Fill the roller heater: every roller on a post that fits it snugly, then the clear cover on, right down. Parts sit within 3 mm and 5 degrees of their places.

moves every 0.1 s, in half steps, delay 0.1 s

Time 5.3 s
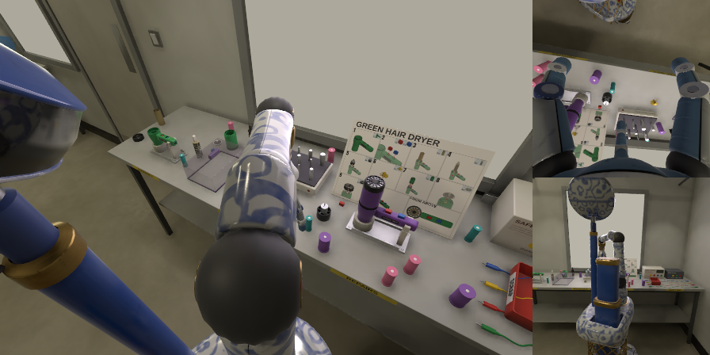C544 R501628354499600500441500581142t500418647i571541647m429541647e492558274

hold
R517510495t500506500i495497500m505497500
R543526489500502500500t500512500i490494500m510494500
R566538483500506500500i490494500m510494500
R579546478500508500500t500509499i491495499m509495499
R587550477500508500500t500506500i491495500m509495500
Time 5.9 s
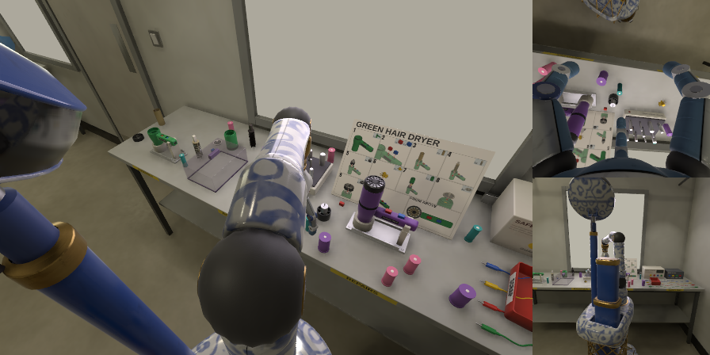C544 R513635351499600500444499583122t500430647i560534647m440534647e494558274

R589552476500508498500t500506500i490495500m510495500
R589552476500510498500t500506500i490494500m510494500
R587552477500510498500t500507500i490494500m510494500
R587552477500510500500t500507500i490494500m510494500
R589552476500512498500t500508500i490494500m510494500
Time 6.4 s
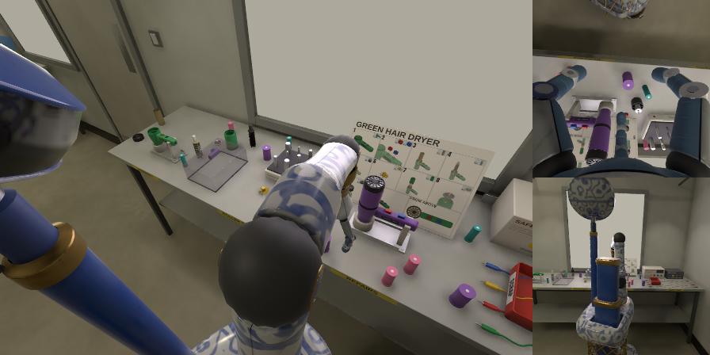C544 R536648345499600500451499587094t500440647i546526647m454526647e498559279

R589552476500512498500t500508500i490494500m510494500
R587552477500510498500t500509500i490494500m510494500
R587550477500510498500t500509500i489494500m511494500
R587552477500510498500t500509500i491495500m509495500
R585550477502508498500t500512500i495497500m505497500
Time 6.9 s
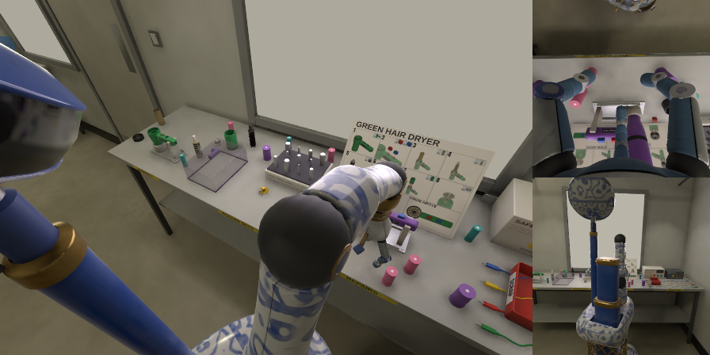C544 R559662339499600499460500592063t500453647i531518647m469518647e508562288

R586550479502508498500t500512500i497498500m503498500
R575544479
R562538484500504500500t500506499i490494497m510494497
R539522490t500502500i499500500m501500500
R518510496500502498500t500505499i494497498m506497498
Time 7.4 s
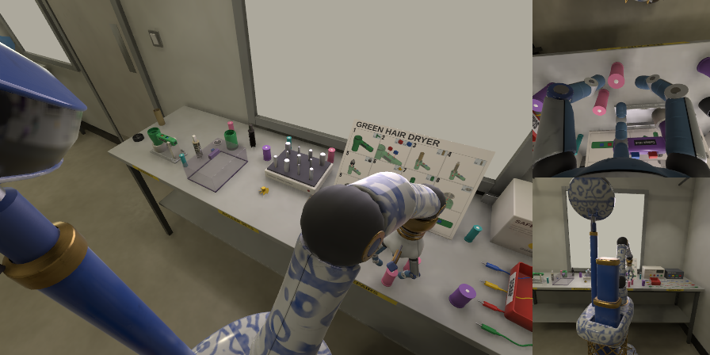C544 R576673334499600500464500593043t500466646i524514646m476514646e519568295

Rt500502500i504502501m496502501
hold
Ri504502501m496502501
hold
hold
R495508495t500502500i497499500m503499500
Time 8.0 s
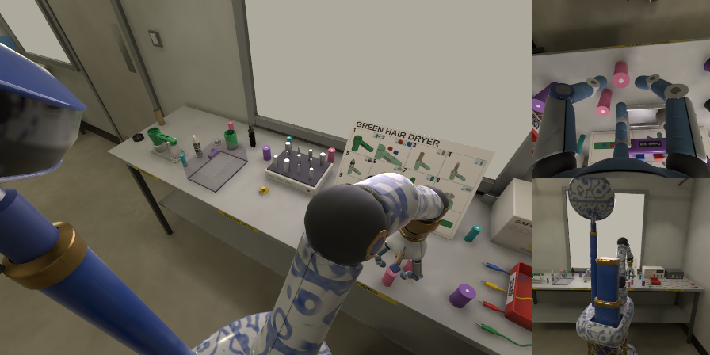C544 R577673334500600500465500594047t500468646i527516646m473516646e519568295

R490518490502500500500t500504500i496498500m504498500
R492528491
R497534496t500504500i496498500m504498500
R500528500t500504500i496498500m504498500
R500514500t500504500i496498500m504498500
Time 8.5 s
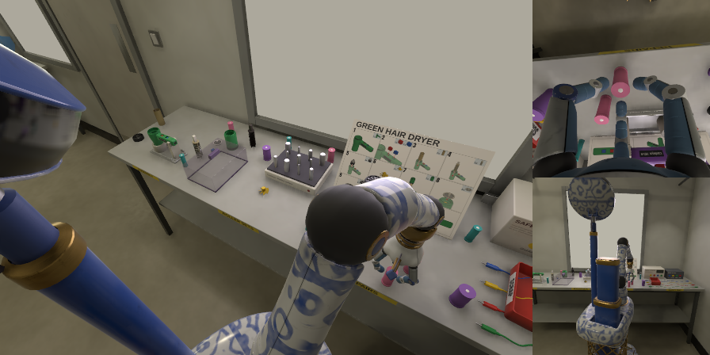C544 R575679333500600500465500594038t500473646i523514646m477514646e521569296

R500504500t500504500i496497500m504497500
Rt500504500i496497500m504497500
Rt500504500i496497500m504497500
Rt500504500i496498500m504497500
Rt500501500i499499500m502499500
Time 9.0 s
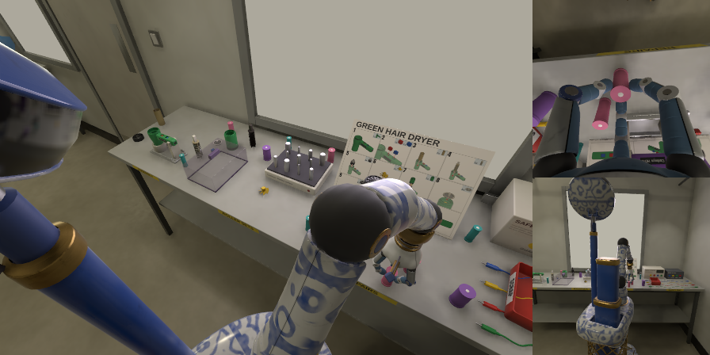C544 R576680333500600500465500594027t500478647i518510647m481511647e521569297

Rt500506497i491495495m509495495
R500498500t500512494i484491491m516491491
R500492500t500516492i480489488m521488487e497492505
R500478500m520489489e497480505
R500464500t500509496i487493493m514492493e498466502
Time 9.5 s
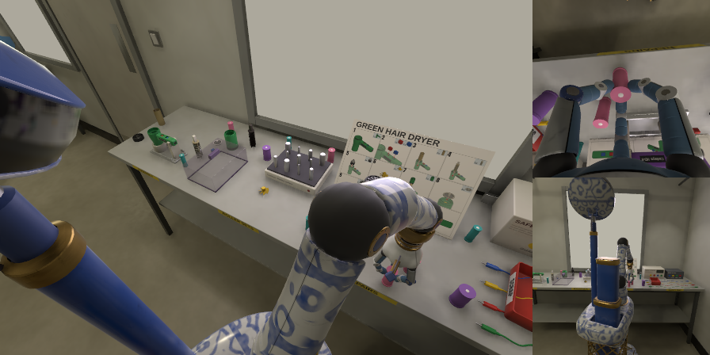C544 R575678333500600500465500594023t500480645i517509646m483510646e520567297

R500450500e497456496
R500446500e497454496
R500452500e500456498
R500456498e500458500
R500458498e500458500
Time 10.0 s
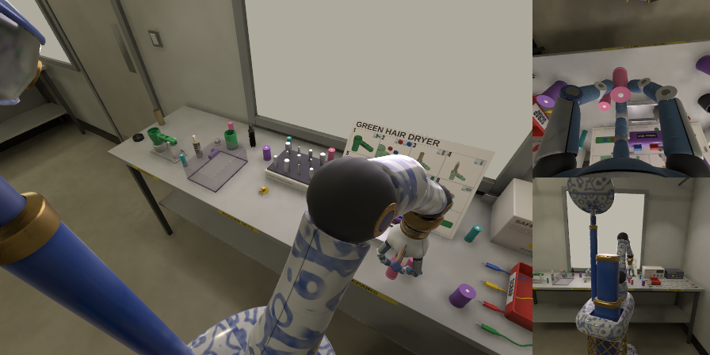C544 R576664332500600500465500594024t500479646i517509646m483510646e520556296

R500458500e500458502
R500460500e502458502
R500458500e502458502
R498456500e500458500
R500462500e502460502
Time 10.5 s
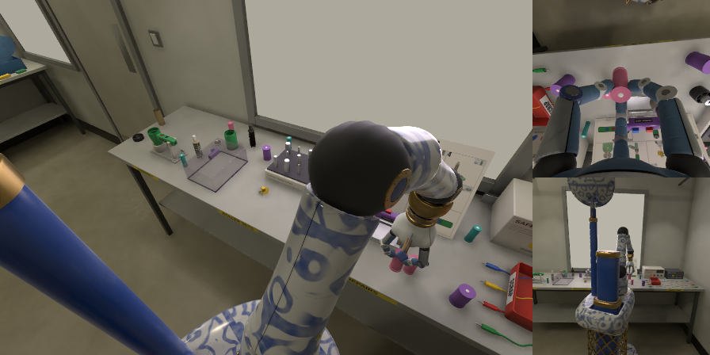C544 R575653333500600500465500594024t500479646i517509646m483510646e520545296

R500472500e505464505
Re505480505
hold
hold
hold
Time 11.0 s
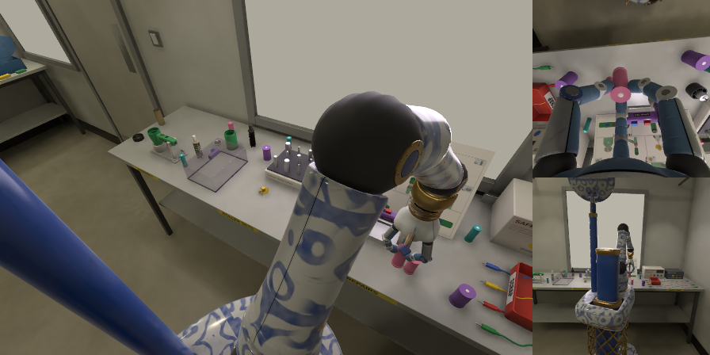C544 R575651333500600500465500594024t500479646i517509646m483510646e521540297

hold
R498482502500516500500
R496468503500530500500
R496466503500536500500
R498472502500536500500t500511495i485492492m516492491
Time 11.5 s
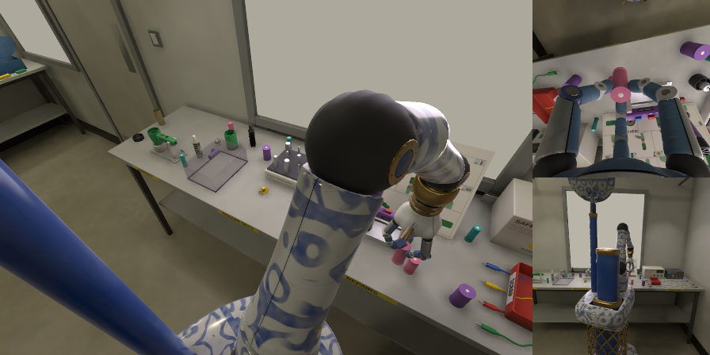C544 R575646333500600500485500599024t500479646i517509646m483510646e518539296

R498474502498538500500t500510496i486492493m515492492
R498476502498536500500i487493494m514493493
R498476502500536500500i486492493m515492492
R498478502500536500500i487493493m514493493
R498478500500536500500i485492493m515492493
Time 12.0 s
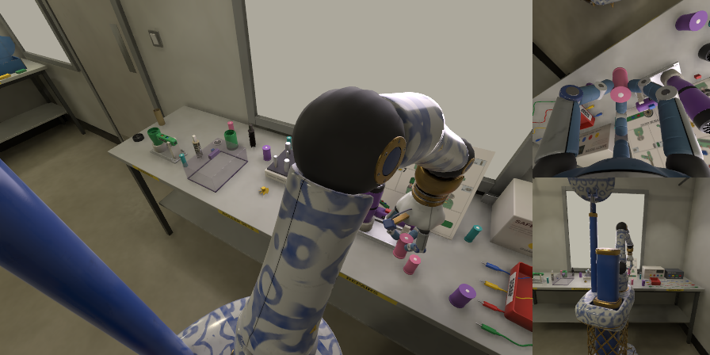C544 R575640334500600500514500599024t500479646i517509646m483510646e515537295

R498478502500536500500t500512495i483491491m517491491
R498476500500538500500t500514494i482490490m519490490
R498476500498538500500t500509496i487493493m514492493
R496476503498536498500t500510496i486493493m515492492
R498474502500536498500t500509496m514492493
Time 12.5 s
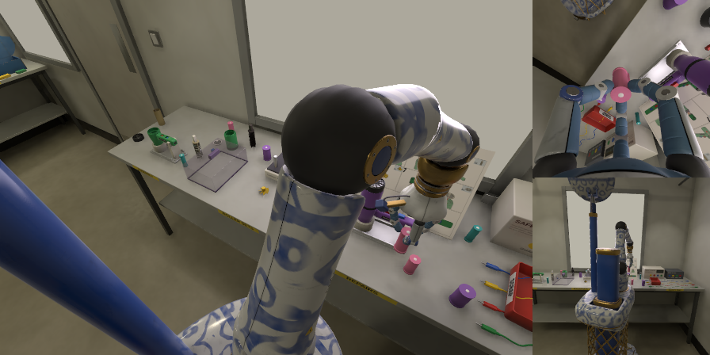C544 R574634334500600499546501589024t500479646i517509646m483510646e513536294

R496470503500536500500
R496468503500534500500
R498478502500520500500
hold
hold
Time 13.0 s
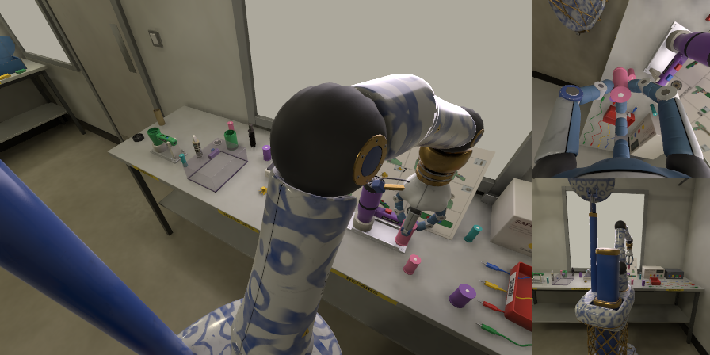C544 R573628335500600499565500576024t500479646i517509646m483510646e511535293

hold
hold
B503506506
B509517516
B515530528
B520540537
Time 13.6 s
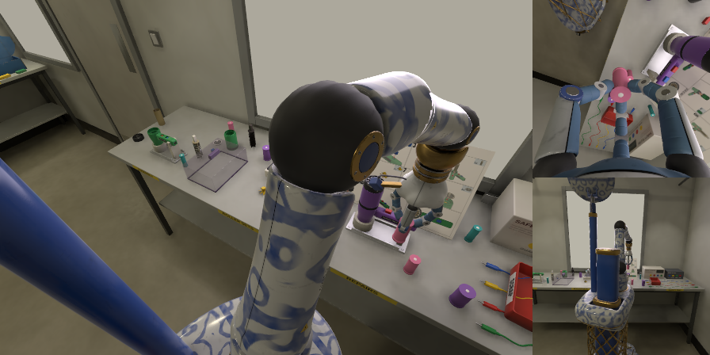C544 R571628342500600499563500578023t500479646i516509646m483511646e508535301

Rt500511496i491495496m512489493 B524549546
B526555552
Ri493497497m511487493 B527558554
B528558554
B527556552
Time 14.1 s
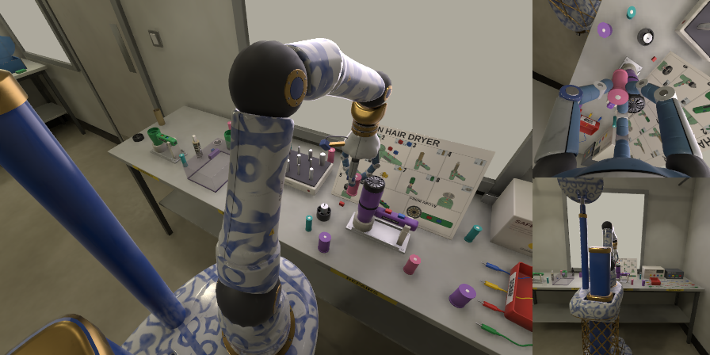C544 R548629386500600499548501588023t500478646i514508645m484511646e493535336

B524551548
Rt500512495i492495496m512488493 B520543540
B516532530
B510520518
B505508508
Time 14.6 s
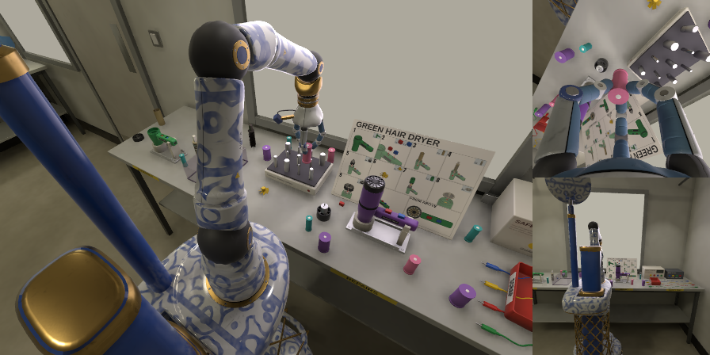C544 R523629419501600499535501594023t500478646i514508645m482510646e478535359

hold
hold
Ri493494496m512488492
hold
hold
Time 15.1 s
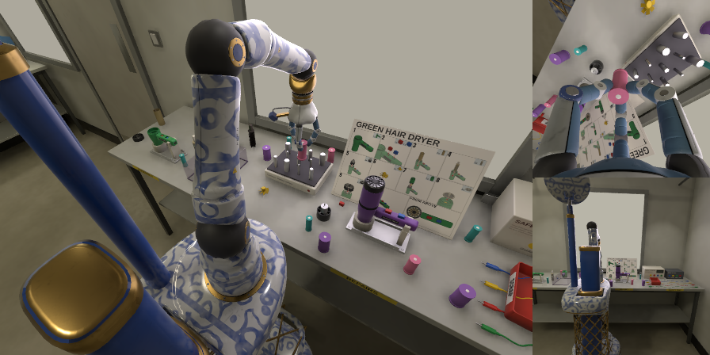C544 R522629420501600499534501594023t500478646i514508645m482509646e478535360

R503504504
R514526520
R529550541
R540568557
R545576560502502500500t499515493i492494495m514487491
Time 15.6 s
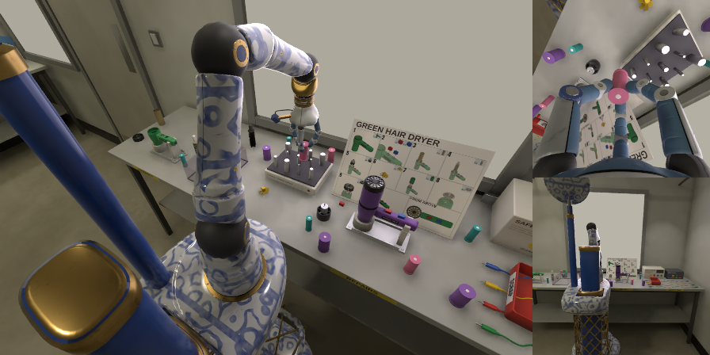C544 R527638428500600499534501594023t500478646i514508645m482509646e482541370

R539568551t499516493i490492494m516486490
R531554541t499518492i488491493m517485488
R519530525
hold
Rt499515494i492494496m514487491
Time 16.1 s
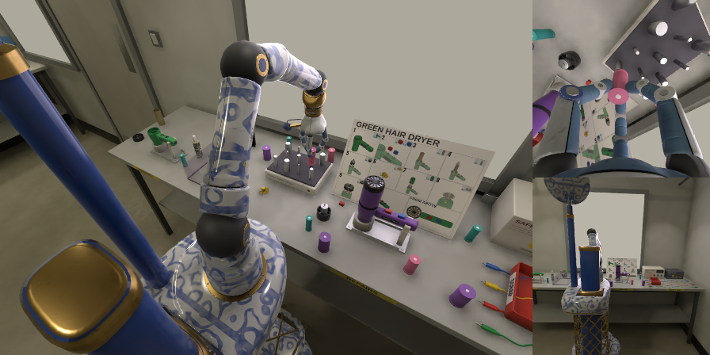C544 R534649437501600499535501594022t500478646i514508645m483509646e487550381

Rt499512495i495496498m512488493
hold
Rt499514494
hold
hold
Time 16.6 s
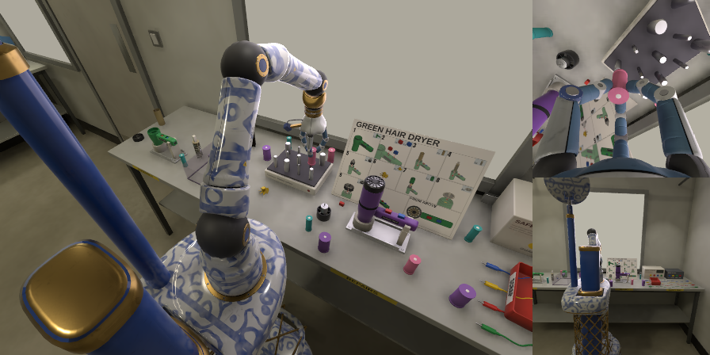C544 R534649437501600500535500594023t500478646i515508646m482509646e487550381

R499520496496502499500
R499538494494502499500
R499546496494500501500
R500542498
R500550500
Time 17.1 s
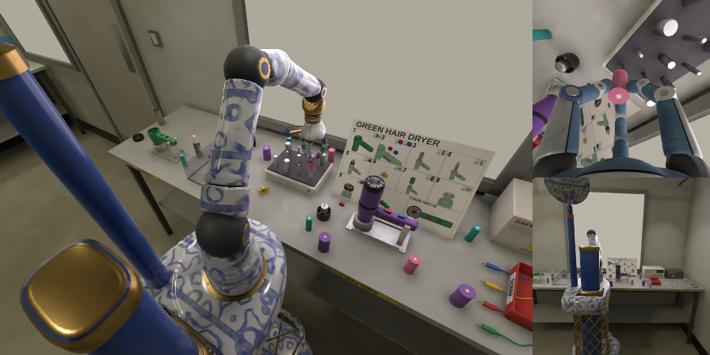C544 R534657436501600496535503594023t500478646i515508646m482509646e488553385

R500560500t499515493i496496497
R500554500
R500536500t499516492i494494496m514486491
R500518500t499517492i492493496m514486490
R500508500t499516492
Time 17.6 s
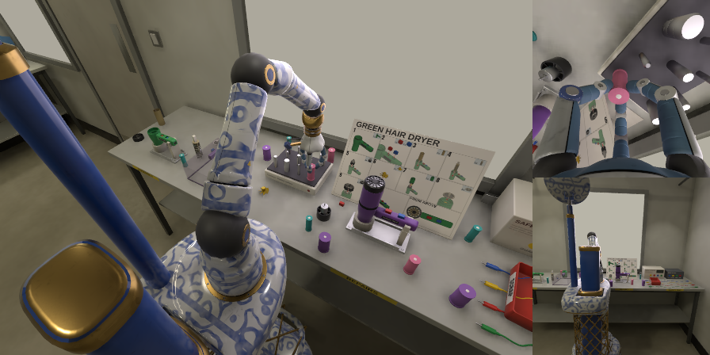C544 R534669435501600496535504594023t500478646i515508645m483509646e490558389

Rt499515493
Rt499516493m515485490
R500502502t499514493i494495497m513486491
Rt499513494i495496498m512487492
Rt499511495i496496498m511490494
R500502500t500504498i498499499m504497498
R500504500t500500501i500501500m500501500
Rt500499500i501501500m499501500
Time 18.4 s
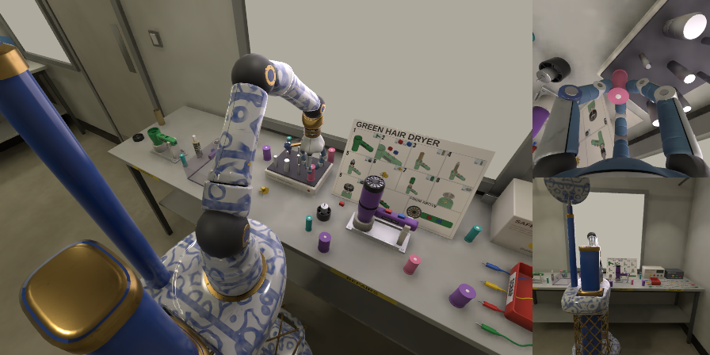C544 R534669436501600496535503594024t500477646i515507645m482509646e491558389

Rt500499500i502501500m498501500
Rt500498499i503501500m498501500
Rt500495500i507504500m494503500
R500496500t500491500i510506501m492505500
R500488500t500494500i509506501
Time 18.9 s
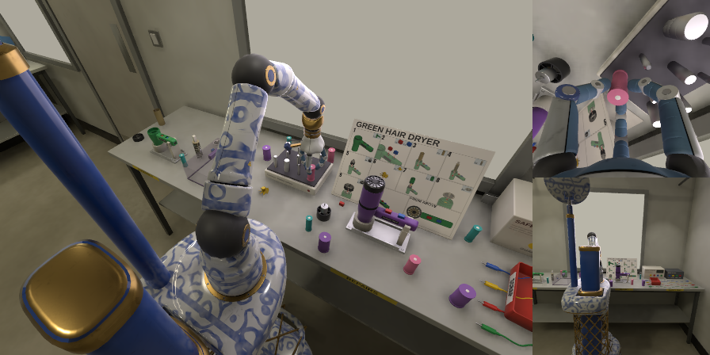C544 R534669436501600496535503594034t500472646i520510645m478512646e491558389

R500468500t500497500
R501452494
R503448465i501502500
R507454431
R510462406
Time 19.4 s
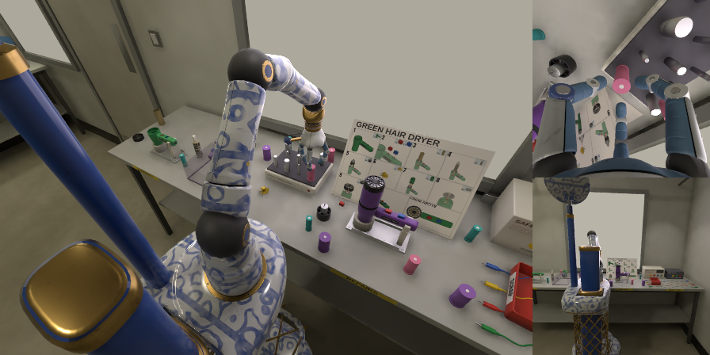C544 R534660431501600496535503594047t500468646i527516646m473515646e489550381

R512468394500502500500
R510474388e487452433
R510478388500502500500
R508482386
R508486386498502500500
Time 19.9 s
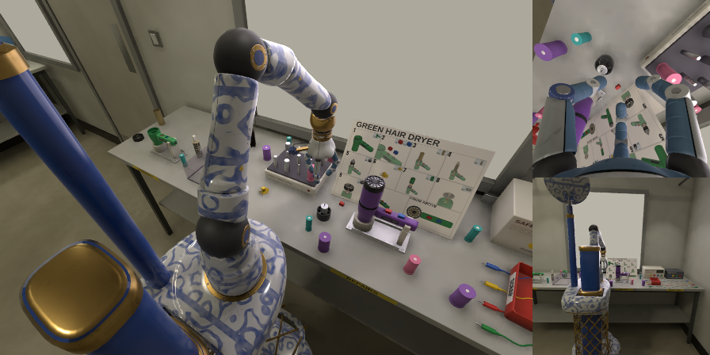C544 R537653403501600498536501593047t500468646i527516646m473516646e486538363

R508492386
R512500385500502500500
R523510389
R536516395500502500500
R557520407
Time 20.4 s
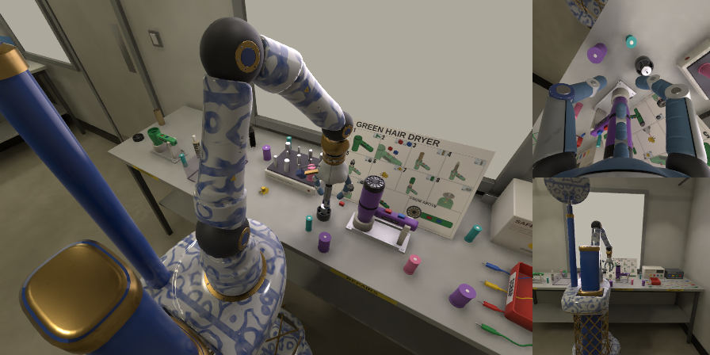C544 R540653374501600499537501593047t500468646i527516646m473516646e487534349

R574522420498504502500
R587522434
R593524443500502500500
R596528448502502498500
R598530450
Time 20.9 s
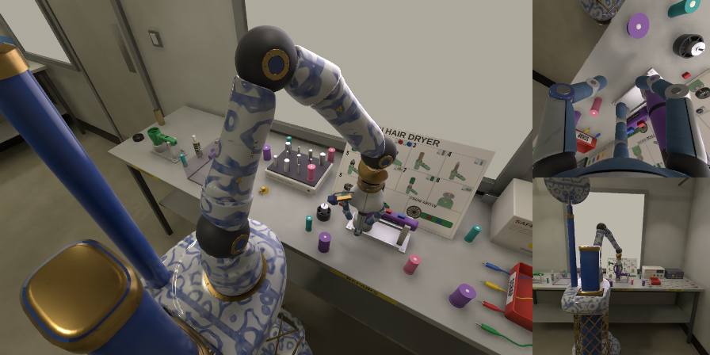C544 R563659355500600499540501592047t500468646i527516646m473516646e505540352

R599532452
R597534454502502498500e580554502
R595538457
R592542459
R573540467
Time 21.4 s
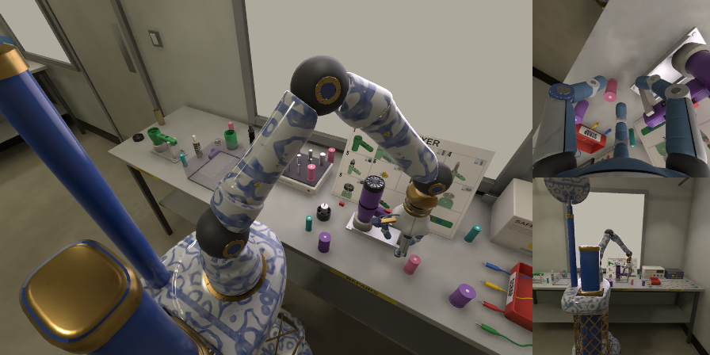C544 R586668343500600500541500591047t500468646i527516646m473516646e526555352

R553536477
R529522490
R510508498
hold
R500500500500502500500
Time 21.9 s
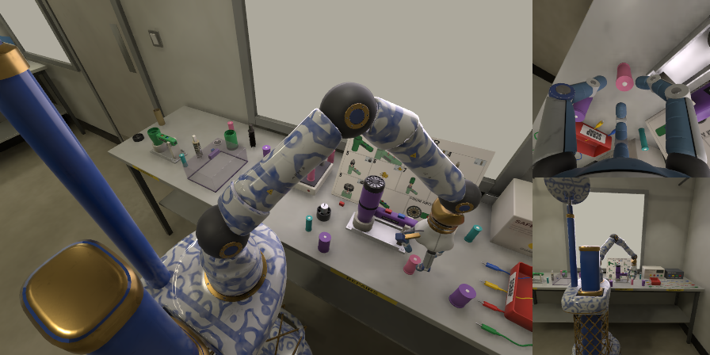C544 R596674339501600500541500591047t500468646i527516646m473516646e532561350

hold
R500500500500500500500
hold
hold
R497508507t500502500i498499500m501499500
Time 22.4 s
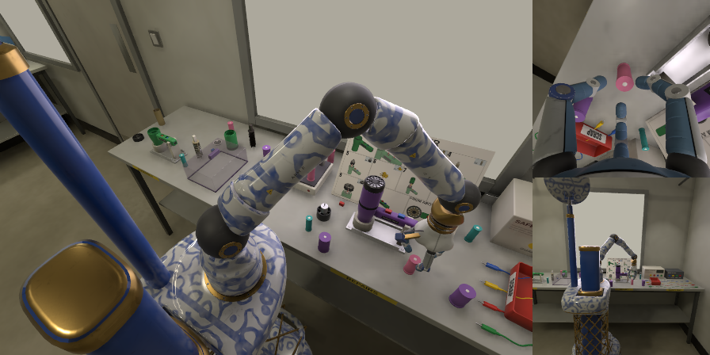C544 R596674339501600500541500591047t500468646i527516646m473516646e532561350

R494518511500500502500t500504500i496497500m503498500
R496528509t500504500
R498532502t500504500i496497500m503498500
R500526500t500504500i496498500m503498500
R500514500t500504500i496498500m503499500
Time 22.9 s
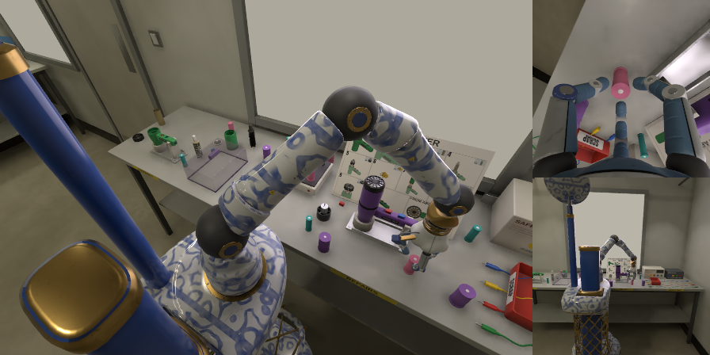C544 R595680340499600500541500591038t500473646i523513646m476514646e535564351

Rt500504500i496498500m503499500
Rt500504500i496498500m503499500
Rt500504500i496498500m503498500
Rt500504500i496498500m503498500
Rt500504500i496497500m503498500
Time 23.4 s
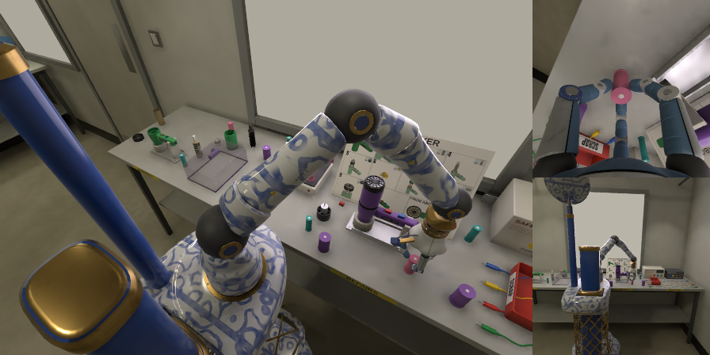C544 R595681341500600500541500591028t500478646i518511646m480512646e535565351

Rt500501500i499499500m500500501
Rt500506497i492495496m508496497
Rt500512494i485491491m515491492
Rt500516492i480488488m520488488
hold
Ri482489489m518489490
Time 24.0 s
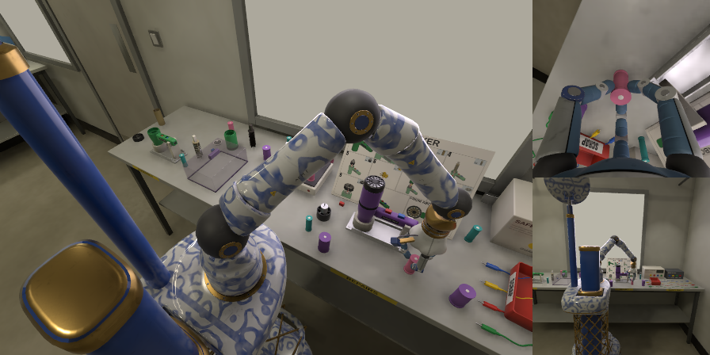C544 R595681341500600500541500591023t500481646i515509646m482511646e535565351

hold
hold
R498466500
R491434504
R463422518
R435432531
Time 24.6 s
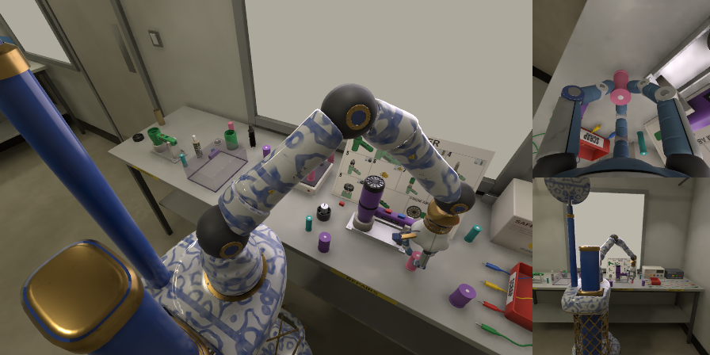C544 R592671342500600500541500591023t500481646i515509646m482511646e529557351

R419438543
R415442545
R413446546
R412448548498500500500e413450503
R412450548e412456497
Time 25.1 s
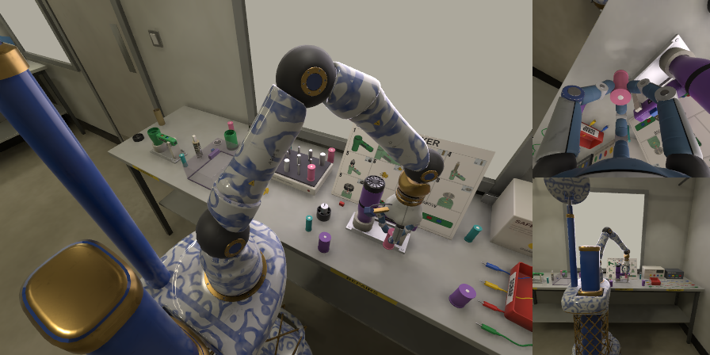C544 R572657352501600500541499591023t500481646i515509646m482511646e507541352

R414452550
R415454554
R416456559
R425464572
R435474584
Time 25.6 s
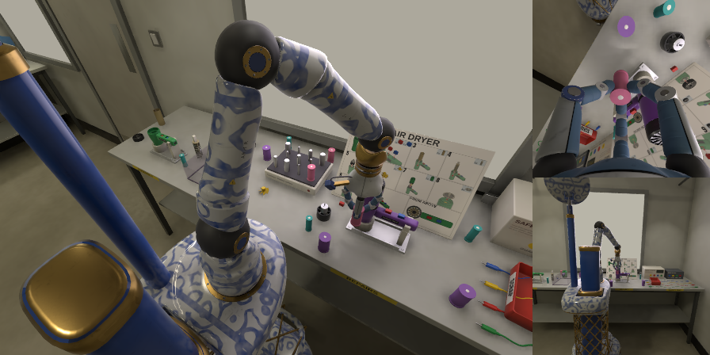C544 R551645366501600500541500591023t500481646i515509646m482511646e487533346

R448484596
R457492602500500500500
R464498605
R468500606
R474502607
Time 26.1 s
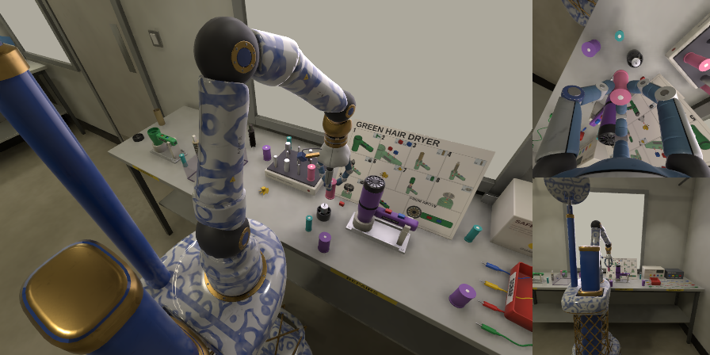C544 R539642392501600499541500591023t500481646i515509646m482511646e484534354

R475502609
R475504609i482490490m518488490
R474504607
R476504607
R477506609
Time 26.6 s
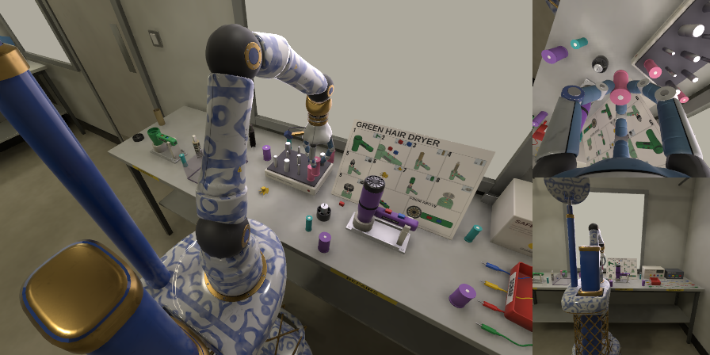C544 R532643420501600499541501591023t500481646i515509646m481510646e485541370

R476508607502500500500
R478508604e495546566
R478510606
R481514602
R487522576
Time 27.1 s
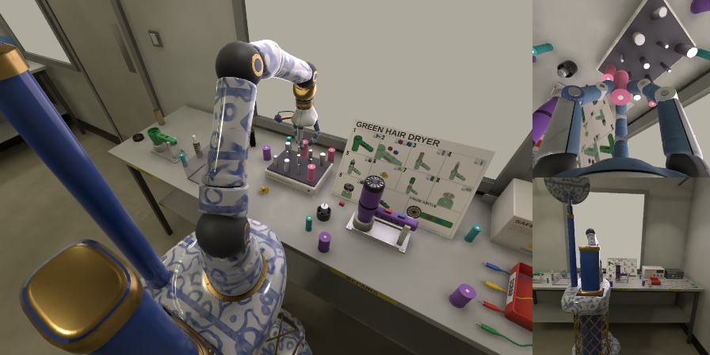C544 R526646451501600499541501591023t500481646i515509646m481510646e485555387

R491528549
R496520523
hold
hold
hold
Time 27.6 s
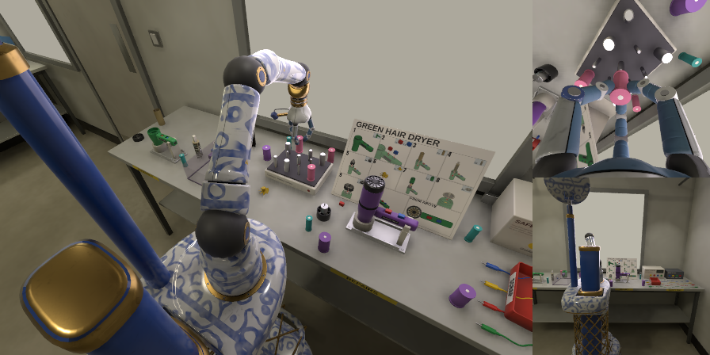C544 R524650457501600499541500591023t500481646i515509646m481510646e485560392

hold
hold
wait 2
R500516500
R498532500500502502500
R498540500
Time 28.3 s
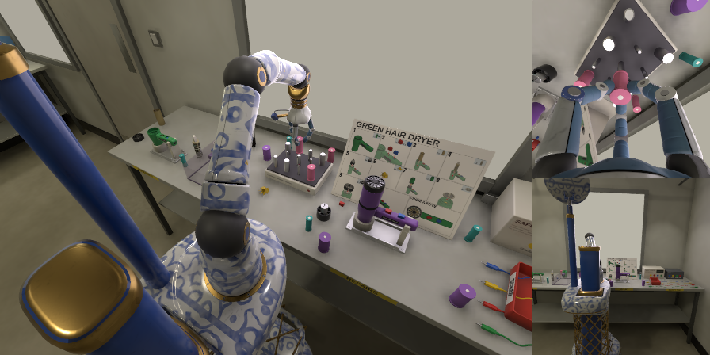C544 R524653457500600500542500591023t500481646i515509646m481510646e486561392

R500540500i483489490m518488489
R500552500
R500560502
R500554500
R500536500500498500500
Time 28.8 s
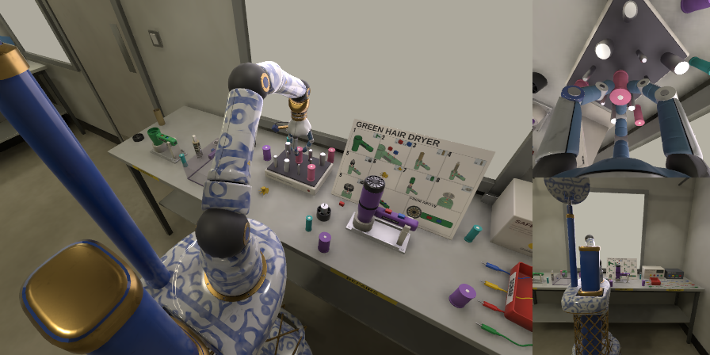C544 R524666457500600499542500591023t500480646i515509646m481510645e487566396

R500518500
R500508500
R500502500
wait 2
R500502500t500508497i491495496m510494496
R500504500t500501500i499500500m501500500
Rt500499500i501500500m499500500
Rt500498500i501501500m499501500
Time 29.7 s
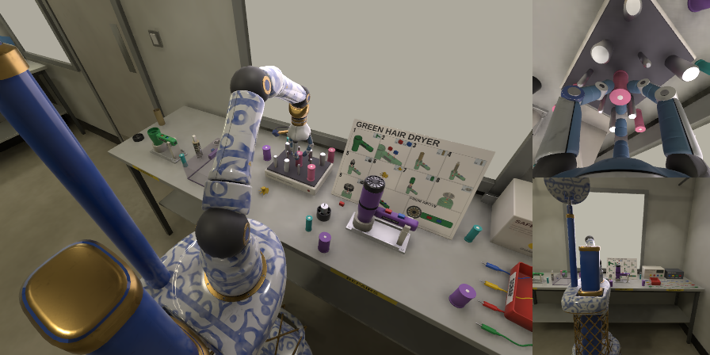C544 R524669457500600500541500591025t500479646i516510646m480511646e487567397

Rt500498500i502501500m499501500
R500500500t500498500i502501500m498501500
R500496500t500491500i510505500m492505500
R500488500t500487500i513507500m488507500
R500470500i512507500m491506500
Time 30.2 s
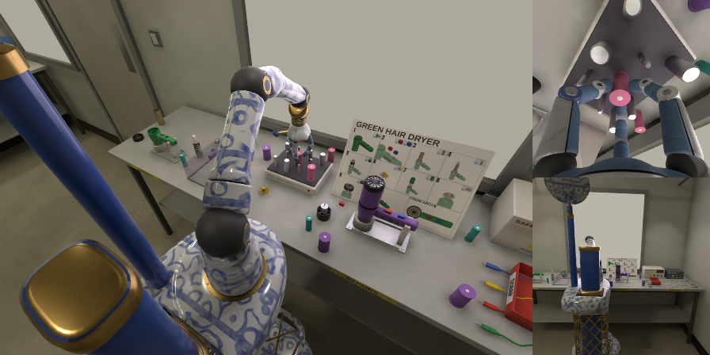C544 R524669458500600499541501591037t500473647i521512646m476514646e487567397

R502450500
R504434501
R513430504t500499500
R540458519505494497500
R569498531509488492500
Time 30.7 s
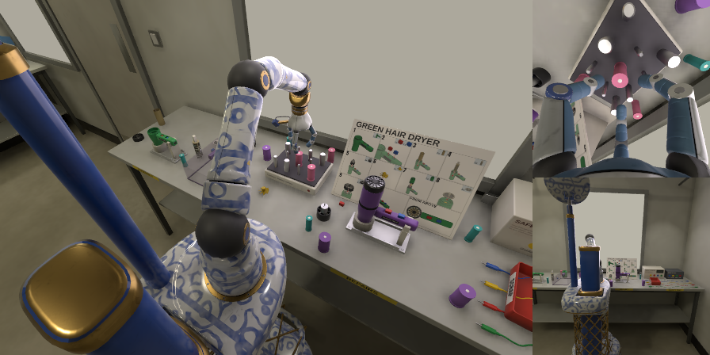C544 R526655458500600500541500591056t500464647i531518646m469518646e488563393

R587524538512482489500
R589530539514480487500
R587532538515480485500
R585534538515480485500
R583538539514482487500
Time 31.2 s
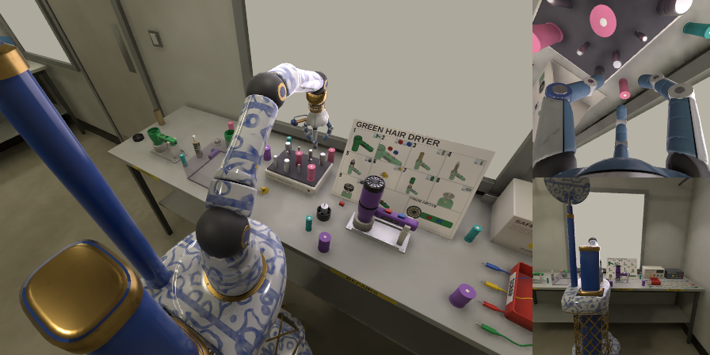C544 R548661468510599511525487596056t500464647i531518646m469518646e500576397

R578542533510486488500
R553546522507492493500
R527546513505496495500
R509530506
R502512502
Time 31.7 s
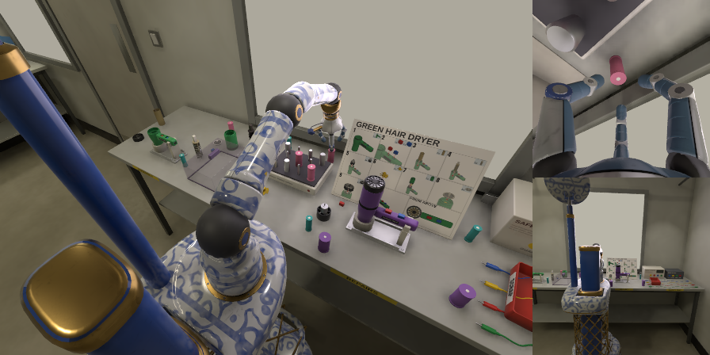C544 R562672475515597518515480597056t500464647i531518646m469518646e507589400

hold
hold
hold
R504508499t500505500i497498500m503498500
R506520499
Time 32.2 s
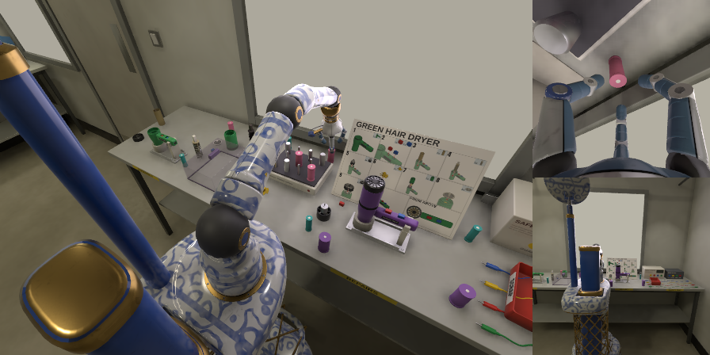C544 R563673475516597519515479597053t500466647i530517646m470518646e507589400

R504540499t500505500i497498500m503498500
R500552500t500505500i497498500m503498500
R500540500t500505500i497498500m503498500
R500520500t500505500i497498500m503498500
Rt500505500i497498500m503498500
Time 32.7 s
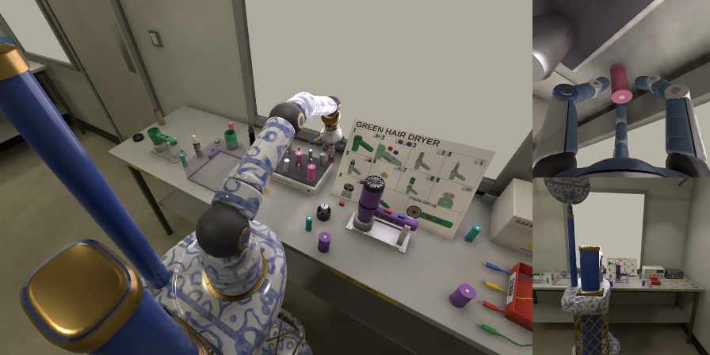C544 R563682475515597519515479597042t500473646i526515646m474515646e509594401

Rt500505500i497498500m503498500
Rt500505500i497498500m503498500
Rt500505500i497498500m503498500
Rt500505500i497498500m503498500
Rt500505500i497498500m503498500
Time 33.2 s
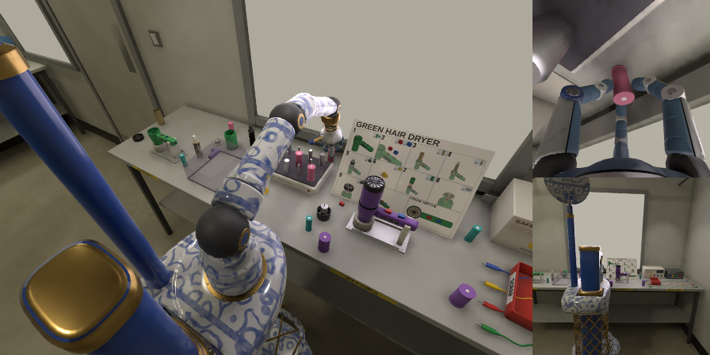C544 R563682475516597519515479597031t500480647i522512646m478513646e508594401

Rt500505500i497498500m503498500
Rt500505500i496498500m503498500
Rt500501500i499500500m501500500
Rt500506497i492496497m508496497
R500496500t500511493i485491492m516491492
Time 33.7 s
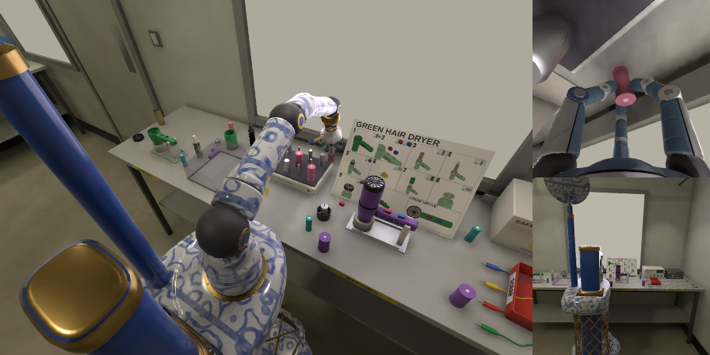C544 R563682475516597519515479597026t500484647i520512647m479512646e508594401

R500468500t500515492i480488489m520488489
R498434498
R491412496m519490490
R482406491500502500500
R462416483498508500500e457426488
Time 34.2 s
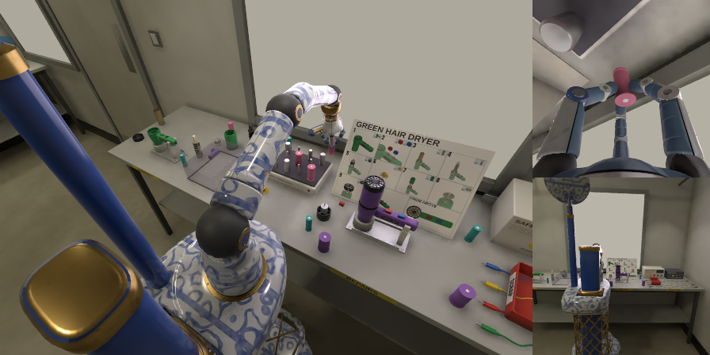C544 R561666474516597519515478596022t500486646i519511646m481510645e506583398

R442426473498512500500
R426432468498516500500
R426436464498518500500
R424444464498518500500
R426458468498516500500
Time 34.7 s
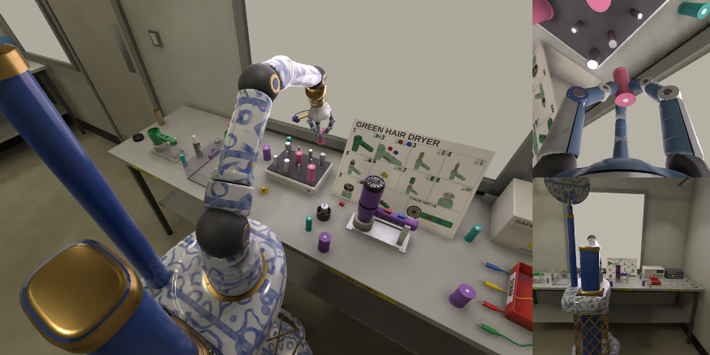C544 R544649466518597517529479593022t500486646i519511646m481511645e489561392

R451494479498510500500
R478528490
R496532499
R498514500
hold
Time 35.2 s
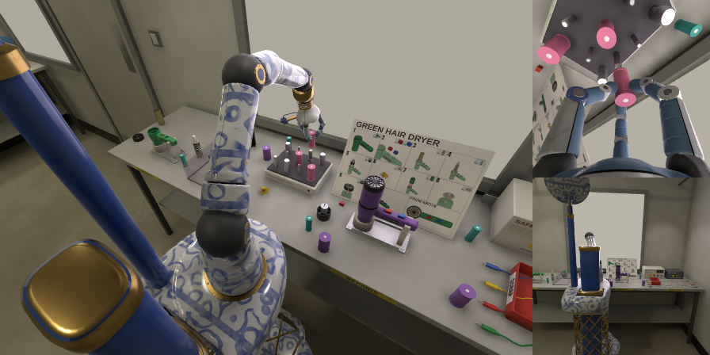C544 R537651463519597515533479592022t500486646i519511646m481511645e485559391

hold
hold
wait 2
R502516498499500504500
R502532498500500508500m520491490
R504540499
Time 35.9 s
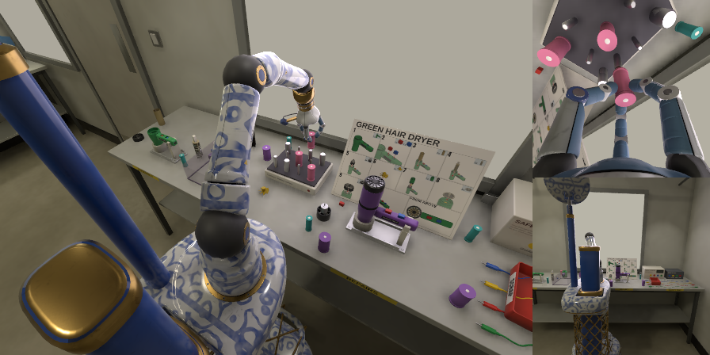C544 R537655463515598514534481592022t500486646i519510646m481511645e487560391

R502540500
R498550500
R500560500
R502554500
R500536500
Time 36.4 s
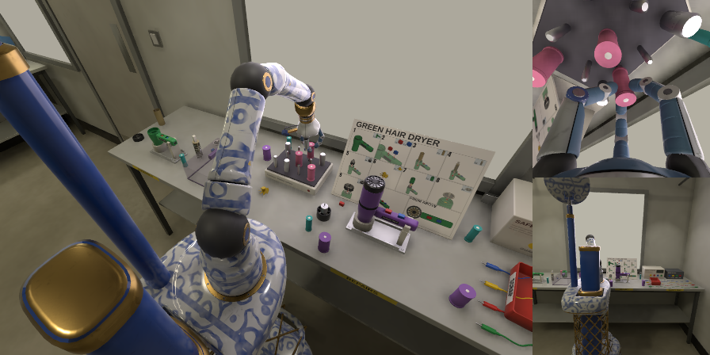C544 R537667462515598514534481592022t500485646i519510646m481511645e489565395

R500520502i480491489m519491490
R500510502
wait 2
R500504502t500507497i490495496m510495496
Rt500501500i500500501m501500500
Rt500499500i501500500m499500500
Rt500498500i501501500m499501500
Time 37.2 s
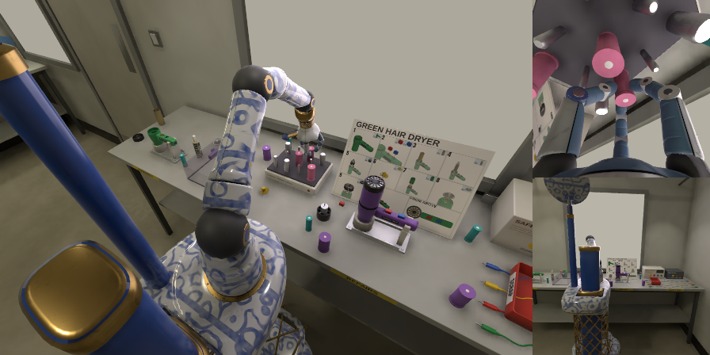C544 R537670463515598515534481592025t500484646i520511646m480511646e489567396

Ri501501500m499501500
Rt500498500i502502500m498502500
R500496500t500487500i508505500m492505500
R500490500t500479499i512508500m487507500
R500478500t500482500i510506501m490506501
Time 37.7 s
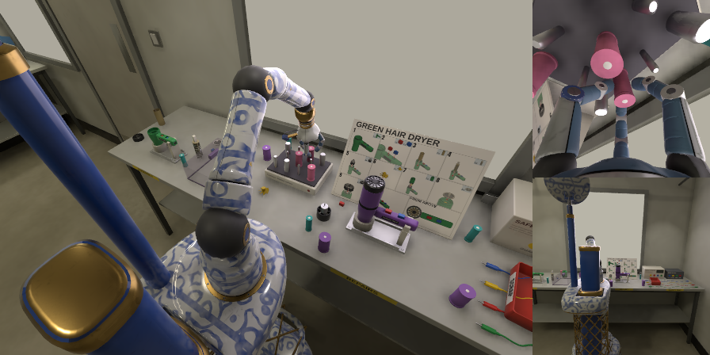C544 R537670463515598515533481592043t500472646i526515646m473515646e489566396

R500466498t500492500i505503500m495503500
R500460500
R501458496m501500500
R508450470498500502500
R515444440
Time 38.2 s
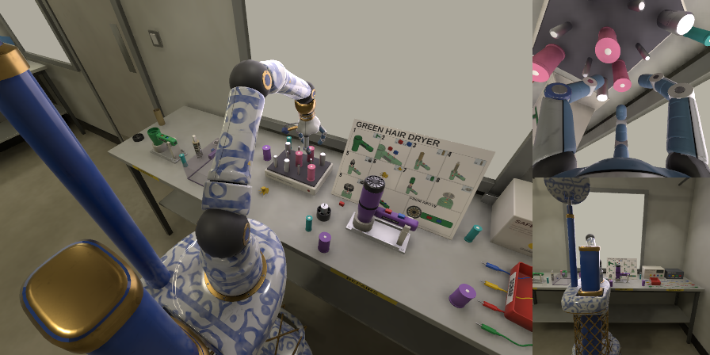C544 R538659461515598514533481592056t500464646i531518646m469518646e488561391

R521442418498502502500
R523444410e495442442
R528450405496502503500
R530452404
R534454402496500503500
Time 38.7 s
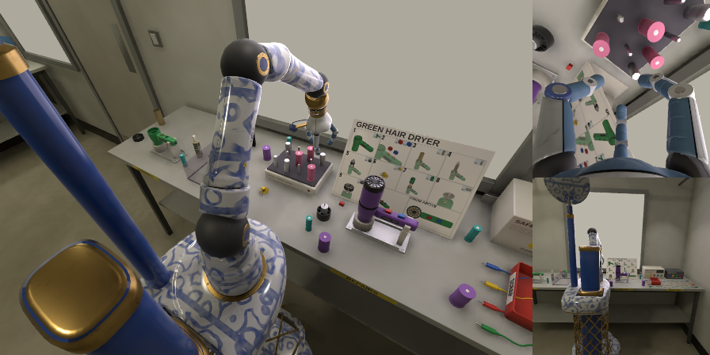C544 R544646438513598514535482592056t500464646i531518646m469518646e488546375

R535456401495500503500
R540460402495502503500
R542464404495502503500
R546466405496502503500
R550468404497502505500
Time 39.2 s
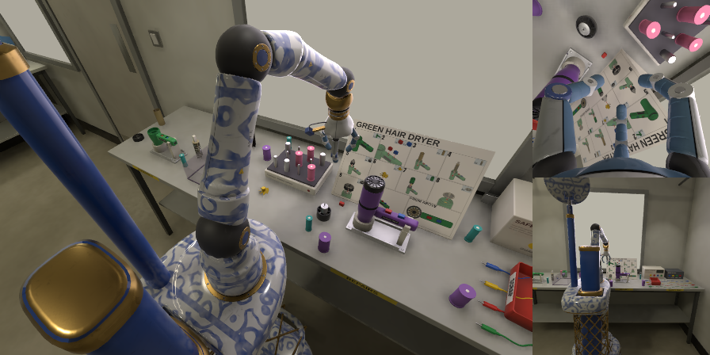C544 R555634410511599511536486592056t500464646i531518646m469518646e490538361

R553472406495502505500
R557476407495502503500
R559482409495502503500
R561488408495502503500
R566492410495502503500
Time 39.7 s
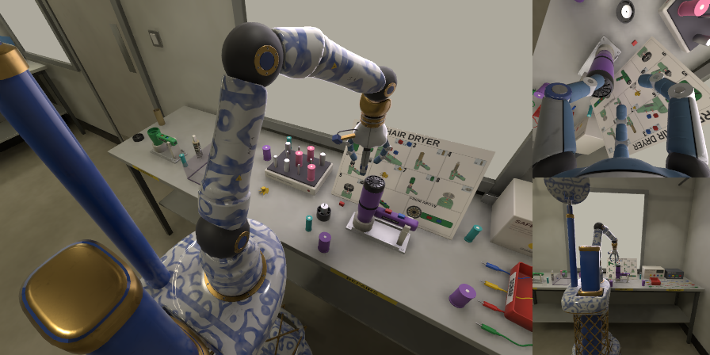C544 R569630388508599508538490592056t500464646i531518646m469518646e495537353

R568498409496502503500
R566506411497502505500
R564516414497502505500
R563526416496502503500e553526502
R559536417496502501500
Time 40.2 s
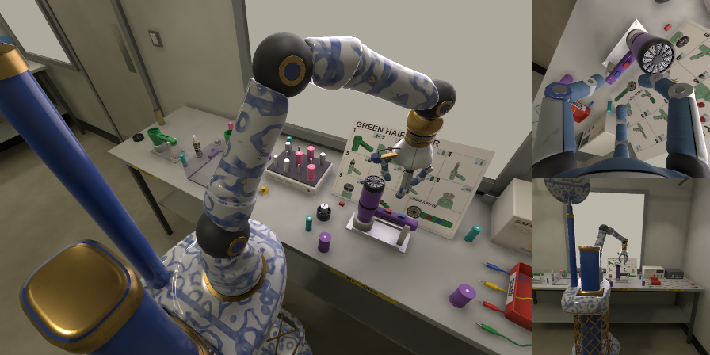C544 R586632365504600505540494592056t500464646i531518646m469518646e508542352

R557548419496500501500
R554556422496500503500
R552560424
R550562425498502500500
R550564423498502500500
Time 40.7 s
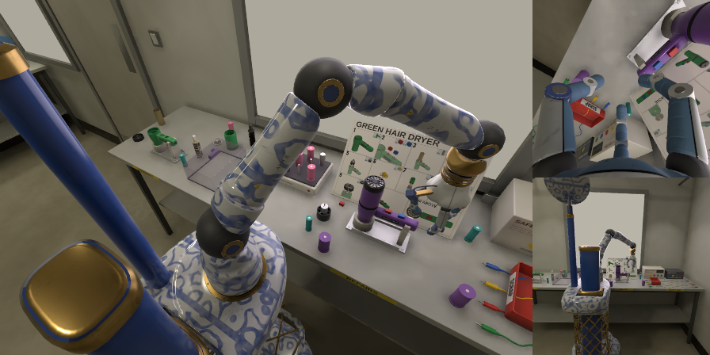C544 R600647344501600502540497592056t500464646i531518646m469518646e524552349

R548564425498502500500
R548564425498502500500
R546564426498502500500
R546568426498500500500
R546568432498500500500
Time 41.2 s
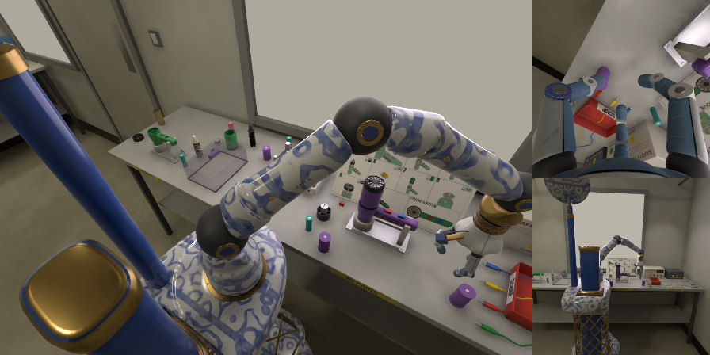C544 R612664324499600501541500591056t500464646i531518646m469518646e540568340

R536560446
R525548460
R512528479
hold
hold
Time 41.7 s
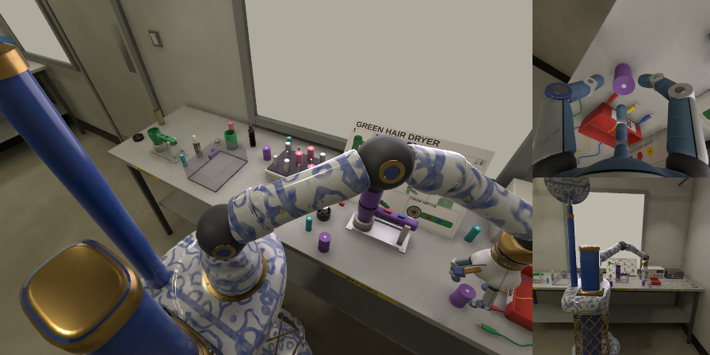C544 R618674315499600500541500591056t500464646i531518646m469518646e547579334

hold
hold
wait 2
R501508504t500504500i496498500m504497500
R499518506
R499528506t500504500
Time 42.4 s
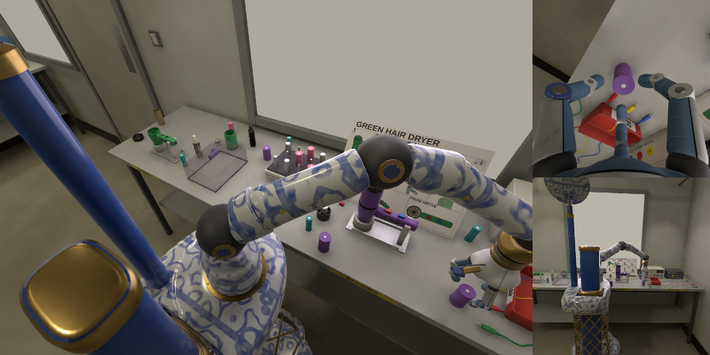C544 R618675316499600500541500591053t500466646i530517646m470517646e547579335

R500532502t500504500i496498500m504498500
R500524500500502498500t500504500i496498500m504498500
R500512500t500504500m504498500
Rt500504500i496498500m504498500
Rt500504500i496498500m504498500
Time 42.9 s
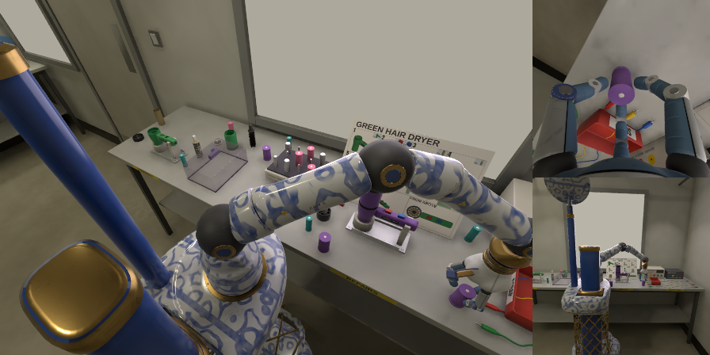C544 R618681317500600500542500591039t500472646i524514646m477514646e548581335

Rt500504500m504498500
Rt500504500i496498500m504498500
Rt500502500i497498499m503498499
Rt500508497i489494495m511493495
R500496500t500513494i482489491m518489490
R496468501t500515493i480489490m520488489e492484510
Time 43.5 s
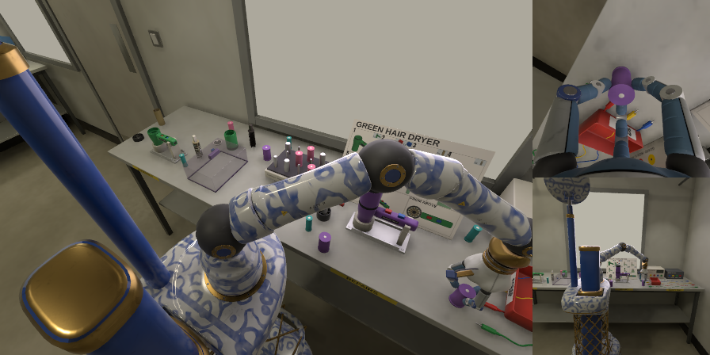C544 R618681317500600500542500591032t500476646i521512646m479512646e548581335

R489436506i481489490
R462428524m519489490
R434440540
R418450549
R414456552498502502500
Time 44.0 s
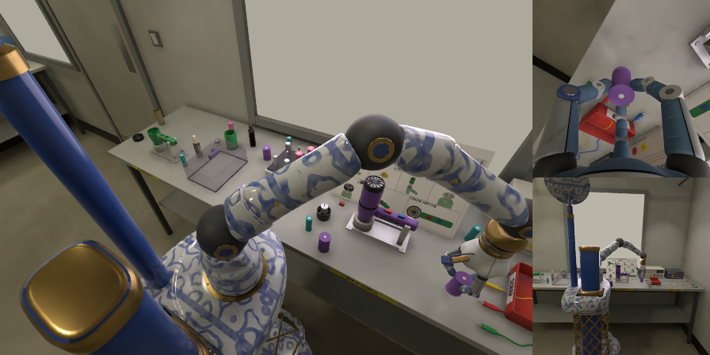C544 R608667322501600500542500591031t500476646i520512646m480512646e537564342

R410458552498504502500
R411460554
R411460554500502502500
R411462554500504502500
R411464556e422450518
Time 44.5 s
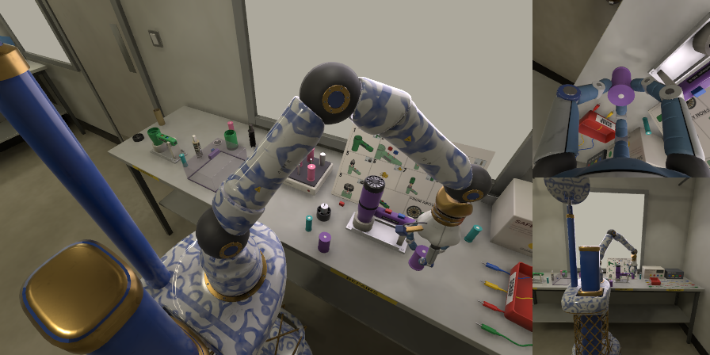C544 R586657336501600500544500590031t500476646i520512646m480512646e517546347

R410466559498504502500
R412470560498504502500
R412472560500504502500
R415476566500504502500
R418480571500504502500
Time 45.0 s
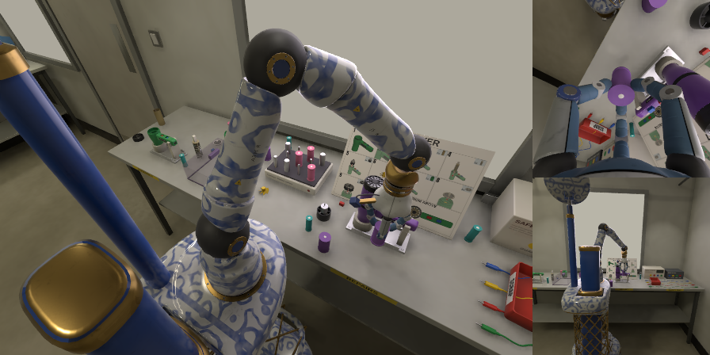C544 R563649351501600500548500588031t500476646i520512646m480512646e496535347

R424484580498504502500
R431486585500504500500
R441486591500504500500
R448486596500504502500
R455486601500506502500
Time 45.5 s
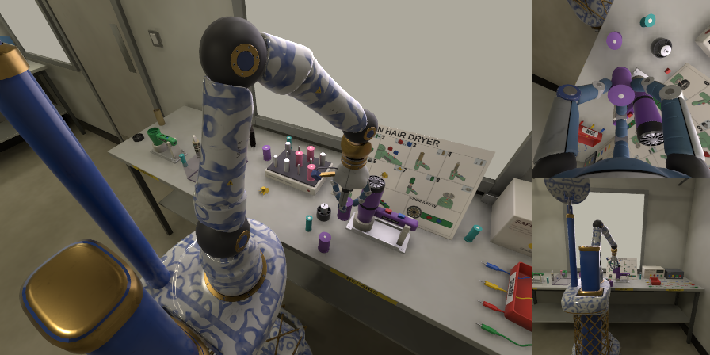C544 R545645373501600499551500586031t500476646i520512646m480512646e485533347

R459486604
R463486603502504500500
R470488604502504502500
R476488605502504502500
R483490607502504500500
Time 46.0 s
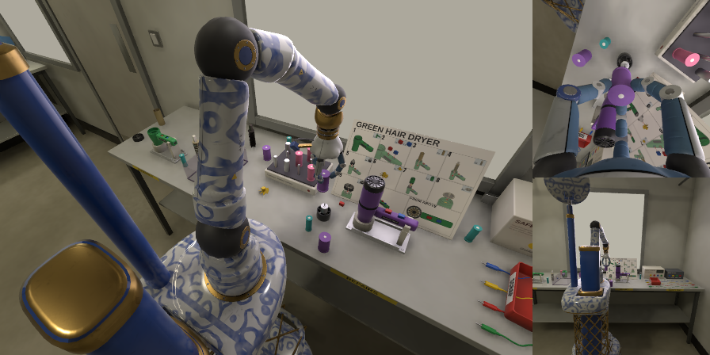C544 R535641403500600499555501584031t500476646i520512646m480512646e484535357

R491492608500504500500
R499496608
R512502610502504500500e511544577
R521506606
R532510602502502500500
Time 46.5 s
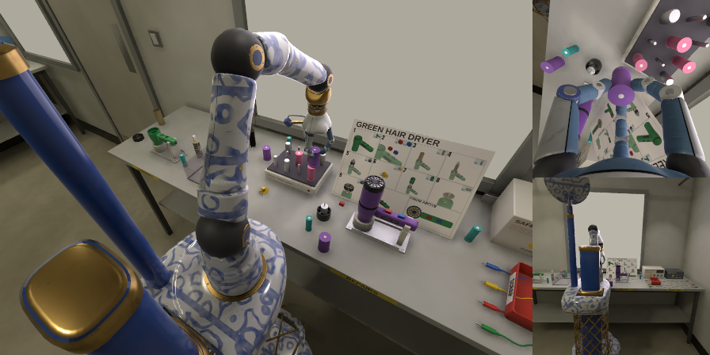C544 R535640429500600498557501582031t500476646i520512646m480512646e487545376

R542516598502502500500
R551524594502504500500
R553530583
R545538560
R532540537
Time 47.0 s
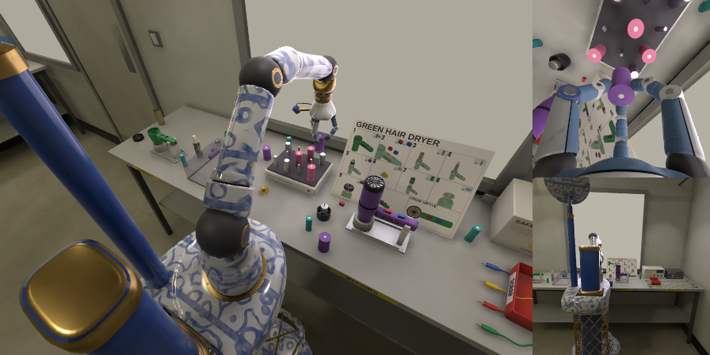C544 R546646453500600498559502581031t500476646i520512646m480512646e498566393

R517526515
hold
Ri482490491
R502498500502500500500
hold
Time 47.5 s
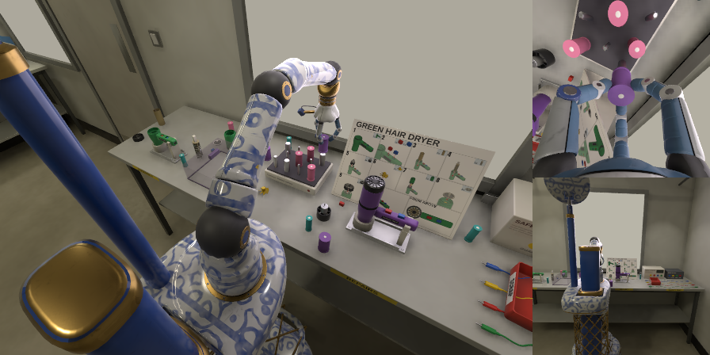C544 R549650456500600499559501581031t500476646i520512646m480512646e500570394

hold
hold
R500514500
R502528502
R503538504500500502500
R502540502
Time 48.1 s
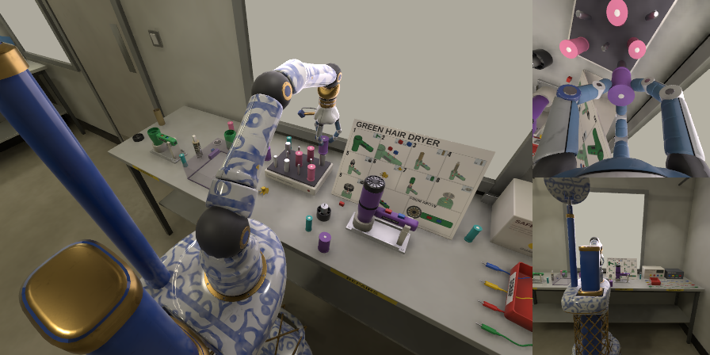C544 R549654456500600499559501581031t500476646i520512646m480512646e501572395

R500550500
R500560500
R500552500
R500536500
R500518500
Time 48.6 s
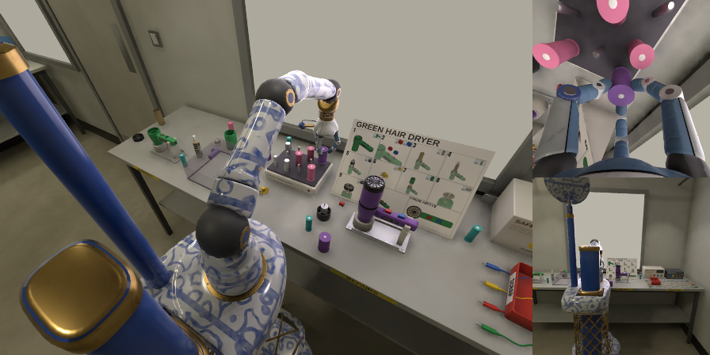C544 R549667456499600499559501581031t500476646i520512646m480512646e502577397

R500510502
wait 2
R500502500t500511495i486493494m514492493
Rt500504498i495498498m505497498
Rt500499500i501500500m499500500
Rt500499500i501501500m499501500
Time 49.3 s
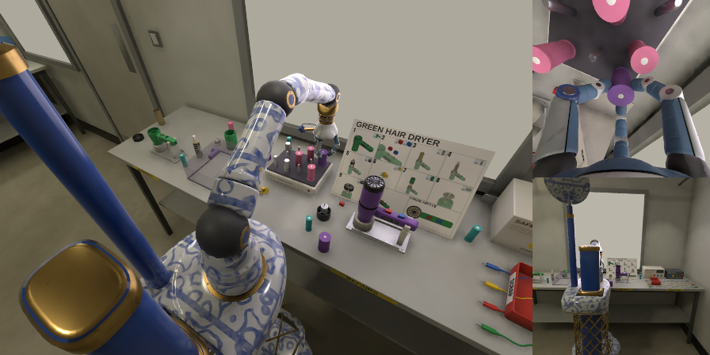C544 R549669456500600500559501581034t500474646i522512646m478512646e502577397

Rt500498500i501501500m499501500
Rt500498500i502501500m498501500
R500498500t500494500i505503500m495503500
R500490500t500493500i507504500m493504500
R500470500
R498452498t500497501
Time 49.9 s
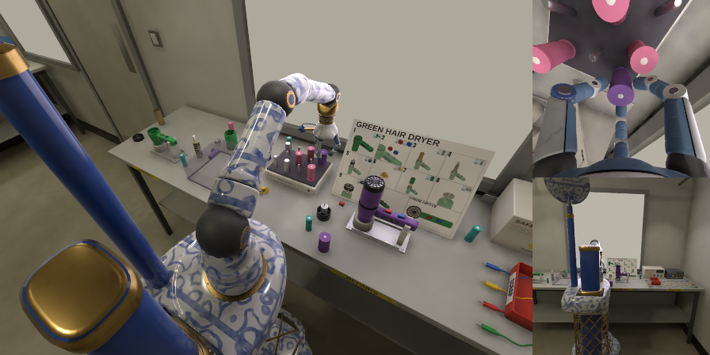C544 R549668456500600500559501581047t500468646i527515646m473515646e502576397

R481434496500496500500i502501501
R465422491500492500500
R459414480498490500500
R467412466498486500500
R491416447500480500500
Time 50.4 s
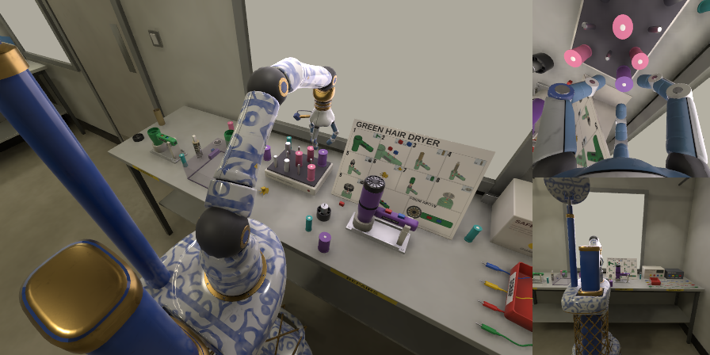C544 R543649454500600500554500584052t500466647i530517647m471517646e495562390

R517428433500476500500e490444451
R542444426498470500500
R557458428498466500500
R562466431498464500500
R562472435498464500500
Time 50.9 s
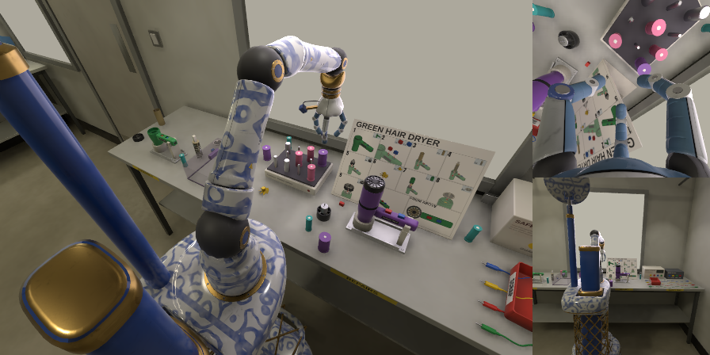C544 R552633434500600500528500596052t500466647i530517647m471517646e497551378

R560478441498464500500
R560480443500464500500
R562482443500464500500
R560484445500464500500
R561486447500464500500
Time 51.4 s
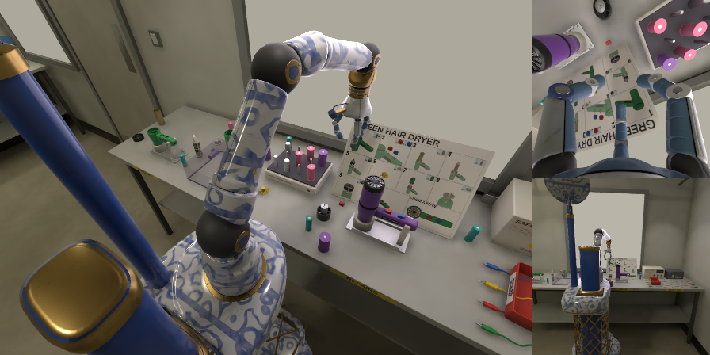C544 R566628421500600500499500600052t500466647i530517647m471517646e505549370

R562488445500464500500
R564494444500464500500
R571498445500464498500
R574506442500464498500
R578512440500464500500
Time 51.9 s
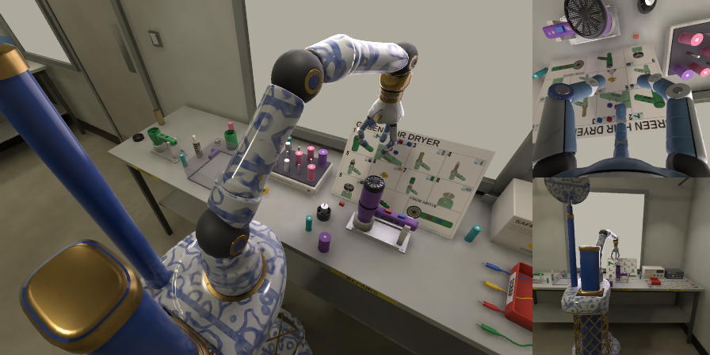C544 R583626407500600500466500594052t500466647i530517647m471517646e516553365

R579518437500466500500
R576524440500472500500
R562528453500480498500
R546530466500486498500
R523520483
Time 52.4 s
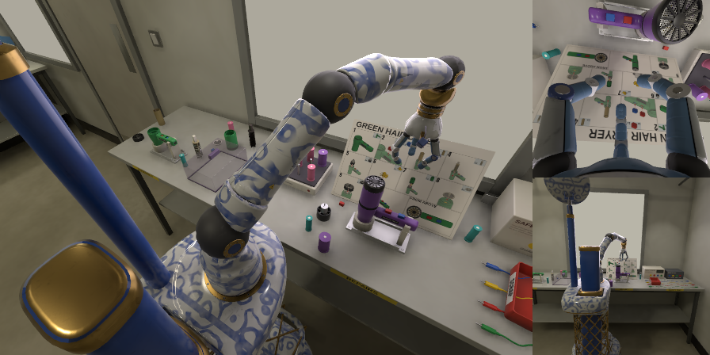C544 R602632392500600500444500583052t500466647i530517647m471517646e529562360

R507508493
hold
hold
hold
B500495500
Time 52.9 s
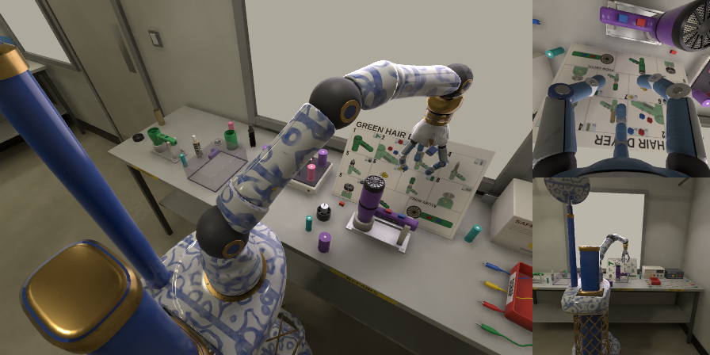C544 R604634391500600500442500582052t500466647i530517647m471517646e529562360

B499486500
B499475501
R504500497 B499466501
B499459501
B498453501
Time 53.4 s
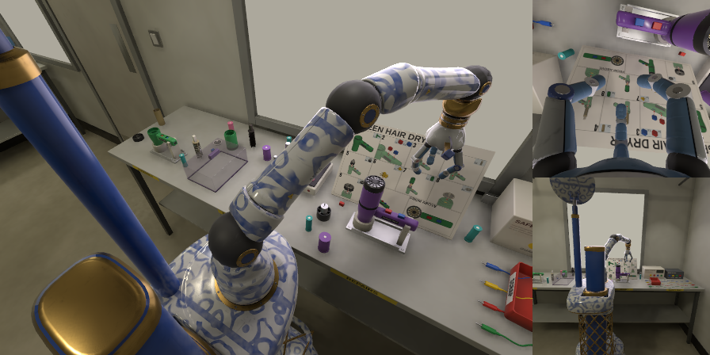C544 R615634383500600500442500582052t500466647i530517647m471517646e540562352

B498449501
B498448501
B499449501
B499453501
B499457501
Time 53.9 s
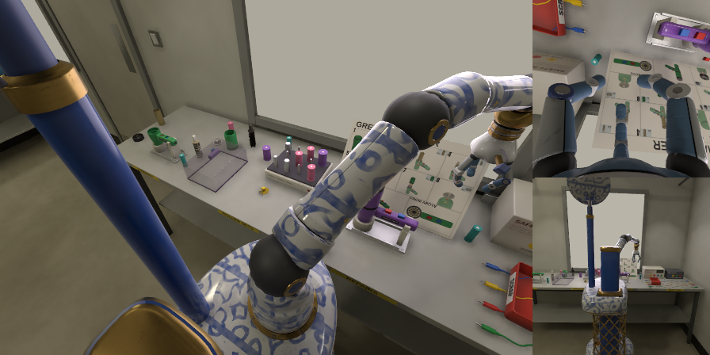C544 R636634369500600500442500581052t500466647i530517647m471517646e561562337

B498465501
B499473501
B499483500
hold
hold
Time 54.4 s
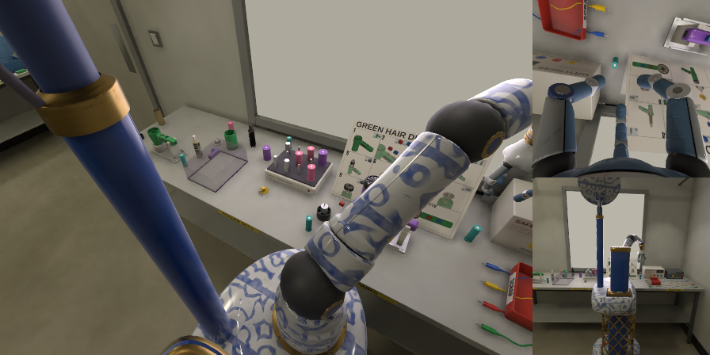C544 R646634361500600500442500581052t500466647i530517647m471517646e571562330

hold
hold
hold
hold
R502504498
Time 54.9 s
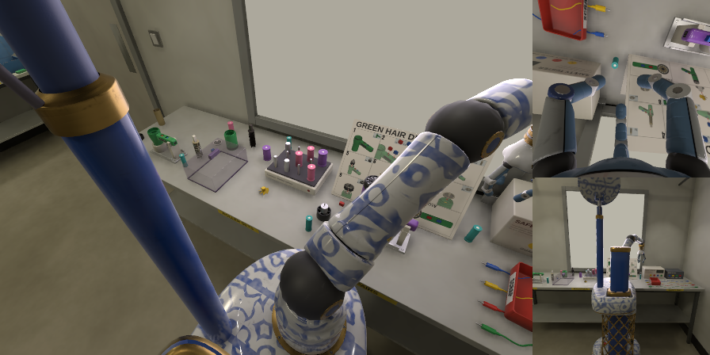C544 R646634362500600500442500581052t500466647i530517647m471517646e571562330

R508526488
R516550476
R523572473
R526584475
R522594487
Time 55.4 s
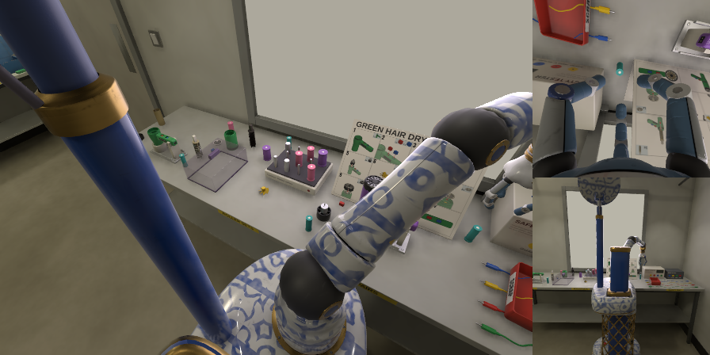C544 R650650356500600500442500581052t500466647i530517647m471517646e576567329

R517596503
R510590520
R506584531500502500500
R505568534
R502552530
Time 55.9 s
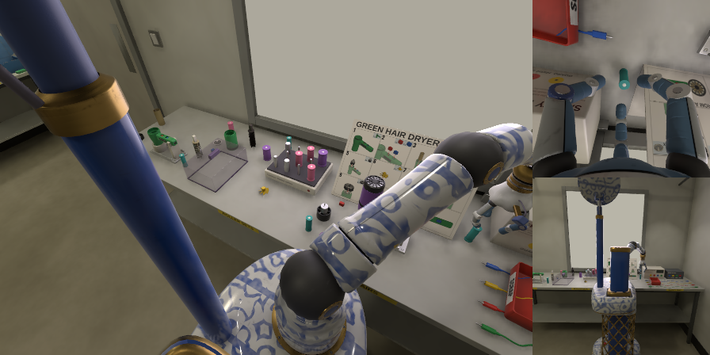C544 R653670361499600500442500582052t500466647i530517647m471517646e582581333

R500526518
R499508506
hold
hold
hold
hold
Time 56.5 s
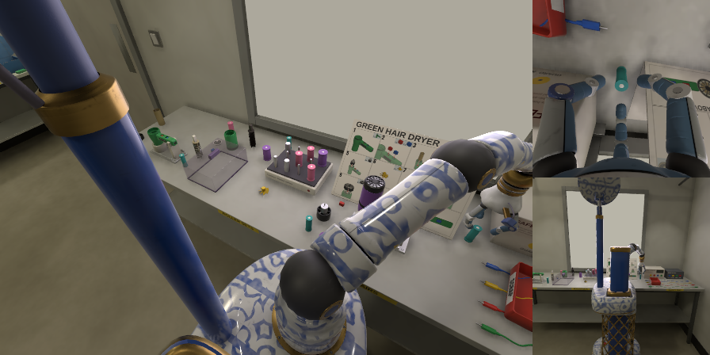C544 R653674364500600500442500582052t500466647i530517647m471517646e582584334

hold
R500508502t500506500i495497500m504498501
R500518502
R500530502t500506500i495497500
R500534502t500506500i495497500m505497500
R502526500t500506500i495497500m505497500
R500514500t500506500i495497500m505497500
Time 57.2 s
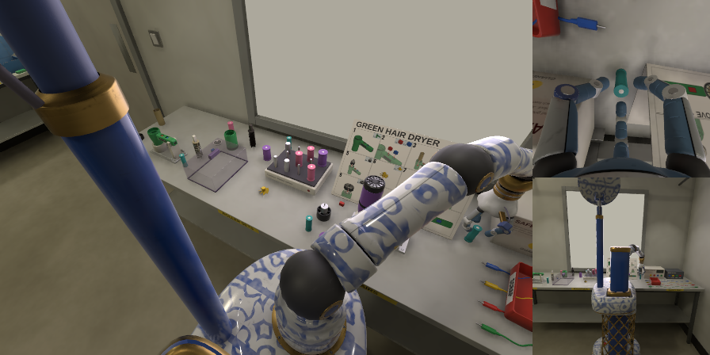C544 R653680364500600500442500582038t500474647i524513647m475514647e583588335

R500504500t500506500i495497500m505497500
Rt500506500i495497500m505497500
Rt500506500i495497500m505497500
Rt500506500i495497500m505497500
Rt500506500i495497500m506497500
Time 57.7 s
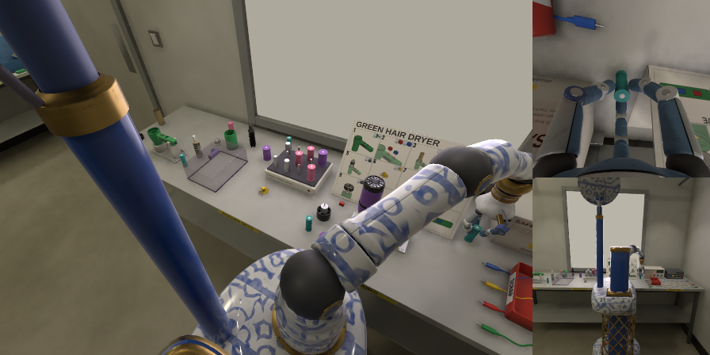C544 R653681364500600500442500582022t500483647i517510647m483510647e584588335

Rt500500499i499500499m506497499
Rt500505497i493496496m506496496
Rt500511494i485491492m513492492
Rt500514494i483490491m514492491
hold
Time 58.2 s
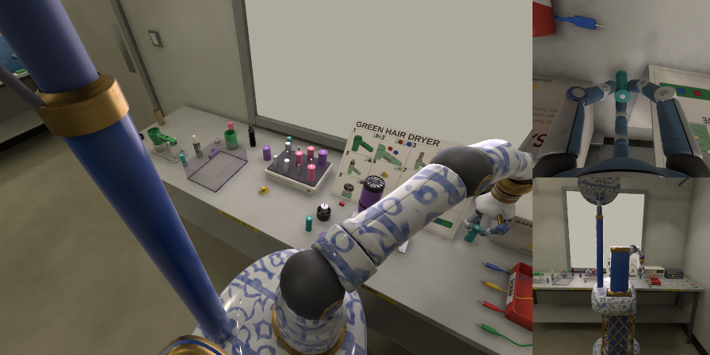C544 R653681364500600500442500582017t500484647i515509647m485508646e583588335

R500494500
R500464498
R500428498i485489491
R498404498
R498398498500500500500
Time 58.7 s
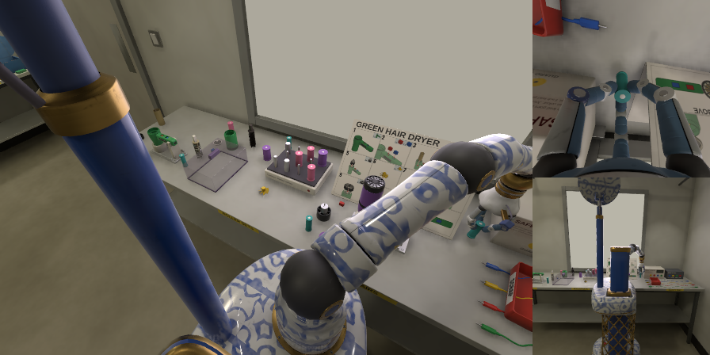C544 R653671364500600500442500582017t500485647i515509647m486508646e581582334

R492396500t500514493i483488490m515492492
R482396500500502500500t500515492i481487488m517491490
R468400502500506500500t500517491i479486487m519490489
R456404507500510502500
R454404513502512502500
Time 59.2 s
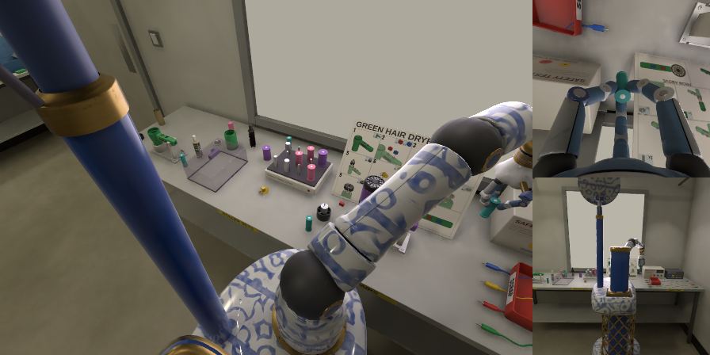C544 R648645364501600500445500583016t500485646i515509647m486508646e573566331

R455408521502512502500e458454506
R459418531500512502500
R464440536500510502500
R480486524
R493530507500502500500t500514493i482486489m516492491
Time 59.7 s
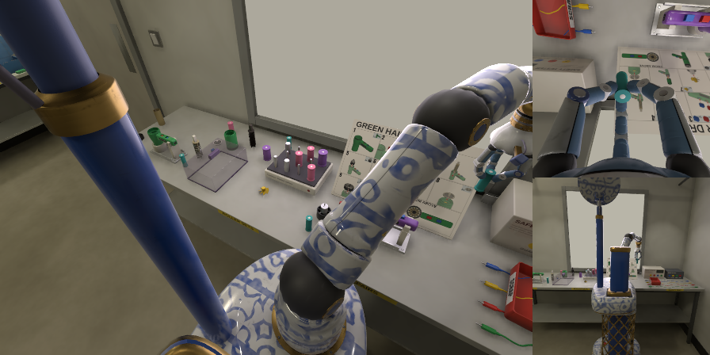C544 R638625371500600502453498588016t500485646i515509647m486508646e565558333

R500534500t500512494i485488491m513494493
R500514500
hold
R500500500
hold
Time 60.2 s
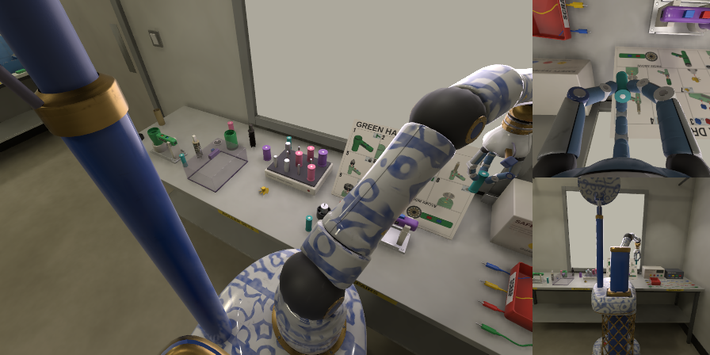C544 R638630371500600502454499589017t500485647i516509647m486508646e565559334

B500503500
B500508500
B500515500
B501521500
B501527500
B501533500
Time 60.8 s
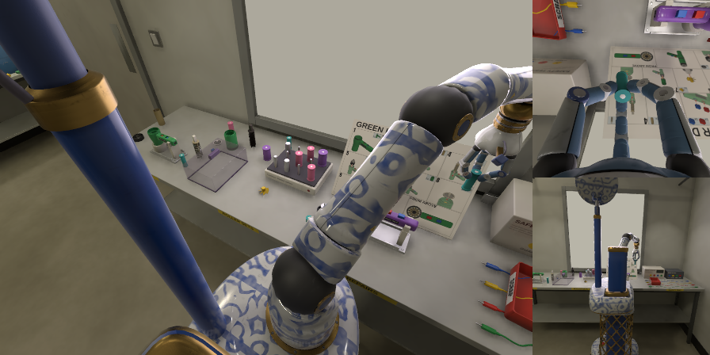C544 R632630375500600502454499589017t500485647i516509647m486508646e558559338

B500538500
Rt501512494i485488491m512493494 B501543501
B501547501
B501551500
B501554500
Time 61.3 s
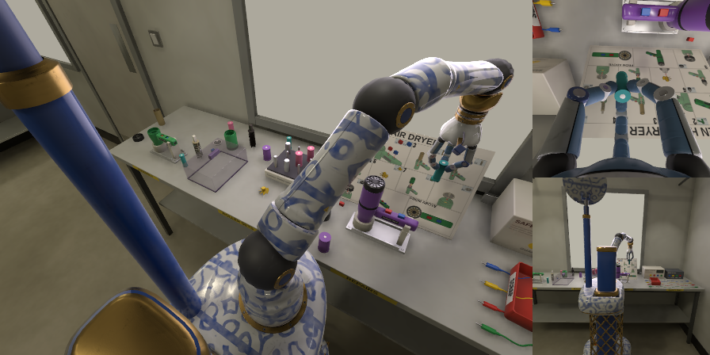C544 R614630388500600502453499589017t500485647i516509647m486508646e539559352

B501557501
B501559501
B502561500
B502562500
B501563501
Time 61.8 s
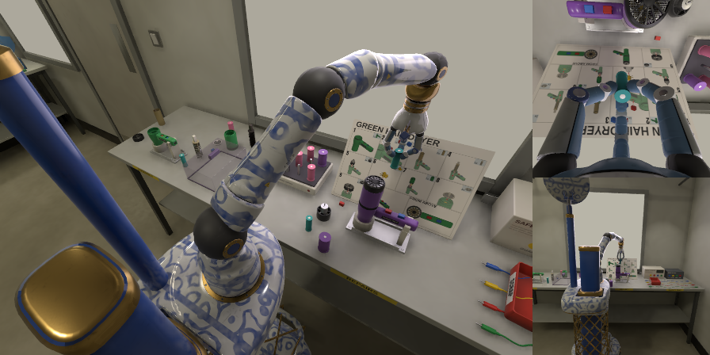C544 R589630405500600502453499588017t500485647i516509647m486508646e514559369

B501562501
B501562500
B502561500
B501558501
B501555501
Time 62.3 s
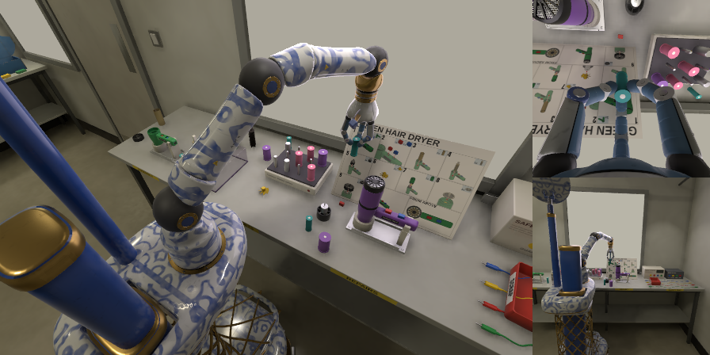C544 R562630424500600502453499588017t500485647i516509647m486508646e487559388

B501551500
B501548500
B501544500
Rt501513494i484488490m511493494 B501539500
B501533500
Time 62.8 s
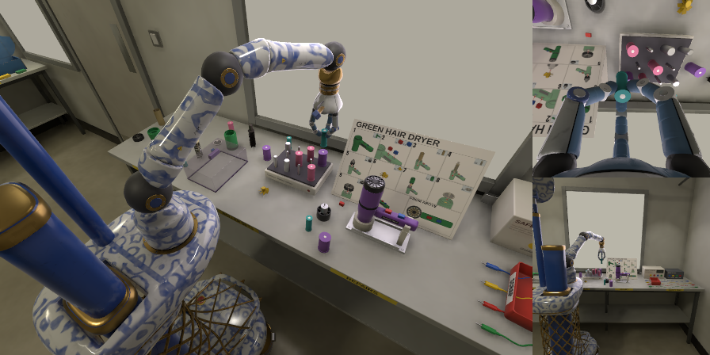C544 R540630438500600502453499588017t500485647i516509647m486508646e467559401

B501527501
B501522501
B500516500
B500510500
hold
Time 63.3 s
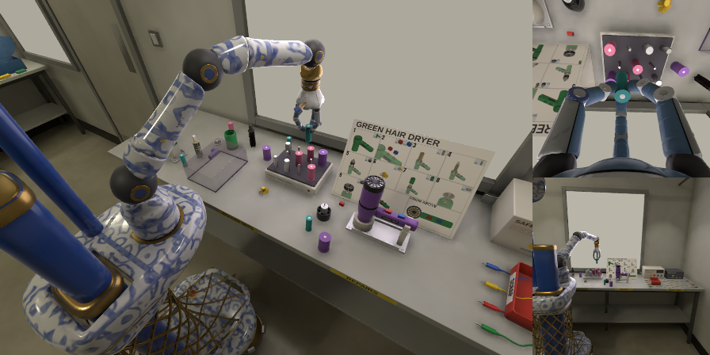C544 R530630446500600502453499588017t500485647i516509647m486508646e458559407

hold
hold
hold
hold
hold
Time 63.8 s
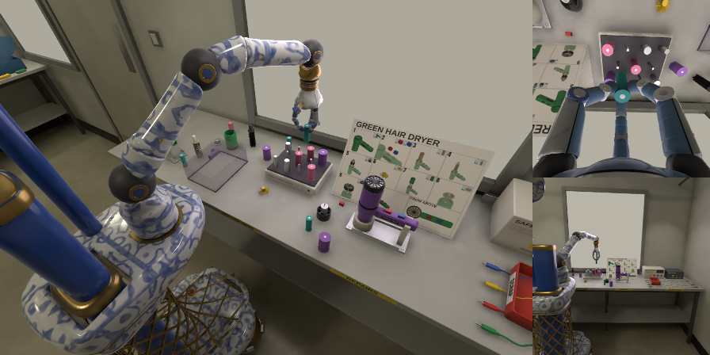C544 R530630446500600502453499588017t500485647i516509647m486508646e458559407

R502504500
R509524502
R516550507t501513494m510494495
R522570508500502500500
R526574509500502500500t501513493
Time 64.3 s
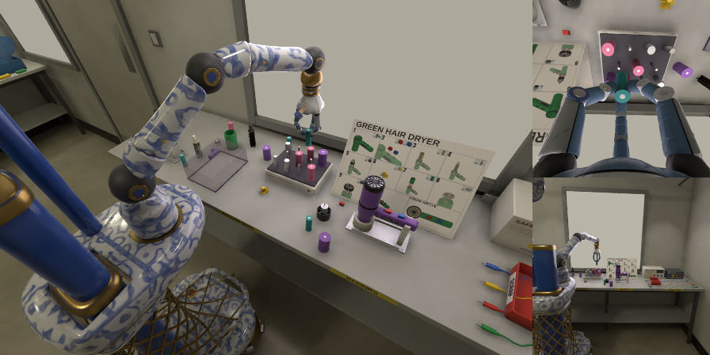C544 R533639447500600501453499588017t500485647i516509647m486508646e462563409

R524566507500502500500t501514493i483487489m511493494
R518552507t501516492i481486488m514492493
R509528502t501513494i484487490m510494495
R502508500500500500500t501513494
R500500500t501513494
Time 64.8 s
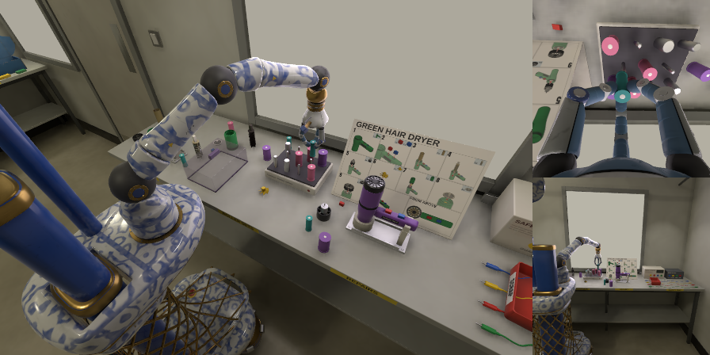C544 R537650448500600501454499589017t500485647i515509647m485508647e466571411

R500500500t501513493
hold
hold
hold
R497514505498500500500
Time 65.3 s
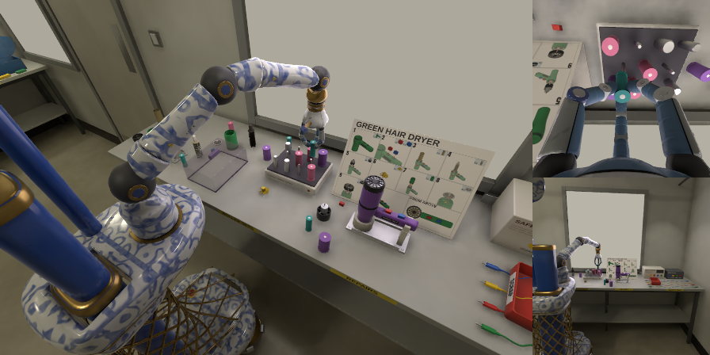C544 R537650448500600501454499589017t500485646i515509647m485508647e466571411

R493532507
R493540507498500500500
R496540503
R500552500t501513494
R500560500
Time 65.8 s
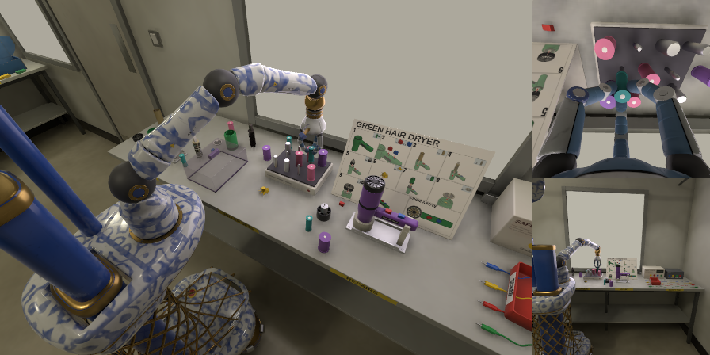C544 R536660449499600500454500589017t500485646i515509647m485508647e467574413

R500552500t501513494
R500536500t501513493
R500518500t501513493
R500510500t501514493
Rt501513493
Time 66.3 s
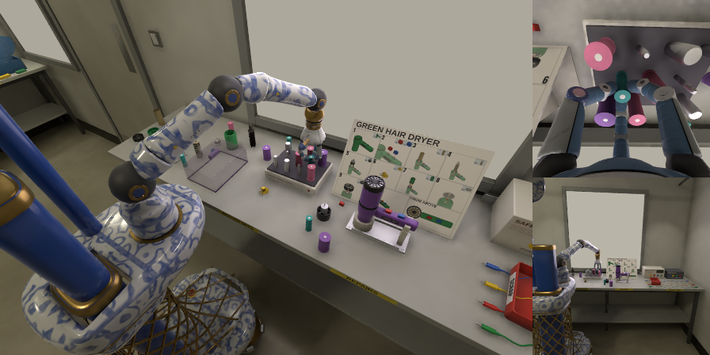C544 R536669449499600500454500589017t500485646i516508647m486508646e469578414

Rt501513493
Rt501515493i482486488m512493494
Rt501516492i480485487m514492492
Rt501513494i484488490m512493494
Rt500504498i495496497m504498498
R500502500t500499500i501500500m499500500
Rt500499500i501501500m499501500
Rt500498500i502501500m498501500
Rt500498500i502501500m498502500
Rt500494500i505503500m495503500
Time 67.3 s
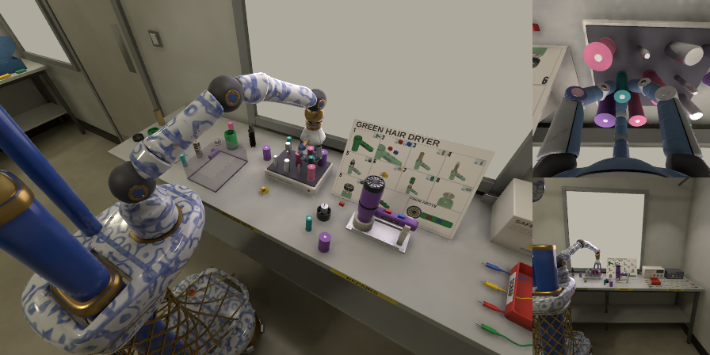C544 R536669449499600500454500589022t500482647i518510647m484509647e469578414

R500496500t500489500i509505500m491506500
R500488500t500484500i512507500m487508500
R500468500t500487500i510506500m489507500
R499452494500502500500
R497454464500508500500
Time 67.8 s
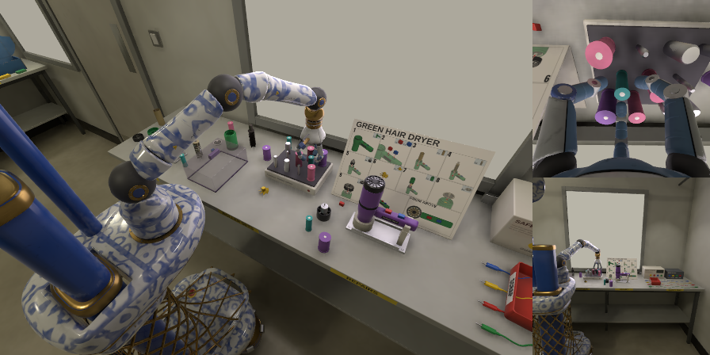C544 R536665449499600500454500589051t500466647i529517647m471517647e468575413

R499466431500514500500
R498482407500520500500m499500500
R498492396500526500500
R497498391498532500500
R497500391498536500500e489468467
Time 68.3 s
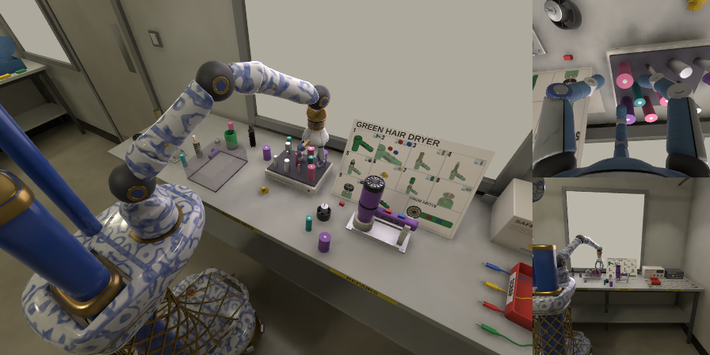C544 R535659428500600500470500595055t500464647i531518647m469518647e465563403

R495500395500538500500
R496500399500536500500
R496500399498536500500
R498500398498538500500
R498502398500538500500
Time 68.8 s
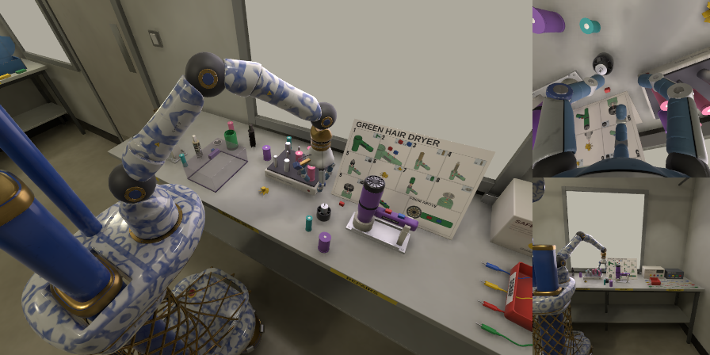C544 R534659401500600500504500600056t500464647i531518647m469518647e463556394

R497506394500536500500
R495512395500534502500
R495520395498532500500
R498534398498526500500
R499546411500520500500
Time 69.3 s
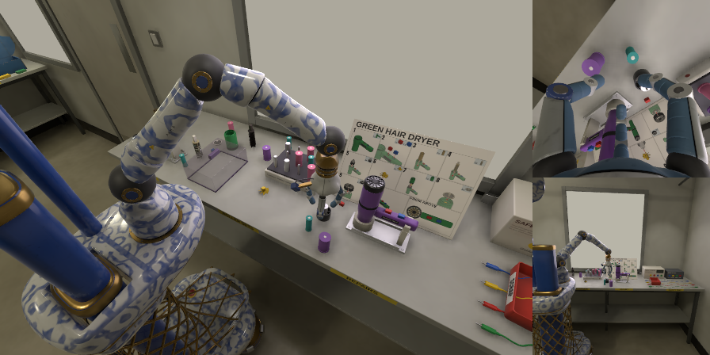C544 R533663374500600500534500594056t500464647i531518647m469518647e466556383

R500554437500514500500
R497554466
R498534488
R499512496
hold
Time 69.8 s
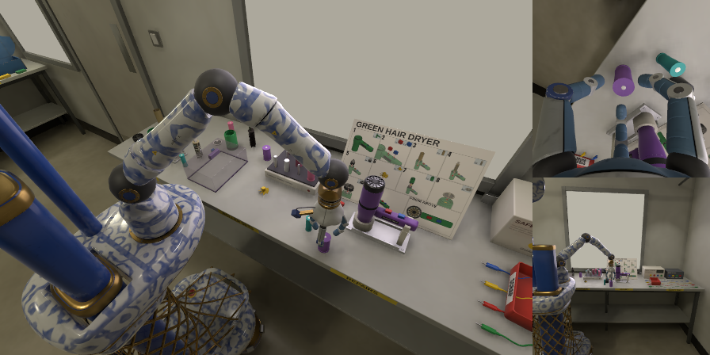C544 R533674362500600500542500591056t500464647i531518647m469518647e471561379

R500500500
hold
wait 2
R505508505t500505500i495497500m504498500
R510518510
R508528509500502500500t500505500m504498500
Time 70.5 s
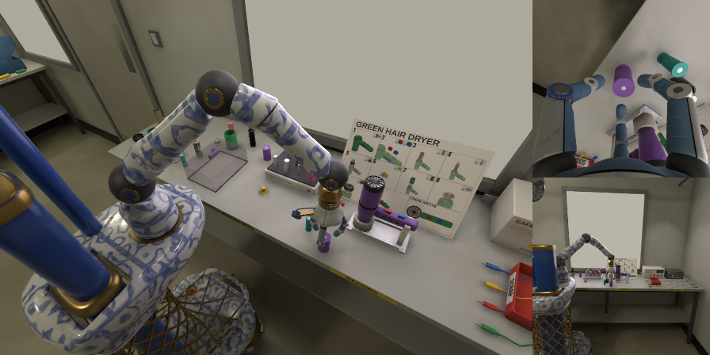C544 R534676363500600500542500591049t500468647i528516647m471517647e472563380

R503534504t500505500i495497500m504497500e516522507
R500526500t500505500i495497500m504497500
R500514500t500505500i495497500m504497500
Rt500505500i495497500m504498500
R500500500t500505500i495497500m504498500
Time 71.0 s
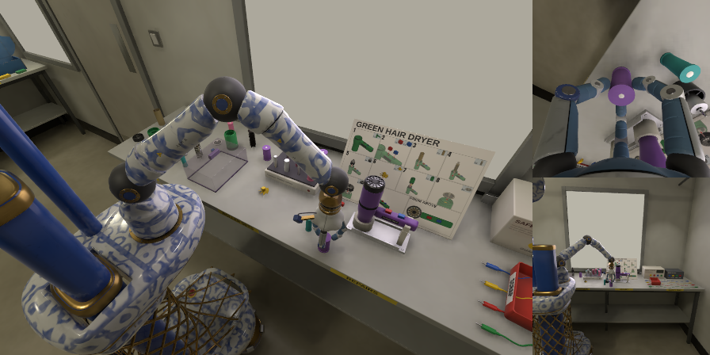C544 R534681363500600500543500590036t500474647i522512647m476513647e475566381

Rt500501500i499500500m504498500
Rt500503499i495498498m503498499
Rt500510496i488493494m511494495
Rt500513495i483490492m515492493
R500494500i485491493
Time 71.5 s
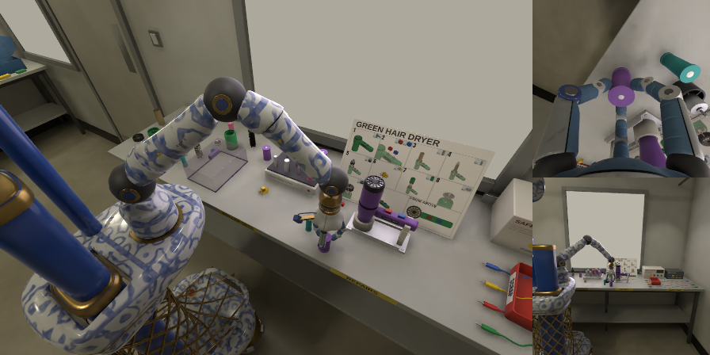C544 R534681363500600500543500590032t500476647i520512647m478513646e475566381

R500464500t500512495
R499428504
R493410524500504500500
R487408547500512500500t500512495i485491492m515491493
R478428576500522502500t500514494i483489491m517489491
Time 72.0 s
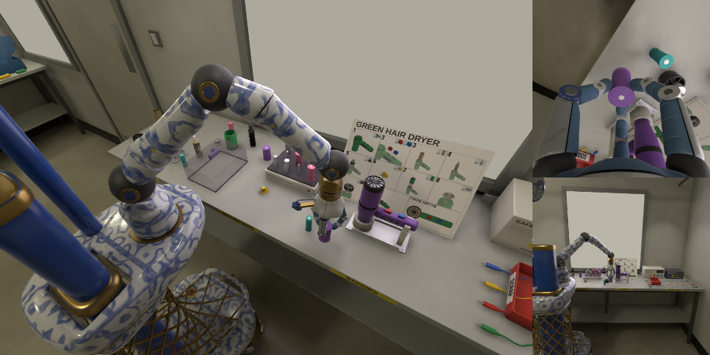C544 R533664368501600500546500589031t500477646i520512646m479513646e467557383

R474450595500530502500t500515493i481488490m519488490
R473470599498536502500t500516492i480488489
R474478595498538500500t500516493m519488490
R475482591500538500500
R476484586500538500500
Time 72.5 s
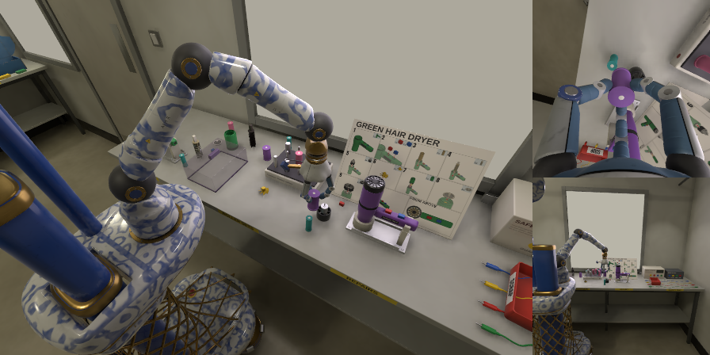C544 R526656393500600499571500570031t500477646i520511646m479512646e457551396

R478486582500540502500
R478484584500540502500e472500546
R479484582502538500500e472502544
R478486582500540500500
R478486582500540500500
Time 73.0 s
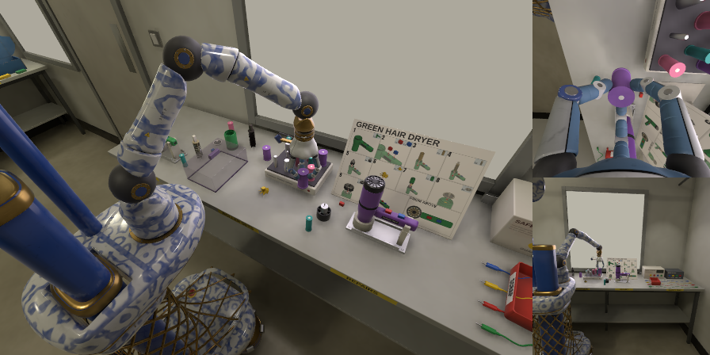C544 R521652414500600500591500541031t500477646i520511646m479512646e449551407

R476484586500540500500
R475482591500538500500
R474482593500538500500
R473482601500536500500
R473486601500534500500
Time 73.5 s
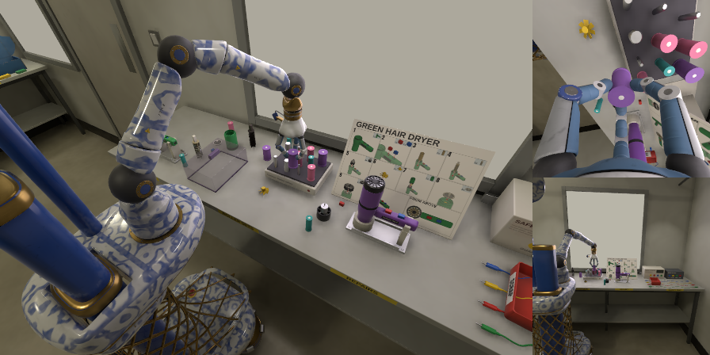C544 R514647441500600499600500505031t500477646i520511646m479512646e442554418

R479504580502524500500
R485524550502514500500
R494522522
Rt500511496i486491494m513491494
hold
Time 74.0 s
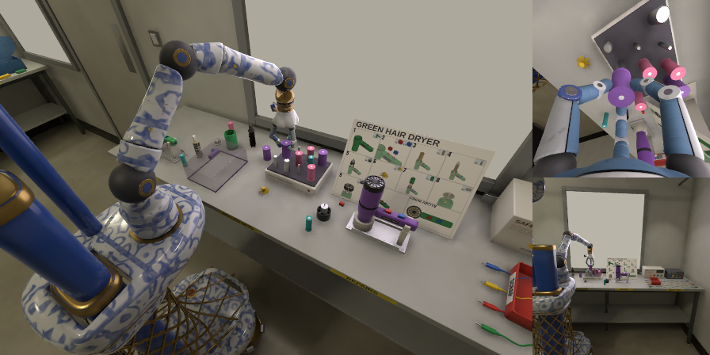C544 R511650450500600499600500495031t500477646i520511646m479512646e441557423

hold
Ri486492493
hold
hold
R500514500
R500530500502500502500
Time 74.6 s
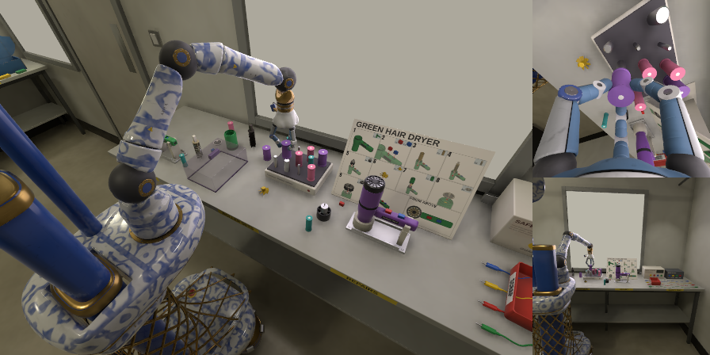C544 R511650450500600500600500495031t500476647i520511647m478512646e441558423

R500538500
R502540500
R500552500
R500562500
R500554500
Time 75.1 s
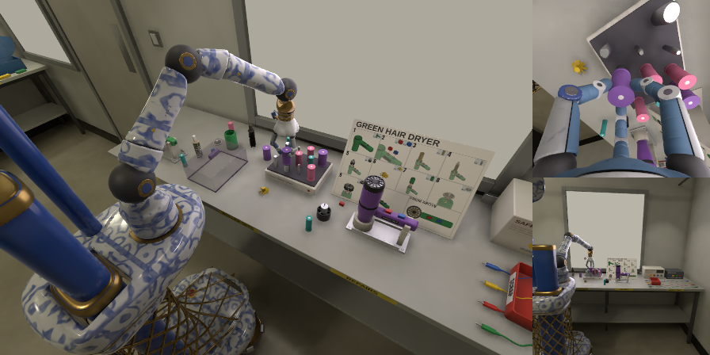C544 R511664450499600501600501495031t500476647i520511647m478512646e445562426

R500536500t500513495i486491493m515490493
R500518500t500512495m514491493
R500508500i487491493
hold
hold
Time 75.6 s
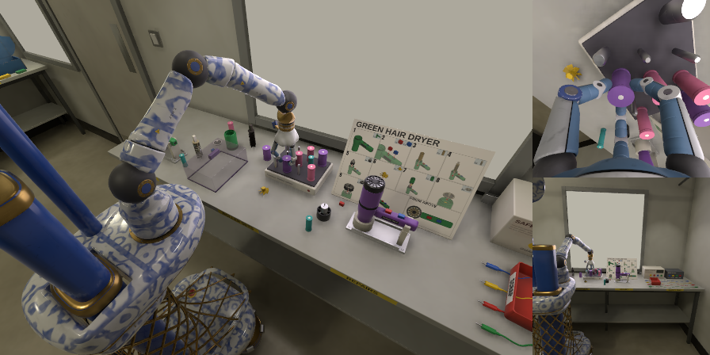C544 R511669450499600501600501495031t500476647i520511646m478512646e446565427

R500502502t500509496i490494495m510493495
Rt500503499i496498499m504498499
Rt500499500i501500500m500501500
R500502500t500499500i501501500m499501500
Rt500498500i502501500m499501500
Rt500498500i502501500m498501500
R500496500t500494500i506503500m495503500
R500488500t500494500i507504500m494504500
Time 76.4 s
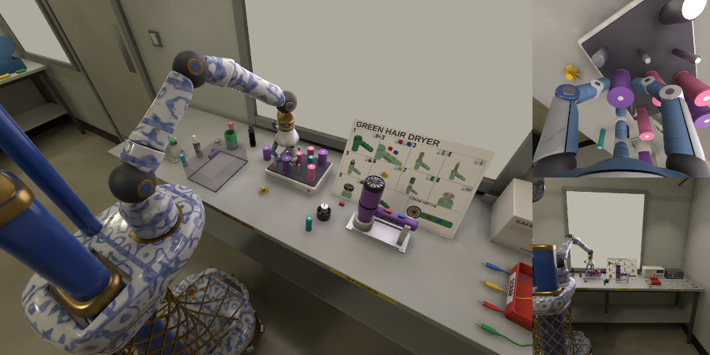C544 R511669450499600501600501495041t500471647i524513647m474515646e446565427

R500468500m497502500
R503452493i503502500
R520452467500494500500
R539466437498486500500e517486474
R550482413500478500500e530490466
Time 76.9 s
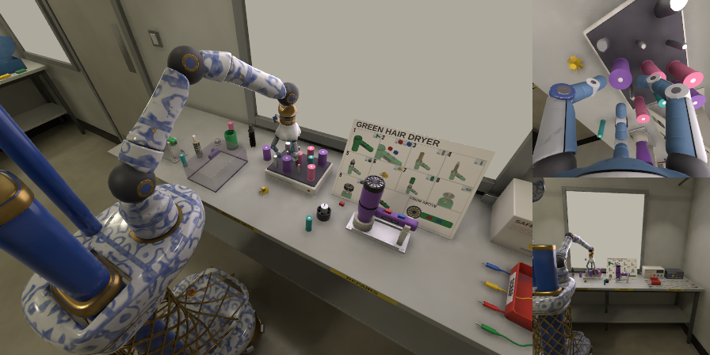C544 R515660444499600500600501500049t500468647i528516647m472516646e446560423

R554494400500472500500
R548498393500466500500
R540500392500464498500
R526502387500462498500
R516506385498462500500
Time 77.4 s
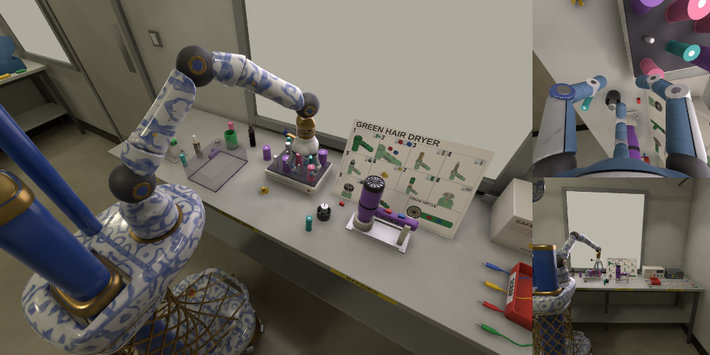C544 R526659416500600501596500530049t500468647i528516647m472516646e455557410

R506510385498464500500
R496520387500466500500
R489532392500472498500
R487544403500478498500
R488554431498486500500
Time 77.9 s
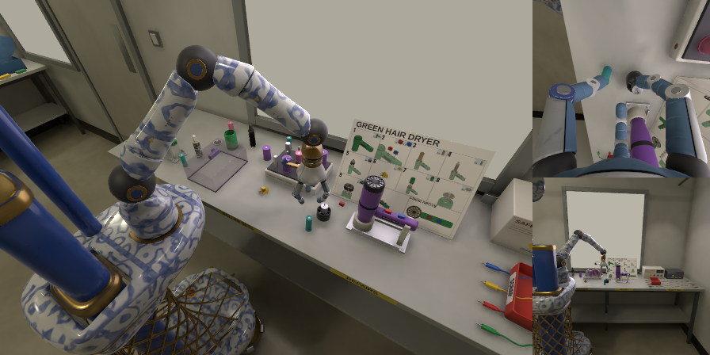C544 R525667386501600500583499556049t500467647i528516647m472516646e460554396

R492556461498492500500
R497538484
R499514494500500500500
hold
hold
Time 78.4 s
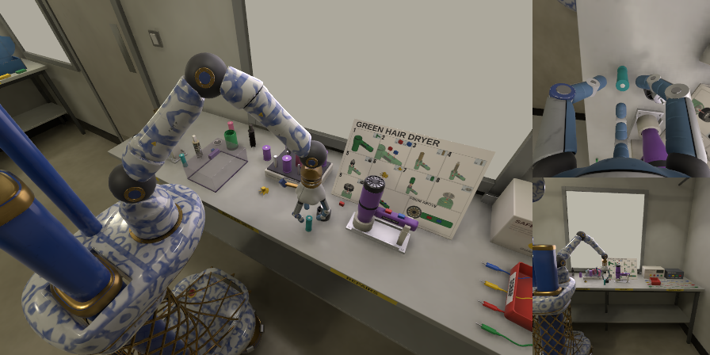C544 R524674383500600500582500557049t500467647i528516647m472516646e464557393

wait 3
R500508502t500506500i496498500m504498500
R503518504
R502530502i496498500m504498500
R502534500t500506500i496498500m504498500
R500526500t500505500i496497500m504498500
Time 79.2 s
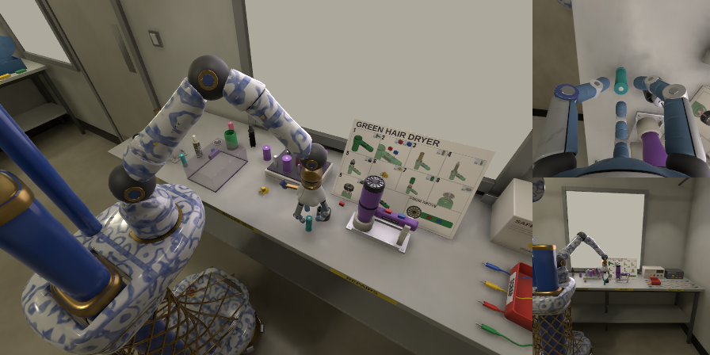C544 R524678383500600500582500557039t500473647i524514647m475514646e467560394

R500514500t500505500i496497500m504498500
Rt500506500i496497500m504498500
Rt500505500i495498500m504498500
Rt500505500i495498500m504498500
Rt500505500i495498500m504498500
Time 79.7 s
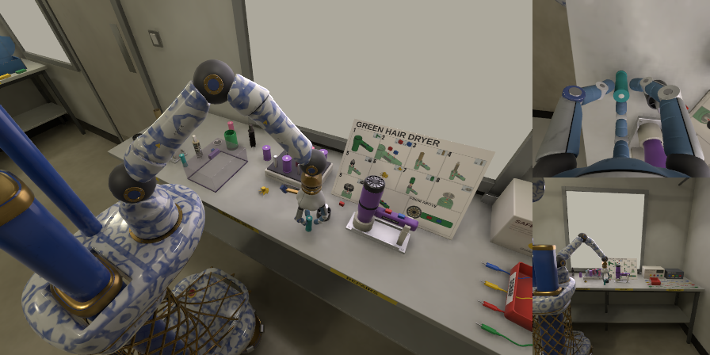C544 R525681383500600500582500557025t500482647i519511647m481511647e468561394

Rt500505500i495497500m504497500
Rt500506500i495497500m504497500
Rt500504498i496497498m504497498
Rt500509495i488493493m512493494
Rt500515491i481489487m519489488
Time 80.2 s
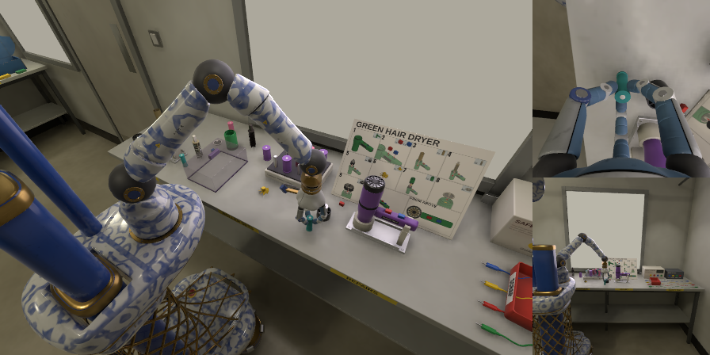C544 R525681383500600500582500557018t500485647i515509648m483510647e468561394

Rt500516491i480488487m520489488
R500494500m520489488
R500468500i481489488e485484505
R497440507t500514492m520490488e471470508
R482432532500506500500e456462517
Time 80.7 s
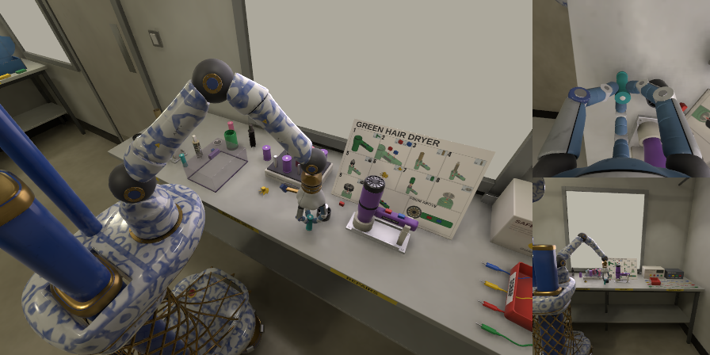C544 R525677383500600500582500557016t500487646i514508646m484509646e465558395

R469440561500512500500e447462529
R463448581500520500500
R464454587500524502500
R471458589498528502500
R479460592498530500500
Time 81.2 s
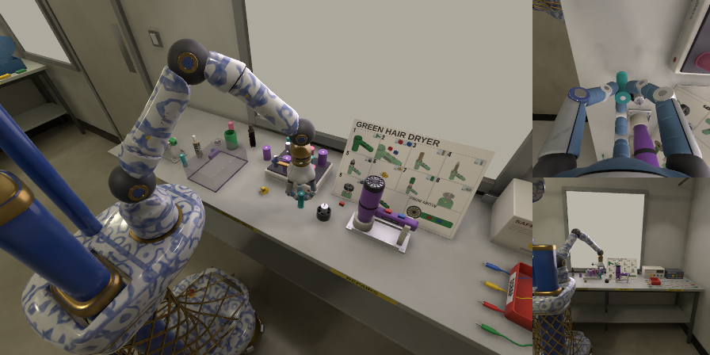C544 R517662401500600500590500544016t500487646i514508646m484509646e451550403

R490460596500532500500
R498458594500534500500
R508458594500534500500
R519460594500530500500
R526464591500526500500
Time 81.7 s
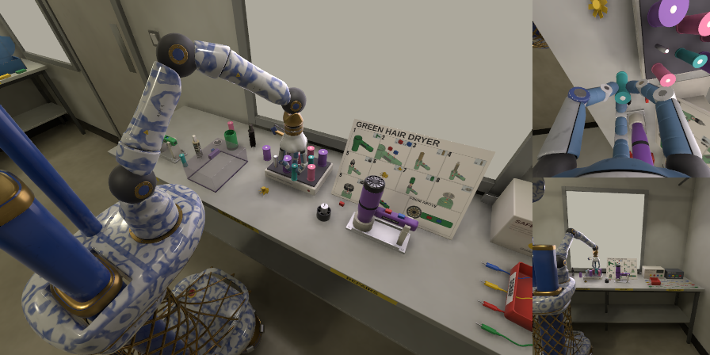C544 R516652425500600499599500517016t500487646i514508646m484509646e445552414

R529472586500522500500
R525492564502514500500
R516512542502508500500
R508514519
hold
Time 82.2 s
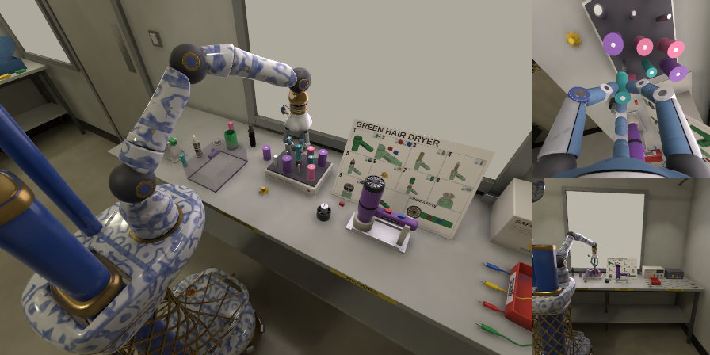C544 R522649442500600499600500502016t500487646i514508646m484509646e449560420

Rt500514493m521491488
R502500498
hold
hold
hold
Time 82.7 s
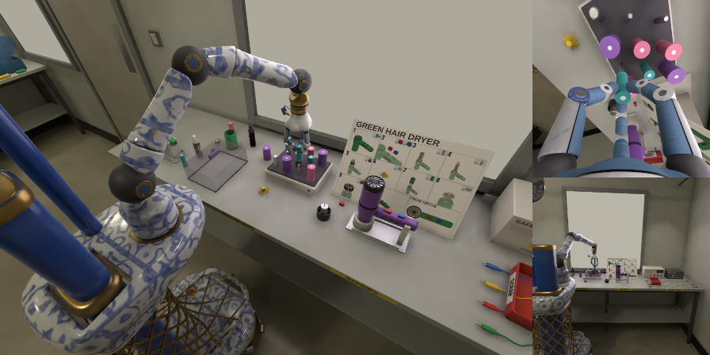C544 R522649442500600499600500502016t500487646i514508646m485509646e449560420

R498518500500500498500
R498536502499500496500
R498544502i480490488
R500542502500500498500
R500552500e507524517
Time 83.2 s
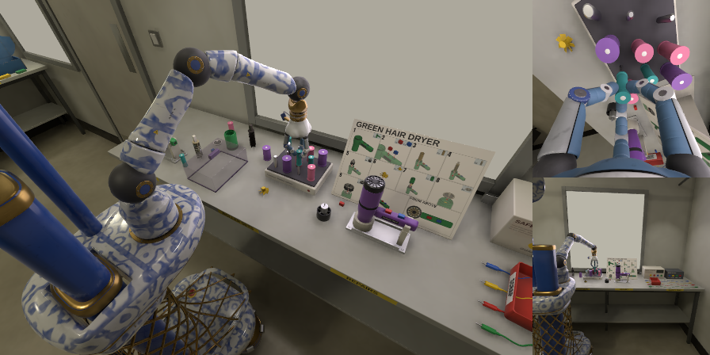C544 R522657442502600499600498502016t500487646i514508646m485509646e450562422

R500562500
R500552502
R502536500
R500520500
R502510502
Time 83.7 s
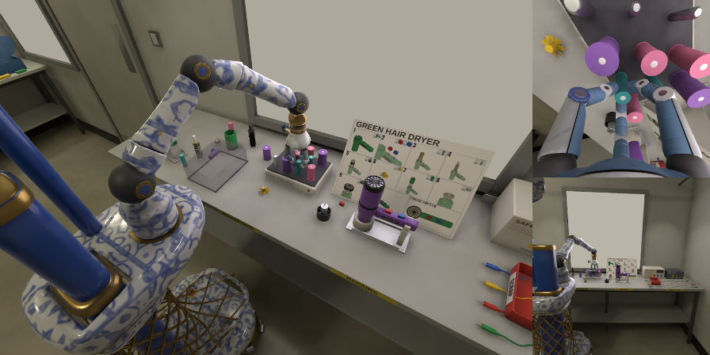C544 R522669442502600499600498502016t500487646i514508646m484509646e452568425

R500502502
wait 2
R502502502t500507497i489495495m511495495
R502504502t500501500i499500500m501500500
Rt500499500i501500500m499501500
Rt500499500i502501500m499501500
Rt500498500i502501500m499501500
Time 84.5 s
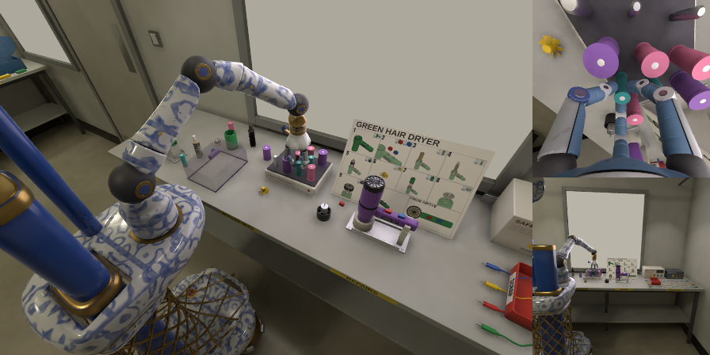C544 R522669442502600499600498502019t500485647i515509646m482509647e452568425

Rt500498500i502502500m499501500
R500494500t500489499i507504500m493505500
R500488500t500483499i512507500m488508500
R500470500t500486500m489507500
R498450500m494503500
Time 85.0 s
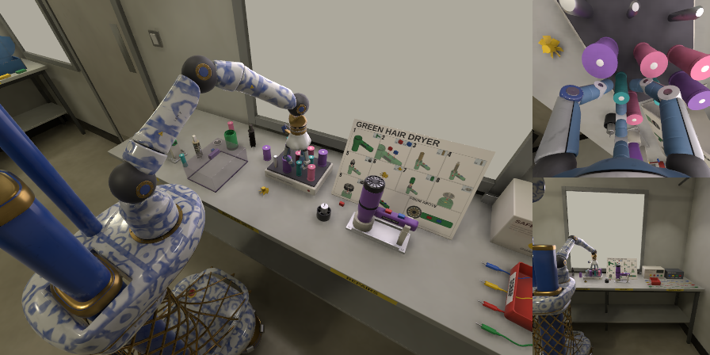C544 R522668442502600499600498502040t500471646i523513646m475515647e451567424

R496432503m499500500
R493426514500498500500
R478454541502490498500
R463488573503484495500
R457510590505478493500
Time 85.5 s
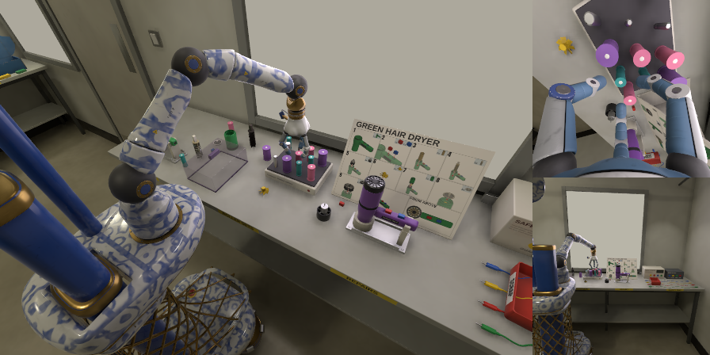C544 R519654448504600500600496507049t500467647i528516646m471516647e445561424

R461520593504474491500
R470522594506470491500
R478522594506468491500
R490522594506466489500
R499524596506468487500
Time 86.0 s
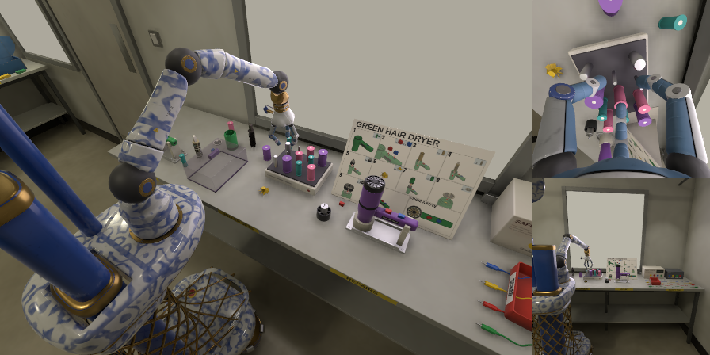C544 R512659473511599506594488531049t500467647i528516646m472516647e441566431

R509522596506470487500
R517524595504472489500
R527526593504476489500
R529532584504482491500
R522538559503488495500
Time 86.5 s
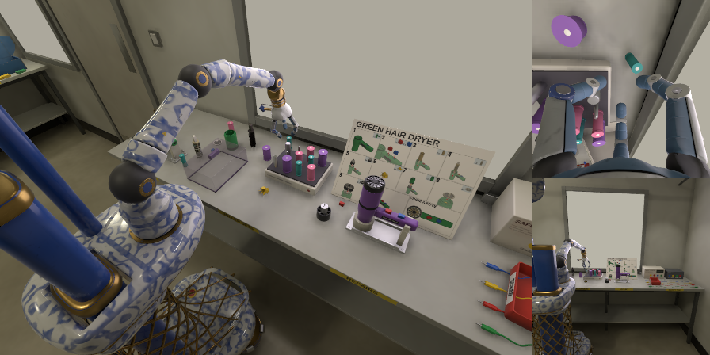C544 R515665498519598512582478553049t500467647i528516646m472516647e446584439

R512542530504494497500
R506528511
hold
hold
hold
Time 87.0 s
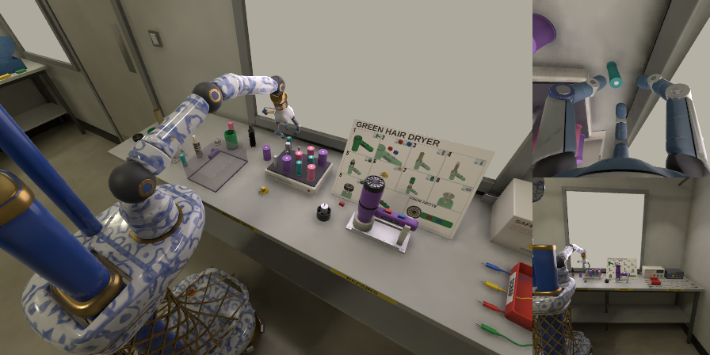C544 R518672504520597514579476556049t500467647i528516646m472516647e449592440

hold
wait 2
R501508496t500505500i496498500m505498500
R503520493498500498500
R501538496t500505500i496498500m505498500
R500550498t500505500i496498500m504497500
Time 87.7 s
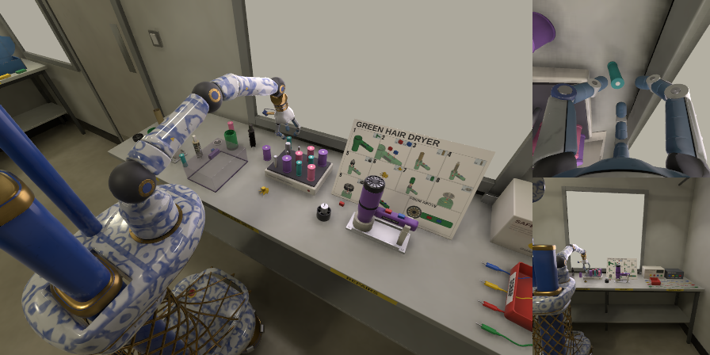C544 R518675503520597513579476556042t500471647i526515646m475515647e449593441

R500538500t500505500i496498500m504497500
R500520498t500505500i496498500m504497500
R500504500t500505500i496497500m505497500
Rt500505500i496497500m505498500
Rt500505500i496497500m505498500
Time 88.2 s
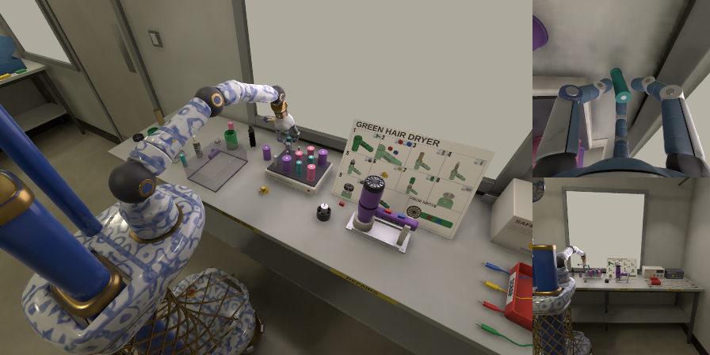C544 R518682503520597513579476556027t500479647i520511647m482510647e449596441

Rt500505500i496498500m505497500
Rt500505500i496498500m505497500
Rt500503500i496498500m502498500
Rt500504498i495497498m505497497
Rt500509495i488493493m513492492
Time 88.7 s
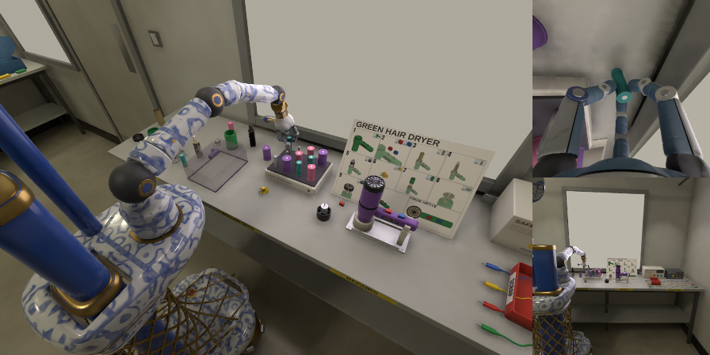C544 R518682503520597513579476556020t500483647i517510647m485509648e449596441

Rt500515491i481489488m520488487
Rt500516491i481488487m520488487
R500494500i482489489m519490489
R500464500
R501430496
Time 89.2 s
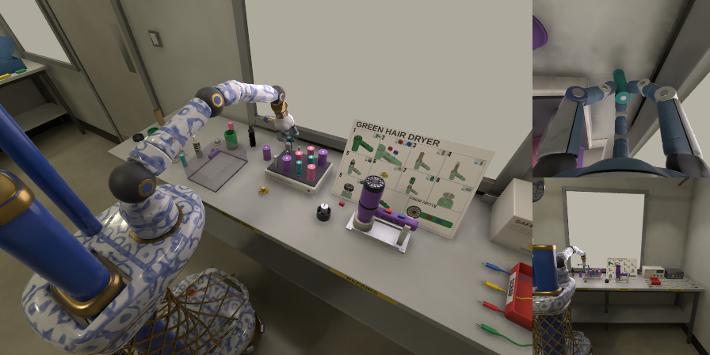C544 R518681503520597513579476556016t500484646i515509646m486507646e449595441

R503406485500498500500i483488489e488442490
R506404470500494500500e489432484
R514416448500486502500e494424471
R522430424498480502500e502422457
R523436412498474500500
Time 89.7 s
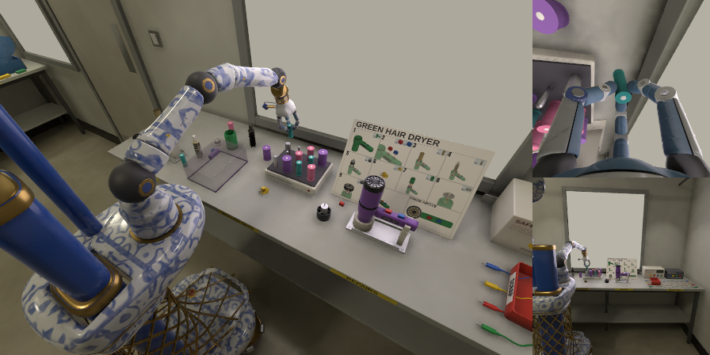C544 R520659495519597515575476561016t500484646i515509646m486507646e447576434

R523440410498472500500
R523446408498472500500
R523458412498476500500
R515494440500484500500
R507528474
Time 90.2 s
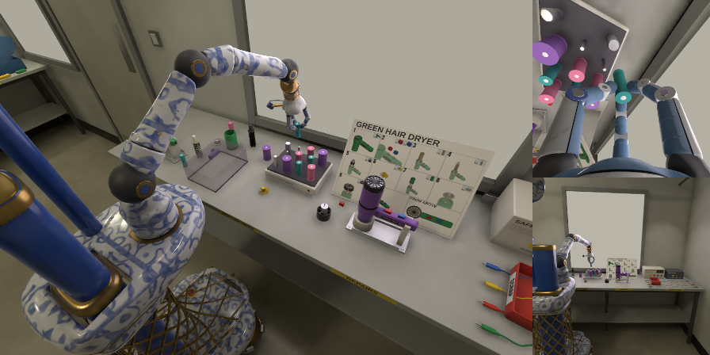C544 R526646472516597519559476577016t500484646i515509646m486507646e449561421

R503532493
Ri483487489m519491489
hold
hold
hold
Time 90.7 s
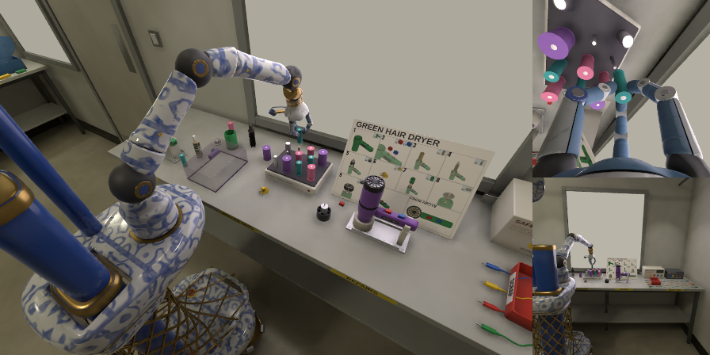C544 R526650470515597519558476578016t500484646i516509646m487508646e450562421

R500500500
hold
hold
R500504502491500508500
R501508504484500513500
R503520504485500509500
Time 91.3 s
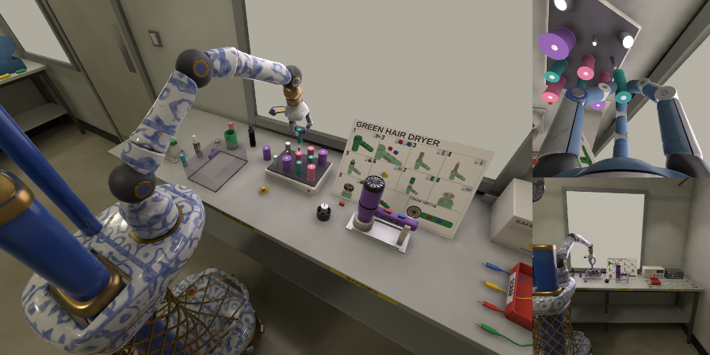C544 R526651471512598515559481579016t500484646i516509646m487508646e452566423

R502530500495500503500
R500536498
R500538500
R500552500
R498560500
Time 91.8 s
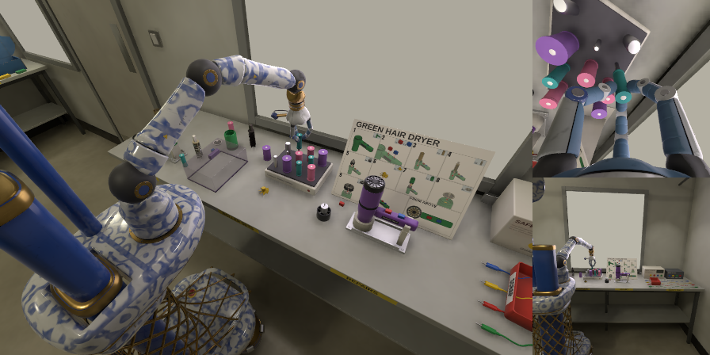C544 R526661471509599511559486579016t500484646i516509646m487508646e455572425

R500552500
R500536500
R500520500
hold
hold
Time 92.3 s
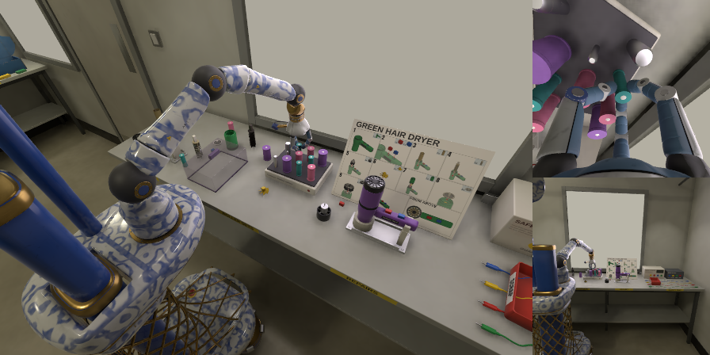C544 R526670471509599511559486579016t500484646i516508646m487508646e456575426

R500504500t500512494i486490492m514493492
R500506500t500504498i495497498m505498498
Rt500499500i501500500m499500500
Rt500499500i501500500m499501500
Rt500498500i501501500m499501500
Rt500498500i502501500m498501500
R498494500t500494500i505503500m494503500
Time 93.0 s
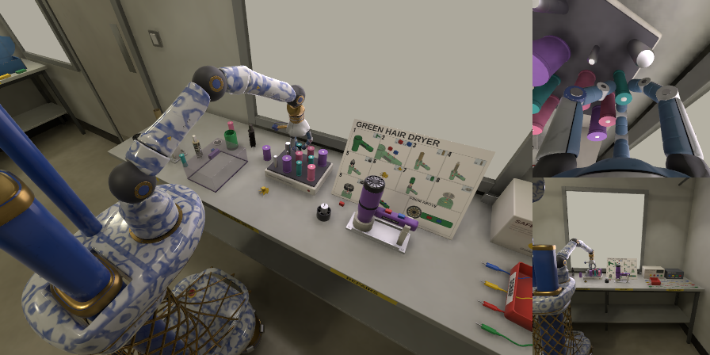C544 R526670471509599511559486579021t500482646i518510646m485509646e457575427

R500486500t500488500i510506500m489506500
R500462500t500484500i513508500m485508500
R496444503i510506500
R470448514496496501500
R442468526495492503500
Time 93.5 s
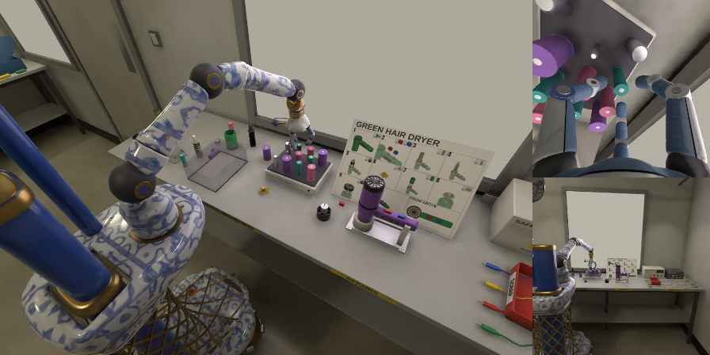C544 R526662471509599511559486579052t500466646i530517646m471517646e454571426

R422488538493488505500
R414504539491484506500
R411514542489482506500
R411524542489482508500e460508532
R416536539491486508500
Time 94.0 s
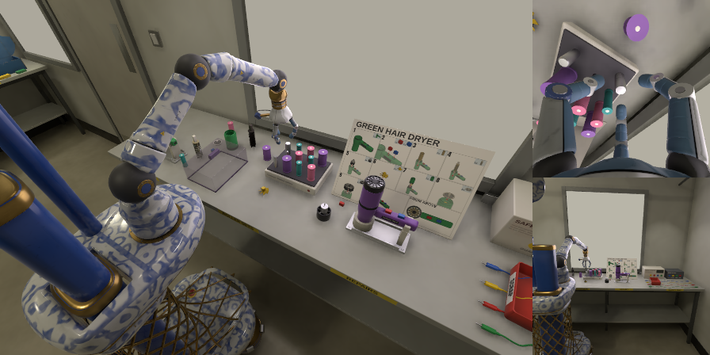C544 R504662481504600504548495587056t500464646i532518646m469518646e443568432

R427548533493488505500
R449552522
R474550511498496502500
R491530506
R498512502
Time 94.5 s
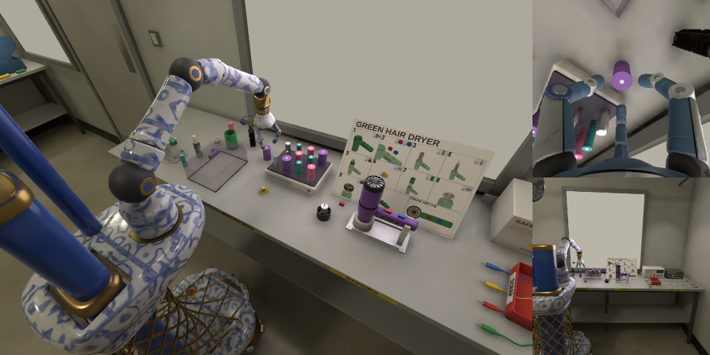C544 R490674487500600500542500591056t500464646i532518646m469518646e439573437

R500500500
hold
hold
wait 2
R502508498t500504500i496498500m503498500
R502518498500502500500
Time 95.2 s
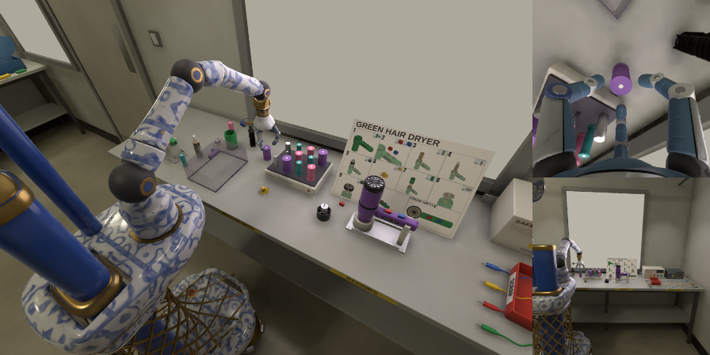C544 R490675487500600500542500591055t500465646i531518646m469518646e440573437

R502528498t500504500
R500532500t500504500i496498500m503498500
R500526500t500504501m503498501
R500514500t500504501i497498501m503498501
Rt500504500i497498500m504498500
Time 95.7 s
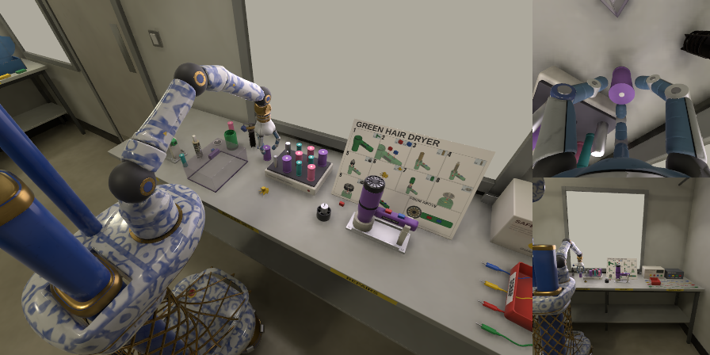C544 R491681487500600500543500591044t500471647i526515646m473515646e441577438

Rt500506500i496498500m505498500
R500500500t500506500i495497500m505497500
Rt500505500m504498500
Rt500500499i501500500m502499500
Rt500507497i492495496m508495496
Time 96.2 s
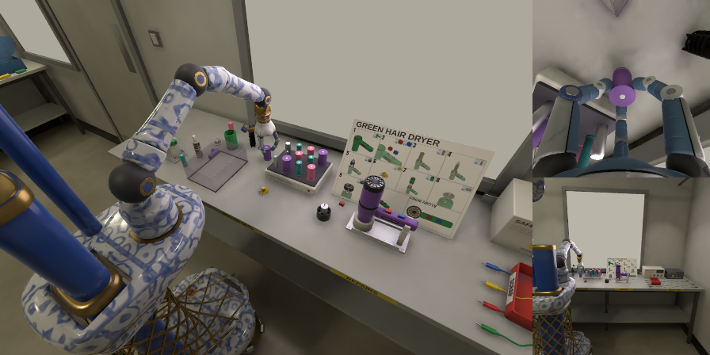C544 R491681487500600500542500591034t500477647i523513647m478513647e441577438

Rt500513494i485491492m515491492
Rt500518492i479488489m520488489
Rt500514494i482490492m516491492
Rt500511495i486491494m513493494
Rt500511496
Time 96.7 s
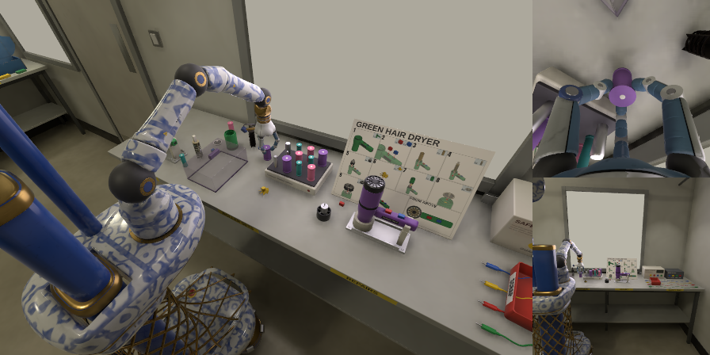C544 R491681487500600500542500591031t500478646i521513646m480512646e441577439

hold
hold
R500468500
R502436500
R511416496500496500500
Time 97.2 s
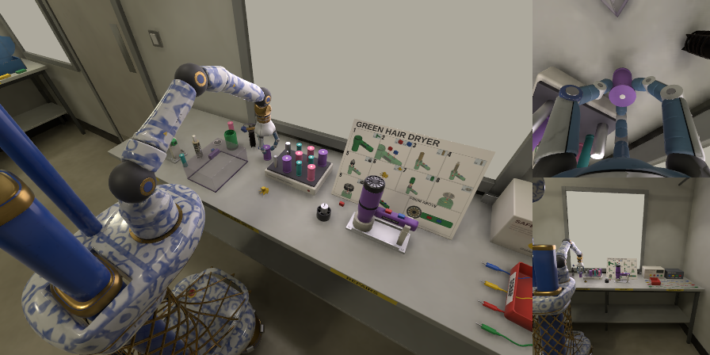C544 R491677487500600500543500591031t500478646i522513646m480512646e440573437

R525410491498490500500
R542416486498482500500t500512495i485490493m514492494
R551426482498474500500t500514494i483489492m516491493
R557440479498468500500t500516493i481488490m518490491
R559450480500466500500i480488490m519489491
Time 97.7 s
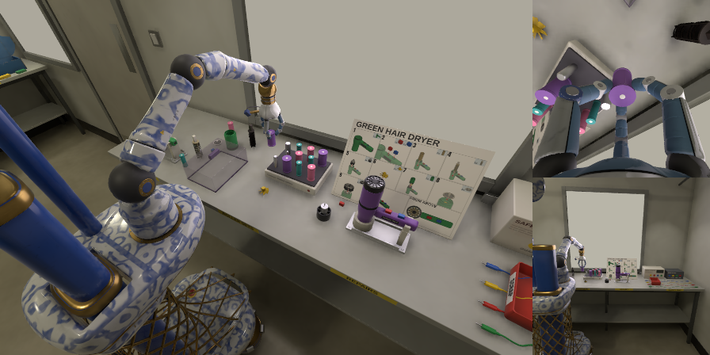C544 R500656484500600499528501596031t500478646i522513646m480512646e444569431

R561456480500466500500
R559464478498470500500
R547490482498478500500
R533512489500486500500
R517516495
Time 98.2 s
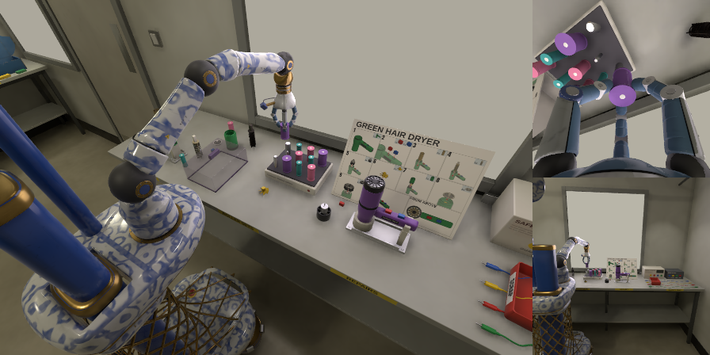C544 R514649479499600498503502600031t500478646i522513646m480512646e454574428

hold
hold
hold
hold
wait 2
R498514500
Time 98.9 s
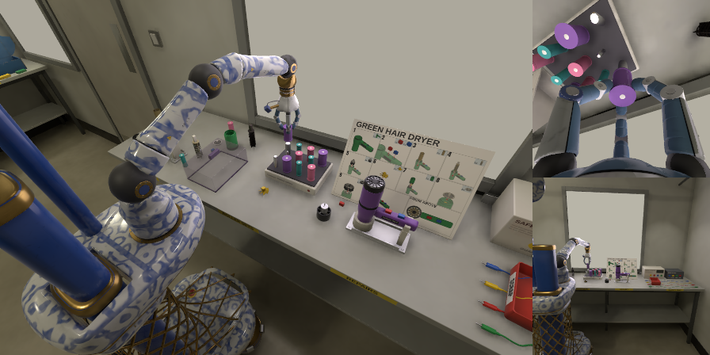C544 R515650479500600499501501600031t500478646i522513646m480512646e454574428

R498530500
R498538502
R500540502i481487490
R500552500
R500560500
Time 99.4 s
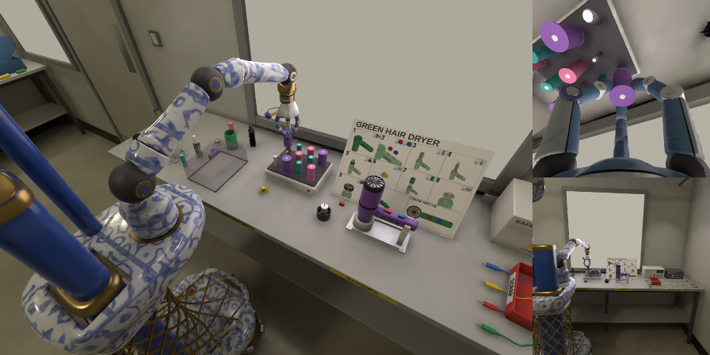C544 R515660479500600498501502600031t500478646i522512646m480512646e455577429

R500554500
R500536500500500500500
R498518500
R500508500
hold
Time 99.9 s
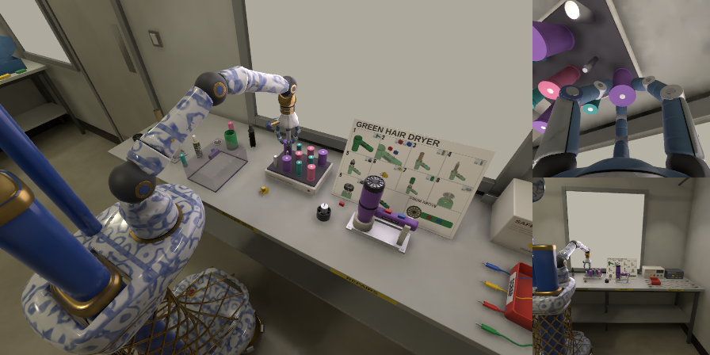C544 R515669479500600498501502600031t500478646i522512646m480512646e456581431

hold
R500502500t500508497i490493496m509494496
R500504500t500499500i499500500m501500500
Ri501500500m499500500
Rt500499500i501501500m499501500
Rt500499500i502501500m498501500
Rt500498500i502501500m498501500
R500496500t500490500i508505500m493504500
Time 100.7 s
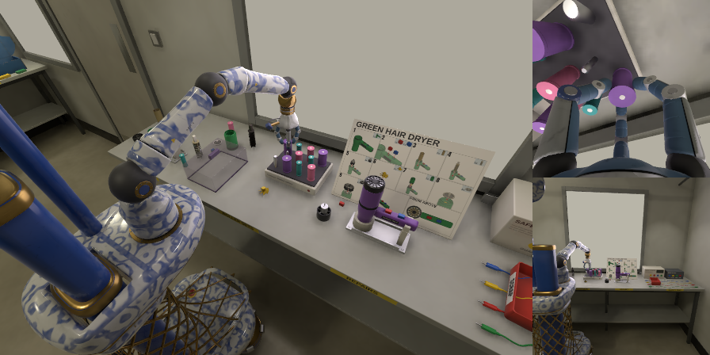C544 R515670479500600498501502600036t500475647i524514646m478513646e456581431

R500488500t500486500i510506500m489506500
R500470500t500489500i508505500
R496452501i504502500
R474442513502500500500e474466501
R448444527504502499500e456454507
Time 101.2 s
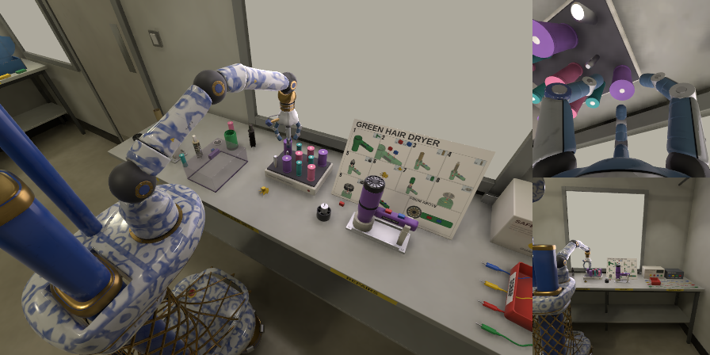C544 R514663479500600498502502600060t500462647i533519646m467519646e453577430

R425460541506502499500
R412478550508504498500
R405490556510504500500
R403496558510504500500
R406498561512504500500
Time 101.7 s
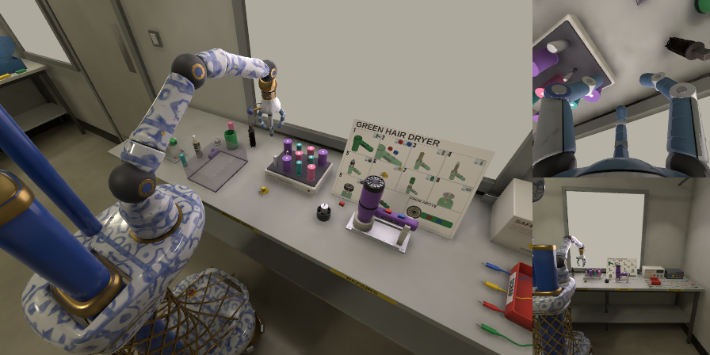C544 R493655492501600506504494600060t500462647i533519646m467519646e439565432

R411500567514506499500
R416500570514506499500
R417500574514506499500
R419500577516506499500
R424502580516506499500
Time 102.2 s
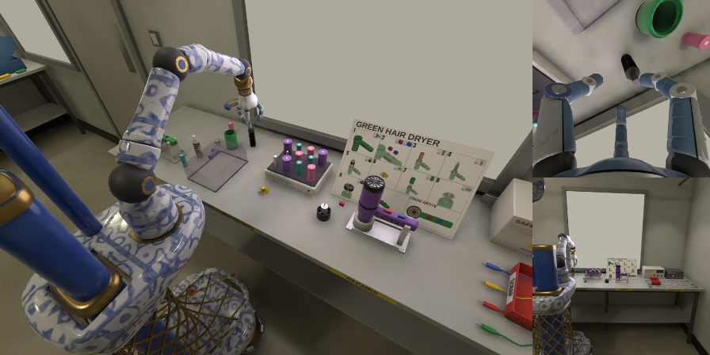C544 R468655512503598519510481598060t500462647i534519646m467519646e428564436

R431504583514506499500
R434508587514506499500
R436516590514506499500
R440522589512504500500
R447536584510502500500
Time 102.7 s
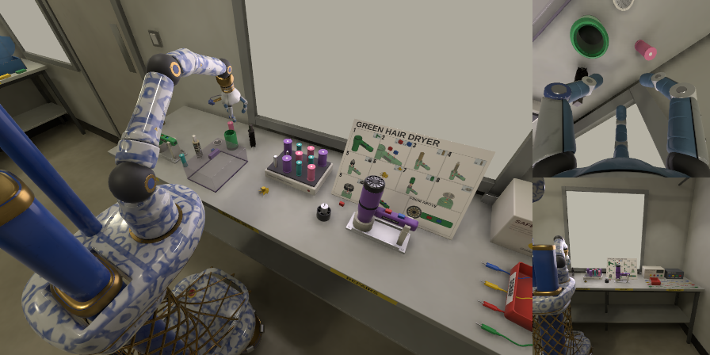C544 R451658535505595529515470594060t500462647i534519646m467519646e420574445

R454550576508502500500
R468558555506502499500
R482558532
R494536511504500499500
hold
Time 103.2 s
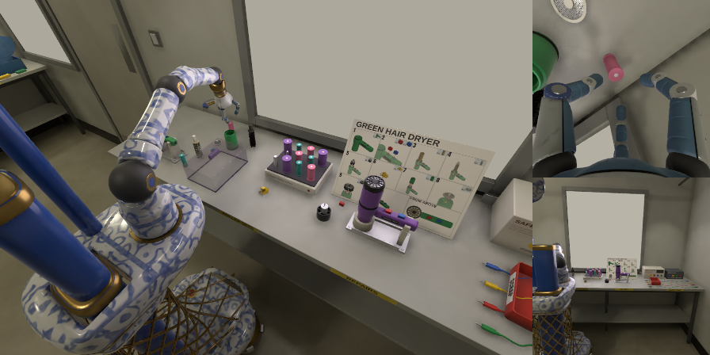C544 R444670548506594533516467593060t500462647i534519646m467519646e418591452

hold
hold
hold
hold
hold
R502508500t500505500i496498500m504498500
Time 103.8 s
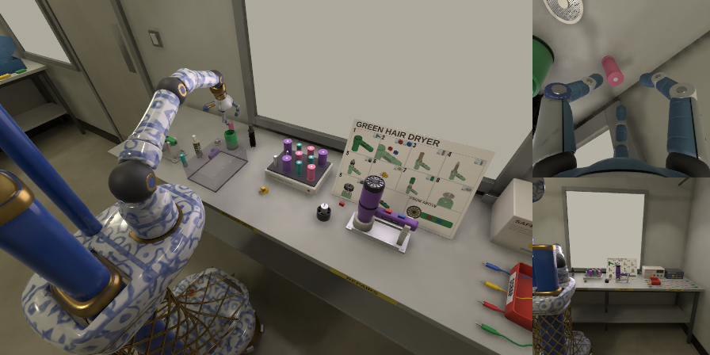C544 R444671548506594534516466593060t500462647i534519646m467519646e418590451

R502522500
R500546500500500502500t500505500i496498500m504498500
R500562500t500505500i496498500m504498500
R500548500t500505500i496498500m504498500
R500522500t500505500i496498500m504498500
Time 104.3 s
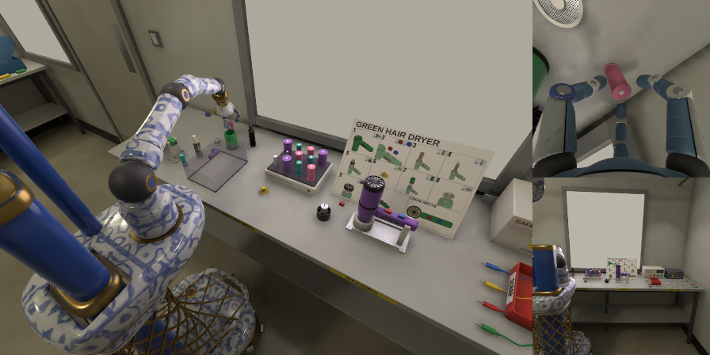C544 R444682548505594534516466593047t500470647i528516646m472516646e419596453

Rt500505500i496498500m504498500
Rt500505500i496498500m504498500
Rt500505500i496498500m504498500
Rt500505500i496498500m504498500
Rt500505500i496498500m504497500
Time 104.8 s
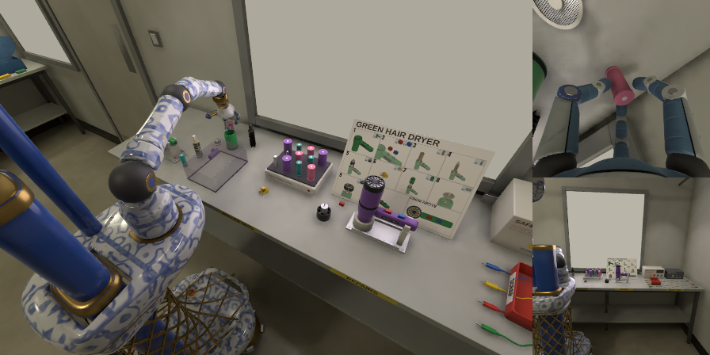C544 R444682548505594534516466593033t500478647i522513646m478513646e419597453

Rt500505500i496498500m504497500
Rt500505500i496498500m504497500
Rt500506500i496497500m504498500
Rt500504498i496497498m504497498
Rt500509495i488493494m512493494
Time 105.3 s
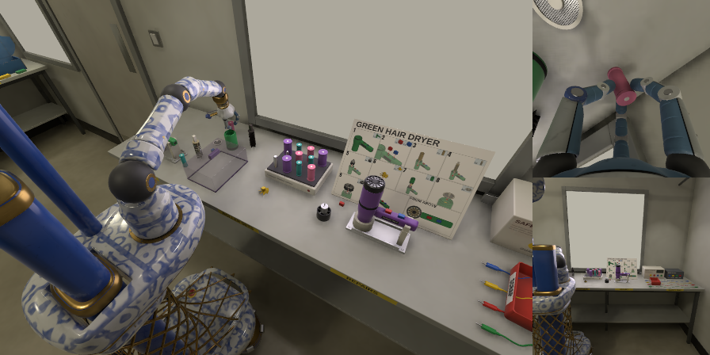C544 R444682548505594534516466593026t500482648i520512647m481512647e419596453

R500494500t500514492i480488489m519489489
R500466500t500516492i480489489m520489489
R501432496
R505406483t500514493e486430482
R509402465498498500500i480490489m518490490
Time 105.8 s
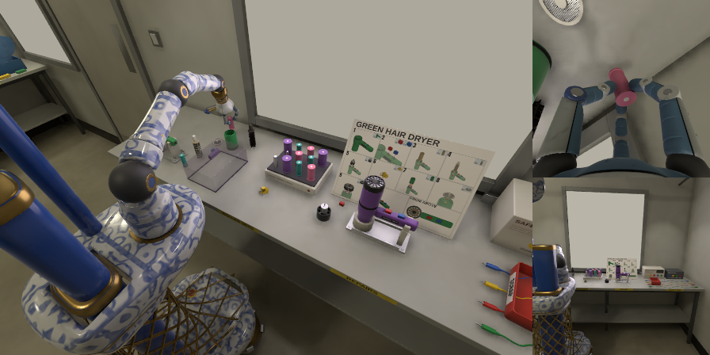C544 R444671546505594534516465592023t500483646i519510646m482510646e418588451

R518410446498496500500
R526426426498494500500
R532442412498490500500
R534452404498488500500
R539464400498488500500
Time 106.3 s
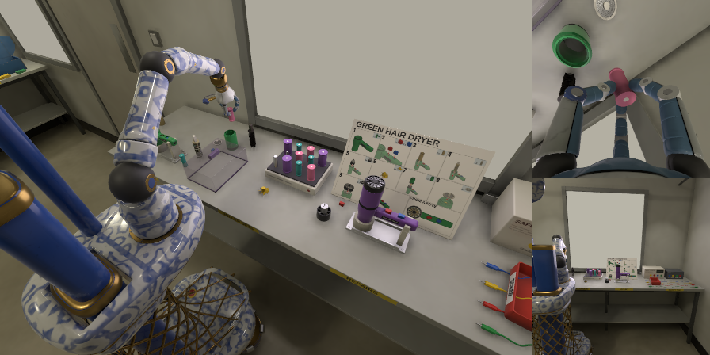C544 R451652527503594534510466593023t500483646i519510646m482510646e419562437

R543472398498488500500
R545480399498486500500
R550484400498484500500
R556488401498484500500
R558492403498484500500
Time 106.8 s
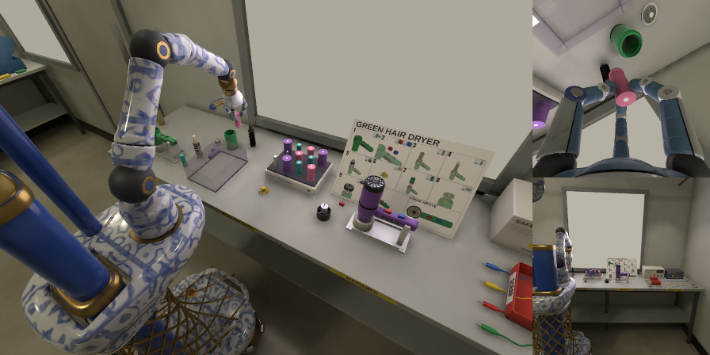C544 R463647501499594534498466594023t500483646i519510646m482510646e427548420

R563494406498484500500
R566496410498484500500
R570498413498484500500i480491489m519491490
R573500414498486500500
R577500415500486500500
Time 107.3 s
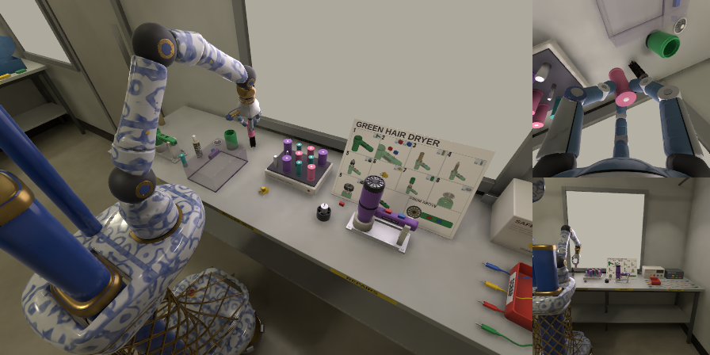C544 R480646478494594533485466593023t500483646i519511646m482510646e436544407

R578500419500488500500e535504473
R578502421500490500500e535508479
R573508426500490500500
R556520444
R536530464500496500500
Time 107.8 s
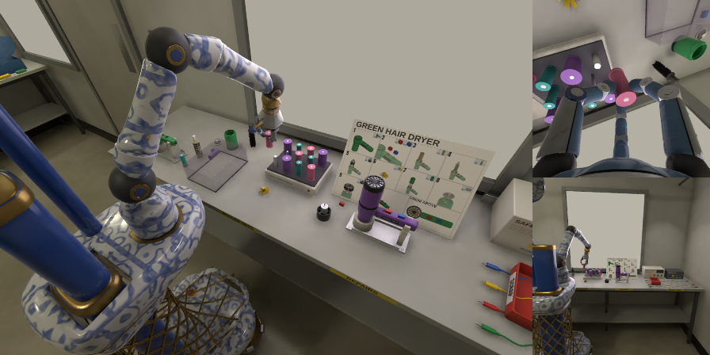C544 R498648459491594533477465591023t500483646i519511646m482510646e446546401

R515524485
R505510495
hold
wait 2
Ri479492490
hold
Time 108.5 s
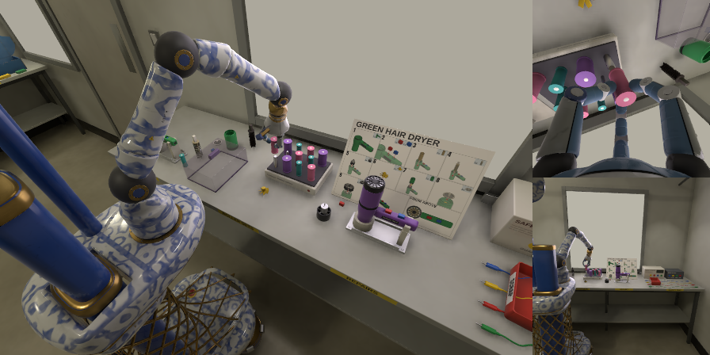C544 R500651457491594533476466591023t500483646i519511646m482510646e448547401

hold
R500516502491500498500
R500532502487500494500
R501540504489500496500
R502542502
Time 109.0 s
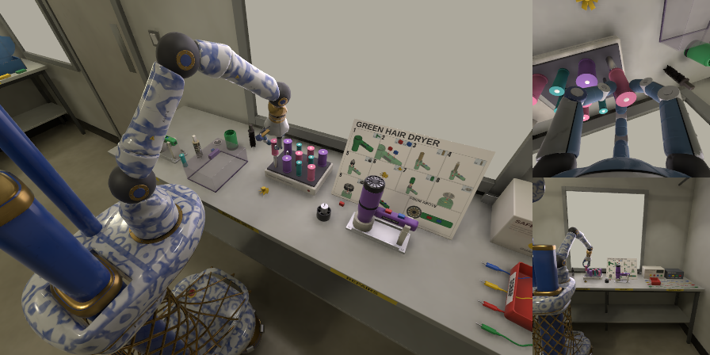C544 R500656457493596527475472592023t500483646i518511646m482510646e449549405

R502552500
R500562500
R500554502
R500536502i479490489m520491489
R500520502
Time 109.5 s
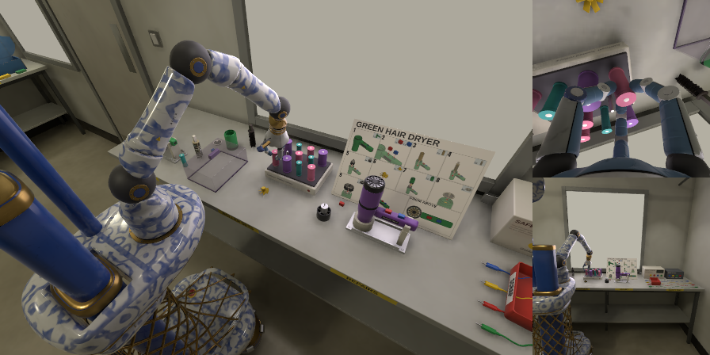C544 R500669456492596526475473593023t500483646i519511646m482510646e454555407

R501510504
hold
hold
R501504504t500507497i489496496m510496496
Rt500501500i499500500m500500501
Rt500499500i501500500m499500500
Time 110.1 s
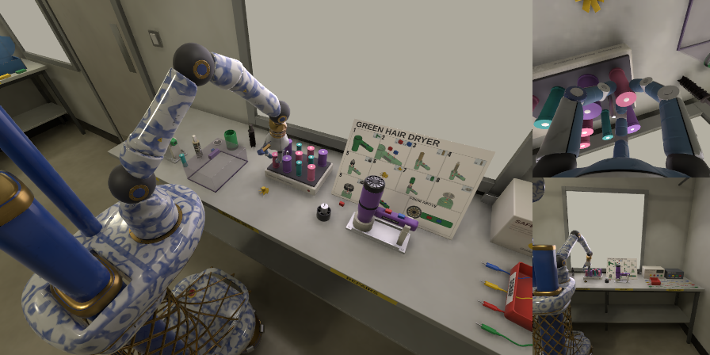C544 R500670457493596526475473593024t500483646i520511646m482511646e455555407

R500506502t500499500i501501500m499501500
R500504502t500498500i501501500m498501500
Rt500498500i501501500m497502500
R500496502t500490500i506504500m494504500
R500490500t500489500m495503500
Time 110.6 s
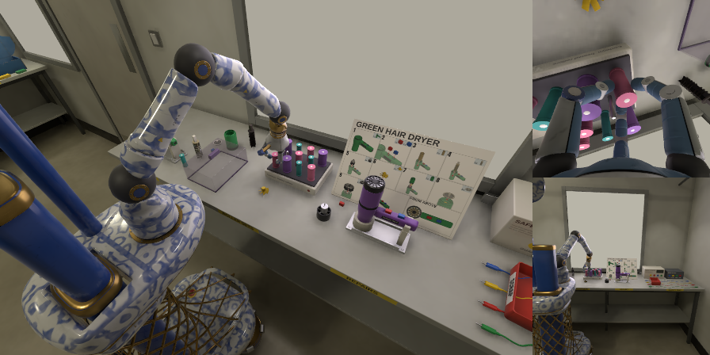C544 R501671457493596526475473593030t500479646i522512647m479512646e455556408

R500476500t500491500i504502500
R500464498t500497500i500500501
R500456500t500501500i499499500
R494458499
R464462501500498500500t500501500
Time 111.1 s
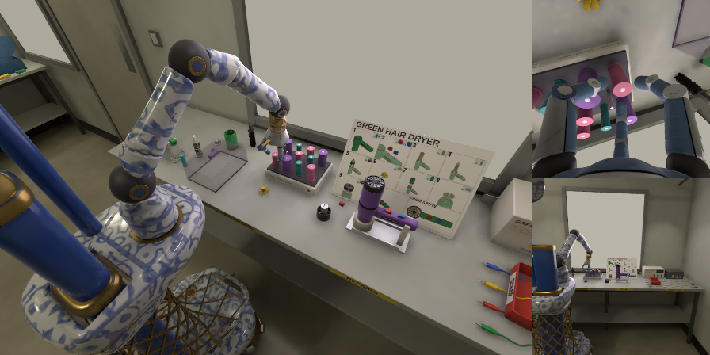C544 R501663457493596526475473593043t500470646i526515647m475515646e451551406

R429468500498496498500
R402476501495494497500
R392486501493492497500
R387494504493492497500
R387500508493490497500
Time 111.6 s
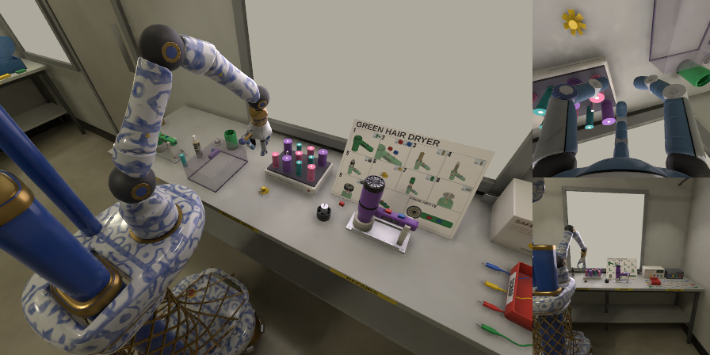C544 R479657457494597523470476592042t500471646i525514647m475515646e436541402

R389506514491490498500
R392510519491488496500
R391512524491488496500
R389508524491488496500
R388504522491488498500
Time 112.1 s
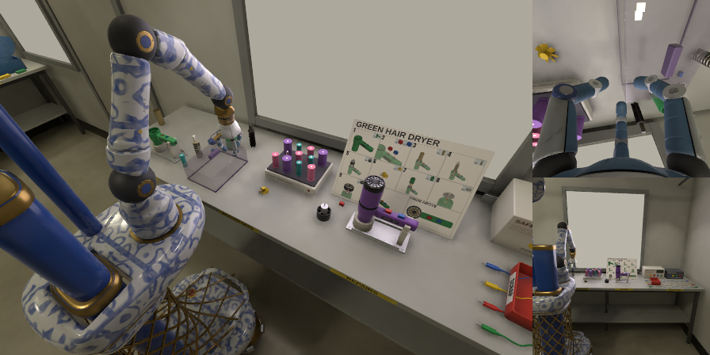C544 R450659461496599516460484590042t500471646i525514647m475515646e422538404

R390500520491488498500e445496513
R390498520491488498500
R390500522491488498500
R391502524491490498500
R392506530491490498500
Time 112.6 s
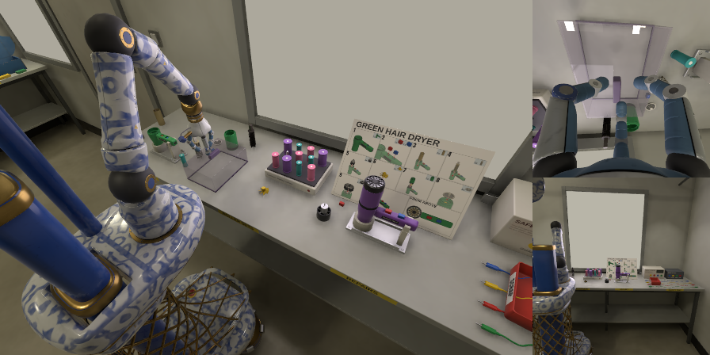C544 R422659466498600508451492587042t500471646i525514647m475515646e409538408

R395514537493490497500
R403526548494490499500
R418540557496492499500
R433552562496494501500
R455554552498496500500
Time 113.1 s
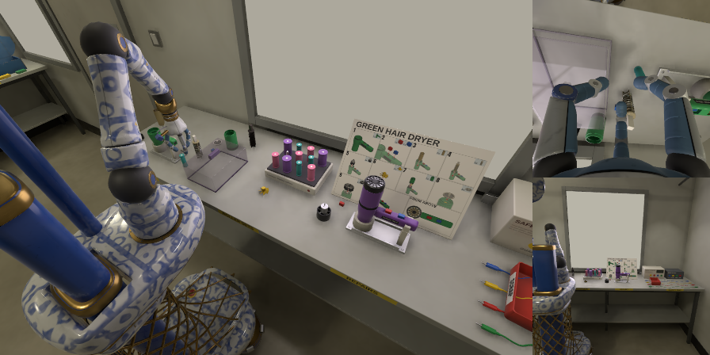C544 R397666478500600501444499583042t500471646i525514647m475515646e399547423

R475550540
R492530520
hold
R502500500
hold
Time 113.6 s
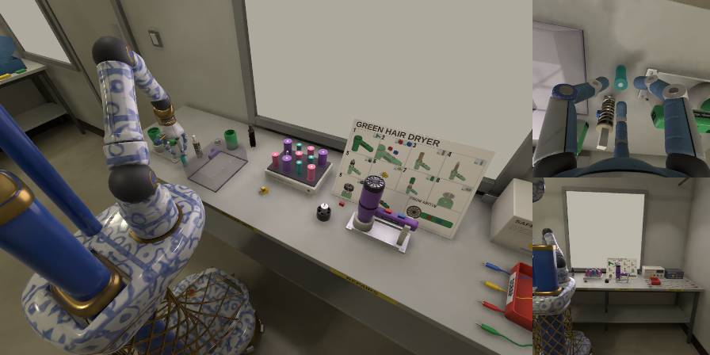C544 R392674485500600501443500582042t500471646i525514647m475515646e397552429

hold
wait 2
R500508498498500500500t500504500i496498500m503498500
R499518496
R500528498t500505500i496498500
R500532498t500505500i496498500m503498500
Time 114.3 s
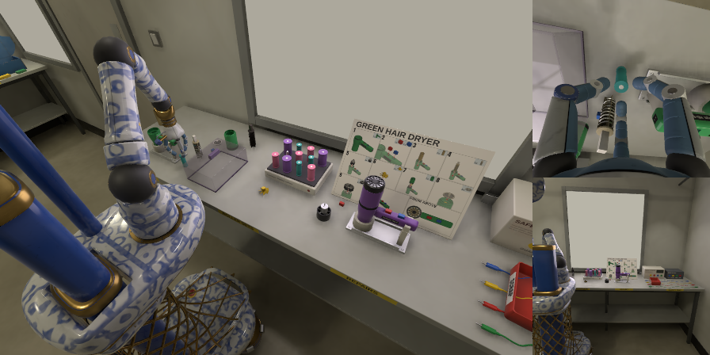C544 R392677485500600500443500582036t500474646i523513647m477513646e397554431

R500524500t500504500i496498500m503498500
R500512500t500504500i496498500m503498500
Rt500504500i496498500m503498500
Rt500504500i496498500m503498500
Rt500504500i496498500m503498500
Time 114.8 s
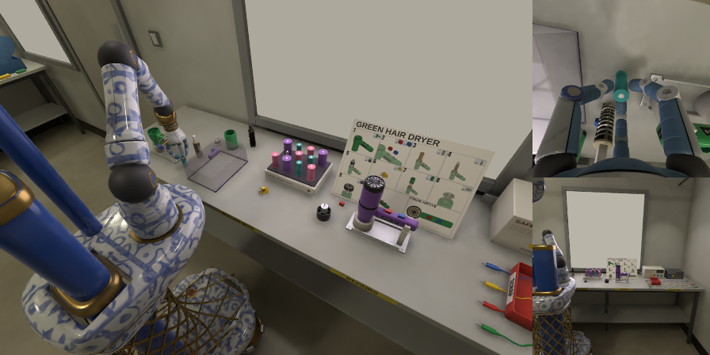C544 R392681485500600500443500582023t500481646i517510647m482511646e397556433

Rt500504500i496497500m503498500
Rt500505500i495497500m503498500
Rt500502499i496498498m503498499
Rt500508495i489494493m511494494
Rt500514492i482489488m518490489
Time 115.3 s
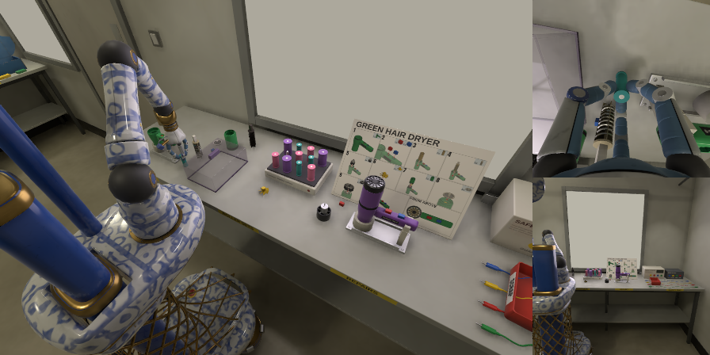C544 R392681485500600500443500582019t500484647i514509647m483510647e397556433

Rt500516492i481489488m520489488
Rm519489489
Rt500514493
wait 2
R500462500
R502422500500498500500
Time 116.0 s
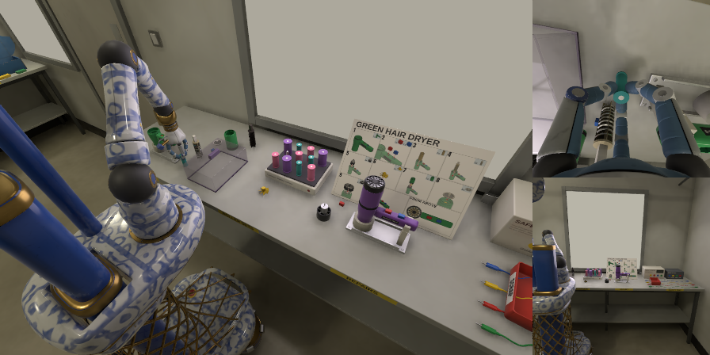C544 R392679485500600500443500582016t500485646i513508646m484509646e397555431

R512398498
R527398495500498500500
R558414493498494500500
R585434487498488500500e533470461
R603456484500484498500
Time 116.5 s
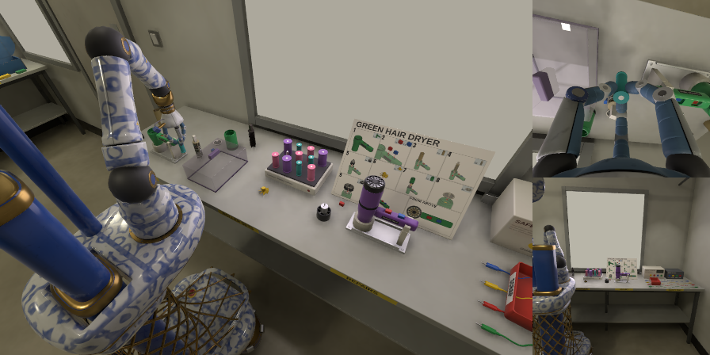C544 R401657483499600500440500580016t500485646i513508646m485509646e403543418

R609470483500480498500
R613480482500478500500m518488489
R617486481500476500500
R615488481500476498500
R615488481500474498500
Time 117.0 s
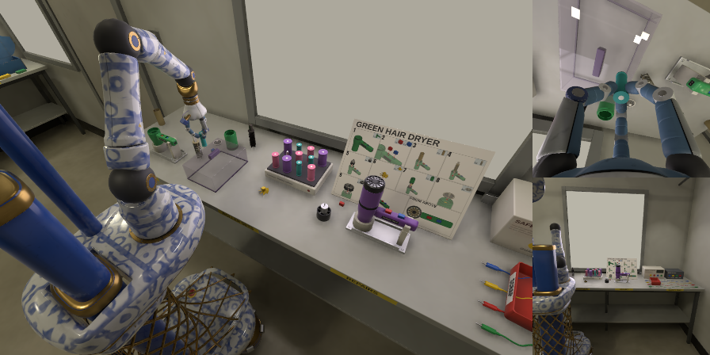C544 R429650479499600501426499567016t500485646i513508646m484509646e415541414

R615490481500472498500
R615490481500472498500
R613490482500472498500
R615490481502472500500
R617490481502472500500
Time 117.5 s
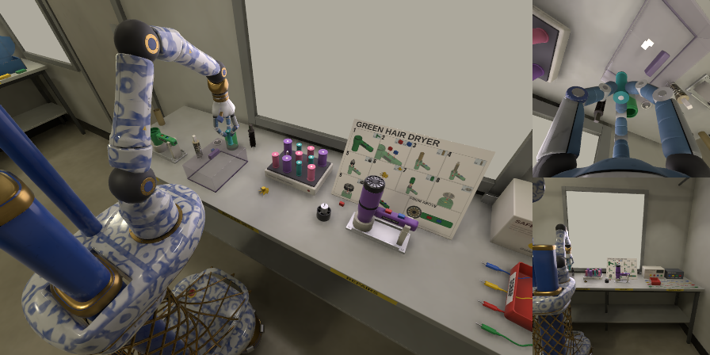C544 R459648474500600500411500546016t500485646i513508646m484509646e428543412

R615488481502474498500
R613490482500474498500
R611490482500476498500
R613490482500478498500e552530504
R614490479502480498500e554534506
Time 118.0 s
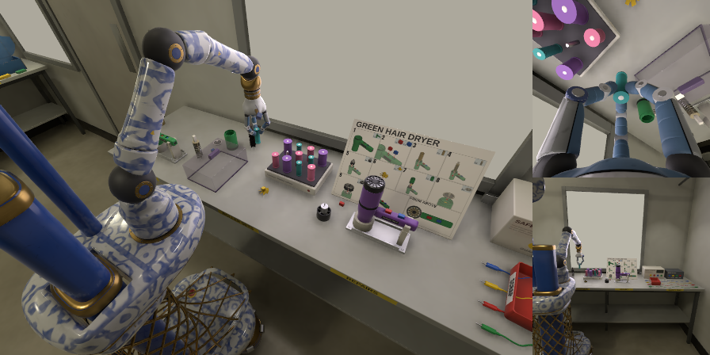C544 R489645469500600501403500524016t500485646i513508646m484509646e442550412

R612496480502482498500
R604504481502486498500
R571526488500492500500
R534544495500496500500
R508536500
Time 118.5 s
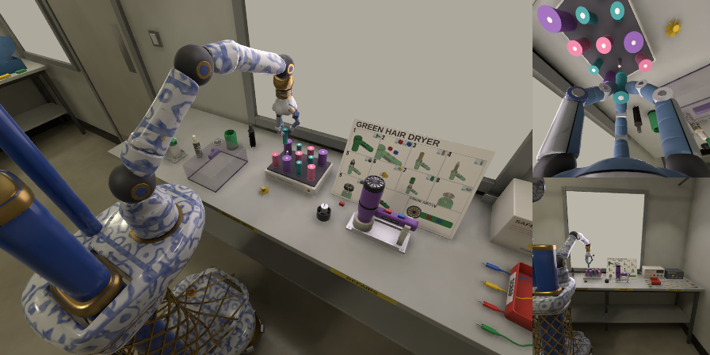C544 R513648465500600501401499512016t500485646i513508646m484509646e455560414

hold
hold
hold
Rt500515492i483489490m518487489
hold
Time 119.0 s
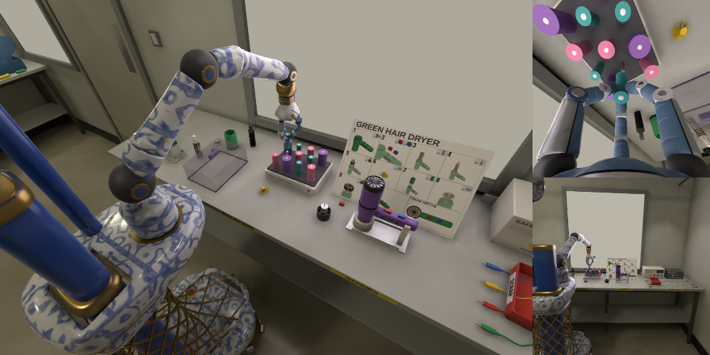C544 R513651465500600501401500511016t500485646i513508646m484509646e455561414

hold
R498512498
R497526495
R497534496
R500538498
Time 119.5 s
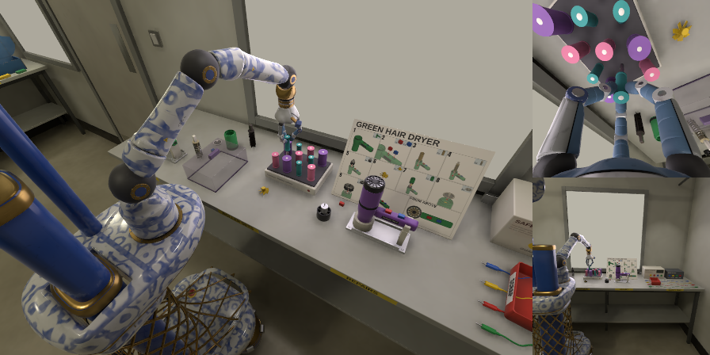C544 R513655464500600501401500512016t500485646i513508646m484509646e456562415

R500552500
R500562500
R500552500
R500534500
R500520500
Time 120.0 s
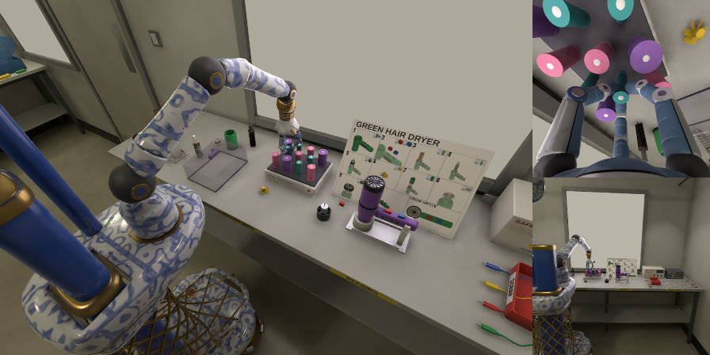C544 R513668464500600501401500512016t500485646i513508646m484509646e459567417

R500510500
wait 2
R500502500t500508496i491494495m510494495
Rt500501500i499500500m501500500
Rt500499500i501500500m499500500
Rt500499500i501501500m499501500
Rt500498500i502501500m498501500
Rt500497500i502501500m498501500
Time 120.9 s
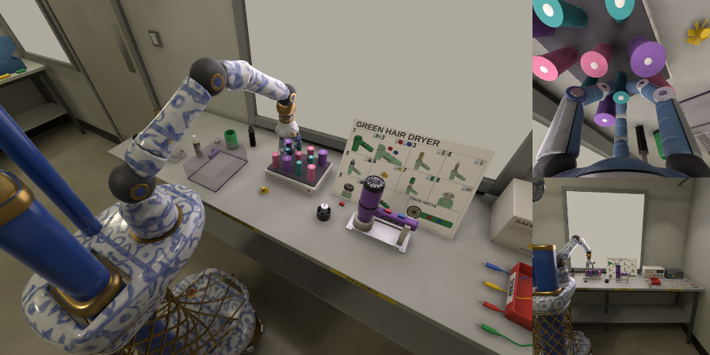C544 R513669464500600501401500512020t500483646i515509646m482510646e459567417

R500496500t500490500i509505500m492505500
R500488500t500485500i513507500m488507500
R500470500t500486500i513507500m488507500
R496454501i509505500m493504500
R470444504498502500500
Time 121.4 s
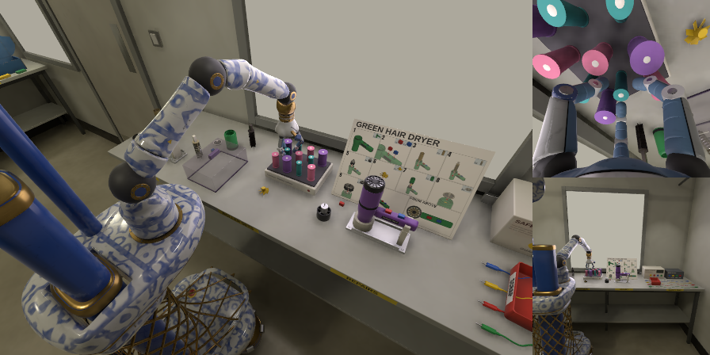C544 R513665464501600501401500512049t500467646i527516646m471517646e458564416

R442444507498506500500
R414460509500512500500
R396476510500516500500
R388490512498518500500e433456503
R389496514498520502500e434464505
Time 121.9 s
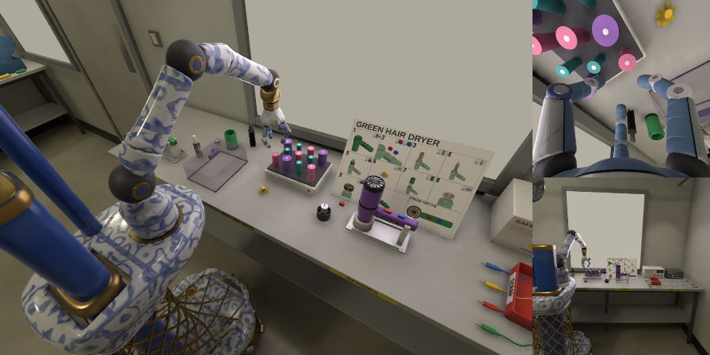C544 R494655466501600501402501521053t500465646i530517646m470517646e443551414

R387500514498522502500
R386500512498524502500
R388500512498524502500
R390500512500524500500
R388502512500522500500
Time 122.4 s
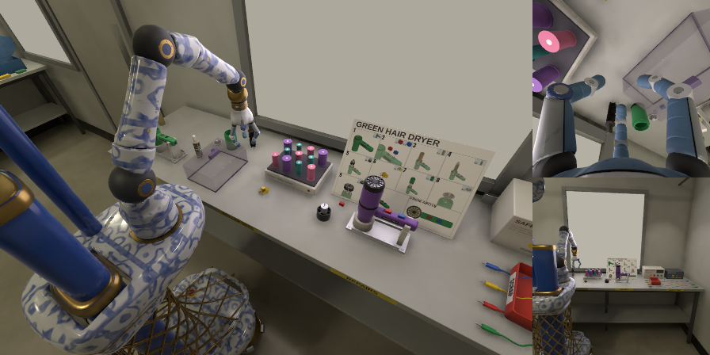C544 R464655470501600500409500541053t500465646i530517646m470517646e427544414

R389504514500520502500
R391514514498518502500
R398522512498516502500
R422534507500510502500
R450540504500506502500
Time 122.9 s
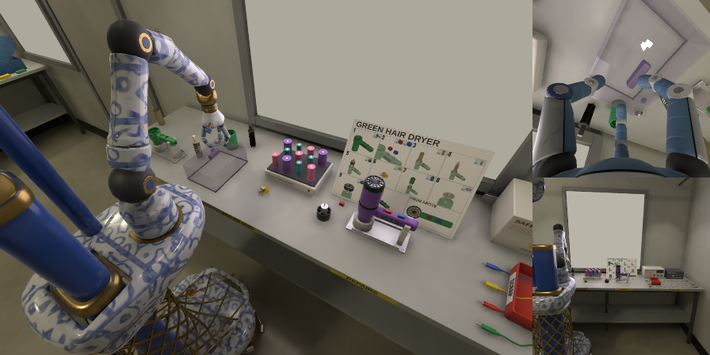C544 R437659473501600500417501556053t500465646i530517646m470517646e417542416

R478528502
R492512502
R500502500500500500500
hold
hold
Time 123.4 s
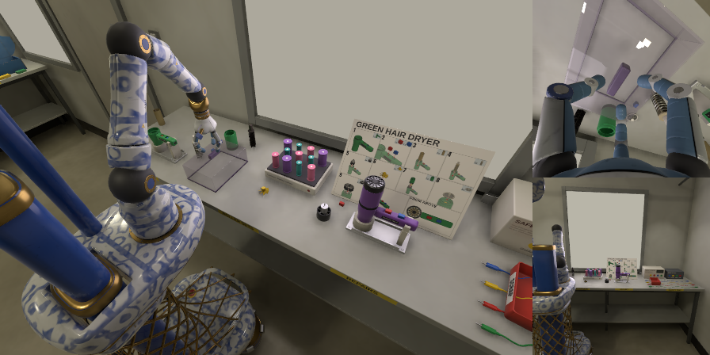C544 R432664473500600500418500557053t500465646i530517646m470517646e416544418

R500498500
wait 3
R500506500t500505500i496497500m504498500
R498514500t500511500i491495500m509495500
R498528500500498500500t500511500i490494500m509495500
R500536500t500512500i490494500m509495500
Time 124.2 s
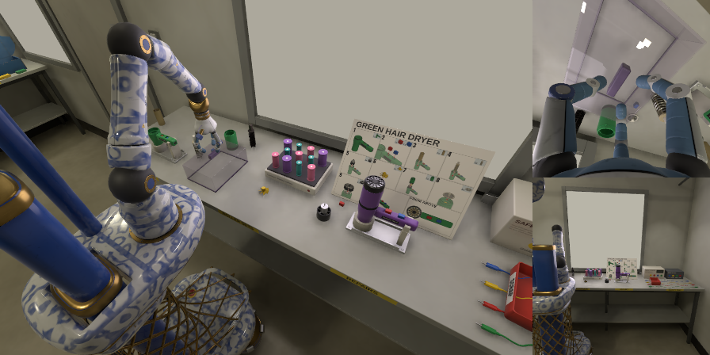C544 R432665473500600500418500557042t500472646i525514647m474515646e416545420

R500530500t500510500i490494500m510494500
R500514500t500502500i496498500m509495500
Rt500497500i495498500m504498500
R500502498t500505498i495497497m503498498
Rt500516494i484490491m514491492
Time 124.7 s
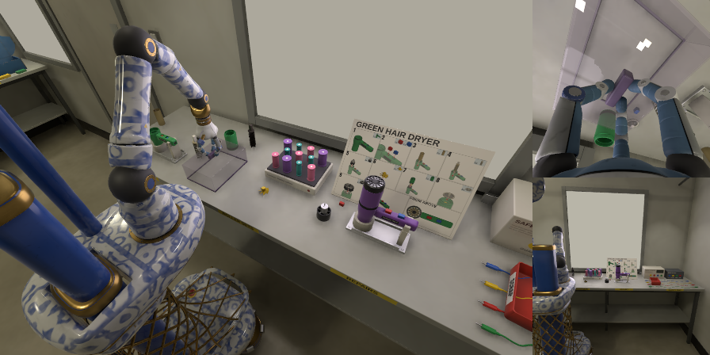C544 R432670473500600500417500556023t500478647i516510647m484510647e417547422

R500500500t500525488i475485482m524486483
Rt500525487i474483481m526484481
Rt500525486i481483485m519484485
Rt500523487i486484488m514485488
Rt500522488i488484489m512485490
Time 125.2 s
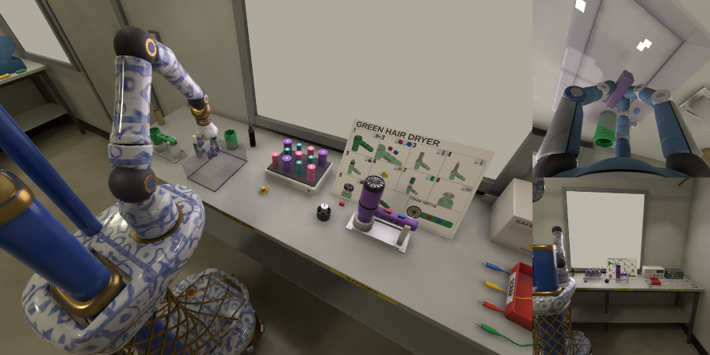C544 R432671473500600500417501556009t500482646i506508643m493508643e417547422

Rt500521489i489484491m510485491
R502496500i491484491m509486491
Rt500520490i492485492m508486492
Ri493485492m507486493
Rt500519490i494485493m506487494
Ri495486494m505487494
R500480498t500518491i497487495m503488495
R500446498
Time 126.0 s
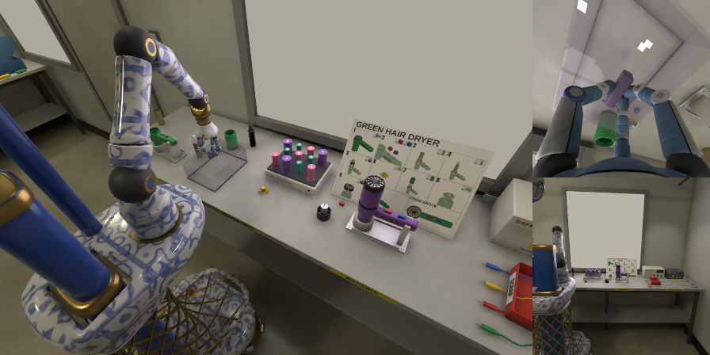C544 R432669473500600500417500556010t500481647i506508643m493508643e417546421

R501420485502504500500i498487496m502488496
R503408465500510500500i499487496m501489496
R516408448500516500500i500487497m501489497
R535416442500522500500
R557430450498528500500i501488497m499489498
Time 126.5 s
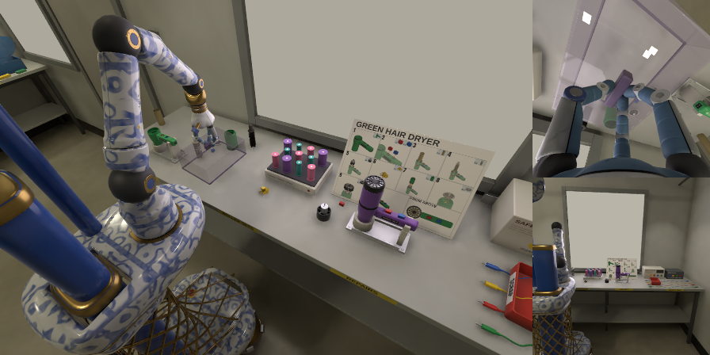C544 R434650466500600501422500563010t500481647i507507644m492507643e414536403

R575444467498534500500t500518491i501488497
R582458482498538500500m498489498
R582466490498538500500i502489498m498490498
R578474495498538500500
R575478499500538500500t500517491
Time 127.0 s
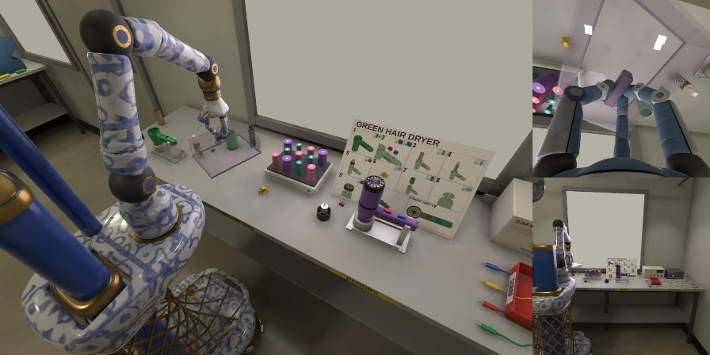C544 R453638459499600500445500584011t500481647i507507644m492507644e418535399

R573480500500538500500
R571482498500536500500e517512523
R569486497500536498500
R567488497500538498500
R568488495500538498500t500519490i501488497m499489497
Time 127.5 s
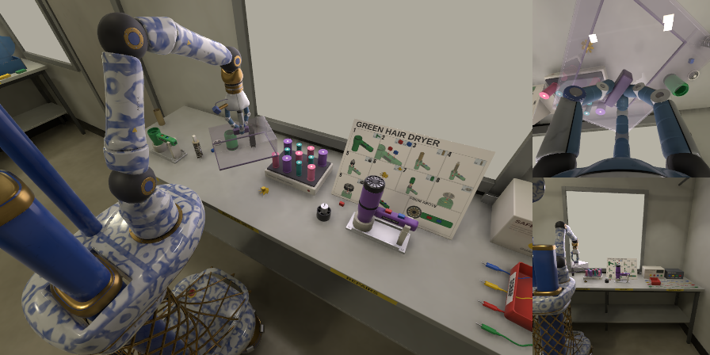C544 R472634459499600500476500597011t500481647i507507644m492507644e423538405

R568490495500538500500
R569492497500536500500
R571496496500536500500
R571498496500538498500t500520490
R575500497500538498500
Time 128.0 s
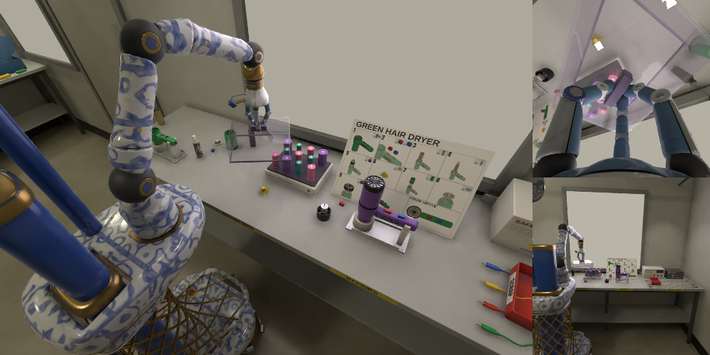C544 R490632458499600500510500599011t500481647i507507644m492507643e431544411

R575502499500536500500
R581504498500536500500
R587506499500538500500
R594510500500536498500
R588518501500530498500
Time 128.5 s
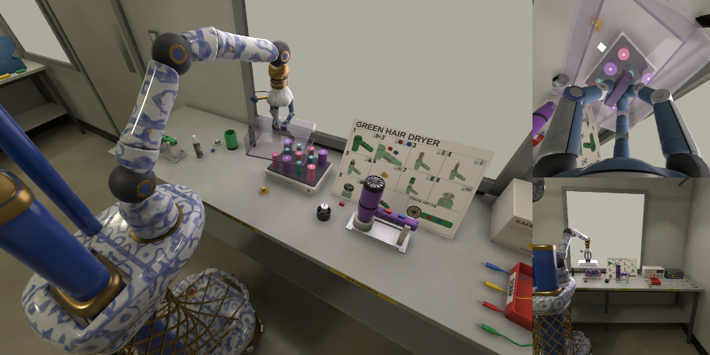C544 R511633458498600499543501590011t500481647i507507644m492507643e446556418

R571524500500522498500
R547520501500514498500
R520508500
R504500499502500500500
hold
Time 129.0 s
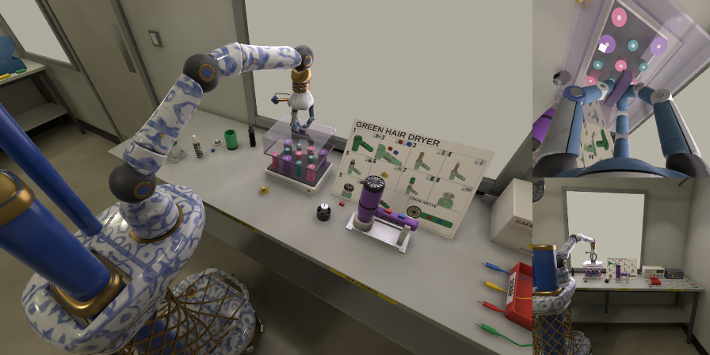C544 R525638458499600499556502583011t500481647i507507644m492507643e455565420

hold
hold
hold
hold
R503516505496500501500
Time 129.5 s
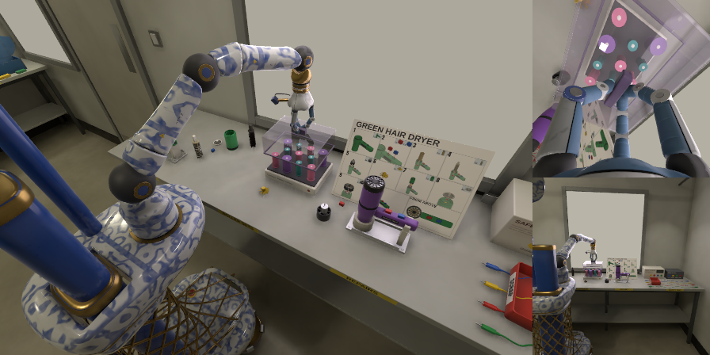C544 R525638458499600499555501583011t500481647i507507644m492507643e455565420

R504536509495500503500
R504552507
R500554502498500500500
R500556498
R500552500
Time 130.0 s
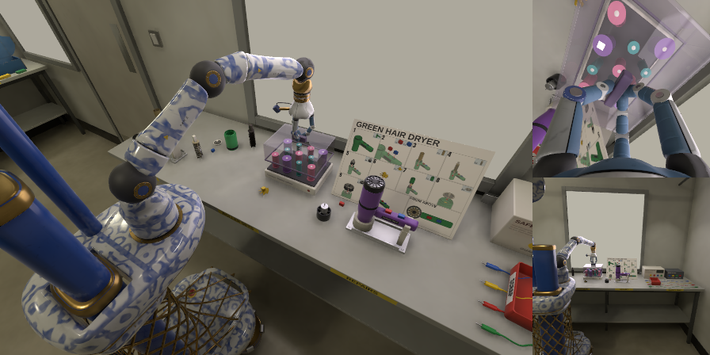C544 R525650459497600496555505583011t500481647i507507644m492507643e457571423

R500538500
R498520498
hold
R500498500
hold
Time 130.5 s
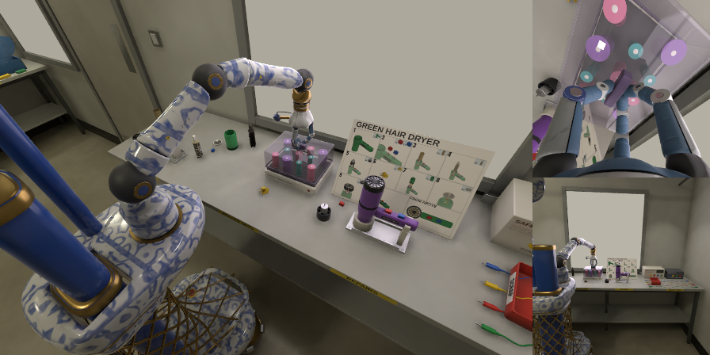C544 R525656459498600496555504583011t500481647i507507644m492507643e458573424

hold
hold
R498500498500498500500
R498504498500498502500
R500508498
R500510498
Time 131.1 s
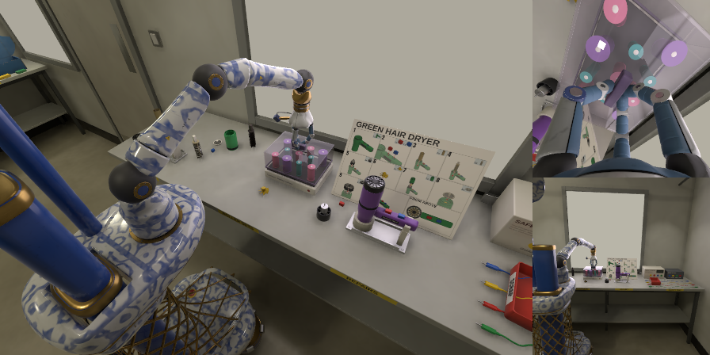C544 R525657459497600497554505584011t500481647i507507644m492507643e458574424

R500510498
R500508500
R500508500
R500510500
R500508500
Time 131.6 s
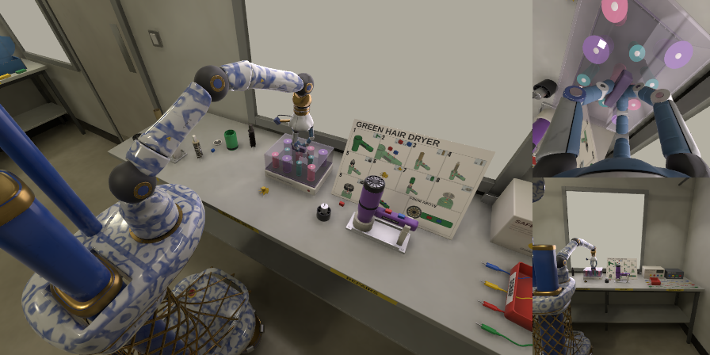C544 R525660459497600497554505584010t500481647i507507643m492507643e459574424

R500506500
Rt500521489i500487497m500488497
R500498500t500522488i500486496
hold
hold
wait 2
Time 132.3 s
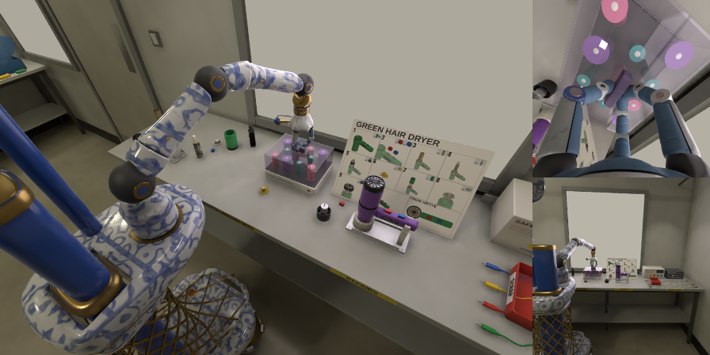C544 R525660458497600497554505584011t500481647i507508643m492507643e459574424

hold
R500502500t500515493i498494498m502495498
R500504500t500503499i500498500m500498500
Rt500499500i501500500m499500500
Rt500498500i502500500m498500500
Rt500498500i503501500m497501500
Rt500498499i503501500m497501500
Rt500494499i511505501m491504501
Rt500489499i518508502m485507502
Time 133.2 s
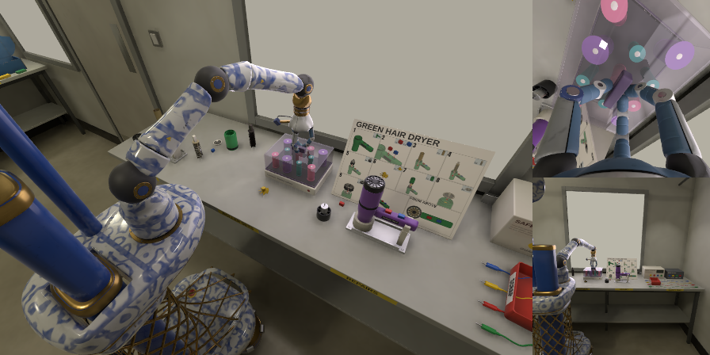C544 R525661459497600496554505584023t500475646i513510644m487510644e459575424

R500494500t500485500i521509503m481509503
R500488500t500483500i521510502m480510502
R500470500t500489500m485508501
R500452498
R495434495
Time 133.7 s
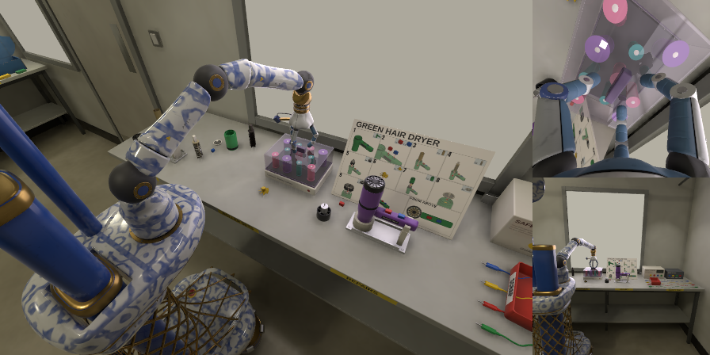C544 R525655459497600496554505584067t500457646i535521646m465521646e458573423

R488424490502500498500
R472422481504500497500
R457426470504500497500
R443440458502498498500
R438458453502498498500
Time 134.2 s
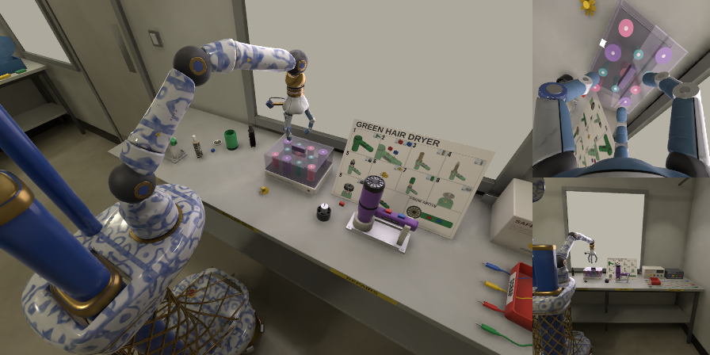C544 R517637452500600499554501584069t500457646i536522646m464522646e447555416

R440474457
R452484465
R474494481
hold
hold
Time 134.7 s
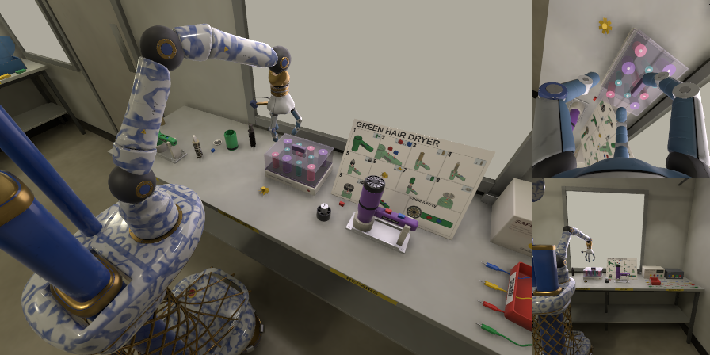C544 R507633445500600500554500584069t500457646i536522646m464522646e438546409

R500500500
hold
hold
hold
hold
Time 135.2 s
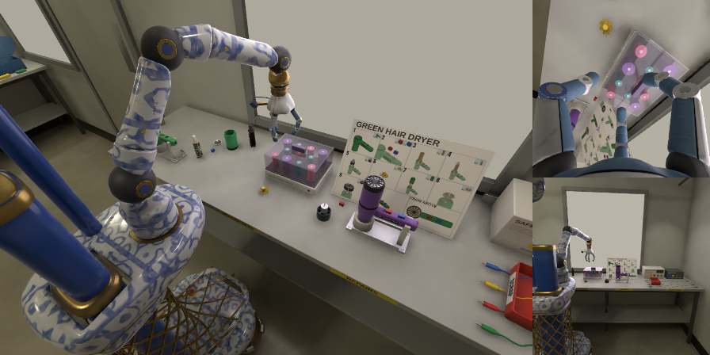C544 R507633445500600500554500584069t500457646i536522646m464522646e438546410

hold
hold
hold
hold
hold
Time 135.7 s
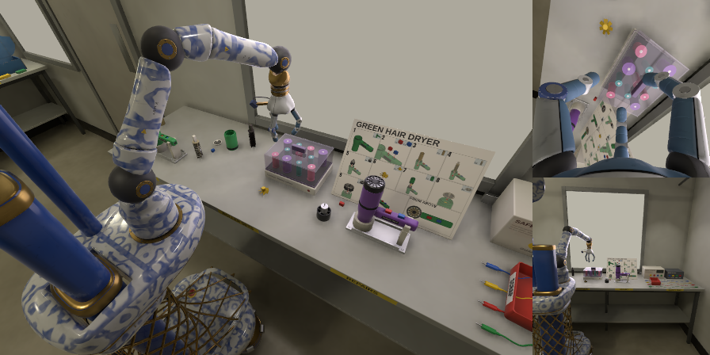C544 R507633445500600500554500584069t500457646i536522646m464522646e438546410

done
